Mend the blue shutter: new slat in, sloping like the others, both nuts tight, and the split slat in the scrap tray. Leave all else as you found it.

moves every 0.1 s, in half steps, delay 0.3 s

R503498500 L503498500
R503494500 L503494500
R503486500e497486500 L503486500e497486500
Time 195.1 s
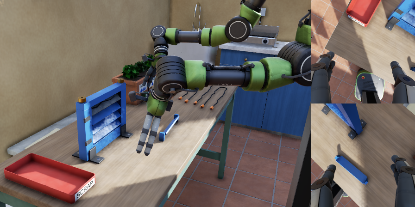C522 R498603564476595481459508591126t500425646i512574647m488574647e585536564 L495603447472596502500498600126t500575645i512426647m488426647e596541440

R503480500e497478500 L501480498e496478499
R503480500e496478502 L500480500e496478499
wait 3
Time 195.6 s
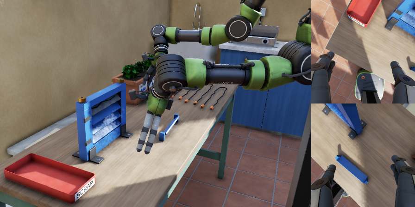C522 R498601564476595481459508591126t500425646i512574647m488574647e585534564 L495601447472596502500498600126t500575645i512426647m488426647e596540440

Rt500501500i500499500m500499500 L503498500499502502500t500499500i500501500m500501500
R498492496504504498500t500509500i500491500m500491500 L502494501495510509500t500491500i500509500m500509500
R496488492507510498500t500512500i500488500m500488500 L502490504488520519500t500488500i500512500m500512500
R494484488510514497500t500511500i500489500m500489500 L500484510476542537500t500489500i500511500m500511500
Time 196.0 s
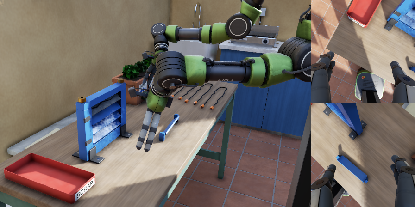C522 R498600565476595481459508591126t500425646i512574647m488574647e585533564 L495600447472596502500498600126t500575645i512426647m488426647e596539440

R495480486512516497500t500510499i500490499m500490499 L497478513466562554500t500489500i500511500m500511500
R492474484514522495500t500511500i500489500m500489500 L495470516456582567500t500489500i500511500m500511500
R489468479518528493500t500511500i500489500m500489500 L494466518449594572500t500489500i500511500m500511500
R485464473519536492500t500512500i500488500m500488500 L491462521445600574500t500489500i500511500m500511500
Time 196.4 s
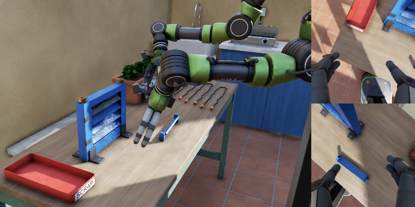C522 R498599564477596485463506593109t500436646i512562647m488562647e586533563 L494599448463593500510504599109t500564646i512438647m488438647e599539440

R483458469522542492500t500511500i500489500m500489500 L488462521442604571500t500489500i500511500m500511500
R482456468519546492500t500511500i500489500m500489500 L487460520439606569500t500489500i500511500m500511500
R480454467518550493500t500511500i500488500m500488500 L487460520437608565500t500489500i500511500m500511500
R479452468515554494500t500512500i500488500m500488500 L485460519437610562500t500489500i500512500m500512500
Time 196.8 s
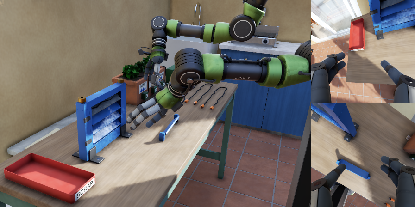C522 R496594561479598497476498597083t500449646i512549647m488549647e588534560 L492594451432573503546539580084t500551646i512450647m488450647e608540441

R479452468512558494500t500512500i500488500m500488500 L485460519433610560500t500488500i500512500m500512500
R477450467508560496500i500493500m500493500 L485458519431612556500t500488500i500512500m500512500
R477450467505560496500t500510498i500492499m500492499 L484458518428612553500t500491498i500507499m500507499
R479456466502560497500t500504500i500496500m500496500 L484458518426612549500t500497500i500503500m500503500
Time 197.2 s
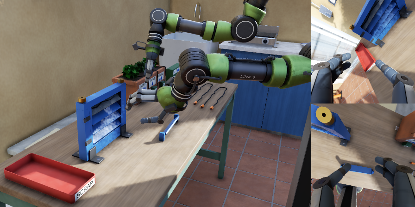C522 R493587556485598512503488599055t500463646i512536647m488536647e588535557 L489587454418550528556578527057t500538646i512463647m488463647e611541442

R479460466498560499500t500510497i500492498m500492498 L482460519426610546500t500492498i500506499m500506499
R479464466496560499500t500520493i500484495m500484495 L482460519424610542500t500482494i500514496m500514496
R477466467493560499500t500505499i500495499m500495499 L481460521422610538500t500496499i500504499m500504499
R477472467493560499500t500493503i500504502m500504502 L480464522420612534500t500506502i500497501m500497501
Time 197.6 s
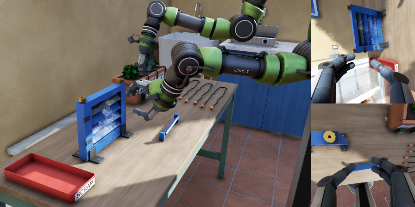C522 R489579551494598520538484591035t500474645i512526647m488526647e585534554 L486579458434544561522589459036t500527645i512474647m488474647e606540441

R476478466490558500500 L476472527420612532500
R474484465488556499500 L474480530419614526500
R474488465488554499500 L473486535418614520500
R476492466488550499500 L473490538419614516500
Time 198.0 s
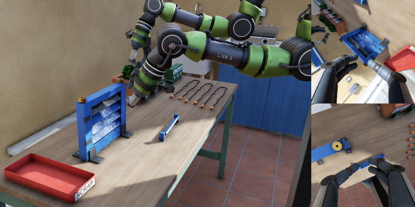C522 R485574545501598518566486574024t500480644i512521646m488521646e582532551 L483574462465562570469562428026t500522644i512478646m488478646e596538441

R478492470488544499500 L472492539419612513500
R484494475490536500500 L475494539421608510500
R488496480492528501500 L476494537427602506500
R491496483494524501500 L482494529439582503500
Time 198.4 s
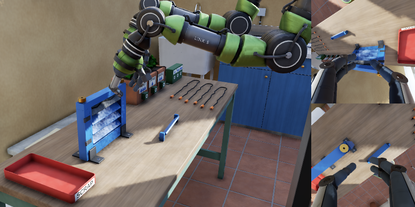C522 R481573540506599512583489555032t500475646i512524647m488524647e578530549 L479573466492585552426530440032t500525646i512476647m488476647e582535444

R493498487494520501500 L488496521456560501500
R495498491 L496496512473534502500
L499498504
hold
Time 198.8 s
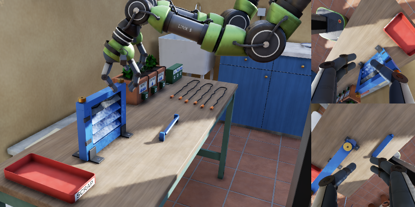C522 R478572537508600505591491540032t500475646i512524647m488524647e576529548 L476572471508599513402510482033t500525646i512476647m488476647e573530451

hold
hold
hold
hold
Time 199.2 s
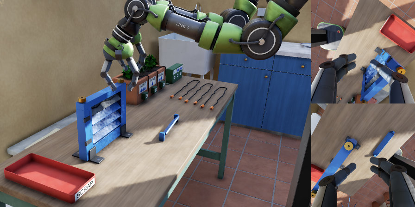C522 R477572535508600503593491535032t500475646i512524647m488524647e575529548 L475572472509600500400509495033t500525646i512476647m488476647e571529453

R504498501 L503498500
R506498499
L506496499
hold
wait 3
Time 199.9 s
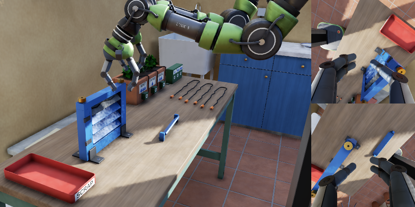C522 R478572535508600503593491535032t500475646i512524647m488524647e575529548 L475572472508600500400508495033t500525646i512476647m488476647e571529453

B501503497
B505511490
L501500498 B510523479
R499498494 B516534468
B520544460
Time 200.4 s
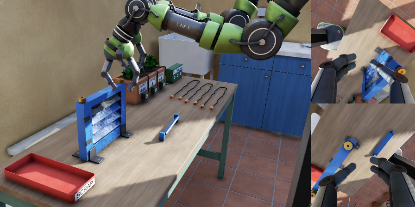C522 R478572536508600503593491535032t500475646i512524647m488524647e575529548 L475572473508600500400508496033t500525646i512476647m488476647e571529453

B524551454
B527555449
B528556447
L502498504500502500500 B527555448
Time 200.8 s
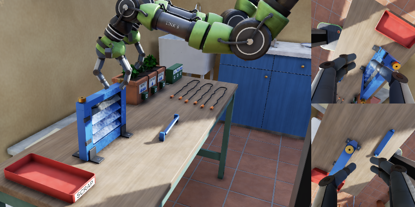C522 R475572537508600502596492526032t500475646i512524647m488524647e572528540 L467572475508600499400508505033t500525646i512476647m488476647e560529446

B524551451
B521545457
B518538465
B513528474
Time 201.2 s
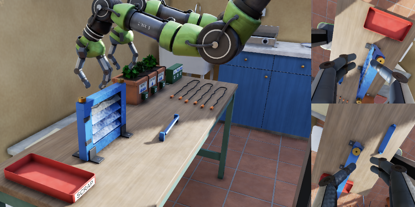C522 R469572538509600502599491511032t500475646i512524647m488524647e567529526 L451572477508600499402509520033t500525646i512476647m488476647e539529435

B507516485
L508496503
hold
hold
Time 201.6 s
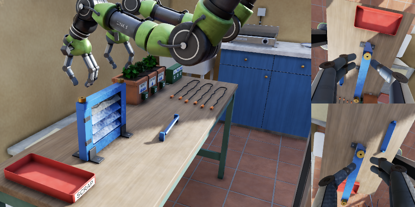C522 R466572539509600501600491501032t500475646i512524647m488524647e562529518 L441572481508600498405509531033t500525646i512476647m488476647e524529430

hold
hold
hold
hold
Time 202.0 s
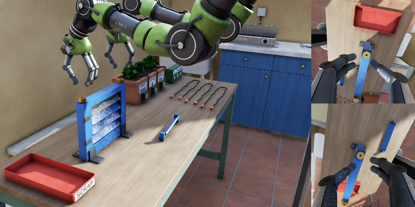C522 R466572541508600500600492499032t500475646i512524647m488524647e562529517 L441572483508600497406508532033t500525646i512476647m488476647e524529430

hold
hold
hold
hold
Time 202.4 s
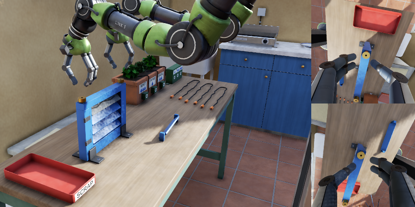C522 R465572540509600500600491499032t500475646i512524647m488524647e561529517 L440572482508600497406509532033t500525646i512476647m488476647e523529430

hold
hold
R500510500 L500510500
R500524503500500503500 L499524502500500503500
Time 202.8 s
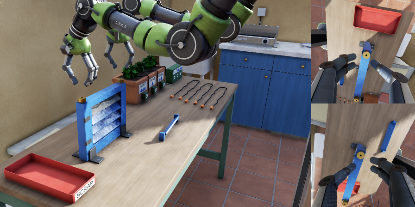C522 R466572540509600500600491499032t500475646i512524647m488524647e561529517 L441572482508600497406509532033t500525646i512476647m488476647e523529430

R501544506499502504500 L498544506
R499560507499502507500 L495560509502502504500
R499564507 L494562508
R501560506t500505500i500495500m500495500 L496558505t500496500i500504500m500504500
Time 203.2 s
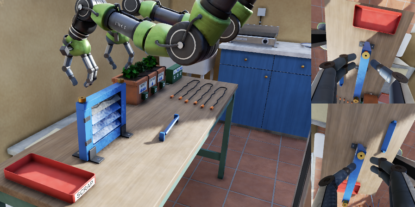C522 R466573540508600500600492499032t500475646i512524647m488524647e561529517 L440573483508600498406508532033t500525646i512476647m488476647e523529430

R500544503t500506500 L499544502500500503500t500495500i500505500m500505500
R502528501t500506500i500494500m500494500 L500530500t500495500i500505500m500505500
R501514498t500505500i500495500m500495500 Lt500495500i500505500m500505500
Rt500509497i500493498m500493498 L503506500t500499500i500501500m500501500
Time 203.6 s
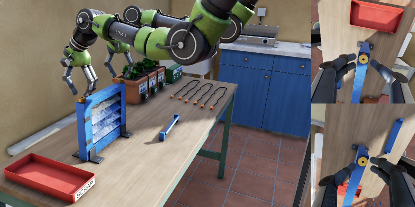C522 R465582542506600500600494498032t500475646i512524647m488524647e563530517 L439582484507600498406507533032t500525646i512476647m488476647e523529430

Rt500517492i500487495m500487495 Lt500492497i500506498m500507498
Rt500519491i500486494m500486494 Lt500483492i500513495m500514495
Rt500516493i500488496m500488496 Lt500480491i500515494m500516494
Rt500518492i500486495m500486495 Lt500481491i500514494m500517493
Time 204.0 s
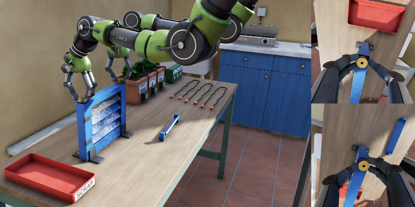C522 R465587542505600500600495498018t500482646i512517647m488517647e563530517 L439587484506600498406506533021t500519646i512482647m488481647e524529430

Rt500520491i500484494m500484494 Lt500479490i500517493m500519492
Lt500478489i500517493m500520492
L503496500t500476489i500518493m500521492
Rt500519491m500485494 L503494500t500476488i500519492m500522491
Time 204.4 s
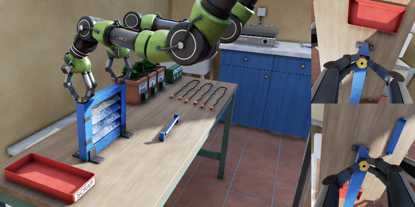C522 R465587542505600500600495498015t500484644i512516646m488516646e563530517 L439587484506600498406506533016t500516644i512484645m488482646e524529430

Ri500485494 Lt500475488
Lt500474487i500520492m500524490
Lt500472484i500522490m500526488
hold
Lt500472485
hold
R504498498499488502500 L503494500500486500500
R504498498499464502500 L503494500500464500500
R505498496500428500500 L503496500500428500500
R505498496500390500500 L504496498500390500500
R505498496500362500500 L504496498500362500500t500473486m500525489
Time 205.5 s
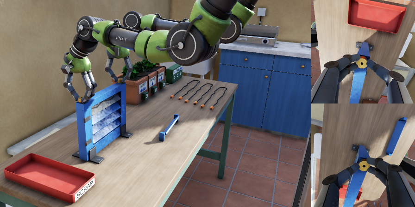C522 R465587542505600500600495498015t500484644i512516646m488516646e563530517 L439587484506600498406506533015t500516644i512485645m488482646e524529430

R505498496499346502500 L504496498499346502500
R505498496496338502500 L504496498498340503500
R506498499496336502500 L504496498498338503500
R506498499494336501500t500520491i500484494m500485494 L503496500498336503500
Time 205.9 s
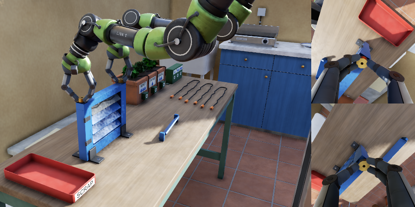C522 R465587542506600503588493547015t500483644i512516646m488515646e560528520 L439587484508600502402508482015t500516644i512485645m488482646e522527434

R506498499496336499500 L503496500497336500500
R504498501497336498500 L503496500497336500500
R504498501497338498500 L502496501497338498500
R504498501497338498500 L502494501497338498500t500474487i500520491
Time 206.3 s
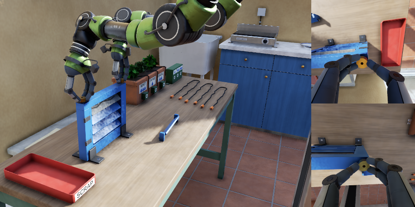C522 R465587541502600507531493595015t500484644i512516646m488515646e549519525 L439587484504600507441508419015t500516644i512485645m488482646e514519441

R504498501497338498500 L500494500497336498500
R503498502500336497500 L501496498500336497500
R503498502500336497500 L501496498500336497500
R503498502501336498500 L501496498501336498500
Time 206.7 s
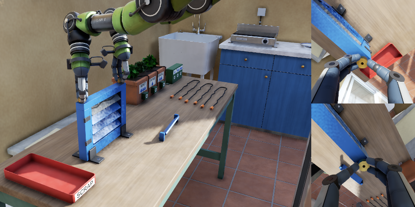C522 R466587542496600505446493584015t500483644i512515646m488515646e535505527 L440587484498600507526508404015t500516644i512486645m488483646e502505448

R503498502502336497500 L500496500501336498500
R502498501504336498500 L500496500502336497500i500518492m500523490
R502498501504336498500 L500496500502336497500
R502498501503336500500 L501496498504336498500
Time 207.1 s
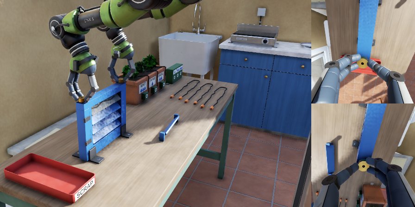C522 R466587542494600500401494511015t500483644i512515646m488515645e530500523 L440587485493600503591508459015t500517644i512486645m488484646e496501445

R500498500503336500500 L500496497503336500500t500474487
R500498500504336501500 L500496497503336500500
R500498500504336501500 L500496497504336501500i500517492m500522490
R500498497503336502500t500522490 L500496497504336501500
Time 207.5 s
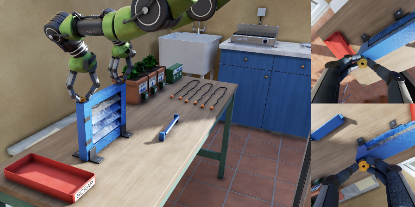C522 R465587542496600494438493422015t500483644i512515646m488515645e540514516 L440587485494600495583508555015t500517644i512486645m488483646e503513436

R500498497503336502500 L501496496504336501500
R500498497503348502500 L501496498503350502500
R500498497504372505500 L501496498505374504500
R501498498504408505500t500511496i500492497m500492497 L501496498505410504500t500486495i500509497m500512496
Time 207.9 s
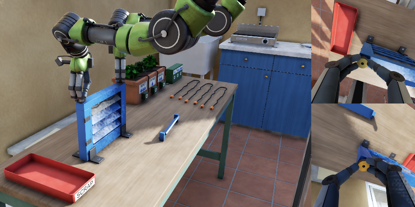C522 R465587542502600493521493403015t500483644i512515646m488515645e553525514 L439587485500600492509508599015t500517644i512486645m488483646e514524430

Rt500499500i500499500m500499500 L501496498503448502500t500501500i500501500m500501500
R501498498500476503500t500498500i500501500m500501500 Lt500502500i500499500m500499500
Rt500498500i500503500m500503500 Lt500502500i500498500m500498500
Rt500497500i500504500m500504500 Lt500503500i500496500m500497500
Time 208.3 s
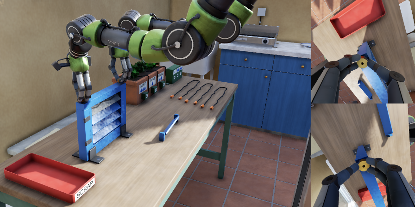C522 R465587542505600496578494438015t500483644i512515646m488515646e562529514 L439587484504600494445507583015t500517644i512486645m488483646e521529428

Rt500492500i500510500m500510500 Lt500508500i500489500m500491500
Rt500491500i500511500m500511500 Lt500508500i500489500
Rt500494500i500508500m500508500 Lt500506501
Rt500497501m500504501
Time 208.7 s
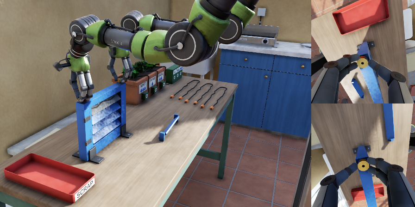C522 R465587542504600498587495451021t500479645i512518646m488518646e563530515 L439587484504600496432506574022t500520644i512483646m488480647e522529428

Li500498501
hold
L503498500
hold
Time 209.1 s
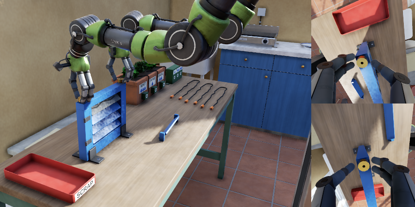C522 R465587542504600498587495451039t500471645i512528646m488527646e563530515 L439587485504600496432506574038t500528645i512473646m488473647e522529428

hold
R503498500500524500500 L504498498499524502500
R506498499502552501500 L506498499499552502500
R506498499502592501500 L506498499500592500500
R503498500502624501500 L504498498500624500500
R502496501502646501500 L503498500500646500500
R502496501502656501500 L502498501503656500500
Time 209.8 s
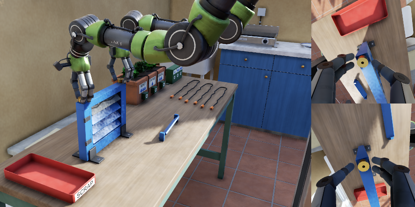C522 R465587542504600497581495442040t500471646i512528646m488528647e562530514 L439587485503600495441506580040t500529645i512472647m488472647e522529428

R500496503503660500500 L502498501503660500500
R502496501503662500500 L504496501501662498500
R504496501503662500500 L506496502501662498500
R506494502504662498500 L507496501502662497500
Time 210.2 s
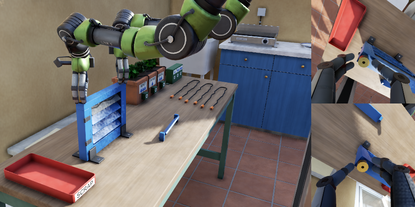C522 R466587542502600495533494406040t500471646i512528646m488528647e555525513 L440587484500600492498508600040t500529645i512472647m488472647e515525429

R507494501502662497500 L508496499501662496500t500501500
R507494501501662498500 L507496498500662497500
R508494499500662497500 L507494498500662497500
R508494499500662497500 L507494498498662496500
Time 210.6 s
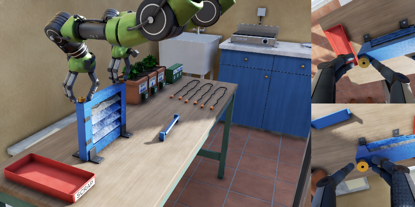C522 R465587542496600496439494421040t500471646i512528646m488528647e541514516 L439587484493600496583508556040t500528645i512472647m488472647e504514435

R508494499500662497500 L508492496497662498500
R510494497500664497500t500504500i500497501m500497500 L508494496497662498500t500496500i500504500m500503500
R510494497498664499500t500505499i500497500m500496499 L508494493498662499500t500492498i500507498m500507498
R508494496497662500500t500516495i500489497m500488497 L506494495498662499500t500497500i500503500m500503500
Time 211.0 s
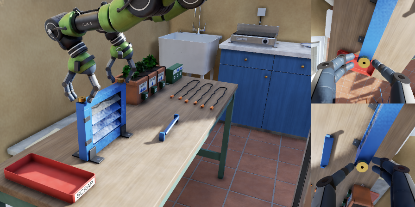C522 R465587542494600500400494498040t500471646i512528646m488528647e530501522 L439587484493600502595508471040t500529645i512472647m488472647e496502444

R508494496497662500500t500505499i500497499m500496499 L505496494497662500500t500491497i500508498m500507498
R506496495497662500500t500497501i500500501m500501501 L504496495497662500500t500502501i500499501m500499501
R502496497497662500500t500494502 L502496494496662502500
R502498497497662500500 L501496496496662502500
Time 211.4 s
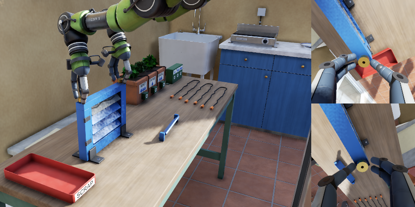C522 R465587542497600505436494577030t500477644i512524646m488523646e535505527 L439587484497600507537508408030t500524644i512476646m488477646e502506447

R502498497499662502500t500499500i500501500 L501498496496662502500
R501496496499662502500t500504500i500495500m500496500 L501498496498662503500t500496500i500505500m500504500
R501496496500662503500t500505500m500495500 L502496497499662502500m500505500
R501496496499658504500t500505500i500495500m500495500 L500496497500658503500t500495500i500506500m500505500
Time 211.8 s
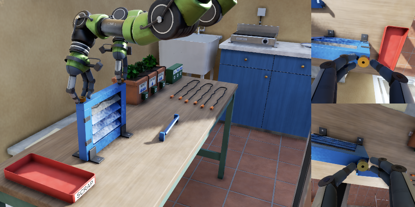C522 R465587542501600506519494598033t500474646i512524647m488524647e549519526 L439587484503600507452508413032t500525645i512476647m488476647e513518442

R500498497499636504500t500501500i500495500m500495500 L498496499500638503500t500495500i500505500m500505500
R498498499499604504500t500504499i500497499m500497499 L497498500501606506500t500497499i500502499m500502499
R498498499499544504500t500515494i500490496m500490496 L498498499502544504500t500487495i500509496m500509496
R501498498500484503500t500527487i500480491m500480491 L501498498500484503500t500477489i500517493m500517493
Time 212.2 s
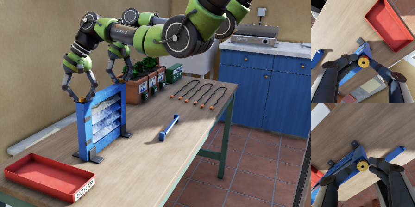C522 R466587542506600503588494546025t500477646i512520647m488520647e560528520 L440587484508600501402508483025t500522645i512481647m488480647e522527434

R501498498502424501500t500528486i500478490m500479491 L502498497500422500500t500480491i500516494m500516494
R504496498500380500500t500524489i500480492m500482493 L504496498500380500500t500480491i500516494m500517494
R504496498500354500500t500524489 L504496498500354500500t500477489i500518492m500520492
R504496498499342502500t500527486i500478490m500480491 L504496498499342502500t500474486i500520491m500522490
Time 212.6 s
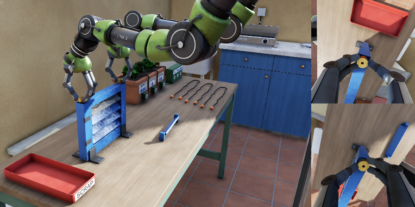C522 R465587542504600500599496512016t500482644i512516645m488515645e563530518 L439587484506600499402506520017t500518644i512484646m488483646e524529431

R504496498496338502500t500530484i500476489m500478490 L504496498498338503500t500471484i500522490m500524489
R504496498496336502500t500529484 L504496498498336503500
R504496498496336499500t500528485i500477489m500479490 L503496500496336502500
R506496499496336499500 L503496500497336500500t500472485
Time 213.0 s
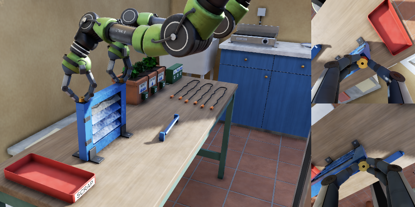C522 R465587542504600505568494573015t500483644i512515645m488514645e557525522 L439587484507600504413508452016t500517644i512486645m488483646e519524436

R506496499497336498500 L501496498496336499500
R506496499497336498500 L501496498496336499500
R504494501498336496500t500528486i500478490m500480491 L501496498497336498500
R504494501498336496500 L503496500497336498500
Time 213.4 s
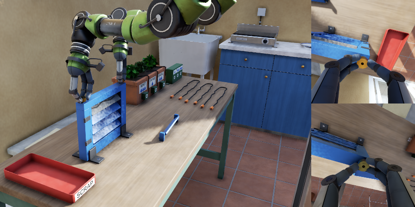C522 R465587542499600507498493600014t500483644i512515645m488514645e544514527 L440587484502600508471508405015t500517643i512486645m488483646e510514444

R504494501498336496500 L501496498498336499500
R504496501501336496500 L501496498498336499500
R504496501501336496500 L501496498500336497500
R504496501502336497500 L501496498501336498500
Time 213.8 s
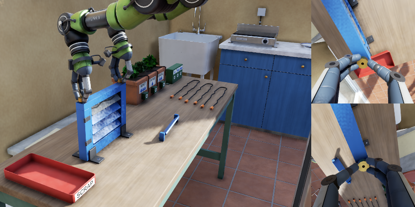C522 R466587542494600503415493552014t500483644i512515645m488513645e531501526 L440587484495600506565508424015t500517643i512487645m488484645e498501448

R503496502502336497500 L501496498502336497500
R502496501502336497500 L502496497502336497500
R502496501504336498500t500527486 L502496497504336498500
R502496501503336500500 L502496497504334498500
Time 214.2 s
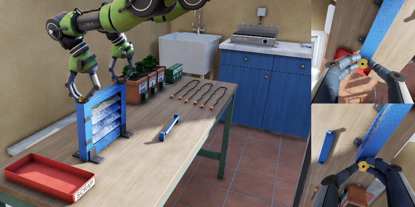C522 R466587542494600498406494466014t500483644i512515645m488513645e533505520 L440587485492600499600508503015t500517643i512487645m488484645e498505442

R502496501504336501500 L502496497503334500500
R501496498504336501500 L502496497503336500500i500520490m500525488
R501496498503336502500 L502496497503336500500
R501496498503342502500 L504496498504340501500
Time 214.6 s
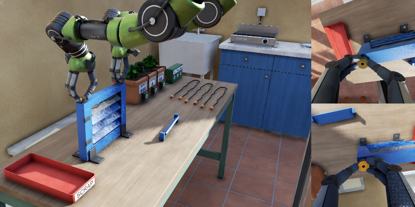C522 R465587542498600494457494410014t500483644i512515645m488513645e545519515 L439587485494600494569508572015t500517643i512487645m488484645e507518433

R501496498503364502500 L504496498504362501500
R501496498502392504500t500521491i500483493m500485494 L503496500505390504500t500478490i500515493m500519492
R501496498502430504500t500507497i500494498m500495498 L503496500503430502500t500492497i500505498m500507498
Rt500499500i500501500m500501500 Lt500501500i500499500m500499500
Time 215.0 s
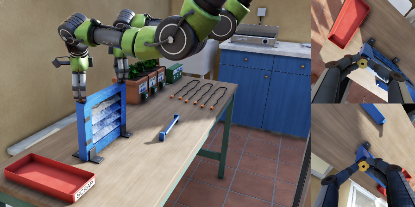C522 R465587542504600495554494416014t500483644i512515645m488514645e558528514 L439587484502600492476508597015t500517643i512487645m488484645e518527428

Rt500498500i500502500m500502500 Lt500502500i500498500m500498500
Rt500497500i500503500m500503500 L503498500500494500500t500503500i500497500m500497500
Rt500496500i500503500m500504500 L503498500t500503500i500497500m500497500
Rt500491501i500510500m500511500 L503498500t500509500i500488500m500492500
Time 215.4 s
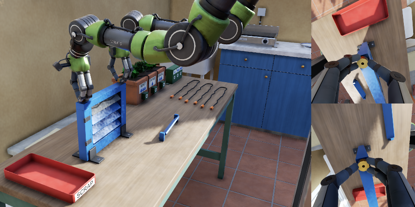C522 R465587542504600498586495448016t500482644i512516646m488514645e563530515 L439587484504600495435506576017t500518644i512486645m488483646e522529428

Rt500493501i500511500m500511501 Lt500507501i500489501
Rt500495501i500507500m500508501
Lt500502501m500497501
hold
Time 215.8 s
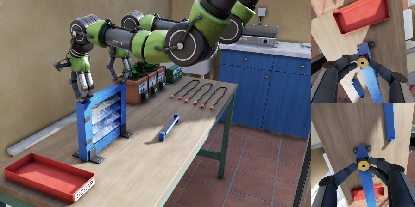C522 R465587542504600498587496452027t500476644i512521646m488520646e563530515 L439587484504600496432506573027t500523644i512481646m488478646e522529428

hold
hold
hold
R503498500t500499500 L501500498
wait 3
R503498500500524500500 L503498500500524503500
R504498501500554500500 L504498498502554501500
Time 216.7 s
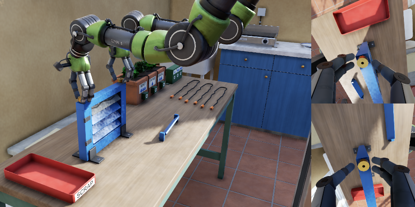C522 R465587542504600498587496452040t500471645i512528646m488527646e563530515 L439587484504600495432506573040t500529645i512472646m488472647e522529428

R504498501501594498500 L506498499500594500500
R503498500503626500500 L504496498500626500500
R502496501503648500500 L503496500500646500500
R502496501504658501500 L502496501503656500500
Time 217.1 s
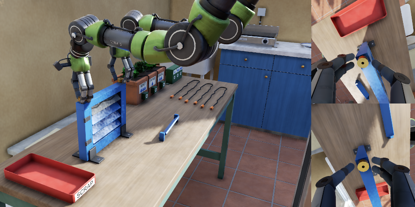C522 R465587542504600497578495438040t500471645i512528646m488527646e562530514 L439587484503600495445506583040t500529645i512472646m488472647e522529428

R500496503504662501500 L502498501503660500500
R502496501504662501500 L503496502504662498500
R504496501503662500500 L506496502502662497500
R506494502503662500500 L507494501501662498500
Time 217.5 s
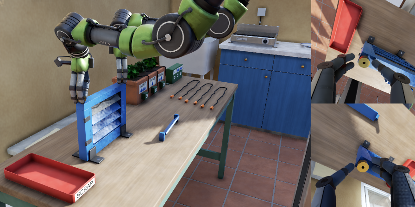C522 R466587542501600494511494401040t500471645i512528646m488528646e554525513 L440587484498600492520508598040t500529645i512472646m488472647e515525429

R507494501502662497500 L508494499500662497500
R507494501502662497500 L508494499500662497500
R508494499502662497500 L507494498500662497500
R510494500500662497500 L507494498498662496500
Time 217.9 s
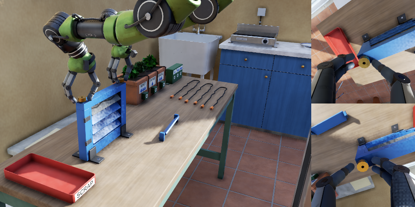C522 R465587542496600496438494422040t500471645i512528646m488528646e541514516 L439587484494600496583508556040t500529645i512472646m488472647e504514435

R511492499500662497500 L508494496498662496500
R511492499498662499500t500503500i500497500m500497500 L508494496497662498500t500497500i500503500m500503499
R510494497498662499500t500508498i500495499m500494499 L508494493498662499500t500492498i500506499m500507498
R509496495498662499500t500502500i500498500m500497500 L506494495497662500500t500498500i500503500m500503500
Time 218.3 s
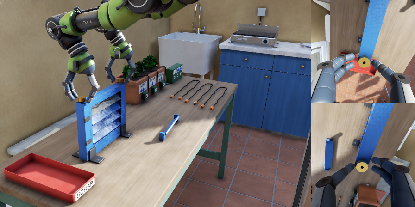C522 R465587542495600501401495510040t500471645i512528646m488528646e529499523 L439587484493600503592507460040t500529645i512472646m488472647e496502444

R506494495500662500500t500509498i500493499m500493498 L505496494497662500500t500491498i500507499m500507499
R506496495498662499500t500518494i500485496m500485496 L504496495497662500500t500482494i500514496m500514496
R504496495497662500500t500502500i500498500m500498500 L502496494496662502500t500502501i500499501m500498501
R501496498499662502500t500493502i500505502m500506502 L501496496498664503500t500507502
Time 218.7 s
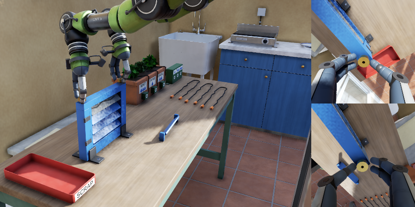C522 R465587542497600504436495577031t500476644i512525646m488524646e535505527 L439587484497600507537507407030t500524644i512476646m488477646e502506447

R500496500499662502500t500491503i500508503m500510503 L501496498498664503500t500509503i500492502m500492502
R501498498499662504500t500496502i500499502m500498502 L501498498498662503500t500499501i500503500m500503500
R502498497499662504500i500495500m500496500 L501498498498662503500i500505500m500505500
R501496496499658504500t500501500m500494500 L500496497499658504500t500494500
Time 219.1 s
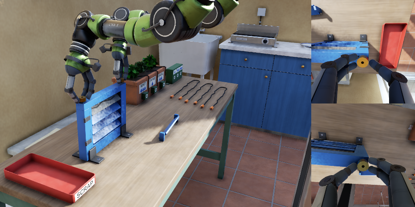C522 R465587542502600505530494595028t500477645i512522646m488521646e548518526 L439587484504600506442507419030t500524645i512478647m488477647e513518442

R500496497499638504500t500503499i500498499m500498499 L500496497500636503500t500494500i500505500m500505500
R498496496500606503500t500511496i500493497m500492497 L497496498502604504500t500496499i500502500m500502500
R498498496500544503500t500504500i500497500m500497500 L498498499500544503500t500487494i500509496m500509496
R500498497500484503500t500504501 L500498497500484503500t500480490i500514494m500515494
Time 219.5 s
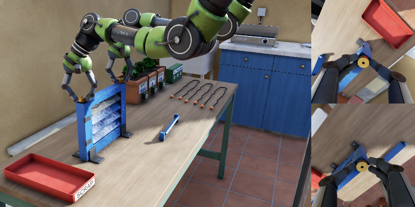C522 R466587542505600502593494537027t500474646i512519647m488519647e560528520 L440587484507600500400507494024t500522646i512481647m488481647e522527434

R503498500500422500500t500509497i500494498m500493498 L501498498500424500500t500481491i500514494m500516493
R504498498500380500500t500522489i500483492m500483492 L502496497500380500500t500484493i500511496m500515494
R504498498500354500500t500525487i500481491m500480491 L502496497500354500500t500481491i500514494m500518493
R504496498499342502500t500525487i500482492m500481491 L502496497499342502500t500476488i500517492m500521491
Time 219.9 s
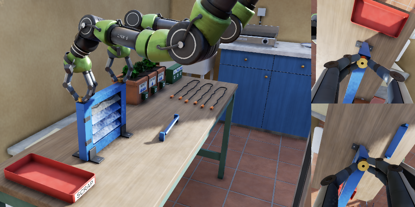C522 R465587542504600500599496511020t500479645i512517646m488516647e563530518 L439587484506600499402506520016t500517644i512485645m488483646e524529431

R504496498496338502500t500526486i500480491m500479490 L502496497498340503500t500474486i500520491m500523490
R504496498494336501500t500527485i500479490m500478489 L502496497498338503500t500472484i500522490m500525488
R504496498496336499500t500528485 L504496498496338502500
R506494499496336499500 L504494498497338500500t500473485
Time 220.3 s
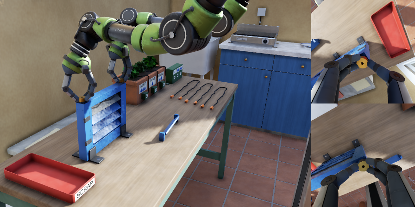C522 R465587542504600505560494580015t500482644i512514645m488514645e557525522 L439587484506600505419508442015t500516644i512486645m488484646e519524437

R506494499497336498500 L504494498497338500500
R506494499495336496500 L504494498498336499500
R506494499496338495500 L503494500498336499500
R507494501498336496500 L503494500500336497500
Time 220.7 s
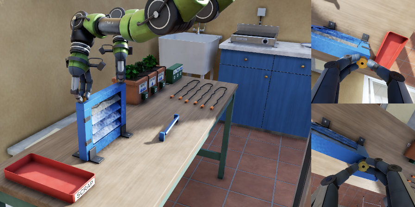C522 R465587542498600506476494597014t500482643i512514645m488514645e544514527 L440587484500600507493507400014t500516643i512486645m488484645e510514444

R507494501498336496500 L503494500500336497500
R506494502500336497500 L503494500501336496500
R506494502501336496500 L501496498502336497500
R506494502502336497500 L500496500502338497500
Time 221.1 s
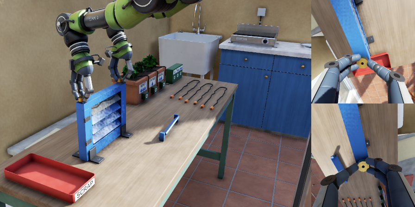C522 R465587542495600503415494552014t500482643i512514645m488513645e530499527 L440587484494600505565507425014t500517643i512486645m488484645e499502448

R504494501502336497500 L500496500503338500500
R503496502502338497500 L500496500504336498500
R503496502504338498500 L501496498504336498500
R503496502503338500500 L501496498506336499500
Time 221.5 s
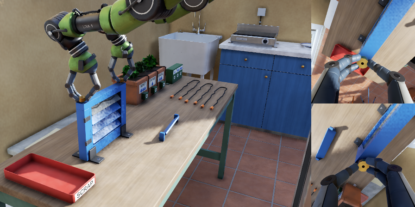C522 R465587542495600497410494456014t500482643i512514645m488513645e533505520 L440587485493600498599507514014t500517643i512487645m488485645e498506442

R502496501503338500500 L501496498504336501500
R502496501503338500500 L500496497504336501500
R503496500504338501500 L500496497504336501500
R503496500503342502500 L500496497504342501500
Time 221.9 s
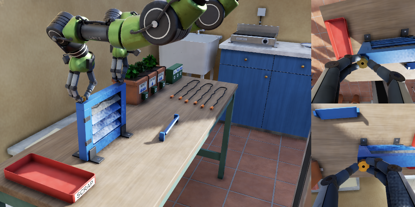C522 R465587542499600494478494403014t500483643i512514645m488513645e545519514 L440587485496600493551508586014t500517643i512487645m488485645e507518433

R503496500503362502500 L500496497505362504500
R502496501502390504500t500521490i500484493m500483493 L501496498504390505500t500478490i500515493m500518492
R502496501502430504500t500508497i500494498m500494498 L501496498502430504500t500492497i500505498m500506498
Rt500499500i500501500m500501500 Lt500501500i500499500m500499500
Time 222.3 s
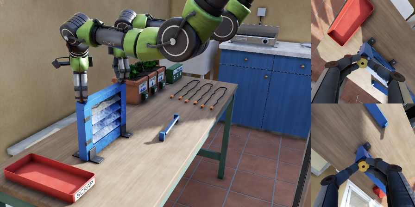C522 R465587542504600496561494421014t500483643i512514645m488513645e558528513 L439587484503600493466508594014t500517643i512487645m488485645e518527428

Rt500498500i500502500m500502500 L501496498t500502500i500498500m500498500
Rt500497500i500502500m500502500 Lt500502500i500497500m500497500
R503498500t500496500i500503500m500503500 Lt500503500i500496500m500496500
Rt500492501i500510500m500510500 Lt500509501i500488501m500490501
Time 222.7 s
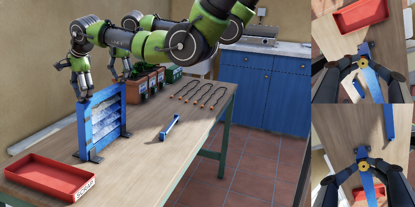C522 R465587542503600499587496450018t500481644i512516645m488516646e563530514 L439587484504600496433506574018t500520644i512486645m488483646e523529428

Ri500511500m500512500
Rt500495501i500508501m500510500 Lt500505501
Rt500497501m500504500 Li500496501
hold
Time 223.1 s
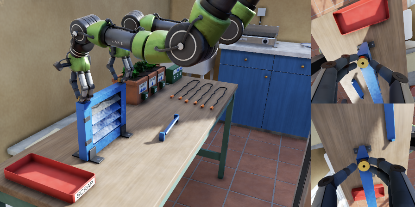C522 R465586542503600498587496451030t500475644i512522646m488522646e563530515 L439587484504600496432506573031t500525644i512478646m488477646e523529428

hold
R502500497500524500500 L503498500502524501500t500501500
R504500498498552499500 L503498500502552501500
R504498498498592499500 L503498500500592500500
R503498500500624500500 L503498500500624500500
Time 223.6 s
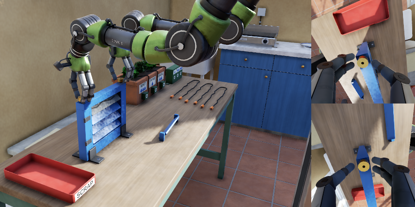C522 R465586542503600498587496451040t500471645i512528646m488529646e563530515 L439587484504600495432506573039t500529645i512472647m488473646e523529428

R502496501503648500500 L503498500501646498500
R502496501503658500500 L503496502503658500500
R502496501506662499500 L502496501503662500500
R502496501506662499500 L503496502503662500500
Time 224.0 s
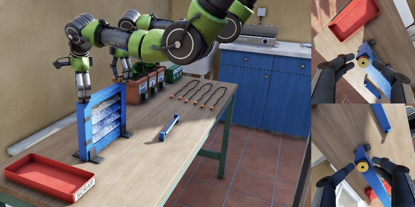C522 R466587542503600495561494421040t500471645i512528646m488529646e560528514 L440587484502600493467507594040t500529645i512472647m488473646e520528428

R504496501504662498500 L504496501503662500500
R506494502504662498500 L506494499501662498500
R507494501502662497500 L508494499501662498500
R507494501502662497500 L508494499500662497500
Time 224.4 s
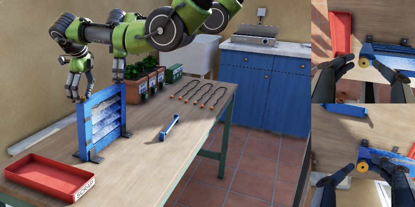C522 R465587542499600495478495403040t500471645i512528646m488529646e547520514 L439587484496600494551507586040t500529645i512472647m488473646e509520432

R507494501501662498500 L508494499500662497500
R510494500501662498500 L507494498498662496500
R511492499500662497500 L508494496497662498500
R510492497500662497500t500503500i500496500m500497500 L508494496498662499500t500497500i500503500m500503500
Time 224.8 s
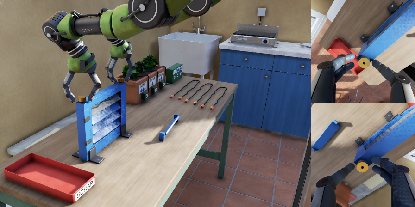C522 R465587542496600498410495456040t500471645i512528646m488529646e534506519 L439587484492600500599508514040t500529645i512472647m488473646e499508440

R510492497500662497500m500496500 L508494493497662500500t500496499i500504499
R509494495498662499500t500500501i500500501m500500501 L508494493497662500500t500485496i500512497m500512497
R508496496498662499500t500508498i500494499m500495499 L505494494497662500500t500497500i500503500m500503500
R506496495497662500500t500501500i500499500m500498500 L504496495496662502500t500488497i500510498m500510498
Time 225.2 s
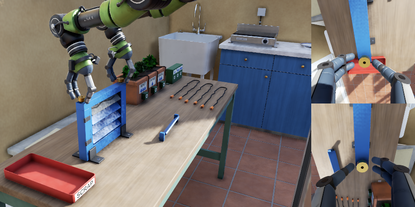C522 R465587542496600502409495542039t500472645i512528646m488528646e529498526 L439587484495600505573507432039t500529645i512473647m488473646e497500447

R504496495497662500500t500507498i500494498m500495499 L501496496496662502500t500505502i500496501m500495501
R504498495499662502500t500497501i500501500m500500501 L501498496496662502500t500506502m500495501
R502498497499662502500 L500496497498662503500t500508503i500494502
R502498497499662502500t500498501i500498501m500498501 L501498496498662503500t500498501i500503501m500503501
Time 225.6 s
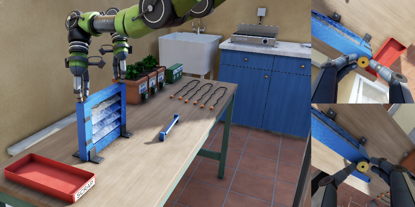C522 R465587542499600505475495597030t500477645i512523646m488524646e541512527 L439587484500600508494508401024t500521644i512480645m488480645e508512445

R502496497499662502500m500495500 L502498497499662504500t500495500i500504500m500504500
R501496496500658503500i500496500 L500498497499658504500t500493499i500505500m500505500
R498496496500638503500i500495500m500495500 L498496499502636504500t500494499i500505500m500505500
R497496498501604506500i500498500m500498500 L498496499502604504500t500496499i500502500m500502500
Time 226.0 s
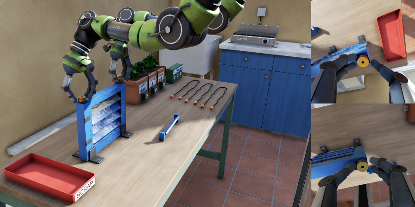C522 R465587542504600504560494580031t500475645i512523646m488524647e555524523 L439587484506600504418507443032t500526646i512477647m488477646e518523438

R497496498499544504500t500509497i500494498m500494498 L498496499502544504500t500486495i500509497m500509497
R500498497500484503500t500503500i500497500m500497500 L501498498500484503500t500477489i500516493m500516493
R502498497500424500500t500504500i500501500 L502498497500424500500t500477488i500517492m500519492
R504498498500380500500t500504499i500496499m500497499 L502498497500382500500t500479491i500516494
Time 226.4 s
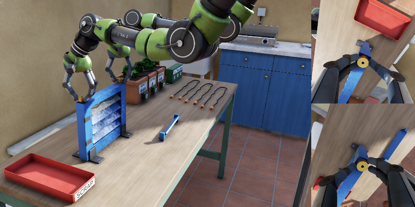C522 R466587542506600501598494521026t500475645i512519647m488519647e563529518 L439587484507600500401507510021t500520646i512483647m488482647e523529431

R504498498499354502500t500518493i500486495m500487495 L504496495500354500500t500477489i500518493m500520492
R502498497496342502500t500527486i500478490m500479490 L504496495499342502500t500474487i500520492m500522491
R502496497496338502500t500530484i500477489m500477489 L504496498499336502500t500475487
R504496498494338501500t500528485i500478490m500479490 L504496498497336500500t500475488i500519492m500521491
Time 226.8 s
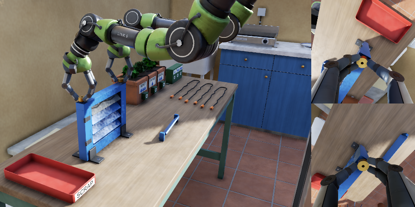C522 R465587542505600502592494538020t500480645i512517646m488516646e561528520 L439587484506600501401506492015t500516644i512485645m488484646e523528433

R504494498496338499500t500528485m500477489 L504496498497336500500t500476488i500518492m500520491
R504494498496338499500i500477489 L504496498496336499500
R504494498496336499500 L504496498497336498500t500477489i500517493m500519492
R504494498497336498500 L504496498497336498500
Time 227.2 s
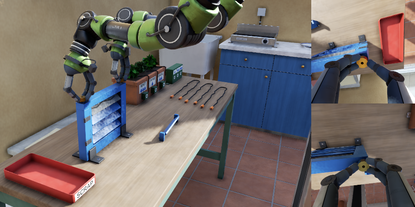C522 R465587542502600505540494591014t500482643i512514645m488514645e551520525 L439587484504600506433508426014t500516644i512486645m488484646e515520440

R506494499497336498500 L503496500497336498500
R506494499498338496500 L503496500497336498500
R506494499498336496500 L503496500500336497500
R506494499500336497500 L503496500500334497500
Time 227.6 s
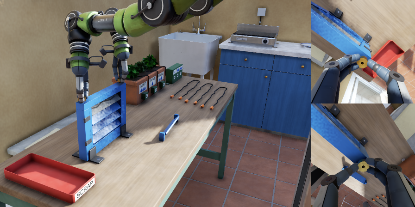C522 R465587542497600505455494589014t500482643i512514645m488513645e537507528 L440587484499600508515508401015t500517644i512486645m488484646e504508447

R506494499500336497500 L503496500500336497500
R506494499502336497500 L503496500501336498500
R504494501504338498500 L502496501502336497500
R504496501504338498500 L500496500504336498500
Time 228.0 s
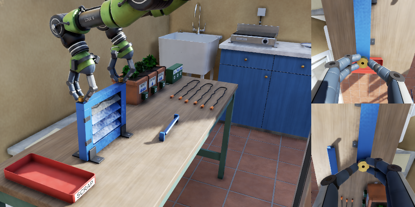C522 R465587542495600500401495510014t500482643i512514645m488513645e528497524 L440587484493600503591507460015t500517644i512486645m488485645e496501446

R503496500503338500500 L500496500504336498500
R503496500503336500500 L500496500504336498500
R503496500504336501500 L500498500504336498500
R503496500504336501500 L498498499503336500500
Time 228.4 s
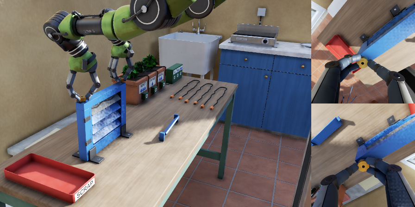C522 R465587542496600495430494429014t500482643i512514645m488513645e538512517 L440587485493600497589507546015t500517644i512486645m488485646e502512437

R503496500503336502500 L500498497503336500500
R503496500503340502500 L500496497504340501500
R501496498504362505500 L500496497503360502500
R503496500504390505500t500522490i500483493m500483493 L500496497503388502500t500482492i500512495m500514494
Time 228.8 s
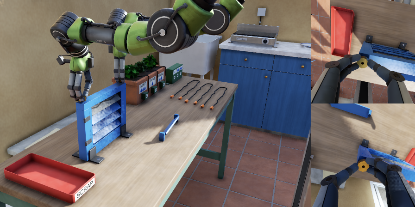C522 R465587542501600494511494401014t500482643i512514645m488513645e552524514 L439587485499600493520507598015t500517644i512486645m488485646e513523430

R503496500502430504500t500508497i500494498m500494498 L501496498503428502500t500494498i500504499m500505499
Rt500499500i500501500m500501500 Lt500501500i500499500m500499500
Rt500498500i500502500m500502500 Lt500502500i500498500m500498500
Rt500498500i500503500m500503500 Lt500503500i500497500m500497500
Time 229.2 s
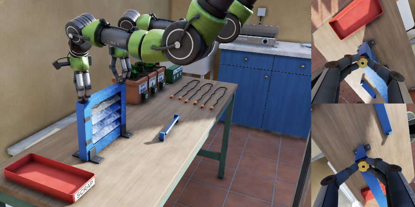C522 R465587542505600496574494433014t500482643i512514645m488513645e561529514 L439587484504600494451507587015t500517644i512486645m488485646e521529428

Rt500497500i500504500m500504500 Lt500503500i500496500m500496500
Rt500491500i500511500m500512500 Lt500510500i500488500m500490500
R501498498t500492501m500514500 Lt500507500
Rt500495501m500510500 Lt500505501i500492501
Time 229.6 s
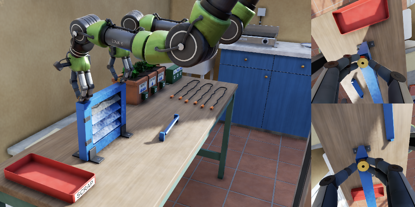C522 R465587542504600498587495451020t500479644i512517646m488516646e563530515 L439586484504600497432505573020t500520644i512484646m488482646e523529427

Ri500503501m500503501
Lt500501501
hold
R503498500
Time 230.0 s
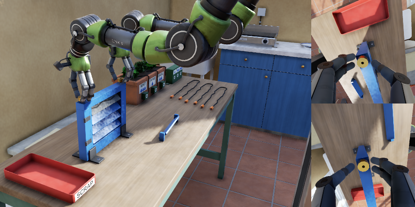C522 R465587542504600498587495451038t500472644i512526646m488527646e563530515 L439586484504600496432505573037t500528645i512474646m488474646e523529427

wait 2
R504498501502524501500 L503498500499522502500
R504496501500552503500 L503498500499550502500
R504496501502592501500 L503498500500586500500
R503496500502624501500 L503498500500616500500
R502496501502646501500 L503498500500636500500
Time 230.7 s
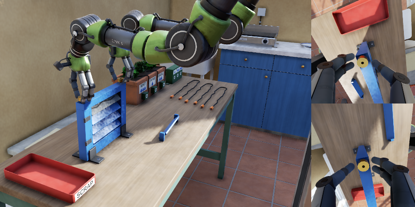C522 R465586542504600498587495451040t500471645i512528647m488528647e563530515 L439586484504600496432505573040t500529646i512472647m488472646e523529427

R502496501503656502500 L502498501501646498500
R500496503504660501500 L502498501503648500500
R502496501503662500500t500503501i500497500m500497500 L503496502503650500500
R503496502503662500500t500507498i500493498m500493498 L504496501501650498500
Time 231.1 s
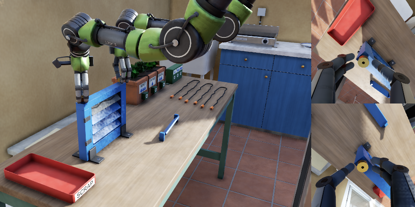C522 R466587542502600495543495410040t500471645i512528647m488528647e558527513 L440586484501600493482507598040t500529646i512472647m488472646e518527428

R506494502501662498500t500502500i500497500m500497500 L506496499501650498500t500497500i500503500m500503501
R507494501501660498500t500509497i500493498m500492498 L506496499501650496500t500491498i500507499m500505500
R507494501501660498500t500517494i500487496m500486496 L508496499501650496500t500497500i500503500m500502500
R507494501500660497500t500498501i500502500m500502500 L507494498500650497500t500491497i500508498m500507498
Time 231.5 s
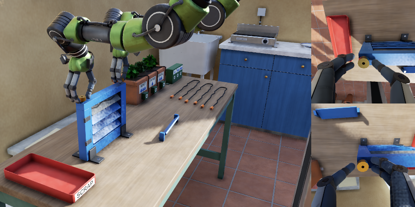C522 R465587542497600496458495409034t500474645i512525646m488525647e545518514 L439587484495600494560507580040t500529646i512472647m488472646e508519432

R507494498500662497500i500506502m500506502 L508494496500650497500t500502501i500499500m500501500
R505492496500662497500t500492503i500509503m500509503 L508494496500650497500m500499501
R508494496498662499500t500501501i500498501m500498501 L506494495500650497500
R508494496498662499500t500504500 L506494495498650499500t500502500
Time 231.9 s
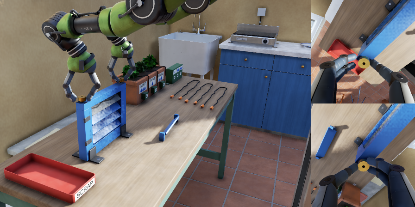C522 R465587542495600499407495465019t500481643i512517644m488517644e533504520 L439587484493600498598507520031t500524645i512476646m488475646e498506441

R508496496497658500500t500505500m500494500 L508494493498650499500t500496500i500504500m500505500
R508494496497638500500t500505500i500495500m500495500 L509494495497650500500t500495500m500506500
R508496496497606500500t500503499i500498499m500498499 L506494495497646500500t500495500m500506500
R505496496497546500500t500513495i500491497m500491496 L505494494496626499500t500499500i500504501m500506500
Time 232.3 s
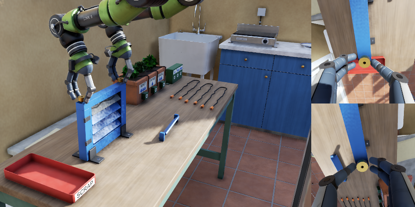C522 R465587542496600503420495559027t500477645i512521647m488521647e532502527 L439587484495600505575507434033t500526646i512476646m488476647e496499448

R504498498497484500500t500524488i500483493m500483492 L502496494497598500500i500504501
R503498500500424500500t500530483i500476489m500477489 L502498494497542500500t500499499i500501500m500501499
R503496500500380500500i500476489 L504500495499486502500t500490497i500506498m500507498
R503494500500354500500t500529484i500475489m500478491 L504498498499428502500t500480492i500513494m500514494
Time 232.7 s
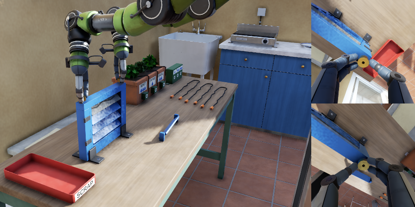C522 R466586542498600504468495594021t500480645i512518646m488517646e541512527 L439586484499600506514507401024t500522646i512480646m488481647e506510446

R504494501501342498500i500476489 L504498498500388500500t500473487i500520491m500522491
R504494501501338498500 L504496498500366500500t500480491i500515494m500518493
R503494500501336498500 L504496501500356500500t500482492i500513495m500516494
R503494500501336496500 L504496501500350500500t500479491i500515494m500517493
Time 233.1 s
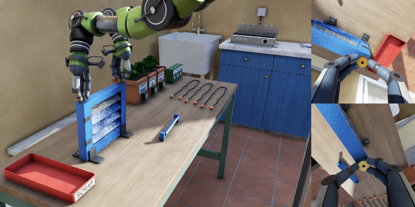C522 R466587542496600503427495568015t500483643i512515645m488514644e534504527 L439586484499600505499505400016t500517644i512483646m488484646e507511446

R503494500502336497500 L504496501501348498500t500477489i500517493m500518492
R503496500502336497500 L504494501501348498500t500475488m500519491
R503496500504336498500 L503496500501348498500
R504496498504336498500 L502496501503350500500
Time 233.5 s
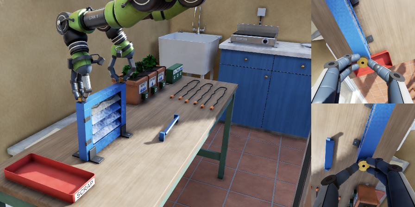C522 R466587542494600499401494487014t500483643i512515645m488514645e532503522 L440587484495600504567506426015t500517644i512485645m488486646e497500448

R504494498504336498500 L502496501503350500500
R504496498506336499500 L502496501503348500500
R504496498506336499500 L499494502503348500500
R504496498504336501500 L499494502504348501500
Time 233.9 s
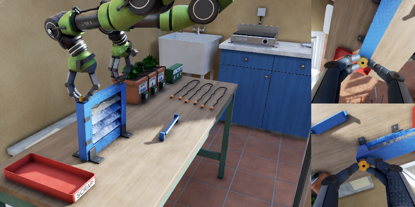C522 R465586542496600495439494421014t500483643i512515645m488514645e543516515 L440587484494600499599506490014t500517644i512485645m488486646e497504442

R504496498504340501500 L499494502504348501500
R503496500505362504500 L498496499503348502500
R503496500505390504500 L498496499503348502500
R504496501505428504500 L498496499503348502500
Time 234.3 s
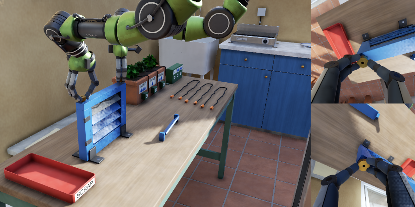C522 R465586542502600494533494406014t500483643i512515645m488514645e556526513 L440586484496600494568507573014t500517644i512485645m488486646e506517434

L497494498502352504500
L498494499504372505500
L498494499504398505500
R504496501t500528485i500475488m500478489 L498494499502436504500
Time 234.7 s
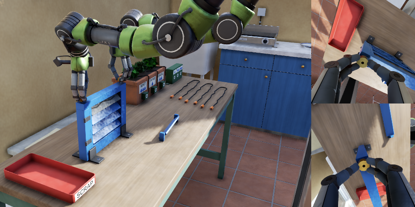C522 R465586542503600498584496446014t500483643i512516645m488514645e563530514 L440586485501600493492507599014t500517644i512485645m488486646e516526429

R504494501 L500492497500466503500
R504492501 L500492497
R503490500 L501490498t500478490i500514494m500517492
Lt500484494i500510497m500513495
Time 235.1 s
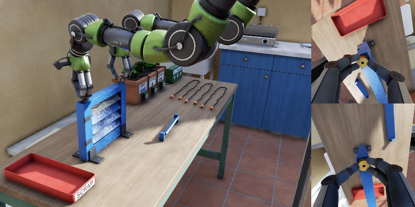C522 R465586542502600498587497451014t500483643i512516645m488514645e564530514 L439586484504600496436506577014t500517644i512485645m488486646e522529428

hold
Li500511496
hold
hold
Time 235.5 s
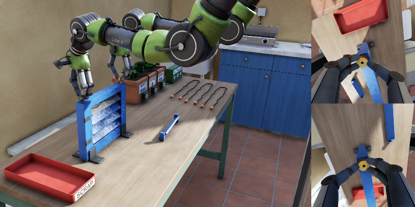C522 R465585542503600499587497452014t500483643i512516645m488514645e564530514 L439585484504600496432506573015t500517644i512484646m488485646e523529428

R504494495 L504494498t500486495i500511496
R508490493 L510490497
R522488482 L525486487i500510496m500513495
R540488468 L546486477
R562496449 L568496464t500487495m500512495
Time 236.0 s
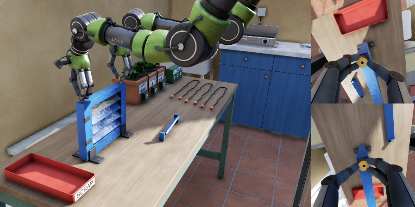C522 R465585542503600499587497452014t500483643i512516645m488514645e564530514 L439585484503600496432506573015t500517644i512484646m488485646e523529428

R580510436 L587510453i500509497
R588530429t500528486i500474487 L598530449
R589546427 L599546448
R583556433 L594556451
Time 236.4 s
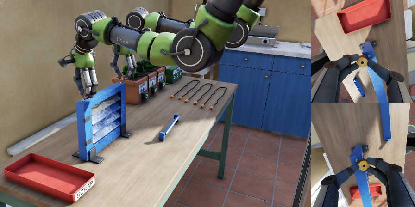C522 R470583538502600499588497452014t500483643i512516645m488514645e569533512 L444583482503600496432505573015t500517644i512484646m488485646e528532425

R575558439 L583556455
R560548453 L565548465
R544534466 L548534474
R526520480498500499500 L529520485
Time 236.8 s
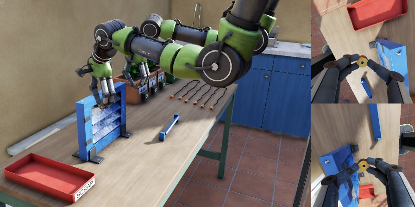C522 R484589527502600499587498452014t500483643i512516645m488514645e584538508 L460589474503600496432505573015t500517644i512484646m488485646e542538416

hold
R505502496
hold
Rt500527487
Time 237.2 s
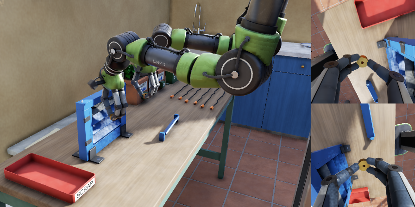C522 R492596521503600499587497452014t500483643i512516645m488514645e592540506 L468596469503600496432505573015t500517644i512484646m488485646e551540411

hold
hold
R503504500 L503504500
R503514500e500516500 L503514500e499516502
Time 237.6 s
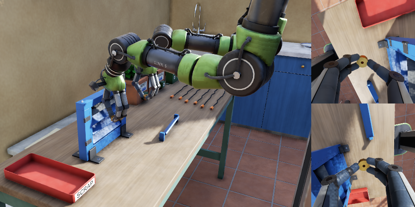C522 R492596520503600498587496452014t500483643i512516645m488514645e592540506 L469596469503600496432506573015t500517644i512484646m488485646e551540410

R501530498e500532500 L501528498e499532502
R501544498e500548500 L501542498e499548502
R501556498e500554500 L501556498e499554502
R501564498e500556500 L503564500e499556502
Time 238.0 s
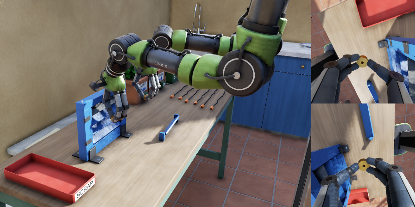C522 R492597520503600498587496452014t500483643i512515645m488514645e592540506 L469597469503600496432506573015t500517644i512484646m488485646e551540410

R503566500e500556500 L503566500e499556502
R503562500e500556500 L503562500e499556502
R503558500e500556500 L502558501e499556502
R503554500t500526488i500475487e499556502 L500552500e499556502
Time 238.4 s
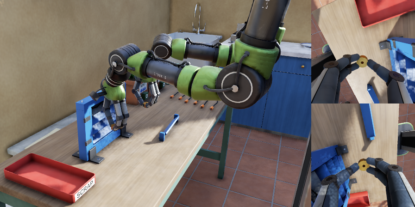C522 R492606520503600498587497452014t500483643i512515645m488514645e592548506 L469606469503600496432506573015t500517644i512484646m488485646e551548410

R503554500e499556502 L500552500e499556502
R500554500e497556500 L501554498e500556500
R500552500e497556500 L503552500e500556500
R500552500e499556502 L503554500e500556500
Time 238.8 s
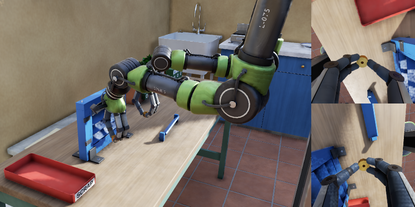C522 R492616520503600498587497452014t500483644i512515645m488514645e592557506 L469616469504600496432506573015t500517644i512484646m488485646e551557410

R503552500e500556500 L503552500e499556502
R503552500e500556500 L501554498e499556502
R503554500e500556500 L501554498e499556502
R501554498e500556500 L501554498e499556502
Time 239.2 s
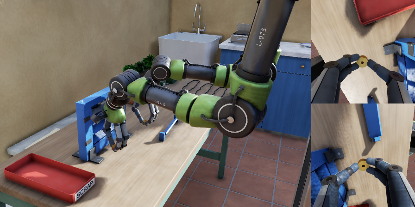C522 R492624520503600498587496452015t500482644i512515645m488513645e592566506 L469624469503600496432506573015t500517644i512484646m488485646e551566410

R501554498e500556500 L502554501e499556502
R501554498e500556500 L502554501e499556502
R501550498e500556500 L502550501e499556502
R503542500e500556500 L501542498e500556500
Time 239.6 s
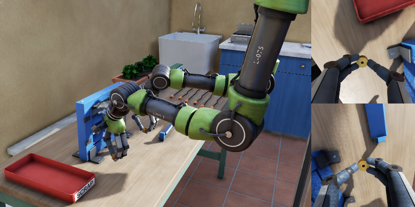C522 R492633520503600498587497452015t500482644i512515645m488513645e592575506 L469633469503600496432506573015t500517644i512484646m488485646e551575410

R502528501e500542500 L501528498e500542500
hold
R500504500
hold
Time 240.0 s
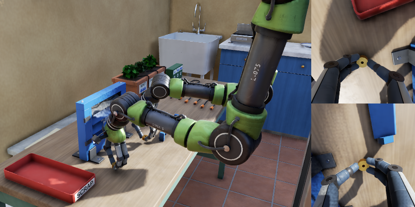C522 R492642520503600498587497452015t500482644i512515645m488513645e592584506 L469642469503600496432505573015t500517644i512484646m488485646e551584410

hold
R501504498 L502502501
R501506498t500521491i500481491m500484493 L502504501503500500500t500491497i500507498m500509497
Rt500507498i500493498m500494498 Lt500497499i500502499m500503499
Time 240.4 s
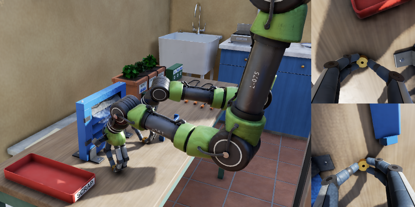C522 R492643520503600498587496452015t500482644i512515645m488513645e592587506 L469643469503600496432506573015t500517644i512484646m488485646e551587410

R501502498t500499500i500501500m500501500 Lt500501500i500499500m500499500
Rt500498500i500502500m500502500 Lt500502500i500498500m500498500
R501502498t500497500i500503500m500503500 L501502498t500503500i500497500m500497500
Rt500497500i500504500m500504500 Lt500504500i500496500m500496500
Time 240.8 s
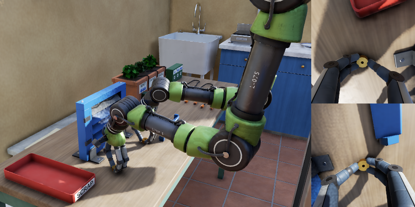C522 R492644520503600498587496452016t500481644i512516645m488514645e592587506 L469644469504600497432505573017t500518644i512483646m488484646e551587410

Rt500491501i500510501m500512501 Lt500510500i500490500m500488500
Lt500508501i500492500m500490500
Rt500495501m500508501 L503498500m500493500
Rt500498501 Lm500498500
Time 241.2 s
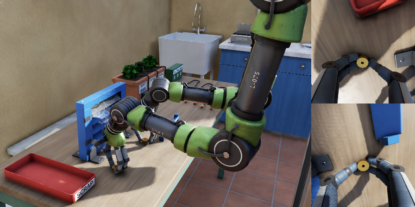C522 R492644520503600498587496452022t500478644i512519645m488517645e592587506 L469644469504600497432505573023t500521645i512480646m488481647e551587410

R501498498t500498500 L503496500t500504500i500496500m500497500
R501488498500504500500 L500486500500506500500m500497500
R503474500497508500500 L500470500500514500500
R504456501494524498500m500501500 L502450501501536498500
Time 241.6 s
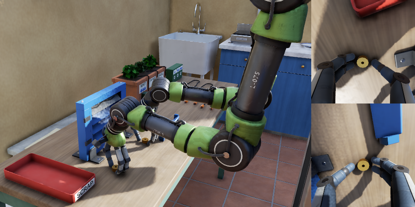C522 R492644520503600498587497452038t500472646i512527646m488527646e592587506 L469644469504600497432505573039t500528645i512472646m488472647e551587410

R509446505488540496500t500501500 L503432502502562497500
R515446507481564495500 L505426506501592496500
R521452509474582498500 L505424509502616494500
R528458509470596500500 L506426512502630494500
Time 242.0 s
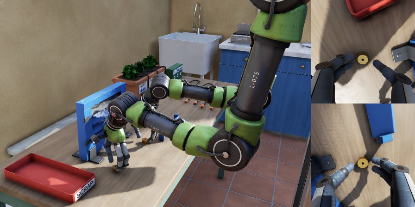C522 R493640520503600496584495446040t500470645i512527646m488527646e592587506 L469639469504600496441505580045t500532645i512469646m488469647e551587410

R531462509470602502500t500504500i500496500m500496500 L507426513504636498500
R534464509469604507500t500507500i500494500m500493500 L510422513507632511500
R535464510471604511500t500508498i500494499m500494499 L513420510512626527500
R535464510472604514500t500502500i500498500m500498500 L515418509519616550500
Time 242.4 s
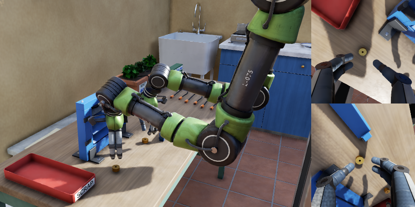C522 R496632521499598481552484416040t500471645i512527646m488528646e590587506 L470628470504600494498506600046t500532645i512469646m488469647e544586413

R537464508474604518500t500504500i500496500m500496500 L517420511523606568500
R535466507477604523500t500502501i500497501 L517428511519602580500
R536468505480606525500t500503501i500496501 L513434513507598589500
R536472505485606529500t500511496i500491497m500492497 L508444516491600589500
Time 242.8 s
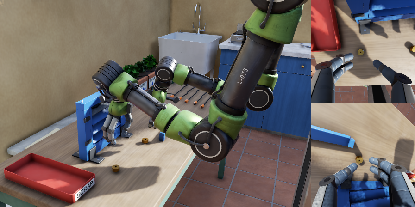C522 R500627522479593471501470404028t500478645i512522646m488522646e595587507 L471615472484599504561506579046t500532645i512469646m488469647e540585416

R539480505490604530500t500501500i500498500m500499500 L502452520476598590500
R541492506494604531500m500500501 L498460522461598586500
R542502505498604532500 L498464522448598584500
R542510505503604532500 L498468519437596578500
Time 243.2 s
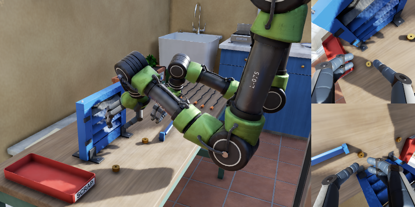C522 R505622523452586482454457422014t500485644i512516645m488516645e605588505 L472605475448582526583541538046t500532645i512469646m488469647e550587410

R543516503507604533500i500501500 L498468519429594572500
R545518504511606531500 L497468518420592564500
R543520503514606531500 L495468519413590559500
R538522504517604533500 L494466521407588552500
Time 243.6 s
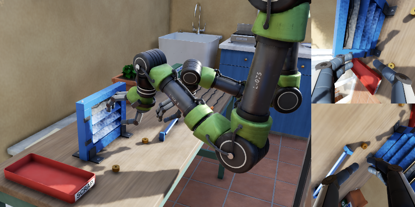C522 R510622524437577509429447453019t500481645i512517647m488518647e617587504 L471600478433565537565575487046t500532645i512469646m488469647e555588409

R533528503518602532500 L492462524401588542500
R524536501520594526500 L490456525397588532500
R516546499519582518500 L488448531396588520500
R507546498515560507500 L485440536402592505500
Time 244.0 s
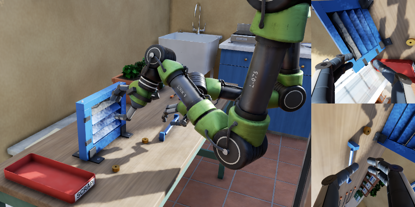C522 R518625526444562555425434497020t500481645i512518647m488518647e621587507 L469594482433561543511566425046t500532645i512469646m488469647e554587411

R504540498510540497500 L480436542412598490500
R501526498505522494500 L472440546427606476500
R501514498 L464452550442614467500
L457468553459622471500
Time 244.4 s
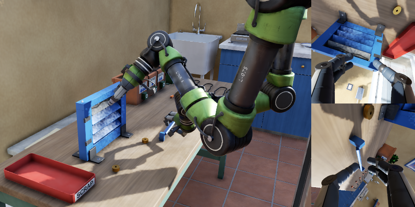C522 R520631527466552578434427519020t500481645i512518647m488518647e612588506 L468587487444574537469522408046t500532645i512469646m488469647e548585422

L451484553474628478500
L450496552489634489500
L451504550501634496500
L451508550507626501500
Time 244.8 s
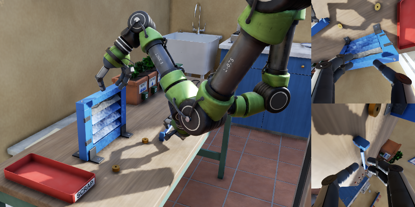C522 R520635527475551583434429524020t500481645i512518647m488518647e607588505 L462580496483594531416503445046t500532645i512469646m488469647e534578435

L453512547510608500500
L461514541509580502500
L474516530507550501500
L488512519504526501500
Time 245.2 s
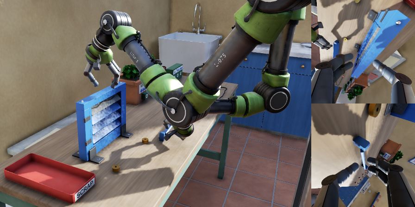C522 R520635527475551582434429524020t500481645i512518647m488518647e607588505 L454580505510595530401506514046t500532645i512469646m488469647e523573437

L495506509504512501500
hold
hold
hold
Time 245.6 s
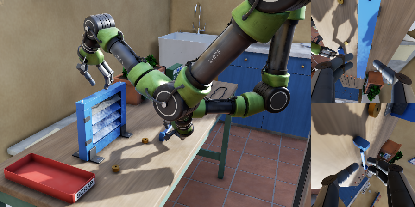C522 R520635527475551582434429524020t500481645i512518647m488518647e607588505 L450583509518594529409505541046t500532645i512469646m488469647e517569439

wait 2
R502502504
R500506510
R496512522 L503504500
R491518531 L505512504
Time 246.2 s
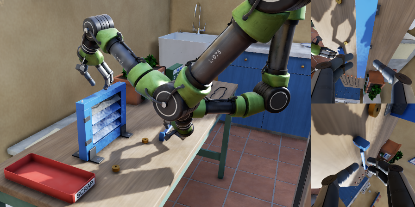C522 R520635527475551582434429524020t500481645i512518647m488518647e607588505 L450583510519594530410504543046t500532645i512469646m488469647e516569438

R489522540501500498500 L507526508
R488524541 L510536510
R489522540 L509542512
R491520534 L510542510
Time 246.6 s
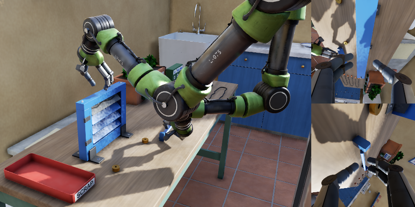C522 R520636529475551582434429524020t500481645i512518647m488518647e606588505 L450583510519594530410504543046t500532645i512469646m488469647e517569438

R496514525 L508532509500500500500
R497510518 L508522506
L505512504
hold
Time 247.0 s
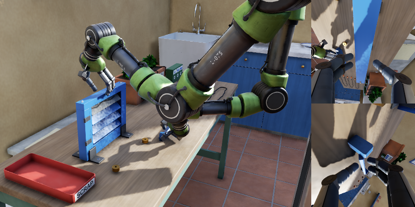C522 R517640536475550583434429523020t500481645i512518647m488518647e605588505 L451590512519594530410505543046t500532645i512469646m488469647e519571438

hold
Rt500504500i500496500m500496500 Lt500496500i500504500m500504500
Ri500495500m500495500 Lt500488500i500512500m500512500
Rt500504500i500495500m500495500 Lm500512500
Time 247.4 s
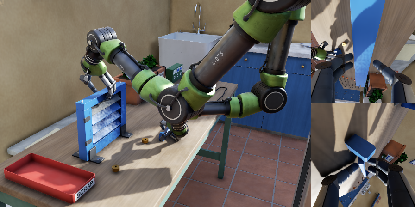C522 R517642539475550583434429523020t500481645i512518647m488518647e604588505 L452593513519594530410505543046t500532645i512469646m488469647e520571438

Rt500504500i500495500m500495500 Lt500495500i500504500m500504500
Rt500504500i500495500m500495500 Lt500494497i500505498m500505498
Rt500504500i500495500m500495500 Lt500480491i500515494m500516494
Rt500504500i500495500m500495500 Lt500469483i500525489m500525489
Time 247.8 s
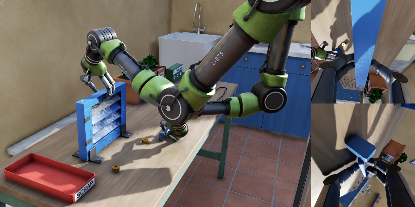C522 R517642539475550583434429523012t500485645i512514647m488514647e604588505 L452593513519594530410505543031t500524646i512476647m488476647e520571438

Rt500505498i500495498m500495498 Lm500525489
Rt500518491i500485493m500485493 Lt500469484i500528489m500528488
Rt500529482i500477487m500477487 Lt500470485m500529488
Rt500531479i500475485m500474485
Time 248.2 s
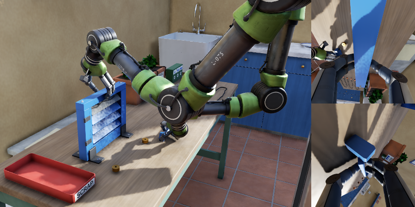C522 R517642539475550583434429523005t500488646i512510647m488510647e604588505 L452593513519594530410505543028t500521644i512477646m488477646e520571438

Ri500474485m500474485
hold
Rt500530481
hold
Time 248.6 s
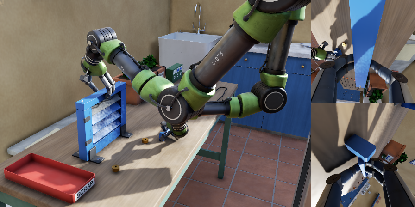C522 R517642539475550583434429523001t500490644i512509646m488509646e604588505 L452593513519594530410505543027t500521643i512477646m488477646e520571438

hold
R501492498 L501494498
R502482501 L501486498
R499460504499500502500 L501474498
R498440509499498504500 L503462500
R497418518501490506500 L503452500
R495406526501480506500 L505446496
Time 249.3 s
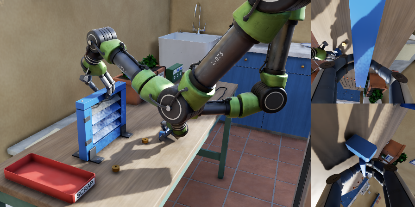C522 R517641539475550583434429523001t500491644i512509646m488509646e604588505 L452593513519594530410505543027t500521643i512477646m488477646e519571438

R494408531503464502500 L517448488
R495416532503448500500 L534454476t500471486
R498428529504430498500 L559472460
R501438528504418498500 L583490445
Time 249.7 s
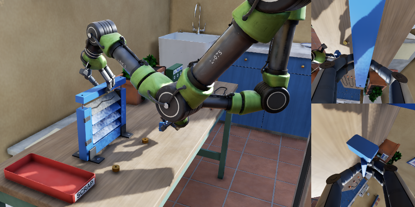C522 R516632540472550582434428522001t500491644i512509646m488509646e607588505 L452587513519594529410505543027t500521643i512477646m488477646e518570439

R504444528504410501500 L600522436
R505448529504406501500 L610550433
R507450531503406502500 L614576431
R507452533505406504500 L613592433
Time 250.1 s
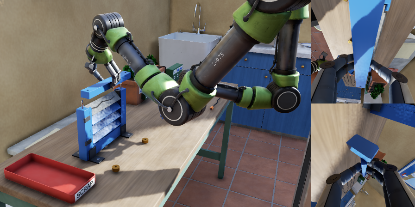C522 R514618546445550567431428497001t500491644i512509646m488509646e619587504 L459581508518594530410504543027t500521643i512477646m488477646e522573436

R506452535504406505500 L607606437
R503450538504406505500 L597618444
R504450541504406505500 L580632456
R504450541504406505500 L563642468
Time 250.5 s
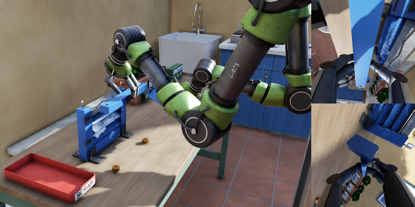C522 R514611550421550536440427467001t500491644i512509646m488509646e628585496 L475589499518594530410504543027t500521643i512477646m488477646e538583424

R504452541502404504500 L547648478
R502454540501404506500 L536648483
R505458536499404504500t500529481m500473484 L525634487
R511464531499404504500 L517616491
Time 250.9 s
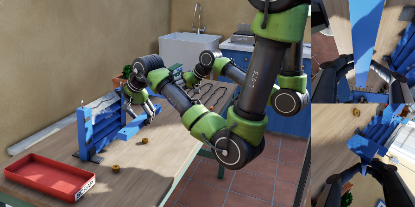C522 R514603555413547487469426440001t500491644i512509646m488509646e616587494 L490611490519594530410504543027t500521643i512477646m488477646e554587410

R520476526500408503500 L511590493
R525490520499416502500 L505568496
R525498514499432502500 L502544497
R519502508499452502500 L501526498t500478491i500522492m500523492
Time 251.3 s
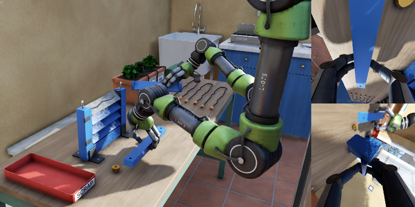C522 R514598560427546449500426433001t500491644i512509646m488509646e600587512 L495631489519594529410505543027t500521643i512477646m488477646e561588403

R513502503500472500500 L501512498t500492498i500508498m500508498
R508500499500486500500 Lt500501500i500499500m500499500
Lt500502500i500498500m500498500
Lt500502499i500497500m500497500
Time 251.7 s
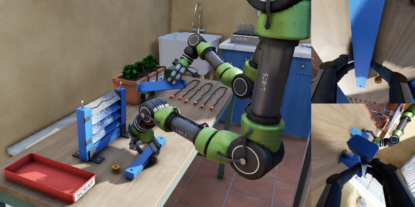C522 R518596563457544421531425441001t500491644i512509646m488509646e592584527 L495643488519594530410505543027t500521643i512477646m488477646e562588403

Lt500503500i500496500m500496500
Lt500508501i500494500m500493500
hold
Lt500506501
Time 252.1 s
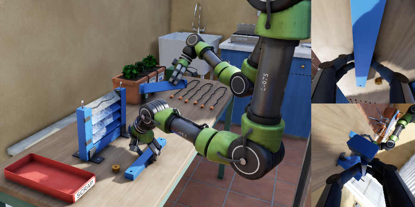C522 R519596563463544418535425443001t500491644i512509646m488509646e590584528 L496644488519594530410505543033t500524644i512474646m488474647e562588403

Rt500529482 Li500498500
hold
hold
Lt500501500
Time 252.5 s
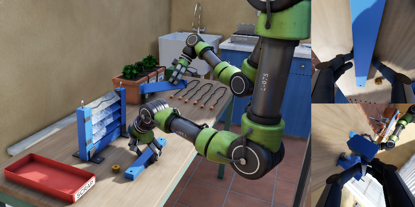C522 R519597563463544419535425443001t500491644i512509646m488509646e590584528 L495644488519594530410505543046t500532645i512469646m488468647e562588403

hold
R500498497
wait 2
R500498497 L501486498
L501472498500498500500t500505500i500495500m500496500
L497448500498490499500
L495428504496478495500
L489418514493452487500m500498500
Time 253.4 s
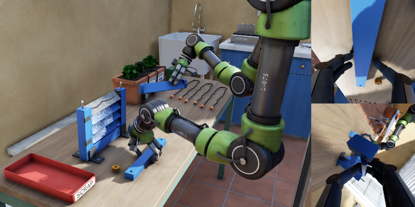C522 R519597563462544419535425443001t500491644i512509646m488509646e590584528 L495644488519594530410505543049t500533645i512468646m488467647e562588403

L480416525489426481500
L473420535490400474500
L467424540490382470500
L465428541496372466500
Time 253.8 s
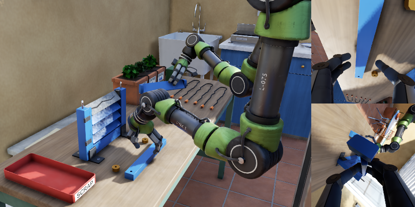C522 R519596563462544419535425443001t500491644i512509646m488509646e590584528 L495634489518594530406508533057t500538645i512463646m488464647e560588404

Rt500528483i500473485m500472484 L464428543503368464500
L465430541514370465500
L463432542526372470500
L463438542540376475500
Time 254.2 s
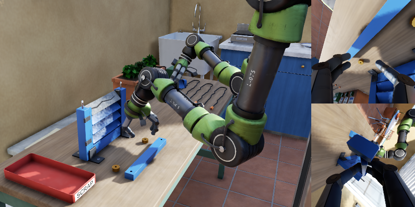C522 R519597563462544419534425443001t500491644i512509646m488509646e590584528 L490622495514593535406524475058t500538645i512463646m488463647e552587415

L460444542549376480500
L458448544555378482500
L457450545555376482500
L455452548552376479500
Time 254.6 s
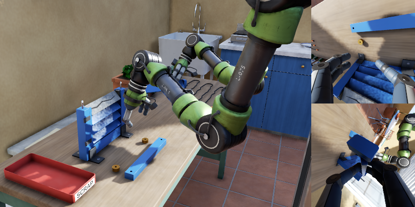C522 R519597563462544419535425443001t500491644i512509646m488509646e590584528 L484611503499586552449544426058t500538645i512463646m488463647e545584424

L454454550548374477500
L454458550537376478500
L452462552526382480500
L450480548513402483500
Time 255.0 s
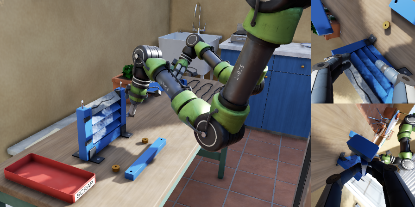C522 R519596563462544419535425443001t500491644i512509646m488509646e590584528 L477604510471571563500566425058t500538645i512463646m488463647e544584426

L450498542505426486500
L454516530501454493500
L460524522
L470524512
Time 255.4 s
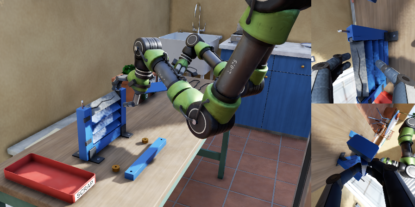C522 R519597563462544419535425443001t500491644i512509646m488509646e590584528 L467597519438566543553575461058t500538645i512463646m488463647e538579436

L481518505t500496500i500504500m500504500
Lt500489500i500511500m500511500
Lt500491499i500507499m500507499
L498500499t500498500i500502500m500502500
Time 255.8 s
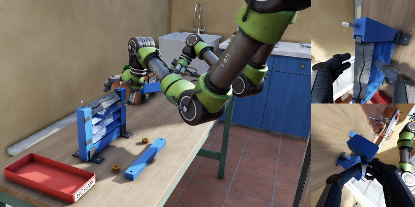C522 R519597563462544419534425443001t500491644i512509646m488509646e590584528 L461600523433568530562573472058t500538645i512463646m488463647e534575443

Lt500500501i500501500m500501500
Lt500486497i500511498m500512498
Lt500472490i500522494m500523494
Lt500466484i500527491m500528490
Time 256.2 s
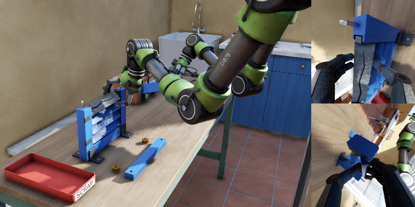C522 R519597563462544419535425443001t500491644i512509646m488509646e590584528 L459602524433568530562574473042t500530645i512470646m488471646e533574444

Lt500468486m500526491
Lt500470487m500527491
Lt500471488m500526491
Li500525492
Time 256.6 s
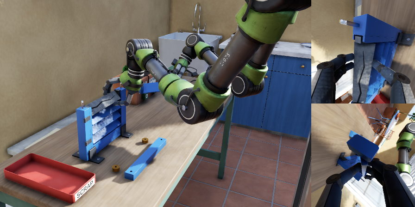C522 R519597563462544419535425443001t500491644i512509646m488509646e590584528 L459602524433568530562574472038t500527644i512472646m488472646e533574444

Rt500527484i500473484m500472483 Lt500472489
Lm500525492
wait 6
L501492496
L501484496t500473490i500524493
L501468496
L500454497
L501442496
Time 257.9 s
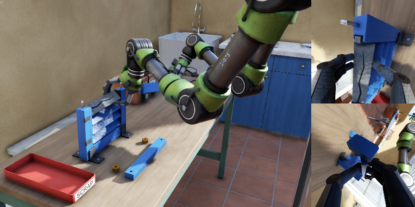C522 R519597563462544419535425443001t500490644i512509646m488509646e590584528 L459601524433568530562574473037t500527644i512472646m488472646e533574444

L502432497
L509426492506504505500t500474490m500524492
L512422484514510511500
L509426462524522518500i500523493
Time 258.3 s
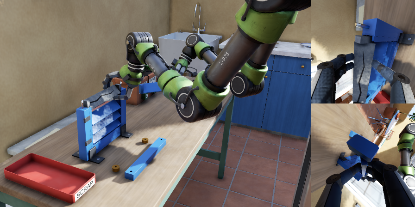C522 R519597563462544419535425443001t500490644i512509646m488509646e590584528 L459594524433568530562574473038t500527644i512472646m488472646e532573445

R499496494500498500500 L500430434526536525500
R491492488500496500500 L486442398517550531500
R476484479500492500500 L469456370502560537500
R451470462500484500500 L457474353482564539500
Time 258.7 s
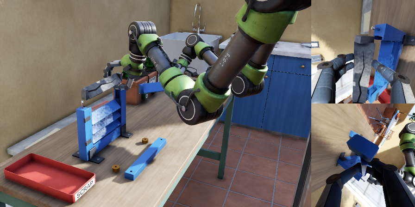C522 R519597563462544418535425444001t500490644i512509646m488509646e590584528 L460582521431561540555579475038t500527644i512472646m488472646e533575443

R428456446500476500500 L452488346463566542500
R409446432502470501500 L451496351446564544500
R399440424502466504500 L452500356433562541500
R393438419502466504500 L453506365423558534500
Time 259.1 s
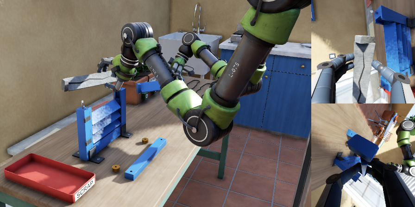C522 R514594559467544416538425446001t500490644i512509646m488509646e588583529 L455575502438548562529587461038t500527644i512472646m488472646e537582427

R393438417502466504500 L452514372416554526500
R389446414500464503500 L450528378412550513500
R387458410498462499500 L448542381410548499500
R384472408497460498500 L442554379412546483500
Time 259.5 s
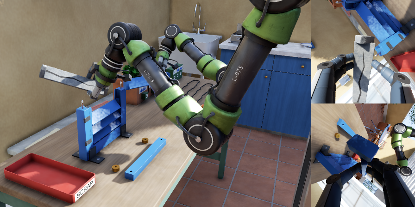C522 R499585547482545412548426453001t500490644i512509646m488509646e577579533 L448576480449559563492569428038t500527644i512472646m488472646e536583420

R383484409498460496500 L439566382417544466500
R381494418500462497500 L444582393427538454500
R381500431501466498500 L453600410438532447500
R393512455500470500500 L469622438454524452500
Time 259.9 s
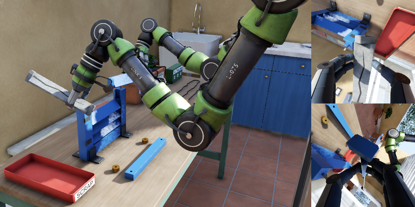C522 R483579535499544410556426463001t500490644i512509646m488509646e561571534 L441582463461581544472535411038t500527644i512472646m488472646e529581421

R412526477502478501500 L484640465469516461500
R438538495502486501500t500527485i500472483m500471482 L495650484483508477500
R463544502 L501646496491502488500
R481540505 L504620498
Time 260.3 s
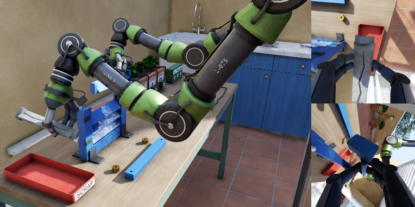C522 R464579524519543412561424476001t500490644i512509646m488509646e542558533 L433598447492598516460511409038t500527644i512472646m488472646e518575422

R491530505 L504586501t500475491i500523492
L503550500500500500500
R500508503
hold
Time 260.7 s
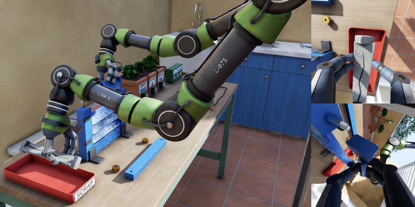C522 R456586523524544413562424479001t500490644i512508646m488508646e534547534 L432623445504600508458509410038t500527644i512472646m488472646e517575422

R503500500
hold
L503498500
hold
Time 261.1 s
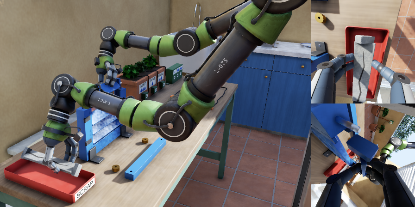C522 R455588524524544413562425479001t500490644i512508646m488508646e533546535 L432628445504600508458509410038t500527644i512473646m488473646e517575422

hold
L503498502
R506496499
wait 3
R504500501 L503504500
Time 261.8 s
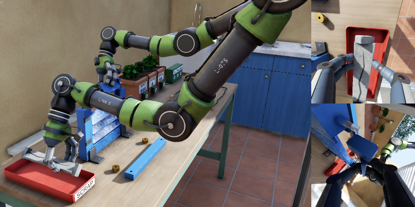C522 R455588524524544413562425479001t500490644i512508646m488508646e533546535 L432628445504600508458509410038t500527644i512473646m488473646e517575422

R505502504503500500500 L503514500
R504508505506500499500 L503528500500498500500
R504510505 L502540497
R503512502 L501548498
R504512498 L502550497
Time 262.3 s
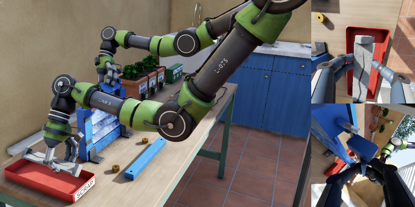C522 R455588524524544413562425479001t500490644i512508646m488508646e533546535 L432628445504600508458509410038t500527644i512473646m488473646e517575422

R502510497 L503544500
R502508494 L503536500
R501508496499500502500 L503524500
R502510497496500502500 L503516500t500481494i500518495m500518494
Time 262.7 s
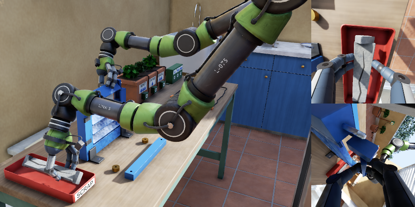C522 R455590525524546415562425477001t500490644i512508646m488508646e533546535 L432636445504600508459509409038t500527644i512473646m488473646e517575422

R504514498 Lt500493499i500506499m500506499
R504518501496500502500 Lt500501500i500499500m500499500
R504524501 Lt500502500i500498500m500498500
R504528501 Lt500503500i500497500m500497500
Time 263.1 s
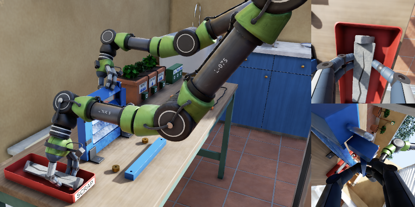C522 R455592524524546414562425477001t500490644i512508646m488508646e533546535 L432641445504600508459509409038t500527644i512472646m488473646e517575422

R503532500499500502500 Lt500504500i500496500m500496500
R503530500 Lt500507500i500494500m500493500
R504524498 Lt500506501m500495500
R506516499
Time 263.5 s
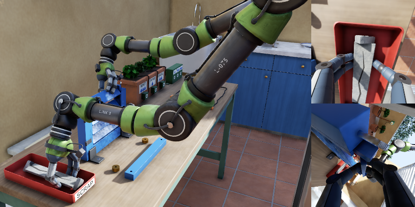C522 R455596524524544413563425479001t500490644i512508646m488508646e532545536 L432642445504600508459509409043t500530645i512470646m488470646e517575423

hold
hold
hold
hold
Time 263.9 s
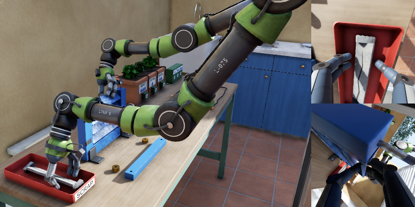C522 R455600524524544413563425479001t500490644i512508646m488508646e531542536 L432642445504600508459509409055t500536645i512465646m488464646e517575422

R504498498
Rt500521489i500478488m500478487 L501496498
Rt500507497i500492497m500492497 L501488498
Rt500499500i500501500m500501500 L501474498
R503494502t500498500i500502500m500502500 L504450498502502501500
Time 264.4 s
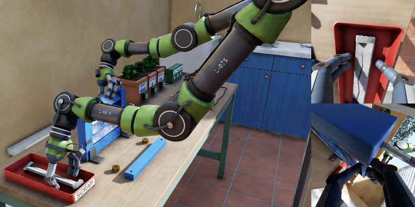C522 R455601525524544413563425479001t500490644i512509646m488508646e531542536 L432642445504600508459509409056t500537646i512464646m488464646e517575422

R502488507t500497500i500503500m500503500 L510426500502506501500t500496500i500504500m500504500
R501476516t500496500i500503500m500503500 L527406498502520504500t500495499i500503500m500503500
R499464524500502500500t500493501i500507500m500507500 L550396498504536508500t500484496i500512498m500512498
R501448531502510501500 L579404503507556511500t500497500i500502500m500502500
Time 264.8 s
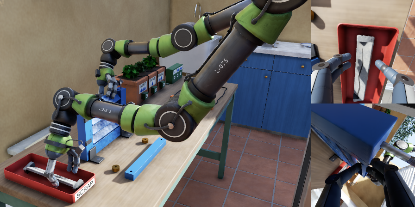C522 R455601525524544413563425479006t500488645i512511647m488511647e531541536 L432637445503600509458509410056t500537646i512464646m488464646e518575422

R507434536503520500500 L603420511509572515500t500487497i500511498m500511498
R521430544504532501500 L621446523512582514500t500506502i500497501m500497501
R537430554504544501500t500498500i500502500m500502500 L634468536512586514500i500497501m500497501
R555440566504552501500t500492500i500508500m500508500 L642488549516588512500t500508502
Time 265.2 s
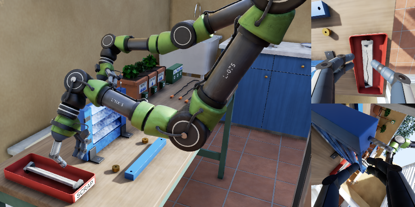C522 R454595529521544413563425477019t500481645i512517647m488517647e530540538 L440622445501599511440509420039t500527644i512471646m488471646e526580419

R568452576506558499500 L644500559517590511500
R580468580506560499500 L636514570519592508500
R587484577506562499500 L625524584521592506500
R589498571506560499500 L610536600522592504500
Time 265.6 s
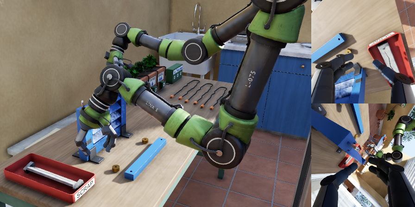C522 R459585538500547412556427461028t500477645i512522647m488522647e542555539 L461617452500598517410508457045t500532645i512470646m488470647e547586411

R587508565504556498500 L597546610522588502500
R574512552504546498500 L584554611521578499500
R556510539502534497500 L572558604517562498500
R534506524501520498500 L556552581512542497500
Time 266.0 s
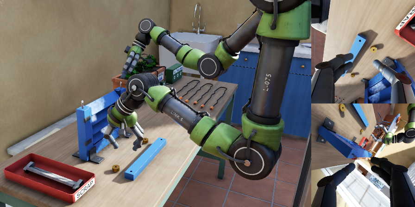C522 R471583551471550419539428442036t500473645i512526647m488526647e558568538 L480621466508596525400506507046t500532645i512469646m488469647e562588403

R517502511501510498500 L537544557507524498500
L521530532
hold
hold
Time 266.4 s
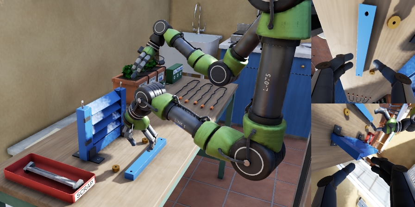C522 R479585558457552426526429435036t500473645i512526647m488526647e569575535 L491629482517594529408505540046t500532645i512469646m488469647e563588402

hold
hold
hold
hold
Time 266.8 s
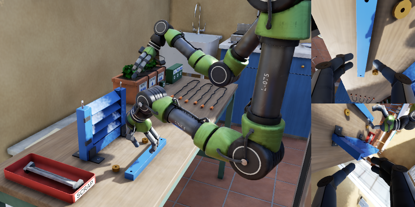C522 R480585558456552427525429434036t500473645i512526647m488526647e570575535 L493632485519594529410505542046t500532645i512469646m488469647e562588403

hold
R498500499 L500500497
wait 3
L501498498
hold
hold
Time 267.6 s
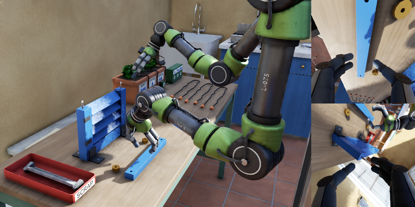C522 R479585558456552427525429434036t500473645i512526647m488526647e569575535 L493632485519594529410505542046t500532645i512469646m488469647e562588403

L503506500
L505514504
L508530506
L510540510
L512548514
L512548514
L509540512
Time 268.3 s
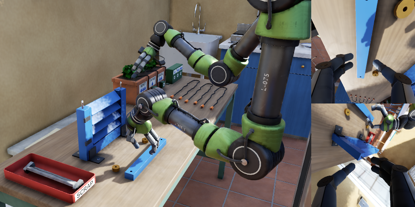C522 R479585558456552427525429434036t500473645i512526647m488526647e569575535 L493634485519594529410505542046t500532645i512469646m488469647e562588403

L507528508
L505516504
hold
hold
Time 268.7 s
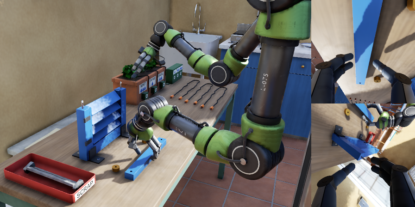C522 R479585558456552427525429434036t500473645i512526647m488526647e569575535 L495642487519594529410505542046t500532645i512469646m488469647e562588403

Lt500496500i500504500m500504500
Lt500488500i500512500m500512500
Lt500488500m500512500
Lt500495500i500504500m500504500
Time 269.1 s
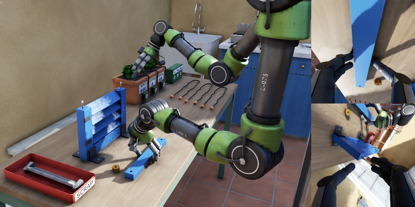C522 R479585558456552427525429434036t500473645i512526647m488526647e569575535 L495644488519594529410505542046t500532645i512469646m488469647e562588403

Lt500493497i500505498m500506498
R501498498 Lt500479490i500515494m500516493
Lt500468483i500525490m500526489
Li500525490m500526489
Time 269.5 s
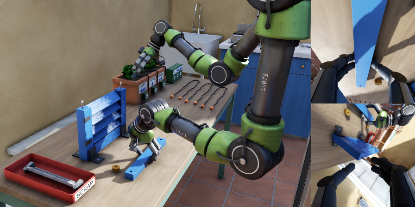C522 R479585558456552427525429434036t500473645i512526647m488526647e569575535 L495644488519594529410505542031t500524646i512476647m488476647e562588403

Lt500474488i500524492m500525491
Lt500479492i500520494m500521493
hold
hold
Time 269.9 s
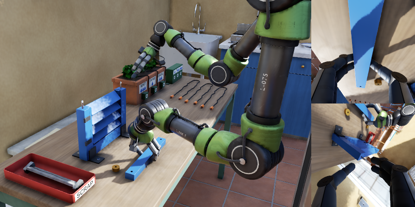C522 R479585558456552427525429434036t500473645i512526647m488526647e569575535 L495644488519594529410505542027t500521644i512476646m488476646e562588403

L501490498
L500478500
L497450500
L493420502
L486386505
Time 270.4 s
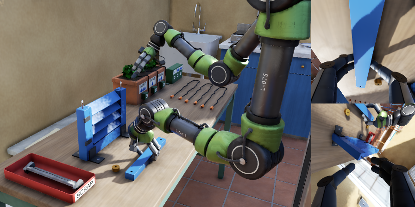C522 R479585558456552427525429434036t500473645i512526647m488526647e569575535 L495644488519594529410505542028t500521644i512476646m488477646e562588403

L481362508t500475489i500522492m500523491
L473348512t500472487i500525491m500526490
L468344515t500469484i500528489m500529488
L453350524
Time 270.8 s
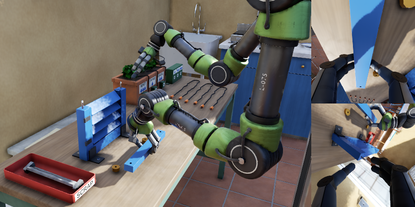C522 R479585558456552427525429434036t500473645i512526647m488526647e569575535 L495636488519594529409505542028t500522644i512476646m488477646e561588404

L437360535i500527489m500528488
L420374547t500470485
L406384556
L399396561
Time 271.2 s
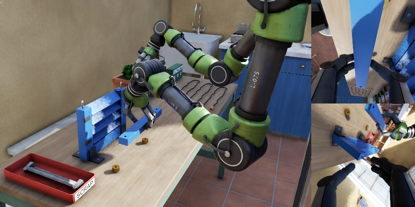C522 R479585558456552427525429434036t500473645i512526647m488526647e569575535 L489609491518594529409505542027t500521644i512477646m488477646e553587411

L397408562
L398430560
L403454556
L414480549502500501500
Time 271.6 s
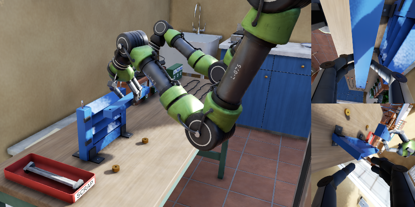C522 R479585558456552427525429434036t500473645i512526647m488526647e569575535 L475591500519594529410505542027t500521644i512477646m488477646e536582426

L429496539
L449506526
L469508514
L485506506
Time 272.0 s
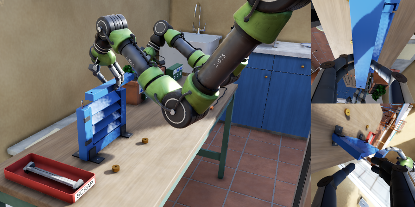C522 R479585558456552427525429434036t500473645i512526647m488526647e569575535 L459582509519594529410506543027t500521644i512477646m488477646e521572437

hold
hold
hold
hold
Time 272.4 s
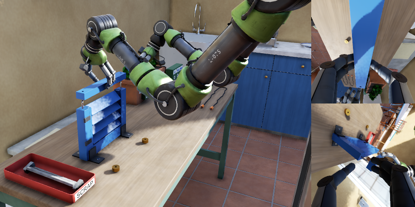C522 R479585558456552427525429434036t500473645i512526647m488526647e570575535 L452583513519594529410505543027t500521644i512477646m488477646e517569440

hold
L501500498498502499500
L502504497497502498500
L502508497497502498500
L501514496497502498500
L500518497
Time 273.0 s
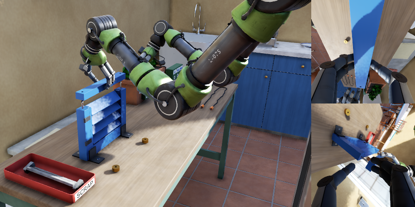C522 R479585558456552427525429434036t500473645i512526647m488526647e570575535 L452584513519594529410505542027t500521644i512477646m488477646e517569440

L500524497
L501530498
L502534497
L502534497
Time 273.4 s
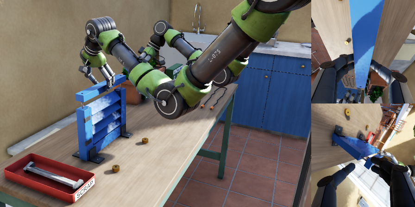C522 R479585558456552427525429434036t500473645i512526647m488526647e569575535 L452586513520594527410507544027t500521644i512477646m488477646e517569440

L502526497
L501516498
hold
hold
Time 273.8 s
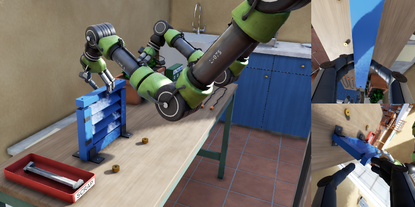C522 R479585558456552427525429434036t500473645i512526647m488526647e569575535 L452591513521594527410507544027t500521644i512477646m488477646e518570439

hold
R505500494503498500500 Lt500477490i500522492m500522492
R509502492504496498500 Lt500492498i500508498m500508498
R512504491505494496500 L502492497t500501500i500499500m500499500
R513506490507492498500 L502480497t500502500i500498500m500498500
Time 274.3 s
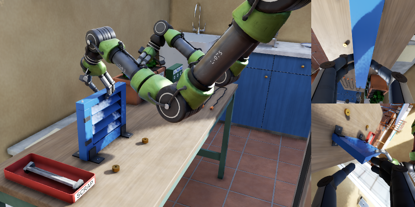C522 R479585558456552427525429434036t500473645i512526647m488526647e570575535 L452593513521594527410507544027t500521644i512477646m488477646e519570438

R518508486509488495500 L504458495500494500500t500502500i500497500m500497500
R525512481512486494500 L503440492500486500500t500503500i500496500m500496500
R530514478516482492500 L512438481497462500500t500508500i500493500m500493500
R532516475518480493500 L520446470497434500500t500508501
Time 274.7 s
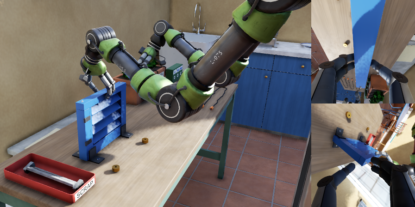C522 R481586557459555427526430433036t500473645i512526647m488526647e570576535 L452593513521594527410507544032t500524644i512475646m488475647e519570439

R535516474519478492500 L532462456494402501500
R536516473519478492500 L536474447493378502500
R538520471522476492500 L542484439498364506500
R538522471523476493500 L543488435506358512500t500501500
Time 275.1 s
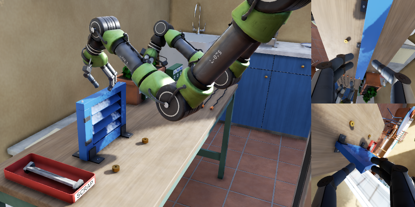C522 R485588554467561428530435431036t500473645i512526647m488526647e571577532 L453584511516594529404508528044t500530645i512469647m488469647e519570440

R537522468523474493500 L547496430522360524500
R536522467523474493500 L546504427539368535500
R531524466525476494500 L545518426557376537500
R526526467524476496500 L541528428574386532500
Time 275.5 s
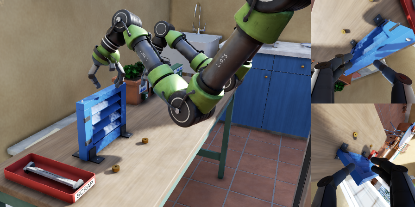C522 R491592550479571432536441428036t500473645i512526647m488526647e572579529 L459581502492595531409506460048t500533645i512467647m488468647e528575439

R521528466524476496500 L533538435589394516500
R515530464524474496500 L526540444601402500500
R508532463525474497500 L518538453608404482500
R501534463526474500500 L515534461610408466500
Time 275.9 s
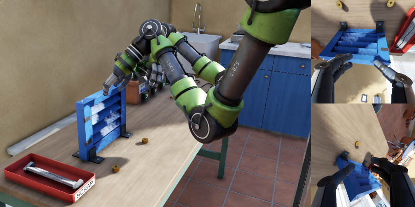C522 R496596546490580440545450426036t500473645i512526647m488526647e575581524 L465583492452580536454512412049t500534645i512467647m488468647e543583429

R497536462526474500500 L514530465605408452500
R495536461524474501500 L513526470601408442500
R492538461524476501500 L512524471594406431500
R491538460524476501500 L511522473587406423500
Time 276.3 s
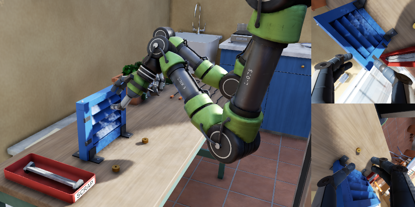C522 R498601540500587451554459427036t500473645i512526647m488526647e577582519 L468588485433559545503563422049t500534645i512467647m488468647e552587415

R488538460525476504500 L511522476578406416500
R488540460525474504500 L511522476570406410500
R489540461524474506500 L511524473556404404500
R489540461524476506500 L510530470543402399500
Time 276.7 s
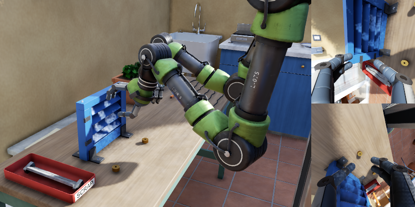C522 R497607535505592462563468430036t500473645i512526647m488526647e580584514 L469592481429557542549582471049t500534645i512467647m488468647e554587410

R491540463522476507500 L508538471524400397500
R491540463522478507500 L505548474507398399500t500496500i500504500m500504500
R491540465519478508500 L499560479490394406500t500495500i500505500m500505500
R492542468518480506500 L494570485477388416500t500495500i500505500m500505500
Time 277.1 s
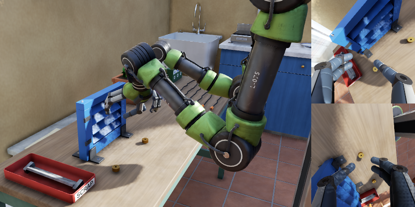C522 R495614529507597477575480437036t500473645i512526647m488526647e583585510 L471597476446578530582541541049t500534645i512467647m488468647e551587410

R492540474515484507500 L491574488474380432500t500499500i500501500m500501500
R496540479514486505500 L490576490480372451500t500491498i500507499m500507499
R498538483509488505500 L493574489488362473500t500498500i500502500m500502500
R499534484509490505500 L495572491495358491500t500492498i500507499m500507499
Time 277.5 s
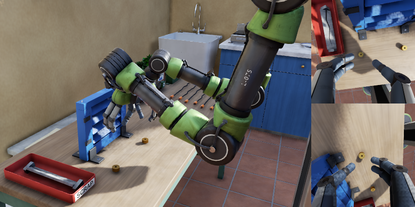C522 R494620524506599488582488443036t500473645i512526647m488526647e587586507 L471605472477597512561505579042t500530645i512471647m488471647e541585414

R500528487 L496572492498366503500t500503501i500499500m500499500
R501522493 L495570494498382509500
R500518497502498501500 L496560495500414510500t500504501
R500516500 L497548498499444507500
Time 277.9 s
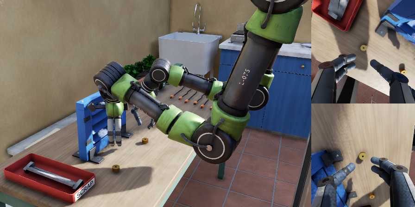C522 R492627521504600496586495450036t500473645i512526647m488526647e590587506 L470619470505600494486506599032t500525645i512475646m488476646e542585414

L501530498
L501516498500486503500
hold
hold
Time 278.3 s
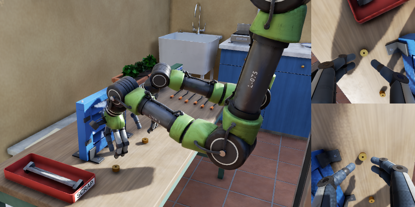C522 R492631520503600498587496451036t500473645i512526647m488526647e591587506 L469629469504600496437506577035t500527645i512474646m488475646e550587411

hold
hold
R503508500 L501508498
R503518500t500501500i500499500m500499500 L501518498
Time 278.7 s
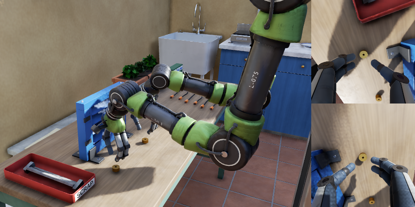C522 R492632520503600498587496451036t500473645i512526647m488526647e591587506 L469632469504600496432505573036t500527645i512474646m488474646e551587411

R503534500t500504499i500496499m500496499 L501534498t500495499i500503500m500503500
R503546500t500501500i500499500m500499500 L501546498t500499500i500501500m500501500
R503552500i500499500 L501550498t500493498i500505499m500505499
R503548500t500503500i500496500m500496500 L501548498t500498501i500502501m500502501
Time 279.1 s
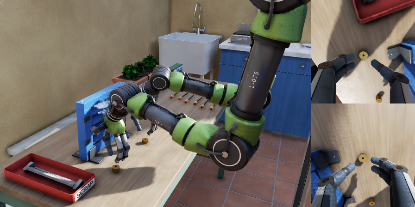C522 R492633520503600498587496451036t500473645i512526647m488526647e591587506 L469633469504600496432505573036t500527645i512474646m488474646e551587410

R503538500t500504500i500495500m500495500 L501538498t500497501i500504501m500504501
R503526500t500505500i500495500m500495500 L501526498t500498501i500503501m500504501
R503514500t500504500i500495500m500495500 L503514500t500495500i500505500m500505500
Rt500504500i500495500m500495500 Lt500497500i500503500m500502500
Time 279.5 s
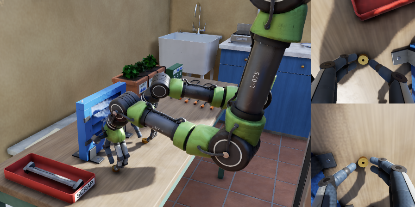C522 R492641520503600498587496451030t500476645i512523647m488523647e592587506 L469641468504600496432505573027t500522645i512478646m488478646e551587410

Rt500503499i500498499m500498499 Lt500488496i500509497m500509497
Rt500514494i500490496m500490496 Lt500479490i500516493m500518493
R500500500t500524488i500482492m500482492 Lt500483492i500513495m500515494
Rt500525488i500479492m500481492 Lt500487494i500511496
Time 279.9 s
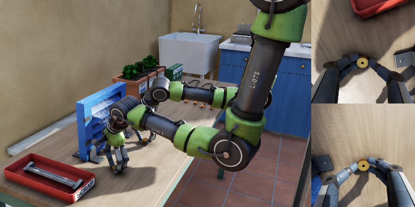C522 R492644520503600498587496451020t500480645i512518647m488517647e592587506 L469644468504600496432505573020t500519645i512482647m488481647e551587410

Rt500524488i500478490m500480491 Lt500487494m500515494
Rt500521490i500479491m500481492 Li500512495
Rt500518492i500481492m500483493 Lt500485494m500515494
Li500513495m500516494
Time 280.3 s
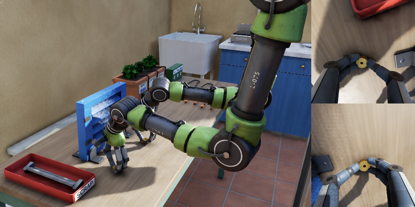C522 R492644520503600498587496451015t500484643i512517646m488516645e592587506 L469644468504600496432505573015t500516644i512484646m488482646e551587410

Lt500484493
Li500513495
hold
Lm500516493
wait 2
R503496500 L502496501
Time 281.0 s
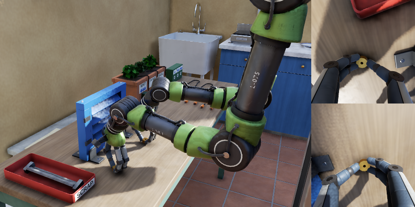C522 R492644520503600498587496451015t500484643i512517646m488515645e592587506 L469644468504600496432505573015t500516644i512484645m488483646e551587410

R503488500e500490500 L502488501e498488503
R503476500e500476500 L502474501e499476502
R501460498e497460500 L501460498e499460502
R501448498e497450500 L501446498e499450502
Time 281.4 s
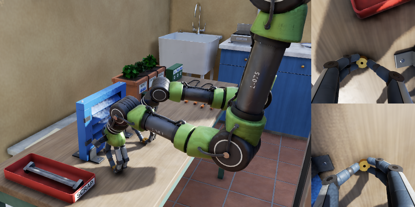C522 R492644520503600498587496451015t500484643i512517646m488515645e592587506 L469644468504600496432505573015t500516644i512484645m488483646e551587410

R501434498e497444500 L501434498e499444502
R501430498e497442500 L503430500e499442502
R503432500e497442500 L503434500e499442502
R503438500e497442500 L503438500e499442502
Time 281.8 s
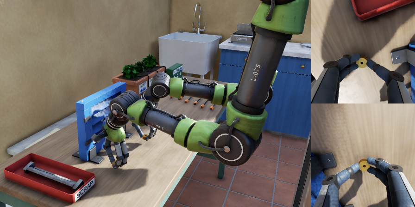C522 R492640520503600498587496451015t500484643i512517646m488516645e592582506 L469640469504600496432505573015t500516644i512484645m488483646e551582410

R503442500e497442500 L503440500e497442500
R503442500e497442500 L500440500e496442502
R503440500t500517493e497442500 L500440500e496442502
R503442500e497442500 L500444500e496442502
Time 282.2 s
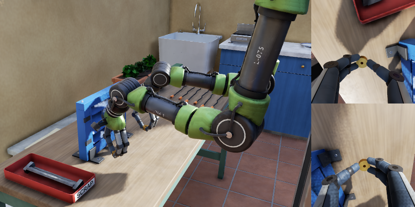C522 R492629520503600498587496451015t500484643i512517646m488515645e592573506 L469629469504600496432505573015t500516644i512484645m488483646e551573410

R501442498e497442500 L503444500e499442502
R501444498e497442500 L503444500e499442502
R500440500m500485494e497442500 L503440500e499442502
R502442501e497442500 L501440498e499442502
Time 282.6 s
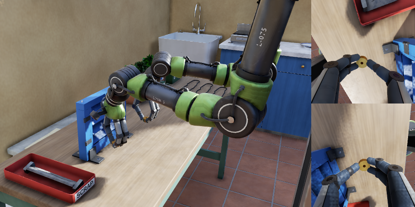C522 R492619520503600498587496451015t500484643i512517646m488515645e592564506 L469619469504600496432505573015t500516644i512484645m488483646e551564410

R503440500e497442500 L501440498e499442502
R503442500e497442500 L501440498e499442502
R501442498t500517493i500482492e497442500 L503442500e499442502
R501446498e497442500 L503446500e499442502
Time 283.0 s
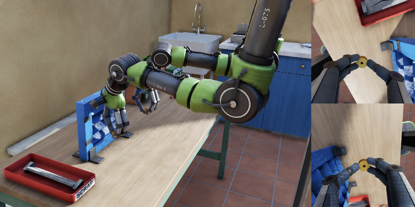C522 R492610520503600498587496451015t500484644i512516646m488515645e592554506 L469610469504600496432505573015t500516644i512484645m488483646e551555410

R501454498e497442500 L503454500e499442502
R503466500m500486494e497456500 L503466500e499456502
hold
hold
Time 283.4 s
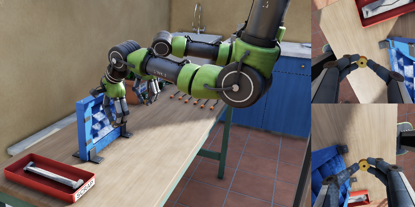C522 R492602520503600498587496451015t500484644i512516646m488515645e592545506 L469602469504600496432505573015t500516644i512484645m488483646e551545410

hold
Li500514495m500517493
hold
hold
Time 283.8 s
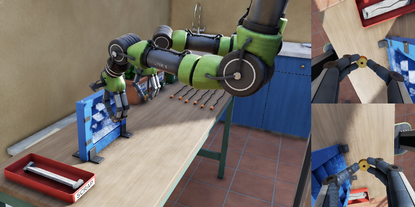C522 R492597520503600498587496451015t500484644i512516646m488515645e592540506 L469597469504600496432505573015t500516644i512484645m488483646e551540410

R495488504 L495488504
R486478512 L484478508
R470456525 L465458519
R455440538 L449442526
R441424550 L435428535
R433418557 L425420541
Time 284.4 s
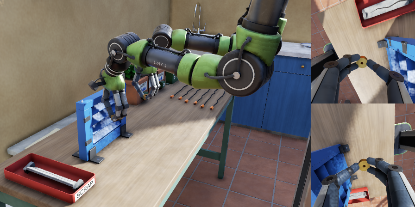C522 R492596520503600498587496451015t500484644i512516646m488515645e591540506 L469596469504600496432505573015t500516644i512485645m488483646e551540411

R427424562 L420424544
R425436564 L416436546
R425452564501500498500 L417454545498500499500
R432468559 L421468543
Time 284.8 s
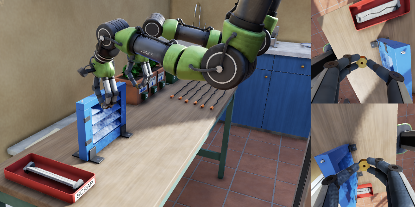C522 R483586528503600498587496451015t500484644i512516646m488515645e582538508 L459586474504600496432505573015t500516644i512485645m488483646e541538416

R445480548 L439478533
R461488533 L456486524t500482492i500515494m500519492
R478490518 L477492513t500485494i500513495m500517493
L491494505
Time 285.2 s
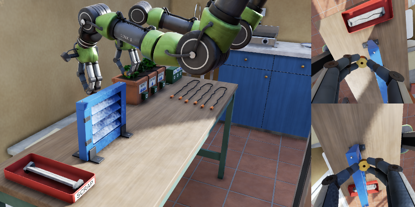C522 R471577538504600498587496451015t500484644i512516646m488515645e568533512 L445578481504600496432506573015t500516644i512485645m488483646e528532425

R499496502
hold
hold
hold
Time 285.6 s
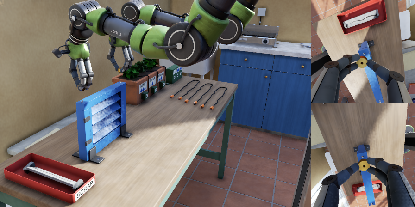C522 R465576542504600498587496451015t500484644i512516646m488515645e563530515 L439576484504600495432506573015t500516644i512485645m488483646e522529428

R501504498 L503504500
R501512498 L503512500
R501524498 L503524500
R500534497500500503500 L503534500502500501500
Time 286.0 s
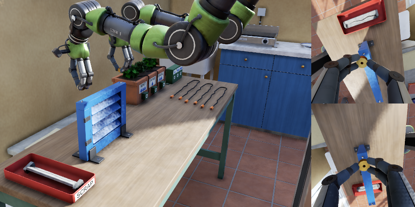C522 R465576542504600498587496451015t500484644i512516646m488515645e562530515 L439576484504600496432506573015t500516644i512485645m488483646e522529428

R500538497 L502538501
R501538498 L500538500
R501534498 L501532498
R503526500 L501526498
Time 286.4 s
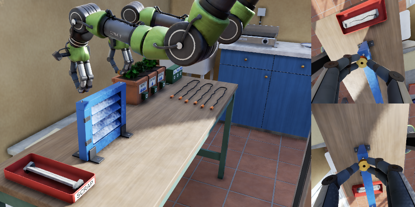C522 R465579542504600498587496451015t500484644i512516646m488515645e563530515 L439579485504600496432506573015t500516644i512485645m488483646e522529428

R503518500 L503518500
R503510500500504500500 L503510500502504501500
R503504500500524500500t500516494 L503504500500526500500
R502500501500552500500 L503502500500552500500t500482493i500515494m500519492
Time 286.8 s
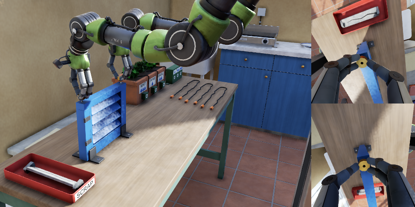C522 R465585542503600498587497451015t500484644i512516646m488515645e563530515 L439585485504600496432506573015t500516644i512485645m488483646e522529428

R502502501500592500500 L504502501500592500500t500483493i500514494m500517493
R503500502500624500500t500519492i500482492m500485494 L506502499500624500500t500482492i500515494m500518492
R503500502503648500500t500522490i500480491m500483493 L506502499500648500500t500479490i500517493m500520491
R505500504503658500500t500524488i500477489m500481492 L506500499503658500500t500476488i500519492m500522490
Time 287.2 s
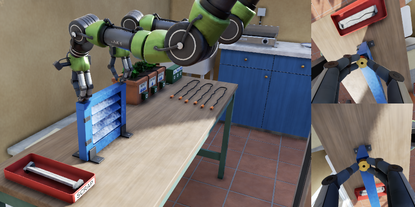C522 R465586542503600498582497442015t500483644i512516645m488515645e562530514 L439586485503600496441506580015t500516644i512485645m488484646e522529428

R506500502503662500500t500526487m500480491 L507500498504662498500
R506500502504662498500i500476489 L507500498504664498500t500476488
R507500501502664497500i500476488m500479490 L506500495501664498500m500523490
R507498501502664497500t500526487 L505500494500664497500
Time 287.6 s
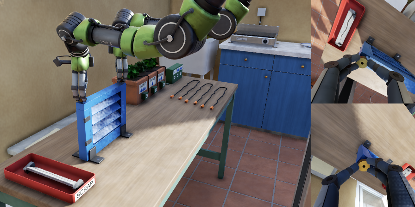C522 R465587542501600495523495403014t500484644i512516645m488515645e554525513 L439587485499600493509507599014t500516644i512485645m488484645e514524429

R508498499501664496500 L505500494500662497500
R508498499501662496500 L503500492498662496500
R508498499500662497500 L503500492498662496500
R508498496500664497500 L502500491498664496500
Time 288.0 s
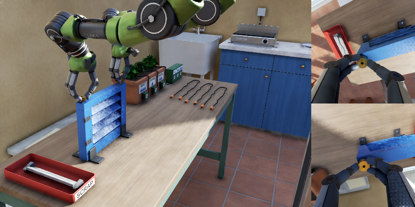C522 R465587542497600496448495415014t500484644i512515645m488514645e540514516 L440587485494600496576507564014t500516644i512485645m488484645e503514436

R508498496498664499500t500527486i500475488 L502498491497664498500
R506498495497664498500 L501498493498664499500
R505498494497664498500 L499500492497664500500
R504498495496664499500 L498500493497664500500
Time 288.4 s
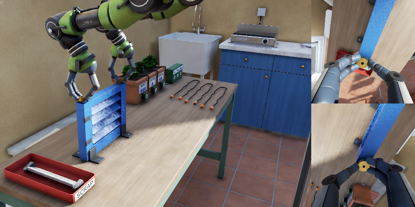C522 R466587542495600501400495497014t500484644i512515645m488514645e529499523 L440587484494600503596507471014t500517644i512486645m488485645e495500445

R502498494497664500500 L498500493498664503500
R502498494496664502500 L496498495498664503500
R501498496496664502500 L495498496498662503500
R501498496496664502500 L495498496496662505500
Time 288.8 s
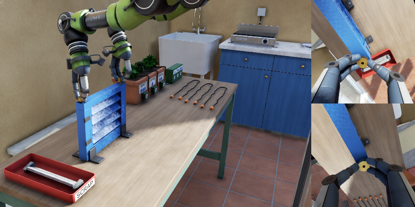C522 R466587542498600504436495576014t500484644i512515645m488514645e535505527 L440587484499600507537507407014t500517644i512486645m488485645e501505448

R500498497496664502500 L496498499499664504500
R500498497498664503500 L497498500499664504500
R498498499499664504500 L497498500499664504500
R498498499499660504500 L499498502501660506500
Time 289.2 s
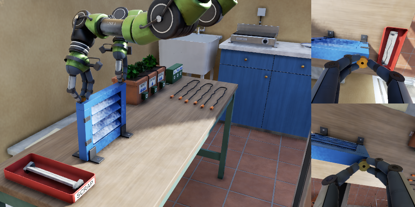C522 R465587541501600505519495598014t500484644i512515645m488514645e549519526 L439587484504600506452507413014t500517644i512486645m488485645e513518442

R498498499499638504500 L499498502501638506500
R500498500501610506500 L499498502502610507500
R500498500501570506500 L499498502504570505500
Lt500478490i500517493m500520491
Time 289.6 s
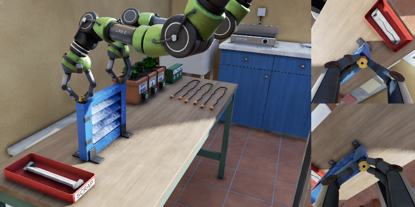C522 R465587542505600502588495547014t500484644i512515645m488514645e560528520 L439587484508600501402508483014t500517644i512486645m488485645e521526434

Lt500477489i500517492
Rt500522490i500479491m500483493 Lt500476488i500518491m500521490
R501498498500502500500t500518493i500482493m500486495
L500498500500500500500
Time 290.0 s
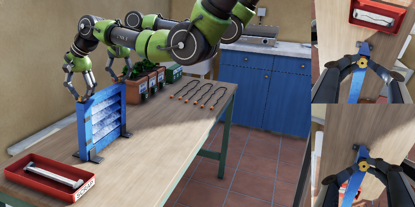C522 R465587542503600500600497502014t500484644i512515645m488514645e564530517 L439587484505600498405506529014t500517644i512486645m488485645e524529430

Ri500482492 Lt500475487i500520491m500523489
Rt500514494i500486494m500489496 Lt500480491i500516493m500518492
Rt500505499i500495499m500496499 Lt500493498i500505498m500506498
Rt500499500i500501500m500501500 Lt500501500i500499500m500499500
Rt500498500i500502500m500502500 Lt500502500i500498500m500498500
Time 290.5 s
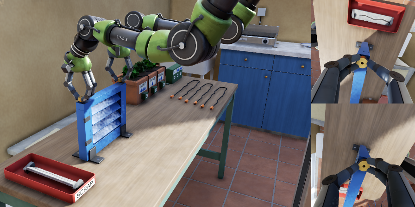C522 R465587542503600500600497498016t500483644i512516645m488515645e564530517 L439587484505600498406505533015t500517644i512485645m488484646e524529430

Rt500497500i500503500m500503500 Lt500503500i500498500m500498500
Rt500496500i500504500m500504500 Lt500504500i500497500m500497500
R501500498t500491500i500509500m500510500 Lt500509501i500490501m500491500
Rt500492501i500510501m500510501 Li500488501m500489500
Ri500507501m500507501 Lt500506501i500491501m500492500
Ri500502501 Lt500503501i500497501m500497501
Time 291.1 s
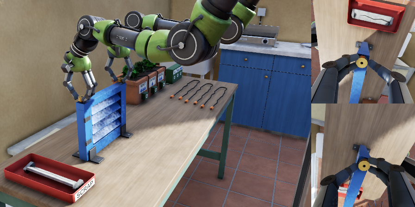C522 R465587542503600500600497498021t500480644i512519646m488518646e564530517 L439587484505600498406505533021t500519644i512482645m488481646e524529430

R503498500500496500500 L501498498500496500500
R504496501501476498500t500499500 L504498498500476500500t500501500i500501500m500501500
R506496502501448498500 L504498498498448499500t500501500m500501500
R507496501500408497500 L505498496500408497500
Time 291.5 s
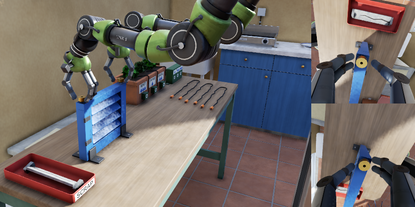C522 R465587542503600500600497498039t500472645i512528647m488527647e564530517 L439587484505600498406505533040t500528645i512471647m488471646e524529430

R506498499498376499500 L502498497498376499500
R501496498499354502500 L502498497500354500500
R500496497498342503500 L500496497499342502500
R500496497498338503500 L500496497498338503500
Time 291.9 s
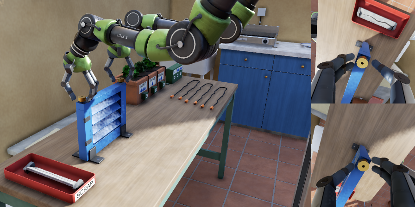C522 R465587542504600501599496514039t500471645i512528647m488527647e563529518 L439587484506600499402506517040t500529645i512472647m488472647e523528431

R501496496496338502500 L501496496498338503500
R501496496497338500500 L501496496496338502500
R504494495497338500500 L504496495497338500500
R504494495498338499500 L504494495497338500500
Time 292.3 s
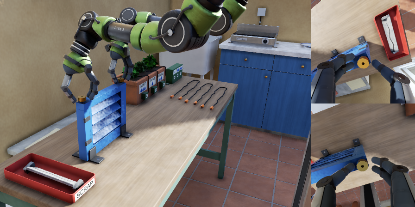C522 R466587542503600505550495586039t500471645i512528647m488528647e554523524 L440587484506600505426508434040t500529645i512472647m488472647e517522439

R506494495497338498500 L505494494498338499500
R506494495497338498500 L506494495497338498500
R509492495497338498500 L508494493497338498500
R508492496500338497500 L508494493497338498500
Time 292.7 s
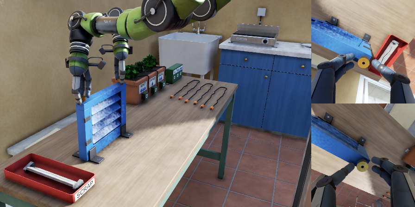C522 R465587542498600505464494593039t500471645i512528647m488528647e540511527 L439587485499600508505508400040t500529645i512472647m488472647e506511446

R508492496500338497500t500503500i500497500m500497500 L508494493498338499500t500497500i500503500m500504500
R510494497501338498500t500507498i500493498m500494498 L508494496501338498500t500492498i500506498m500507498
R510494497501338498500t500503500i500497500m500497500 L508496496501338498500t500497500i500503500m500503500
R508496499501338498500t500509498i500492498m500493499 L508496499501338498500t500491497i500507498m500507498
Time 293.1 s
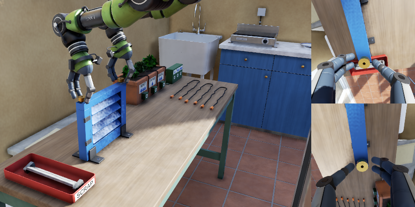C522 R465587542495600502409495542039t500471645i512528647m488528647e530498525 L439587485495600505573507432040t500529645i512472647m488472647e497500447

R507496501501338498500t500499501i500501501m500501501 L506496499501338498500t500483494i500514496m500514496
R506498502504338498500t500498501 L506496502502338497500t500502501i500499501m500499501
R505498504503338500500t500496502i500504501 L502496501503338500500t500506503m500494502
R504498501503338500500t500498500i500502500 L499496502503338500500t500508503i500491503m500490503
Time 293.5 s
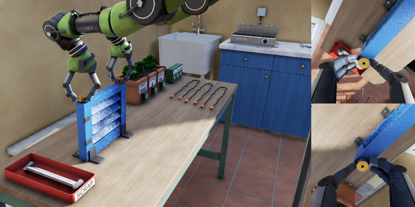C522 R465587542495600497416494446029t500477645i512523646m488523646e536509518 L439587484493600498596508525030t500524644i512477646m488477646e500509439

R503496500503338500500t500504500i500495500m500496500 L502498501503338500500t500503501i500503501m500503501
R504496501503338502500t500506500m500495500 L503496500503338500500t500499500i500505500m500505500
R503496502503342502500t500505500m500495500 L504496501503342502500i500506500
R502496501502362504500t500500499i500495500m500495500 L503496502503362502500i500501500m500501500
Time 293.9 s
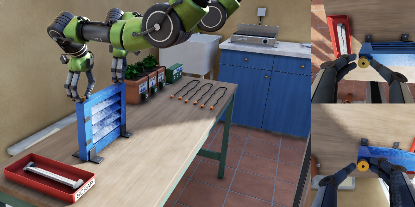C522 R465587542499600494478494403032t500475646i512524647m488524647e549521514 L439587484496600493551508586029t500524645i512478646m488478646e510521431

R500498503502396504500t500504498i500497499m500498499 L502496504503394502500t500490497i500507498m500507498
R499498502502456504500t500515494i500490496m500491496 L500498503503456502500t500496500i500503500m500503500
R500498503502516501500t500526488i500482492m500482492 L502500501502516501500t500495500
R503498500500576500500t500533482i500476489m500476489 L503500500500578500500t500495498i500505498m500505498
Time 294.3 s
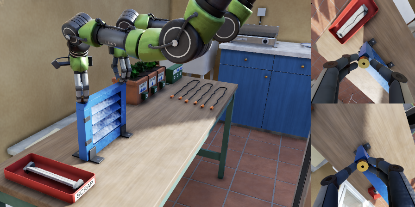C522 R466587542504600496568494427023t500478646i512518647m488519647e560529514 L439587484503600493457508590026t500525646i512481647m488481647e520528428

R504498498500620500500t500530483i500478489 L504500498500620500500t500482492i500516494m500515494
R504496498502646501500t500530484m500475489 L504498498500646500500t500473485i500523489m500522490
R504496498503658500500 L504498498503658500500t500474487i500520491m500520491
R504496498503662500500i500479490 L504496498504662498500i500520491m500520491
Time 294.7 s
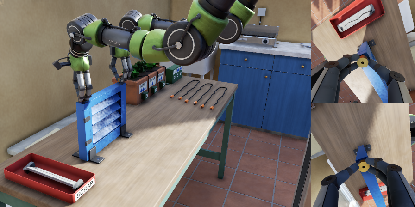C522 R465587542503600497573495432015t500483643i512514645m488517645e561529514 L439587485503600494452507587019t500519645i512484647m488483646e521528428

R504496498504664498500 L504496498504664498500
R504496498504664498500 L504496498502664497500
R504496498504664495500 L504496498502664497500
R504496498502664497500 L504496495501664496500
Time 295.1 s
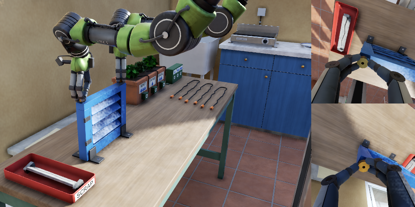C522 R466587542500600494501494400015t500483643i512513645m488516645e551523514 L440587485497600492530508595015t500518644i512486646m488486645e512522430

R504496498501664496500 L504496495501662496500
R504496498501664496500 L502496494500662497500
R504494498501664496500 L502496494498664496500
R504494498501664496500 L502496494497664498500
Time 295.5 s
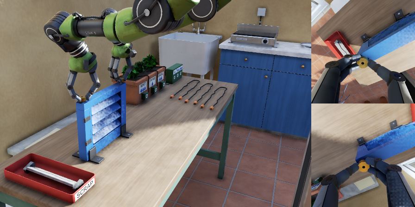C522 R466587542495600496423494436015t500483643i512513645m488516645e538511517 L440587484492600497593508536014t500518644i512486646m488486645e501511438

R504496498500666497500 L501496496497664498500
R504496498497666498500 L499496494497664498500
R502496497498664499500 L499496494497664500500
R501496498497664500500 L499496494497664500500
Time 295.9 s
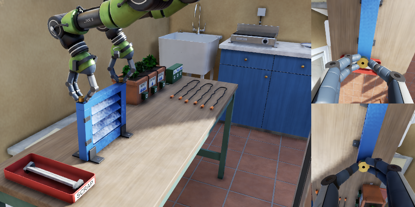C522 R466587542495600501402494520014t500483643i512513645m488516645e529498524 L440587484493600504587508451014t500518644i512486646m488486645e496500446

R501496498497664500500 L498496496496664502500
R501496498497664500500 L498496496498664503500
R503496500496664502500 L498496499498664503500
R503496500496664502500 L498496499498662503500
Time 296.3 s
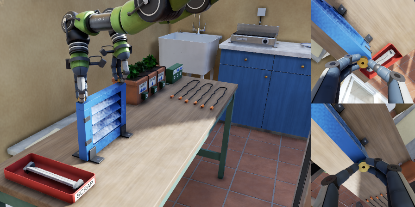C522 R465587542497600505445494583014t500483643i512513645m488516645e538508527 L440587484499600508527508404014t500518644i512486646m488486645e504508446

R503496500496664502500 L498496499499662504500
R503496500498664503500 L500496500499662504500
R503496500498660503500 L500496500499658504500
R503496500499638504500 L500496500501636506500
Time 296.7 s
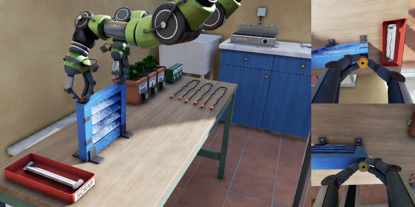C522 R465587542502600506530494595014t500483643i512513645m488516645e552522525 L439587484505600506442508419014t500518644i512486646m488486645e516521440

R503496500499610504500t500523489i500484493m500481492 L500496500501608506500t500481492i500515494m500515494
R501496498500572503500t500508497i500494498m500493498 L500496500502570504500t500493497i500505498m500505498
Rt500499500i500501500m500501500 Lt500501500i500499500m500499500
R501496498t500498500i500502500m500502500 L500496500t500502500i500498500m500499500
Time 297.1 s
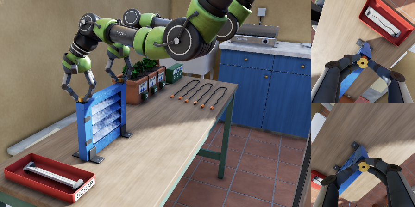C522 R465587542505600502593494538014t500483643i512513645m488516645e562529519 L439587484508600500401508494014t500517644i512486646m488486645e523528432

Rt500498500i500503500m500503500 Lt500503500i500498500m500498500
Rt500497500i500504500m500503500 Lt500504500i500497500m500497500
Rt500491501i500511501m500509500 Lt500509501i500489500m500489500
Rt500492501i500511501 Lt500507501i500487499m500488500
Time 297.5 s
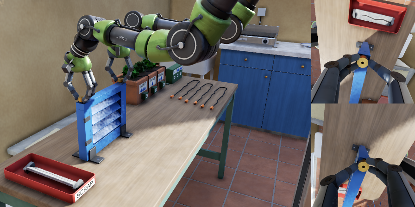C522 R465587542504600499600496499019t500480644i512515645m488518646e564530517 L439587485506600498406506532019t500519644i512483646m488483646e524529430

Ri500508501 Lt500505501i500491500
Rt500498501 Li500497500m500497500
hold
hold
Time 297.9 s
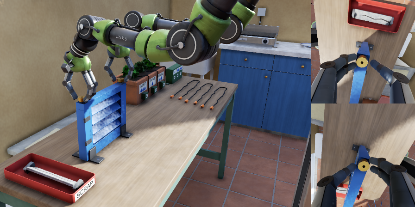C522 R465587542504600500600496498034t500473645i512524646m488525646e564530517 L439587485506600498406506533035t500527645i512475646m488475646e524529430

hold
R504498498502476501500m500500501 L502498497500476500500t500501500
R505498496502446501500 L504498495500448500500
R507498498502406501500 L504498495499408502500
R505498496500374500500 L504498495499376502500
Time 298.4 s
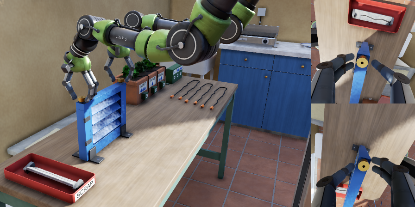C522 R465587542504600500600496499039t500471646i512527647m488528646e564530517 L439587484506600498405506532040t500528645i512471646m488472646e524529430

R501498498499354502500 L502498497499354502500
R500498497499344502500 L498496499499342502500
R498496499497340500500 L498498499498338503500
R500496497497338500500 L500496497498338503500
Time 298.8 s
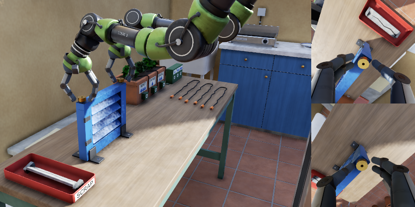C522 R466587542505600503592495538039t500471646i512527647m488528647e562529519 L440587484507600500401507493040t500529645i512472646m488472646e523528433

R501494496497338500500 L501496496496338502500
R504494495497338500500 L504496495497338500500
R506494495497338498500 L505494494497338500500
R506494495497338498500 L506494492497338500500
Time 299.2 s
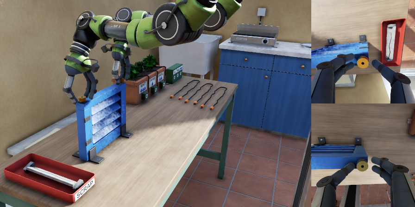C522 R466587542501600506520494598039t500471646i512527647m488528647e551521525 L439587484503600506451507413040t500529645i512472646m488472646e515520441

R506494495498338496500 L505494494498338499500
R506494495498338496500 L505494494498338499500
R508494496500338497500 L506494495498338499500
R508492496500336497500t500503500i500497500m500497500 L508494496500338497500t500497500i500504500m500503500
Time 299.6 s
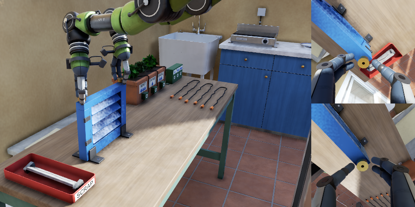C522 R465587542496600505436494577039t500471646i512527647m488528647e538508527 L439587484497600506537507407040t500529645i512472646m488472646e503507447

R510494497500336497500t500507498i500495499m500494498 L508494496500338497500i500503500
R510494497501338498500t500503500i500498500m500497500 L508494496500338497500t500485496i500511498m500511498
R508496499502338497500t500508498i500494499m500493499 L508496499501338498500t500497500i500502500m500502500
R507496501504338498500t500498501i500500501m500501501 L508496499501338498500t500487496i500511497m500511497
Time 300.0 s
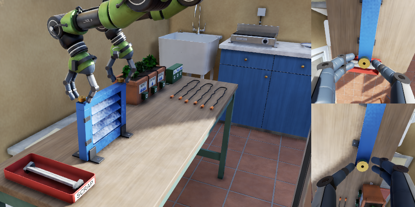C522 R465587542495600501401494510038t500472646i512527647m488527647e530500523 L439587485493600502591507460039t500529645i512472646m488472646e496500446

R506496502504338498500 L504494501503336500500t500504502i500497501m500497501
R506496502504338498500 L503496500503336500500t500506502
R504498501504338498500 L502496501503338500500m500494502
R504498501503338500500t500504500i500495500m500495500 L502498501503338500500t500502501i500503501m500502501
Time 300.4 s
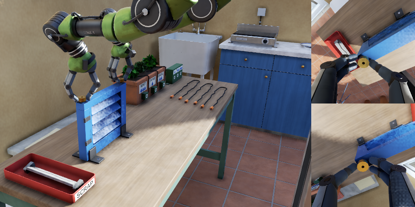C522 R465587542496600496430494429027t500478644i512522646m488522646e539513516 L439587484494600496589507546025t500521644i512479645m488479645e502512437

R503498502503338500500t500505500i500494500m500494500 L503498500503338500500
R502496501502342501500t500505500i500494500 L503496502503342502500m500505500
R500496503503364502500t500501500i500498500 L502496504503364502500t500499499i500505500m500505500
R500496503502396504500t500509497i500494498m500494498 L500496503505396504500t500497499i500501500m500501500
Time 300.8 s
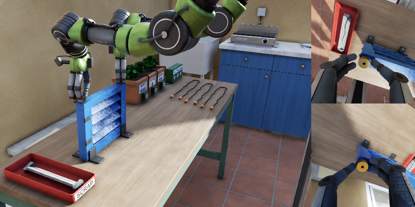C522 R466587542501600495523495403029t500476646i512522647m488522647e553524513 L439587484500600492509508599032t500527646i512478647m488478647e513523430

R499498502502456504500t500520491i500486494m500486494 L500498503503456502500t500488497i500507498m500506498
R500498500500516503500t500531484i500477489m500478489 L503500500502516501500t500497500i500502500m500503500
R502498497500576500500t500529484m500478489 L504500498500576500500t500496500
R502496497500620500500t500530484i500479490m500475489 L504498498500620500500t500495498i500506498m500505498
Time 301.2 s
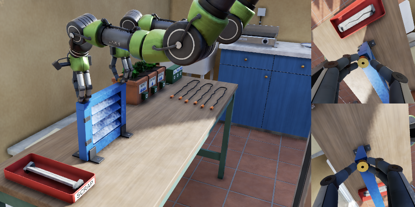C522 R466587542504600497578495438022t500478646i512517647m488518647e562530514 L439587484504600494445507584026t500525645i512483647m488482647e521529428

R502496497502646501500m500475489 L504498498500646500500t500480491i500516493m500514494
R504496498503658502500t500530484 L503498500503658500500t500470484i500523489m500522490
R504494498504664501500 L504496498504662498500i500521490
R504494498503664500500 L504496498504662498500t500471485i500522490m500521490
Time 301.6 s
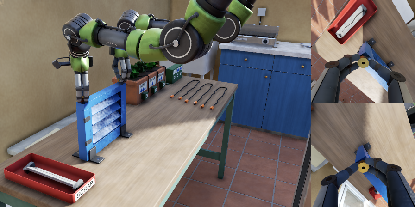C522 R466587542503600496561495421015t500482644i512513644m488516645e560529514 L440587484502600493467507594019t500520645i512485646m488484646e519528428

R503494500504666498500 L505496496502662497500m500521490
R503494500502666497500 L505496496502664497500
R503494500502666497500 L504494495501664496500
R504494501502664497500 L504494495498664496500
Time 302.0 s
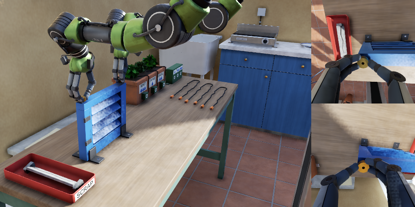C522 R466587542498600494479494402015t500482644i512512644m488516645e549521514 L440587484496600494551507586015t500518644i512487645m488486645e509520432

R504494501501664496500 L505494494498662496500
R506494499501664496500 L503494492498662496500
R506494499498664496500 L503494492497664498500
R506494499498666496500 L502494491497664498500
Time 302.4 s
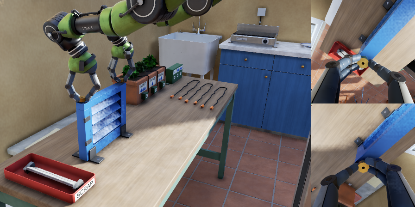C522 R466587541494600498407494465015t500482644i512512644m488516645e535508518 L440587484493600500600507503014t500518644i512487645m488486645e499507440

R506494499497666498500 L501494493497664500500
R506494499498664499500 L501494493497664500500
R506496499498664499500 L501496493496664502500
R507496498496664499500 L499496494496662502500
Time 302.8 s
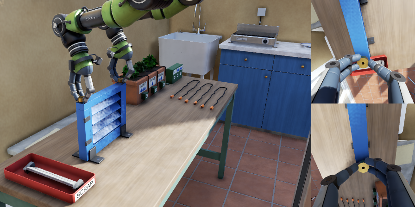C522 R465587541494600502409494541015t500482644i512512644m488516645e531500525 L440587484495600505573507432014t500518644i512487645m488486645e497500447

R507496498496664499500i500480491m500474488 L499496494496662502500
R507496498496664499500 L498496496498662503500
R507496498497664500500 L498496496498662503500
R507496498496664502500 L500496497499662504500t500473486i500521490
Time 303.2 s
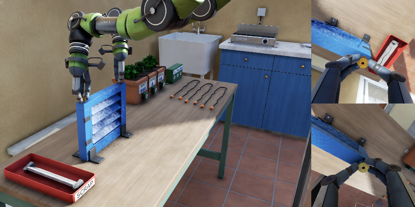C522 R465587542498600506486494599015t500482644i512513645m488516645e542513527 L439587484502600507482508402014t500518643i512487646m488486645e508512445

R507496498498664503500 L500496497499662504500
R505496496498660503500 L500496497499658504500
R505496496498640503500 L498494499499638504500
R504496495499612504500t500523489i500485493m500480491 L500494500502610504500t500480491i500516493m500516494
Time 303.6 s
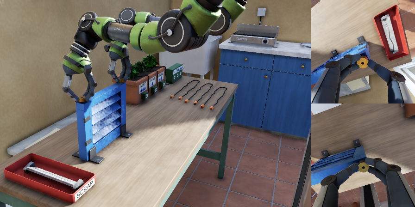C522 R465587542503600505568494573015t500482644i512512645m488516645e555524523 L439587484507600503412508452014t500518643i512486646m488486645e518523438

R504496495499572504500t500508497i500495498m500493498 L498494499502570504500t500493497i500506498m500505498
Rt500499500i500501500m500501500 Lt500501500i500499500m500499500
Rt500498500i500502500m500502500 Lt500502500i500498500m500499500
Rt500498500i500503500m500503500 L501496498t500503500i500498500m500498500
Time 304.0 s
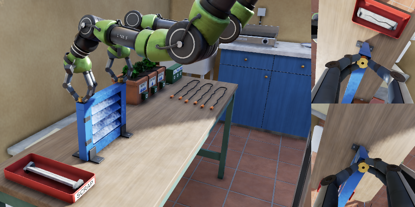C522 R465587542504600501599496509015t500482644i512513645m488516645e563530518 L439587484507600498403507523015t500518643i512486646m488485646e524529431

Rt500497500i500504500m500504500 Lt500504500i500497499m500497499
R502498497t500491501i500512501m500509501 Lt500509501i500489500m500490500
Ri500512501 Lt500507501i500488500m500489500
Rt500495501i500509501 Lt500505501i500492500
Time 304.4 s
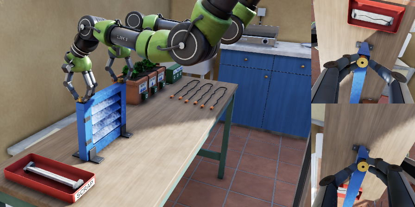C522 R465587542503600500600497498022t500478644i512516645m488519646e564530517 L439587484505600498406505533021t500520644i512482646m488482646e524529430

Rm500503500 Lt500502501i500497500m500497500
hold
hold
Rm500501500
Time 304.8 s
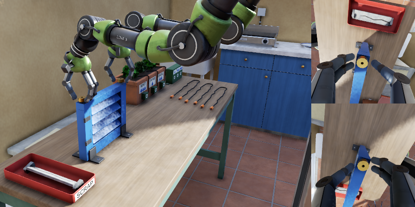C522 R465587542503600500600497498039t500471645i512527646m488526647e564530517 L439587484505600498406505533039t500528645i512472646m488471646e524529430

hold
R503498500
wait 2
R503498500500476500500 L501498498500476500500
R503498500501446498500 L501498498501448498500
R504498498501406498500 L502498497500408497500
R502498497498374499500 L502498497500376500500
R501496498497354500500 L502498497499354502500
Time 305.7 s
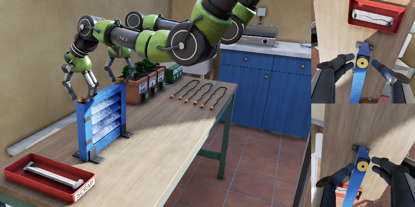C522 R465587542504600500600496501040t500471645i512527646m488528647e564530517 L439587484505600498405506530040t500529645i512472646m488472646e524529430

R500496497497344500500 L500498497499342502500
R500496497498340503500 L500498497499338502500
R500496497496338502500 L500496497499338502500
R501494496497338500500 L501496496496338502500
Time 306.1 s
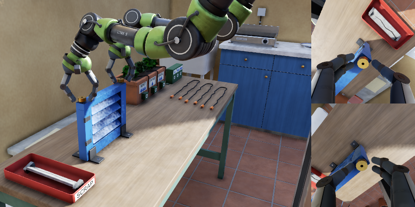C522 R466587542505600503582494557040t500471645i512528646m488528647e560527521 L440587484507600502404508473040t500529645i512472646m488472646e521526434

R504494495497338500500 L504496495497338500500
R505494494497338498500 L505494494496338499500
R506494495497338498500 L505494494496338499500
R506494495497338498500 L506494495497338498500
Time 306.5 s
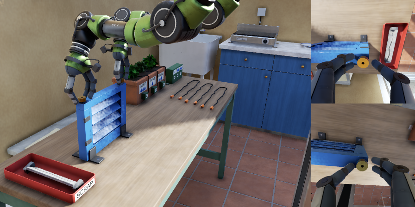C522 R466587542501600506509494599040t500471645i512528646m488528647e548518526 L439587484503600507461508408040t500529645i512472646m488472646e512517443

R508494496497338498500 L506494495498338499500
R508492496498338496500 L506494495498338499500
R508492496500336497500t500504500i500497500m500497500 L506494495498338499500t500497500i500504500m500503500
R510494497500336497500t500508498i500494499m500494499 L508494496500338497500t500496499i500503500
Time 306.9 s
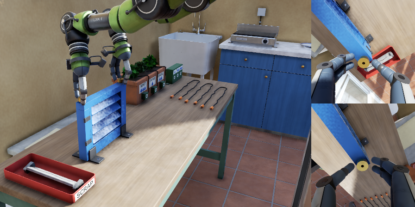C522 R465587542496600504428494569040t500471645i512528646m488528647e534504527 L439587485497600507547507412040t500529645i512472646m488472646e500504448

R510494497501338498500t500503500i500497500m500497500 L508494496500338497500t500485495i500511497m500511497
R508494499501338498500t500510497i500492498m500492498 L508494499501338498500t500497500i500502500m500502500
R507496501503338500500t500498501i500501501m500500501 L507496501501338498500t500488497i500509498m500509498
R506496502504338498500 L503494502503338500500t500504502i500496502m500497502
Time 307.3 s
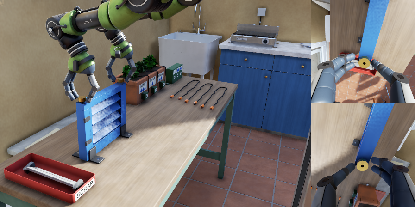C522 R465587542495600499401495487034t500474645i512525646m488526646e531502522 L439587484493600501598507481036t500527645i512474646m488473646e497503444

R505498504504338498500t500495502m500503501 L503498500504338498500t500505502
R504498501504338498500 L500496500503336500500t500508502
R503498500503338500500t500504500i500496500m500495500 L503498500503338500500t500502501i500504501m500503501
R503496500502338501500t500505500i500495500 L504496501503338500500t500499500i500505500m500505500
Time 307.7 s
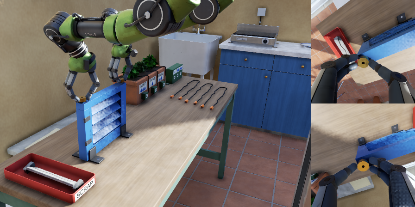C522 R465587542497600495448494415029t500476645i512523646m488523647e543516515 L440587484494600495577508564023t500520644i512481645m488480645e504515435

R503496502502342501500t500506500i500495500m500495500 L503496502503342502500t500499500i500506500m500505500
R502496504502364504500t500501500i500495500m500495500 L502496504503364502500t500498499i500502499
R500498503502396504500t500504498i500497499m500497499 L499498504503396502500t500489497i500507498m500507498
R499498502502456504500t500515494i500490496m500490496 L500498503503456502500t500496500i500503500m500503500
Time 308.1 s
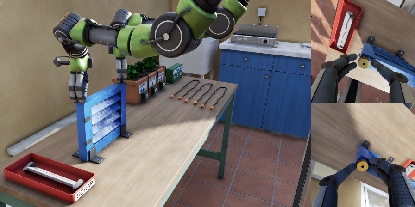C522 R465587542502600495523495403029t500476646i512523647m488522647e556526513 L439587484500600492509508599032t500527646i512478647m488478647e515525429

R500498500502516501500t500526488i500483492m500482492 L502500501502516501500t500496500m500501500
R501498498500576500500t500532482i500478489m500476488 L504500498500576500500t500496499i500504499m500505499
R502496497500620500500i500480491m500475488 L504500498500620500500t500483492i500514494m500515494
R502496497502646501500t500530483m500474487 L504498498500646500500t500472485i500523489m500523489
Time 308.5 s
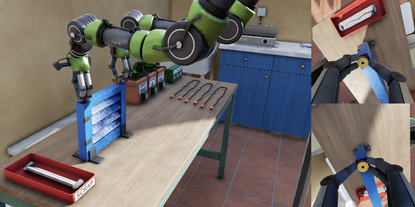C522 R466587542504600498582496443019t500480645i512516646m488516646e563530514 L439587484504600495440507580019t500520645i512484646m488483646e522529428

R502494497504658501500t500530484m500473487 L504498498503658500500t500473486i500520491m500521490
R502494497504664501500 L504496498504662498500i500520491m500521491
R501494498506666499500 L505496496504664498500t500474487i500521491m500522491
R501494498504666498500 L505496496502664497500m500522490
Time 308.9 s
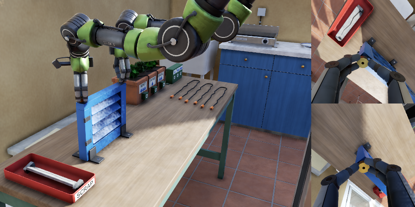C522 R466587543503600495544494410014t500483643i512511644m488516646e558527513 L439587485501600492488508599015t500518644i512486645m488485646e517526429

R502494501504664498500 L504496495502664497500
R502494501504664498500 L504496495501664496500
R502494501502664497500 L504496495501662496500t500475487i500519491m500520491
R503494502501664496500 L502496494498662496500
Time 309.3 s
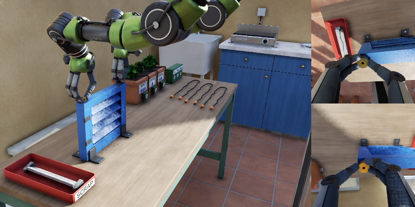C522 R466587542498600495458494410013t500483643i512511644m488516646e545518515 L440587484494600495569508572014t500518644i512486645m488486646e506517434

R503494502501666496500 L502496494498664496500
R505494504501666496500 L502496494497664498500
R505494504501666496500 L501496493497664498500t500473486i500519491m500520491
R506494502498666496500 L501496493497664500500
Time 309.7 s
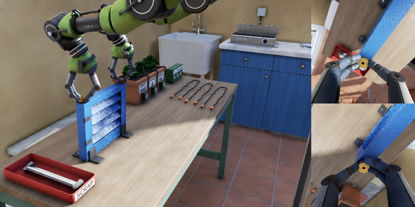C522 R466587541494600498403494475013t500483643i512511644m488516646e533504520 L440587484492600501599508493014t500518644i512487645m488486645e497504442

R506494502498664496500 L501496493497664500500t500472486i500520491m500521491
R508496503497664498500i500484493m500472486 L501496493497664500500
R508496503497664498500 L499496494496664502500
R509496502498664499500 L498496496498662503500
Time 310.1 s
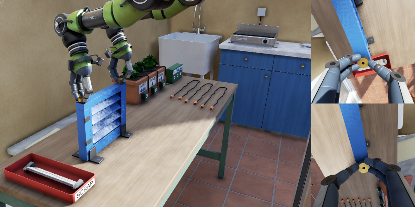C522 R465587541495600503414494551013t500483643i512511644m488516646e532502526 L440587484496600506565507425014t500518644i512487645m488487645e499502448

R509496502497664500500 L498496496498662503500
R510496500497664500500 L498496496498664503500t500474488m500520491
R508496499496666502500t500529485 L498496499499664504500
R510496497497666500500 L498496499499664504500t500476488i500520491
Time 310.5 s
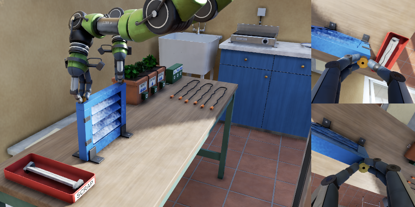C522 R464587542499600506485494599013t500483643i512511644m488516646e545515527 L439587484502600508482508402014t500518643i512486646m488486646e510515444

R510496497498660503500 L500496500501658506500t500477489i500519491m500520491
R508496496498638503500 L500496500501638506500m500519491
R506496495499610504500t500522490i500488495m500479491 L500496500502610507500t500482493i500514494m500515494
R505496494500572503500t500508497i500496498m500493497 L500494500502570504500t500494498i500505498m500505498
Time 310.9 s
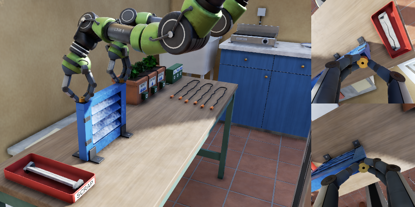C522 R465587542504600504576494565014t500483643i512511644m488516646e558526522 L439587484508600503408509463014t500517643i512486646m488486646e520525436

Rt500499500i500501500m500501500 Lt500501500i500499500m500499500
Rt500498500i500502500m500502500 Lt500502500i500498500m500498500
R504496495t500498500i500503500m500503500 Lt500503500i500498500m500498500
Rt500497500i500504500m500504500 Lt500504500i500497500m500497500
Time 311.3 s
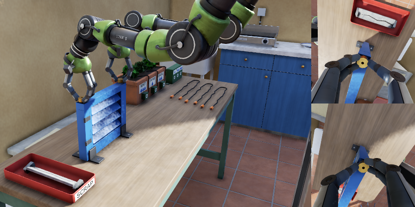C522 R465587543504600500600496505015t500482644i512511644m488516646e564530518 L439587484507600498404507527016t500518644i512485646m488485646e524529430

Rt500491500i500513501m500509500 Lt500509501i500489500m500489500
Rt500489500i500515501 Lt500507501i500487500m500487500
Rt500494501i500511501 L502500497i500492500m500491500
Rt500499501i500504501 Lm500497500
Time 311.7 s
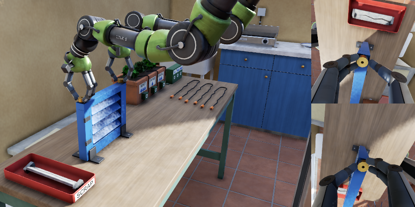C522 R465587542504600500600496498022t500478644i512515645m488519646e564530517 L439587485506600498406506533022t500521644i512482646m488482646e524529430

Rm500502501
hold
hold
Lt500501500
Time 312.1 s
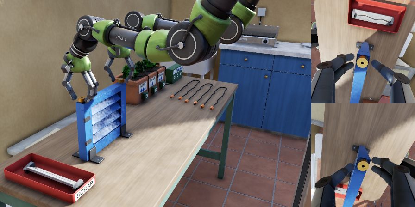C522 R465587542504600500600496498041t500470645i512528646m488527646e564530517 L439587484506600498406506533040t500528645i512471646m488471647e524529430

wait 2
R502498497500478500500 L501498498500476500500
R501498496498450499500 L501498498500446500500
R501498496498412499500 L502498497499406502500
R502498497498382499500 L502498497499374502500
R501498498499362502500 L502498497499352502500
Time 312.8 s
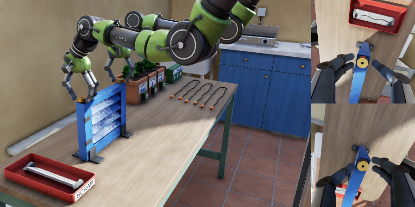C522 R465587542504600501600496500040t500471645i512528646m488528647e564530517 L439587484506600498405507531040t500529645i512471646m488471647e524529430

R500498497498352503500 L500496497500342503500
R500496497498348503500 L500496497498340503500
R500496497496348502500 L500496497498338503500
R501496496497348500500 L501496496496338502500
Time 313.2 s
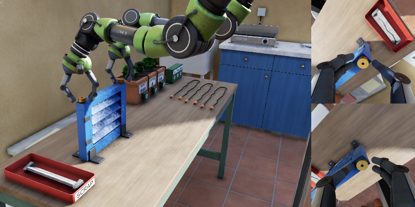C522 R466587542505600503584494553040t500471645i512528646m488528647e560527521 L440587484507600502404508472040t500529645i512471646m488471647e521526435

R504494495497348500500 L504496495497338500500
R505494494497348500500 L505494494497338500500
R506494495497348500500 L505494494498338499500
R505494496498348499500 L506494495498338499500
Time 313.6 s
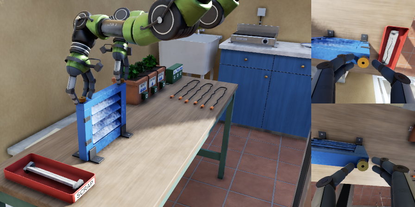C522 R466587542501600506517494598040t500471645i512528646m488528647e549519526 L439587484503600507461507408040t500529645i512471646m488471647e512517443

R508494496498348499500 L506494495498338499500
R508494496500348497500 L506494495498338499500
R508494496500348497500t500504500i500497500m500496500 L506494495500338497500t500497500i500504500m500504500
R508494496500346497500t500508498i500494499m500493498 L508494496500338497500i500503500
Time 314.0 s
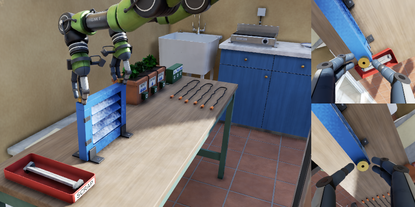C522 R465587542496600504431494572040t500471645i512528646m488528647e537507527 L439587485496600506557508418040t500529645i512471646m488471647e501504448

R507494498500346497500t500503500i500497500m500497500 L508494496501338498500t500485496i500512497m500512497
R508494499501348498500t500509498i500493499m500492498 L508496499501338498500t500497500i500503500m500503500
R507496501501348498500t500498501i500501501m500501501 L507496498501338498500t500487496i500511497m500511497
R507496501503348500500 L503494502503338500500t500504502i500496502m500496502
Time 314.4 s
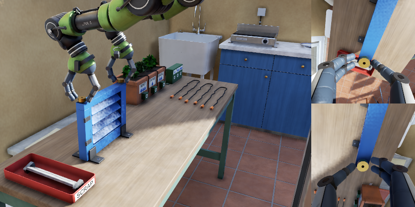C522 R465587542494600499400494496031t500476645i512524646m488524646e531501523 L439587484492600500599508492035t500526645i512474646m488475646e497503444

R504496501503348500500 L503496502504338498500t500505502i500496501
R504498501503348500500 L500496503503338500500t500507503m500493502
R503498502503348500500t500504500i500495500m500495500 L502498501503338500500t500502501i500504500m500504500
R503498502503348500500t500512500i500487500m500487500 L503498500503338500500t500499500i500511501m500513500
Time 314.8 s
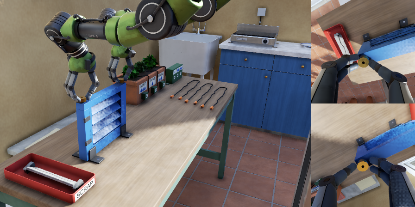C522 R465587542496600495428494431030t500476645i512523647m488523647e539512517 L440587484494600494576508564022t500521644i512482645m488482645e505515435

R503498502504352501500 L504498501503342502500t500498499i500511500
R503498502503370502500t500502499i500498499m500498499 L503498502503362502500t500493498i500501499m500502499
R503500500503400502500t500512494i500493496m500494496 L500498503505394504500t500482494i500507496m500508495
R503500500502458501500t500524486i500484491m500484491 L499498504503454502500t500472488i500515492m500518491
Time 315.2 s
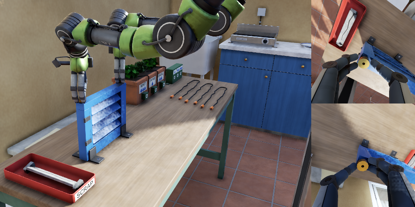C522 R465587542501600494514494401021t500479646i512517647m488517647e551523513 L439587484502600492487508599025t500526646i512483647m488484647e515525429

R503500500500516500500t500531482i500478489m500477489 L502500501502512501500t500472486i500520491m500522490
R504498498500574500500t500529484i500480490m500478489 L503498500500570500500t500479491i500516493m500518492
R505496496500614500500t500530484i500478490m500475488 L504498498500612500500t500479490i500517492m500519491
R505496496500640500500 L504498498502636501500t500481491i500516493m500518492
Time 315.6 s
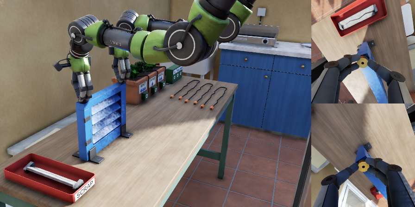C522 R465587542503600497558496419015t500483644i512514645m488515646e559528513 L439587484504600495440506580015t500517644i512486645m488485646e522529428

R505496496502652501500 L504498498502648501500t500477489i500518492m500520491
R505496496503656500500 L504498498503652500500t500474487i500521491m500522490
R505496496502656497500 L504498498503652500500t500471484i500523489m500525488
R505496496502656497500 L504496498502652497500
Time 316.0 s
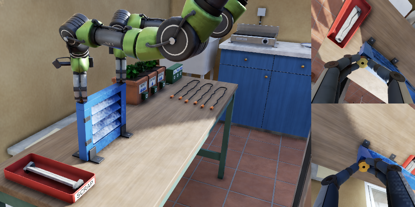C522 R466588542500600494504494400014t500483643i512513645m488515645e553525513 L439587485500600492493508599015t500517643i512486645m488485646e517526428

R505496496501656496500 L505496496502654497500
R505496496501656496500 L504496495500654497500m500524488
R505494496501656496500 L504496495500654497500
R505494496501658496500 L504496495498652496500
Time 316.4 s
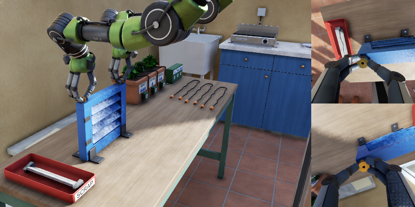C522 R466588542496600495436494424014t500483643i512513645m488515645e541514516 L440587485495600494560508579014t500517643i512487645m488486645e508519433

R505494496500658497500 L502496494498652496500
R505494496498658496500 L502496494497652498500
R505496496497656498500 L502496494498654499500
R504496498497656498500 L502496494498654499500
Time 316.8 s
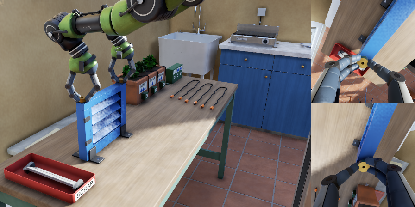C522 R466588542494600501400494508014t500483643i512513645m488515645e530501522 L440587484492600500600508498014t500517643i512487645m488486645e498506441

R504496498497656498500 L501496493498652499500
R504496498497656498500 L499496494497652500500
R504496498496656499500 L499496494496652502500
R504496498496656499500 L498496496496652502500
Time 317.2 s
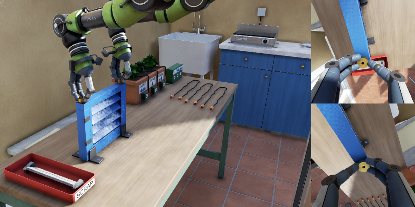C522 R465588542496600505440494580014t500483643i512513645m488515645e535505527 L440587484495600506566508425014t500518643i512487645m488486645e497501447

R504496498496656499500 L498496496496654502500
R504496498496656499500 L498496496498654503500
R504496498496654502500 L497496498498654503500
R504496498496634502500 L498496499499652504500
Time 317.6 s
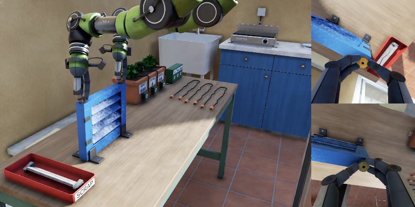C522 R465588542501600506519494598014t500483643i512513645m488515645e547518526 L440588484501600508489508401014t500517643i512487645m488486645e507511446

R505496496498608503500 L498496499499648504500
R505496496499570502500 L498496499499630504500
R505496496499540502500 L501496498499604504500t500472485i500525487m500523489
Rt500529484m500472486 L501496498499568504500
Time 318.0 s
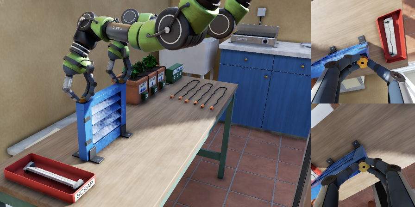C522 R465588542504600504578495562014t500483644i512513645m488515646e558527521 L439588484506600505426508434014t500517643i512486645m488486645e517522439

Ri500483491 L502496494i500529486m500520491
Li500530484m500516492
R507496491i500485493m500471486
Lt500474486i500531484m500514493
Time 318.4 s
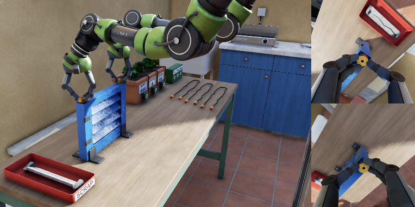C522 R465587543503600502593496537012t500483643i512509644m488517646e562529520 L439587485506600501401506489012t500516643i512482646m488490644e522527434

hold
R507496491498504499500 L503496490500504500500
R507496491497520498500 L503496490500520500500
R507496491497540498500 L503496490500540500500
R507496491498556499500 L503496490500554500500
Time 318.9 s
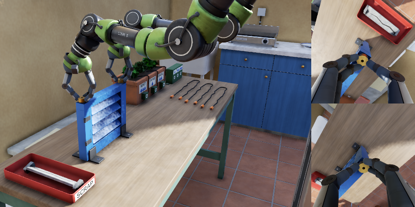C522 R465587543503600502593497535012t500483643i512508644m488517646e562529519 L439587485506600500400506495012t500515643i512482646m488491644e523528433

R506496489498560499500 L501496488500560500500i500532483m500512494
R504496488498548499500i500489493m500470484 L501498488500546500500i500533482m500510495
Li500535481m500501500
R505498486t500528485i500496498m500467483 L500498487m500499501
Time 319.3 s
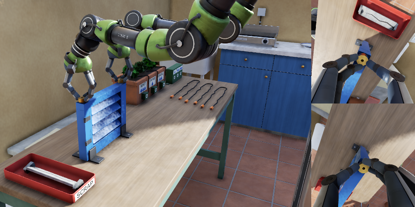C522 R465587543504600501598496520011t500484643i512507644m488517646e563530518 L439587486506600499401506511011t500515643i512481646m488493643e524529431

Ri500499500m500467482 Lt500473486i500537480
hold
Ri500501501m500466482 Li500538479m500499502
Rt500522490m500473488 Lt500480490i500531486m500499501
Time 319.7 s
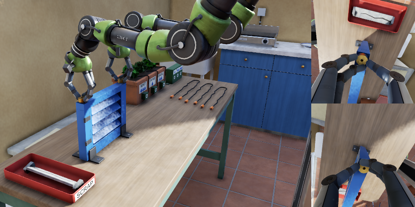C522 R465587543504600501600496501009t500484643i512501640m488519647e564530517 L439587486505600499405505530009t500515642i512479646m488499641e524529430

Rt500508497i500500501m500490497 Lt500493497i500511496
Rt500499500i500501500m500501500 Lt500501500i500499500m500499500
Rt500498500i500502500m500502500 Lt500502500i500499500m500498500
Rt500497500i500504500m500503500 Lt500503500i500498500m500496500
Rt500497500i500506501m500504500 Lt500504500i500497500m500495500
Rt500489501i500524505m500508500 Lt500511502i500492500m500477504
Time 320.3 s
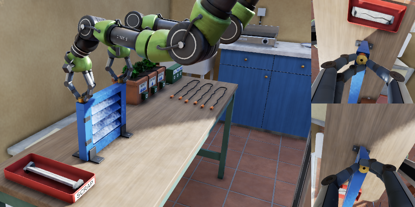C522 R465587543504600501600496501010t500483644i512501641m488520647e564530517 L439587486505600499405505531010t500516643i512477647m488499641e524529430

Rt500490501i500531506m500506499 Lt500509502m500470505
Rt500494502i500536507 Lt500507502i500498500m500465506
Rt500498501i500535506m500501500 Lt500503501m500465506
R505498494i500510502 Lt500502501m500475504
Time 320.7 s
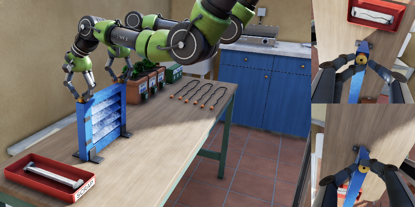C522 R465587543503600501600497500016t500479644i512502639m488523647e564530517 L439587486505600499405505531016t500519643i512475647m488498640e524529430

R502490497i500495500 L504490495i500502500m500500501
R503480500i500489500 L503480500m500510500
R507462501 L507462501m500511500
R516444495t500494500i500501500m500505500 L518444493t500506500i500494500m500501500
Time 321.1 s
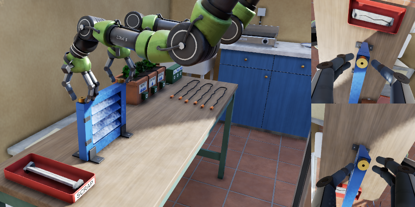C522 R465587541504600500600496500046t500471646i512539647m488528647e564530517 L439587484505600499405505531045t500528645i512471647m488461647e524529429

R541434489t500486500i500512500m500514500 L538434477t500515500i500486500m500489500
R570434481t500486500i500513500m500514500 L559434457i500486500
R597446479i500510500 L577448436
R610462482 L585462427
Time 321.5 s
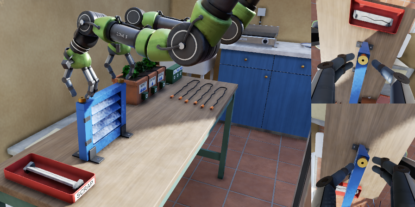C522 R466582542504600500600496499042t500470646i512529647m488529647e565531517 L439582484506600498405506531042t500530646i512471647m488469647e524530429

R599478486 L576478432
R577488492 L556488447t500501500m500499500
R545494497 L532494469
R521498499 L515498484
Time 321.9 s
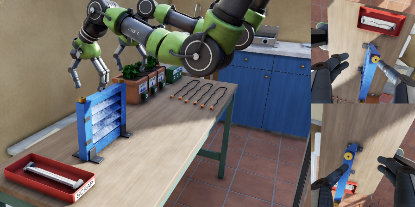C522 R476574539504600500600496499067t500457646i512541647m488542647e575535514 L448574478505600499405505531067t500543646i512458647m488459647e534535423

hold
hold
hold
hold
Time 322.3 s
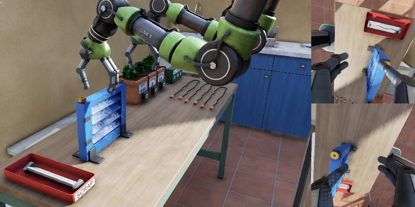C522 R488572538504600500600496499069t500456646i512542647m488542647e583538512 L457572470505600499405505531069t500544646i512458647m488458647e540537418

hold
hold
hold
hold
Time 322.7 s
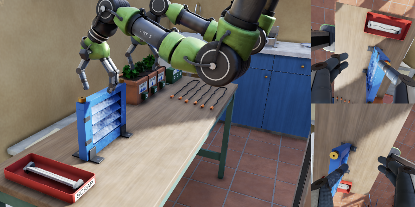C522 R488572538504600500600496499069t500456646i512542647m488542647e583538512 L457572469506600498405506531069t500544646i512458647m488458647e540537418

hold
hold
L503498500
hold
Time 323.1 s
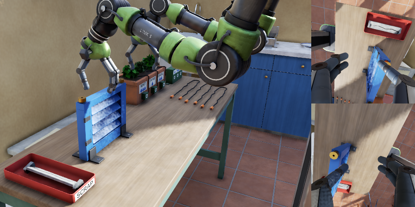C522 R488572538504600500600496499069t500456646i512542647m488542647e583538512 L457572469506600498405506531069t500544646i512458647m488458647e540537418

hold
hold
hold
hold
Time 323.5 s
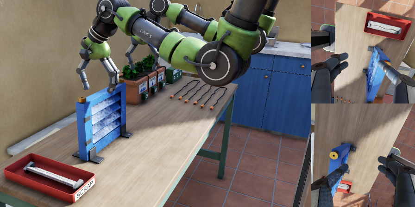C522 R488572538504600500600496499069t500456646i512542647m488542647e583538512 L457572469506600498405506531069t500544646i512458647m488458647e540537418

hold
hold
hold
hold
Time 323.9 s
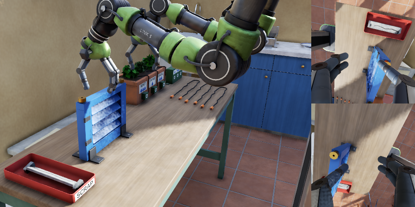C522 R488572538504600500600496499069t500456646i512542647m488542647e583538512 L457572469506600498405506531069t500544646i512458647m488458647e540537418

done
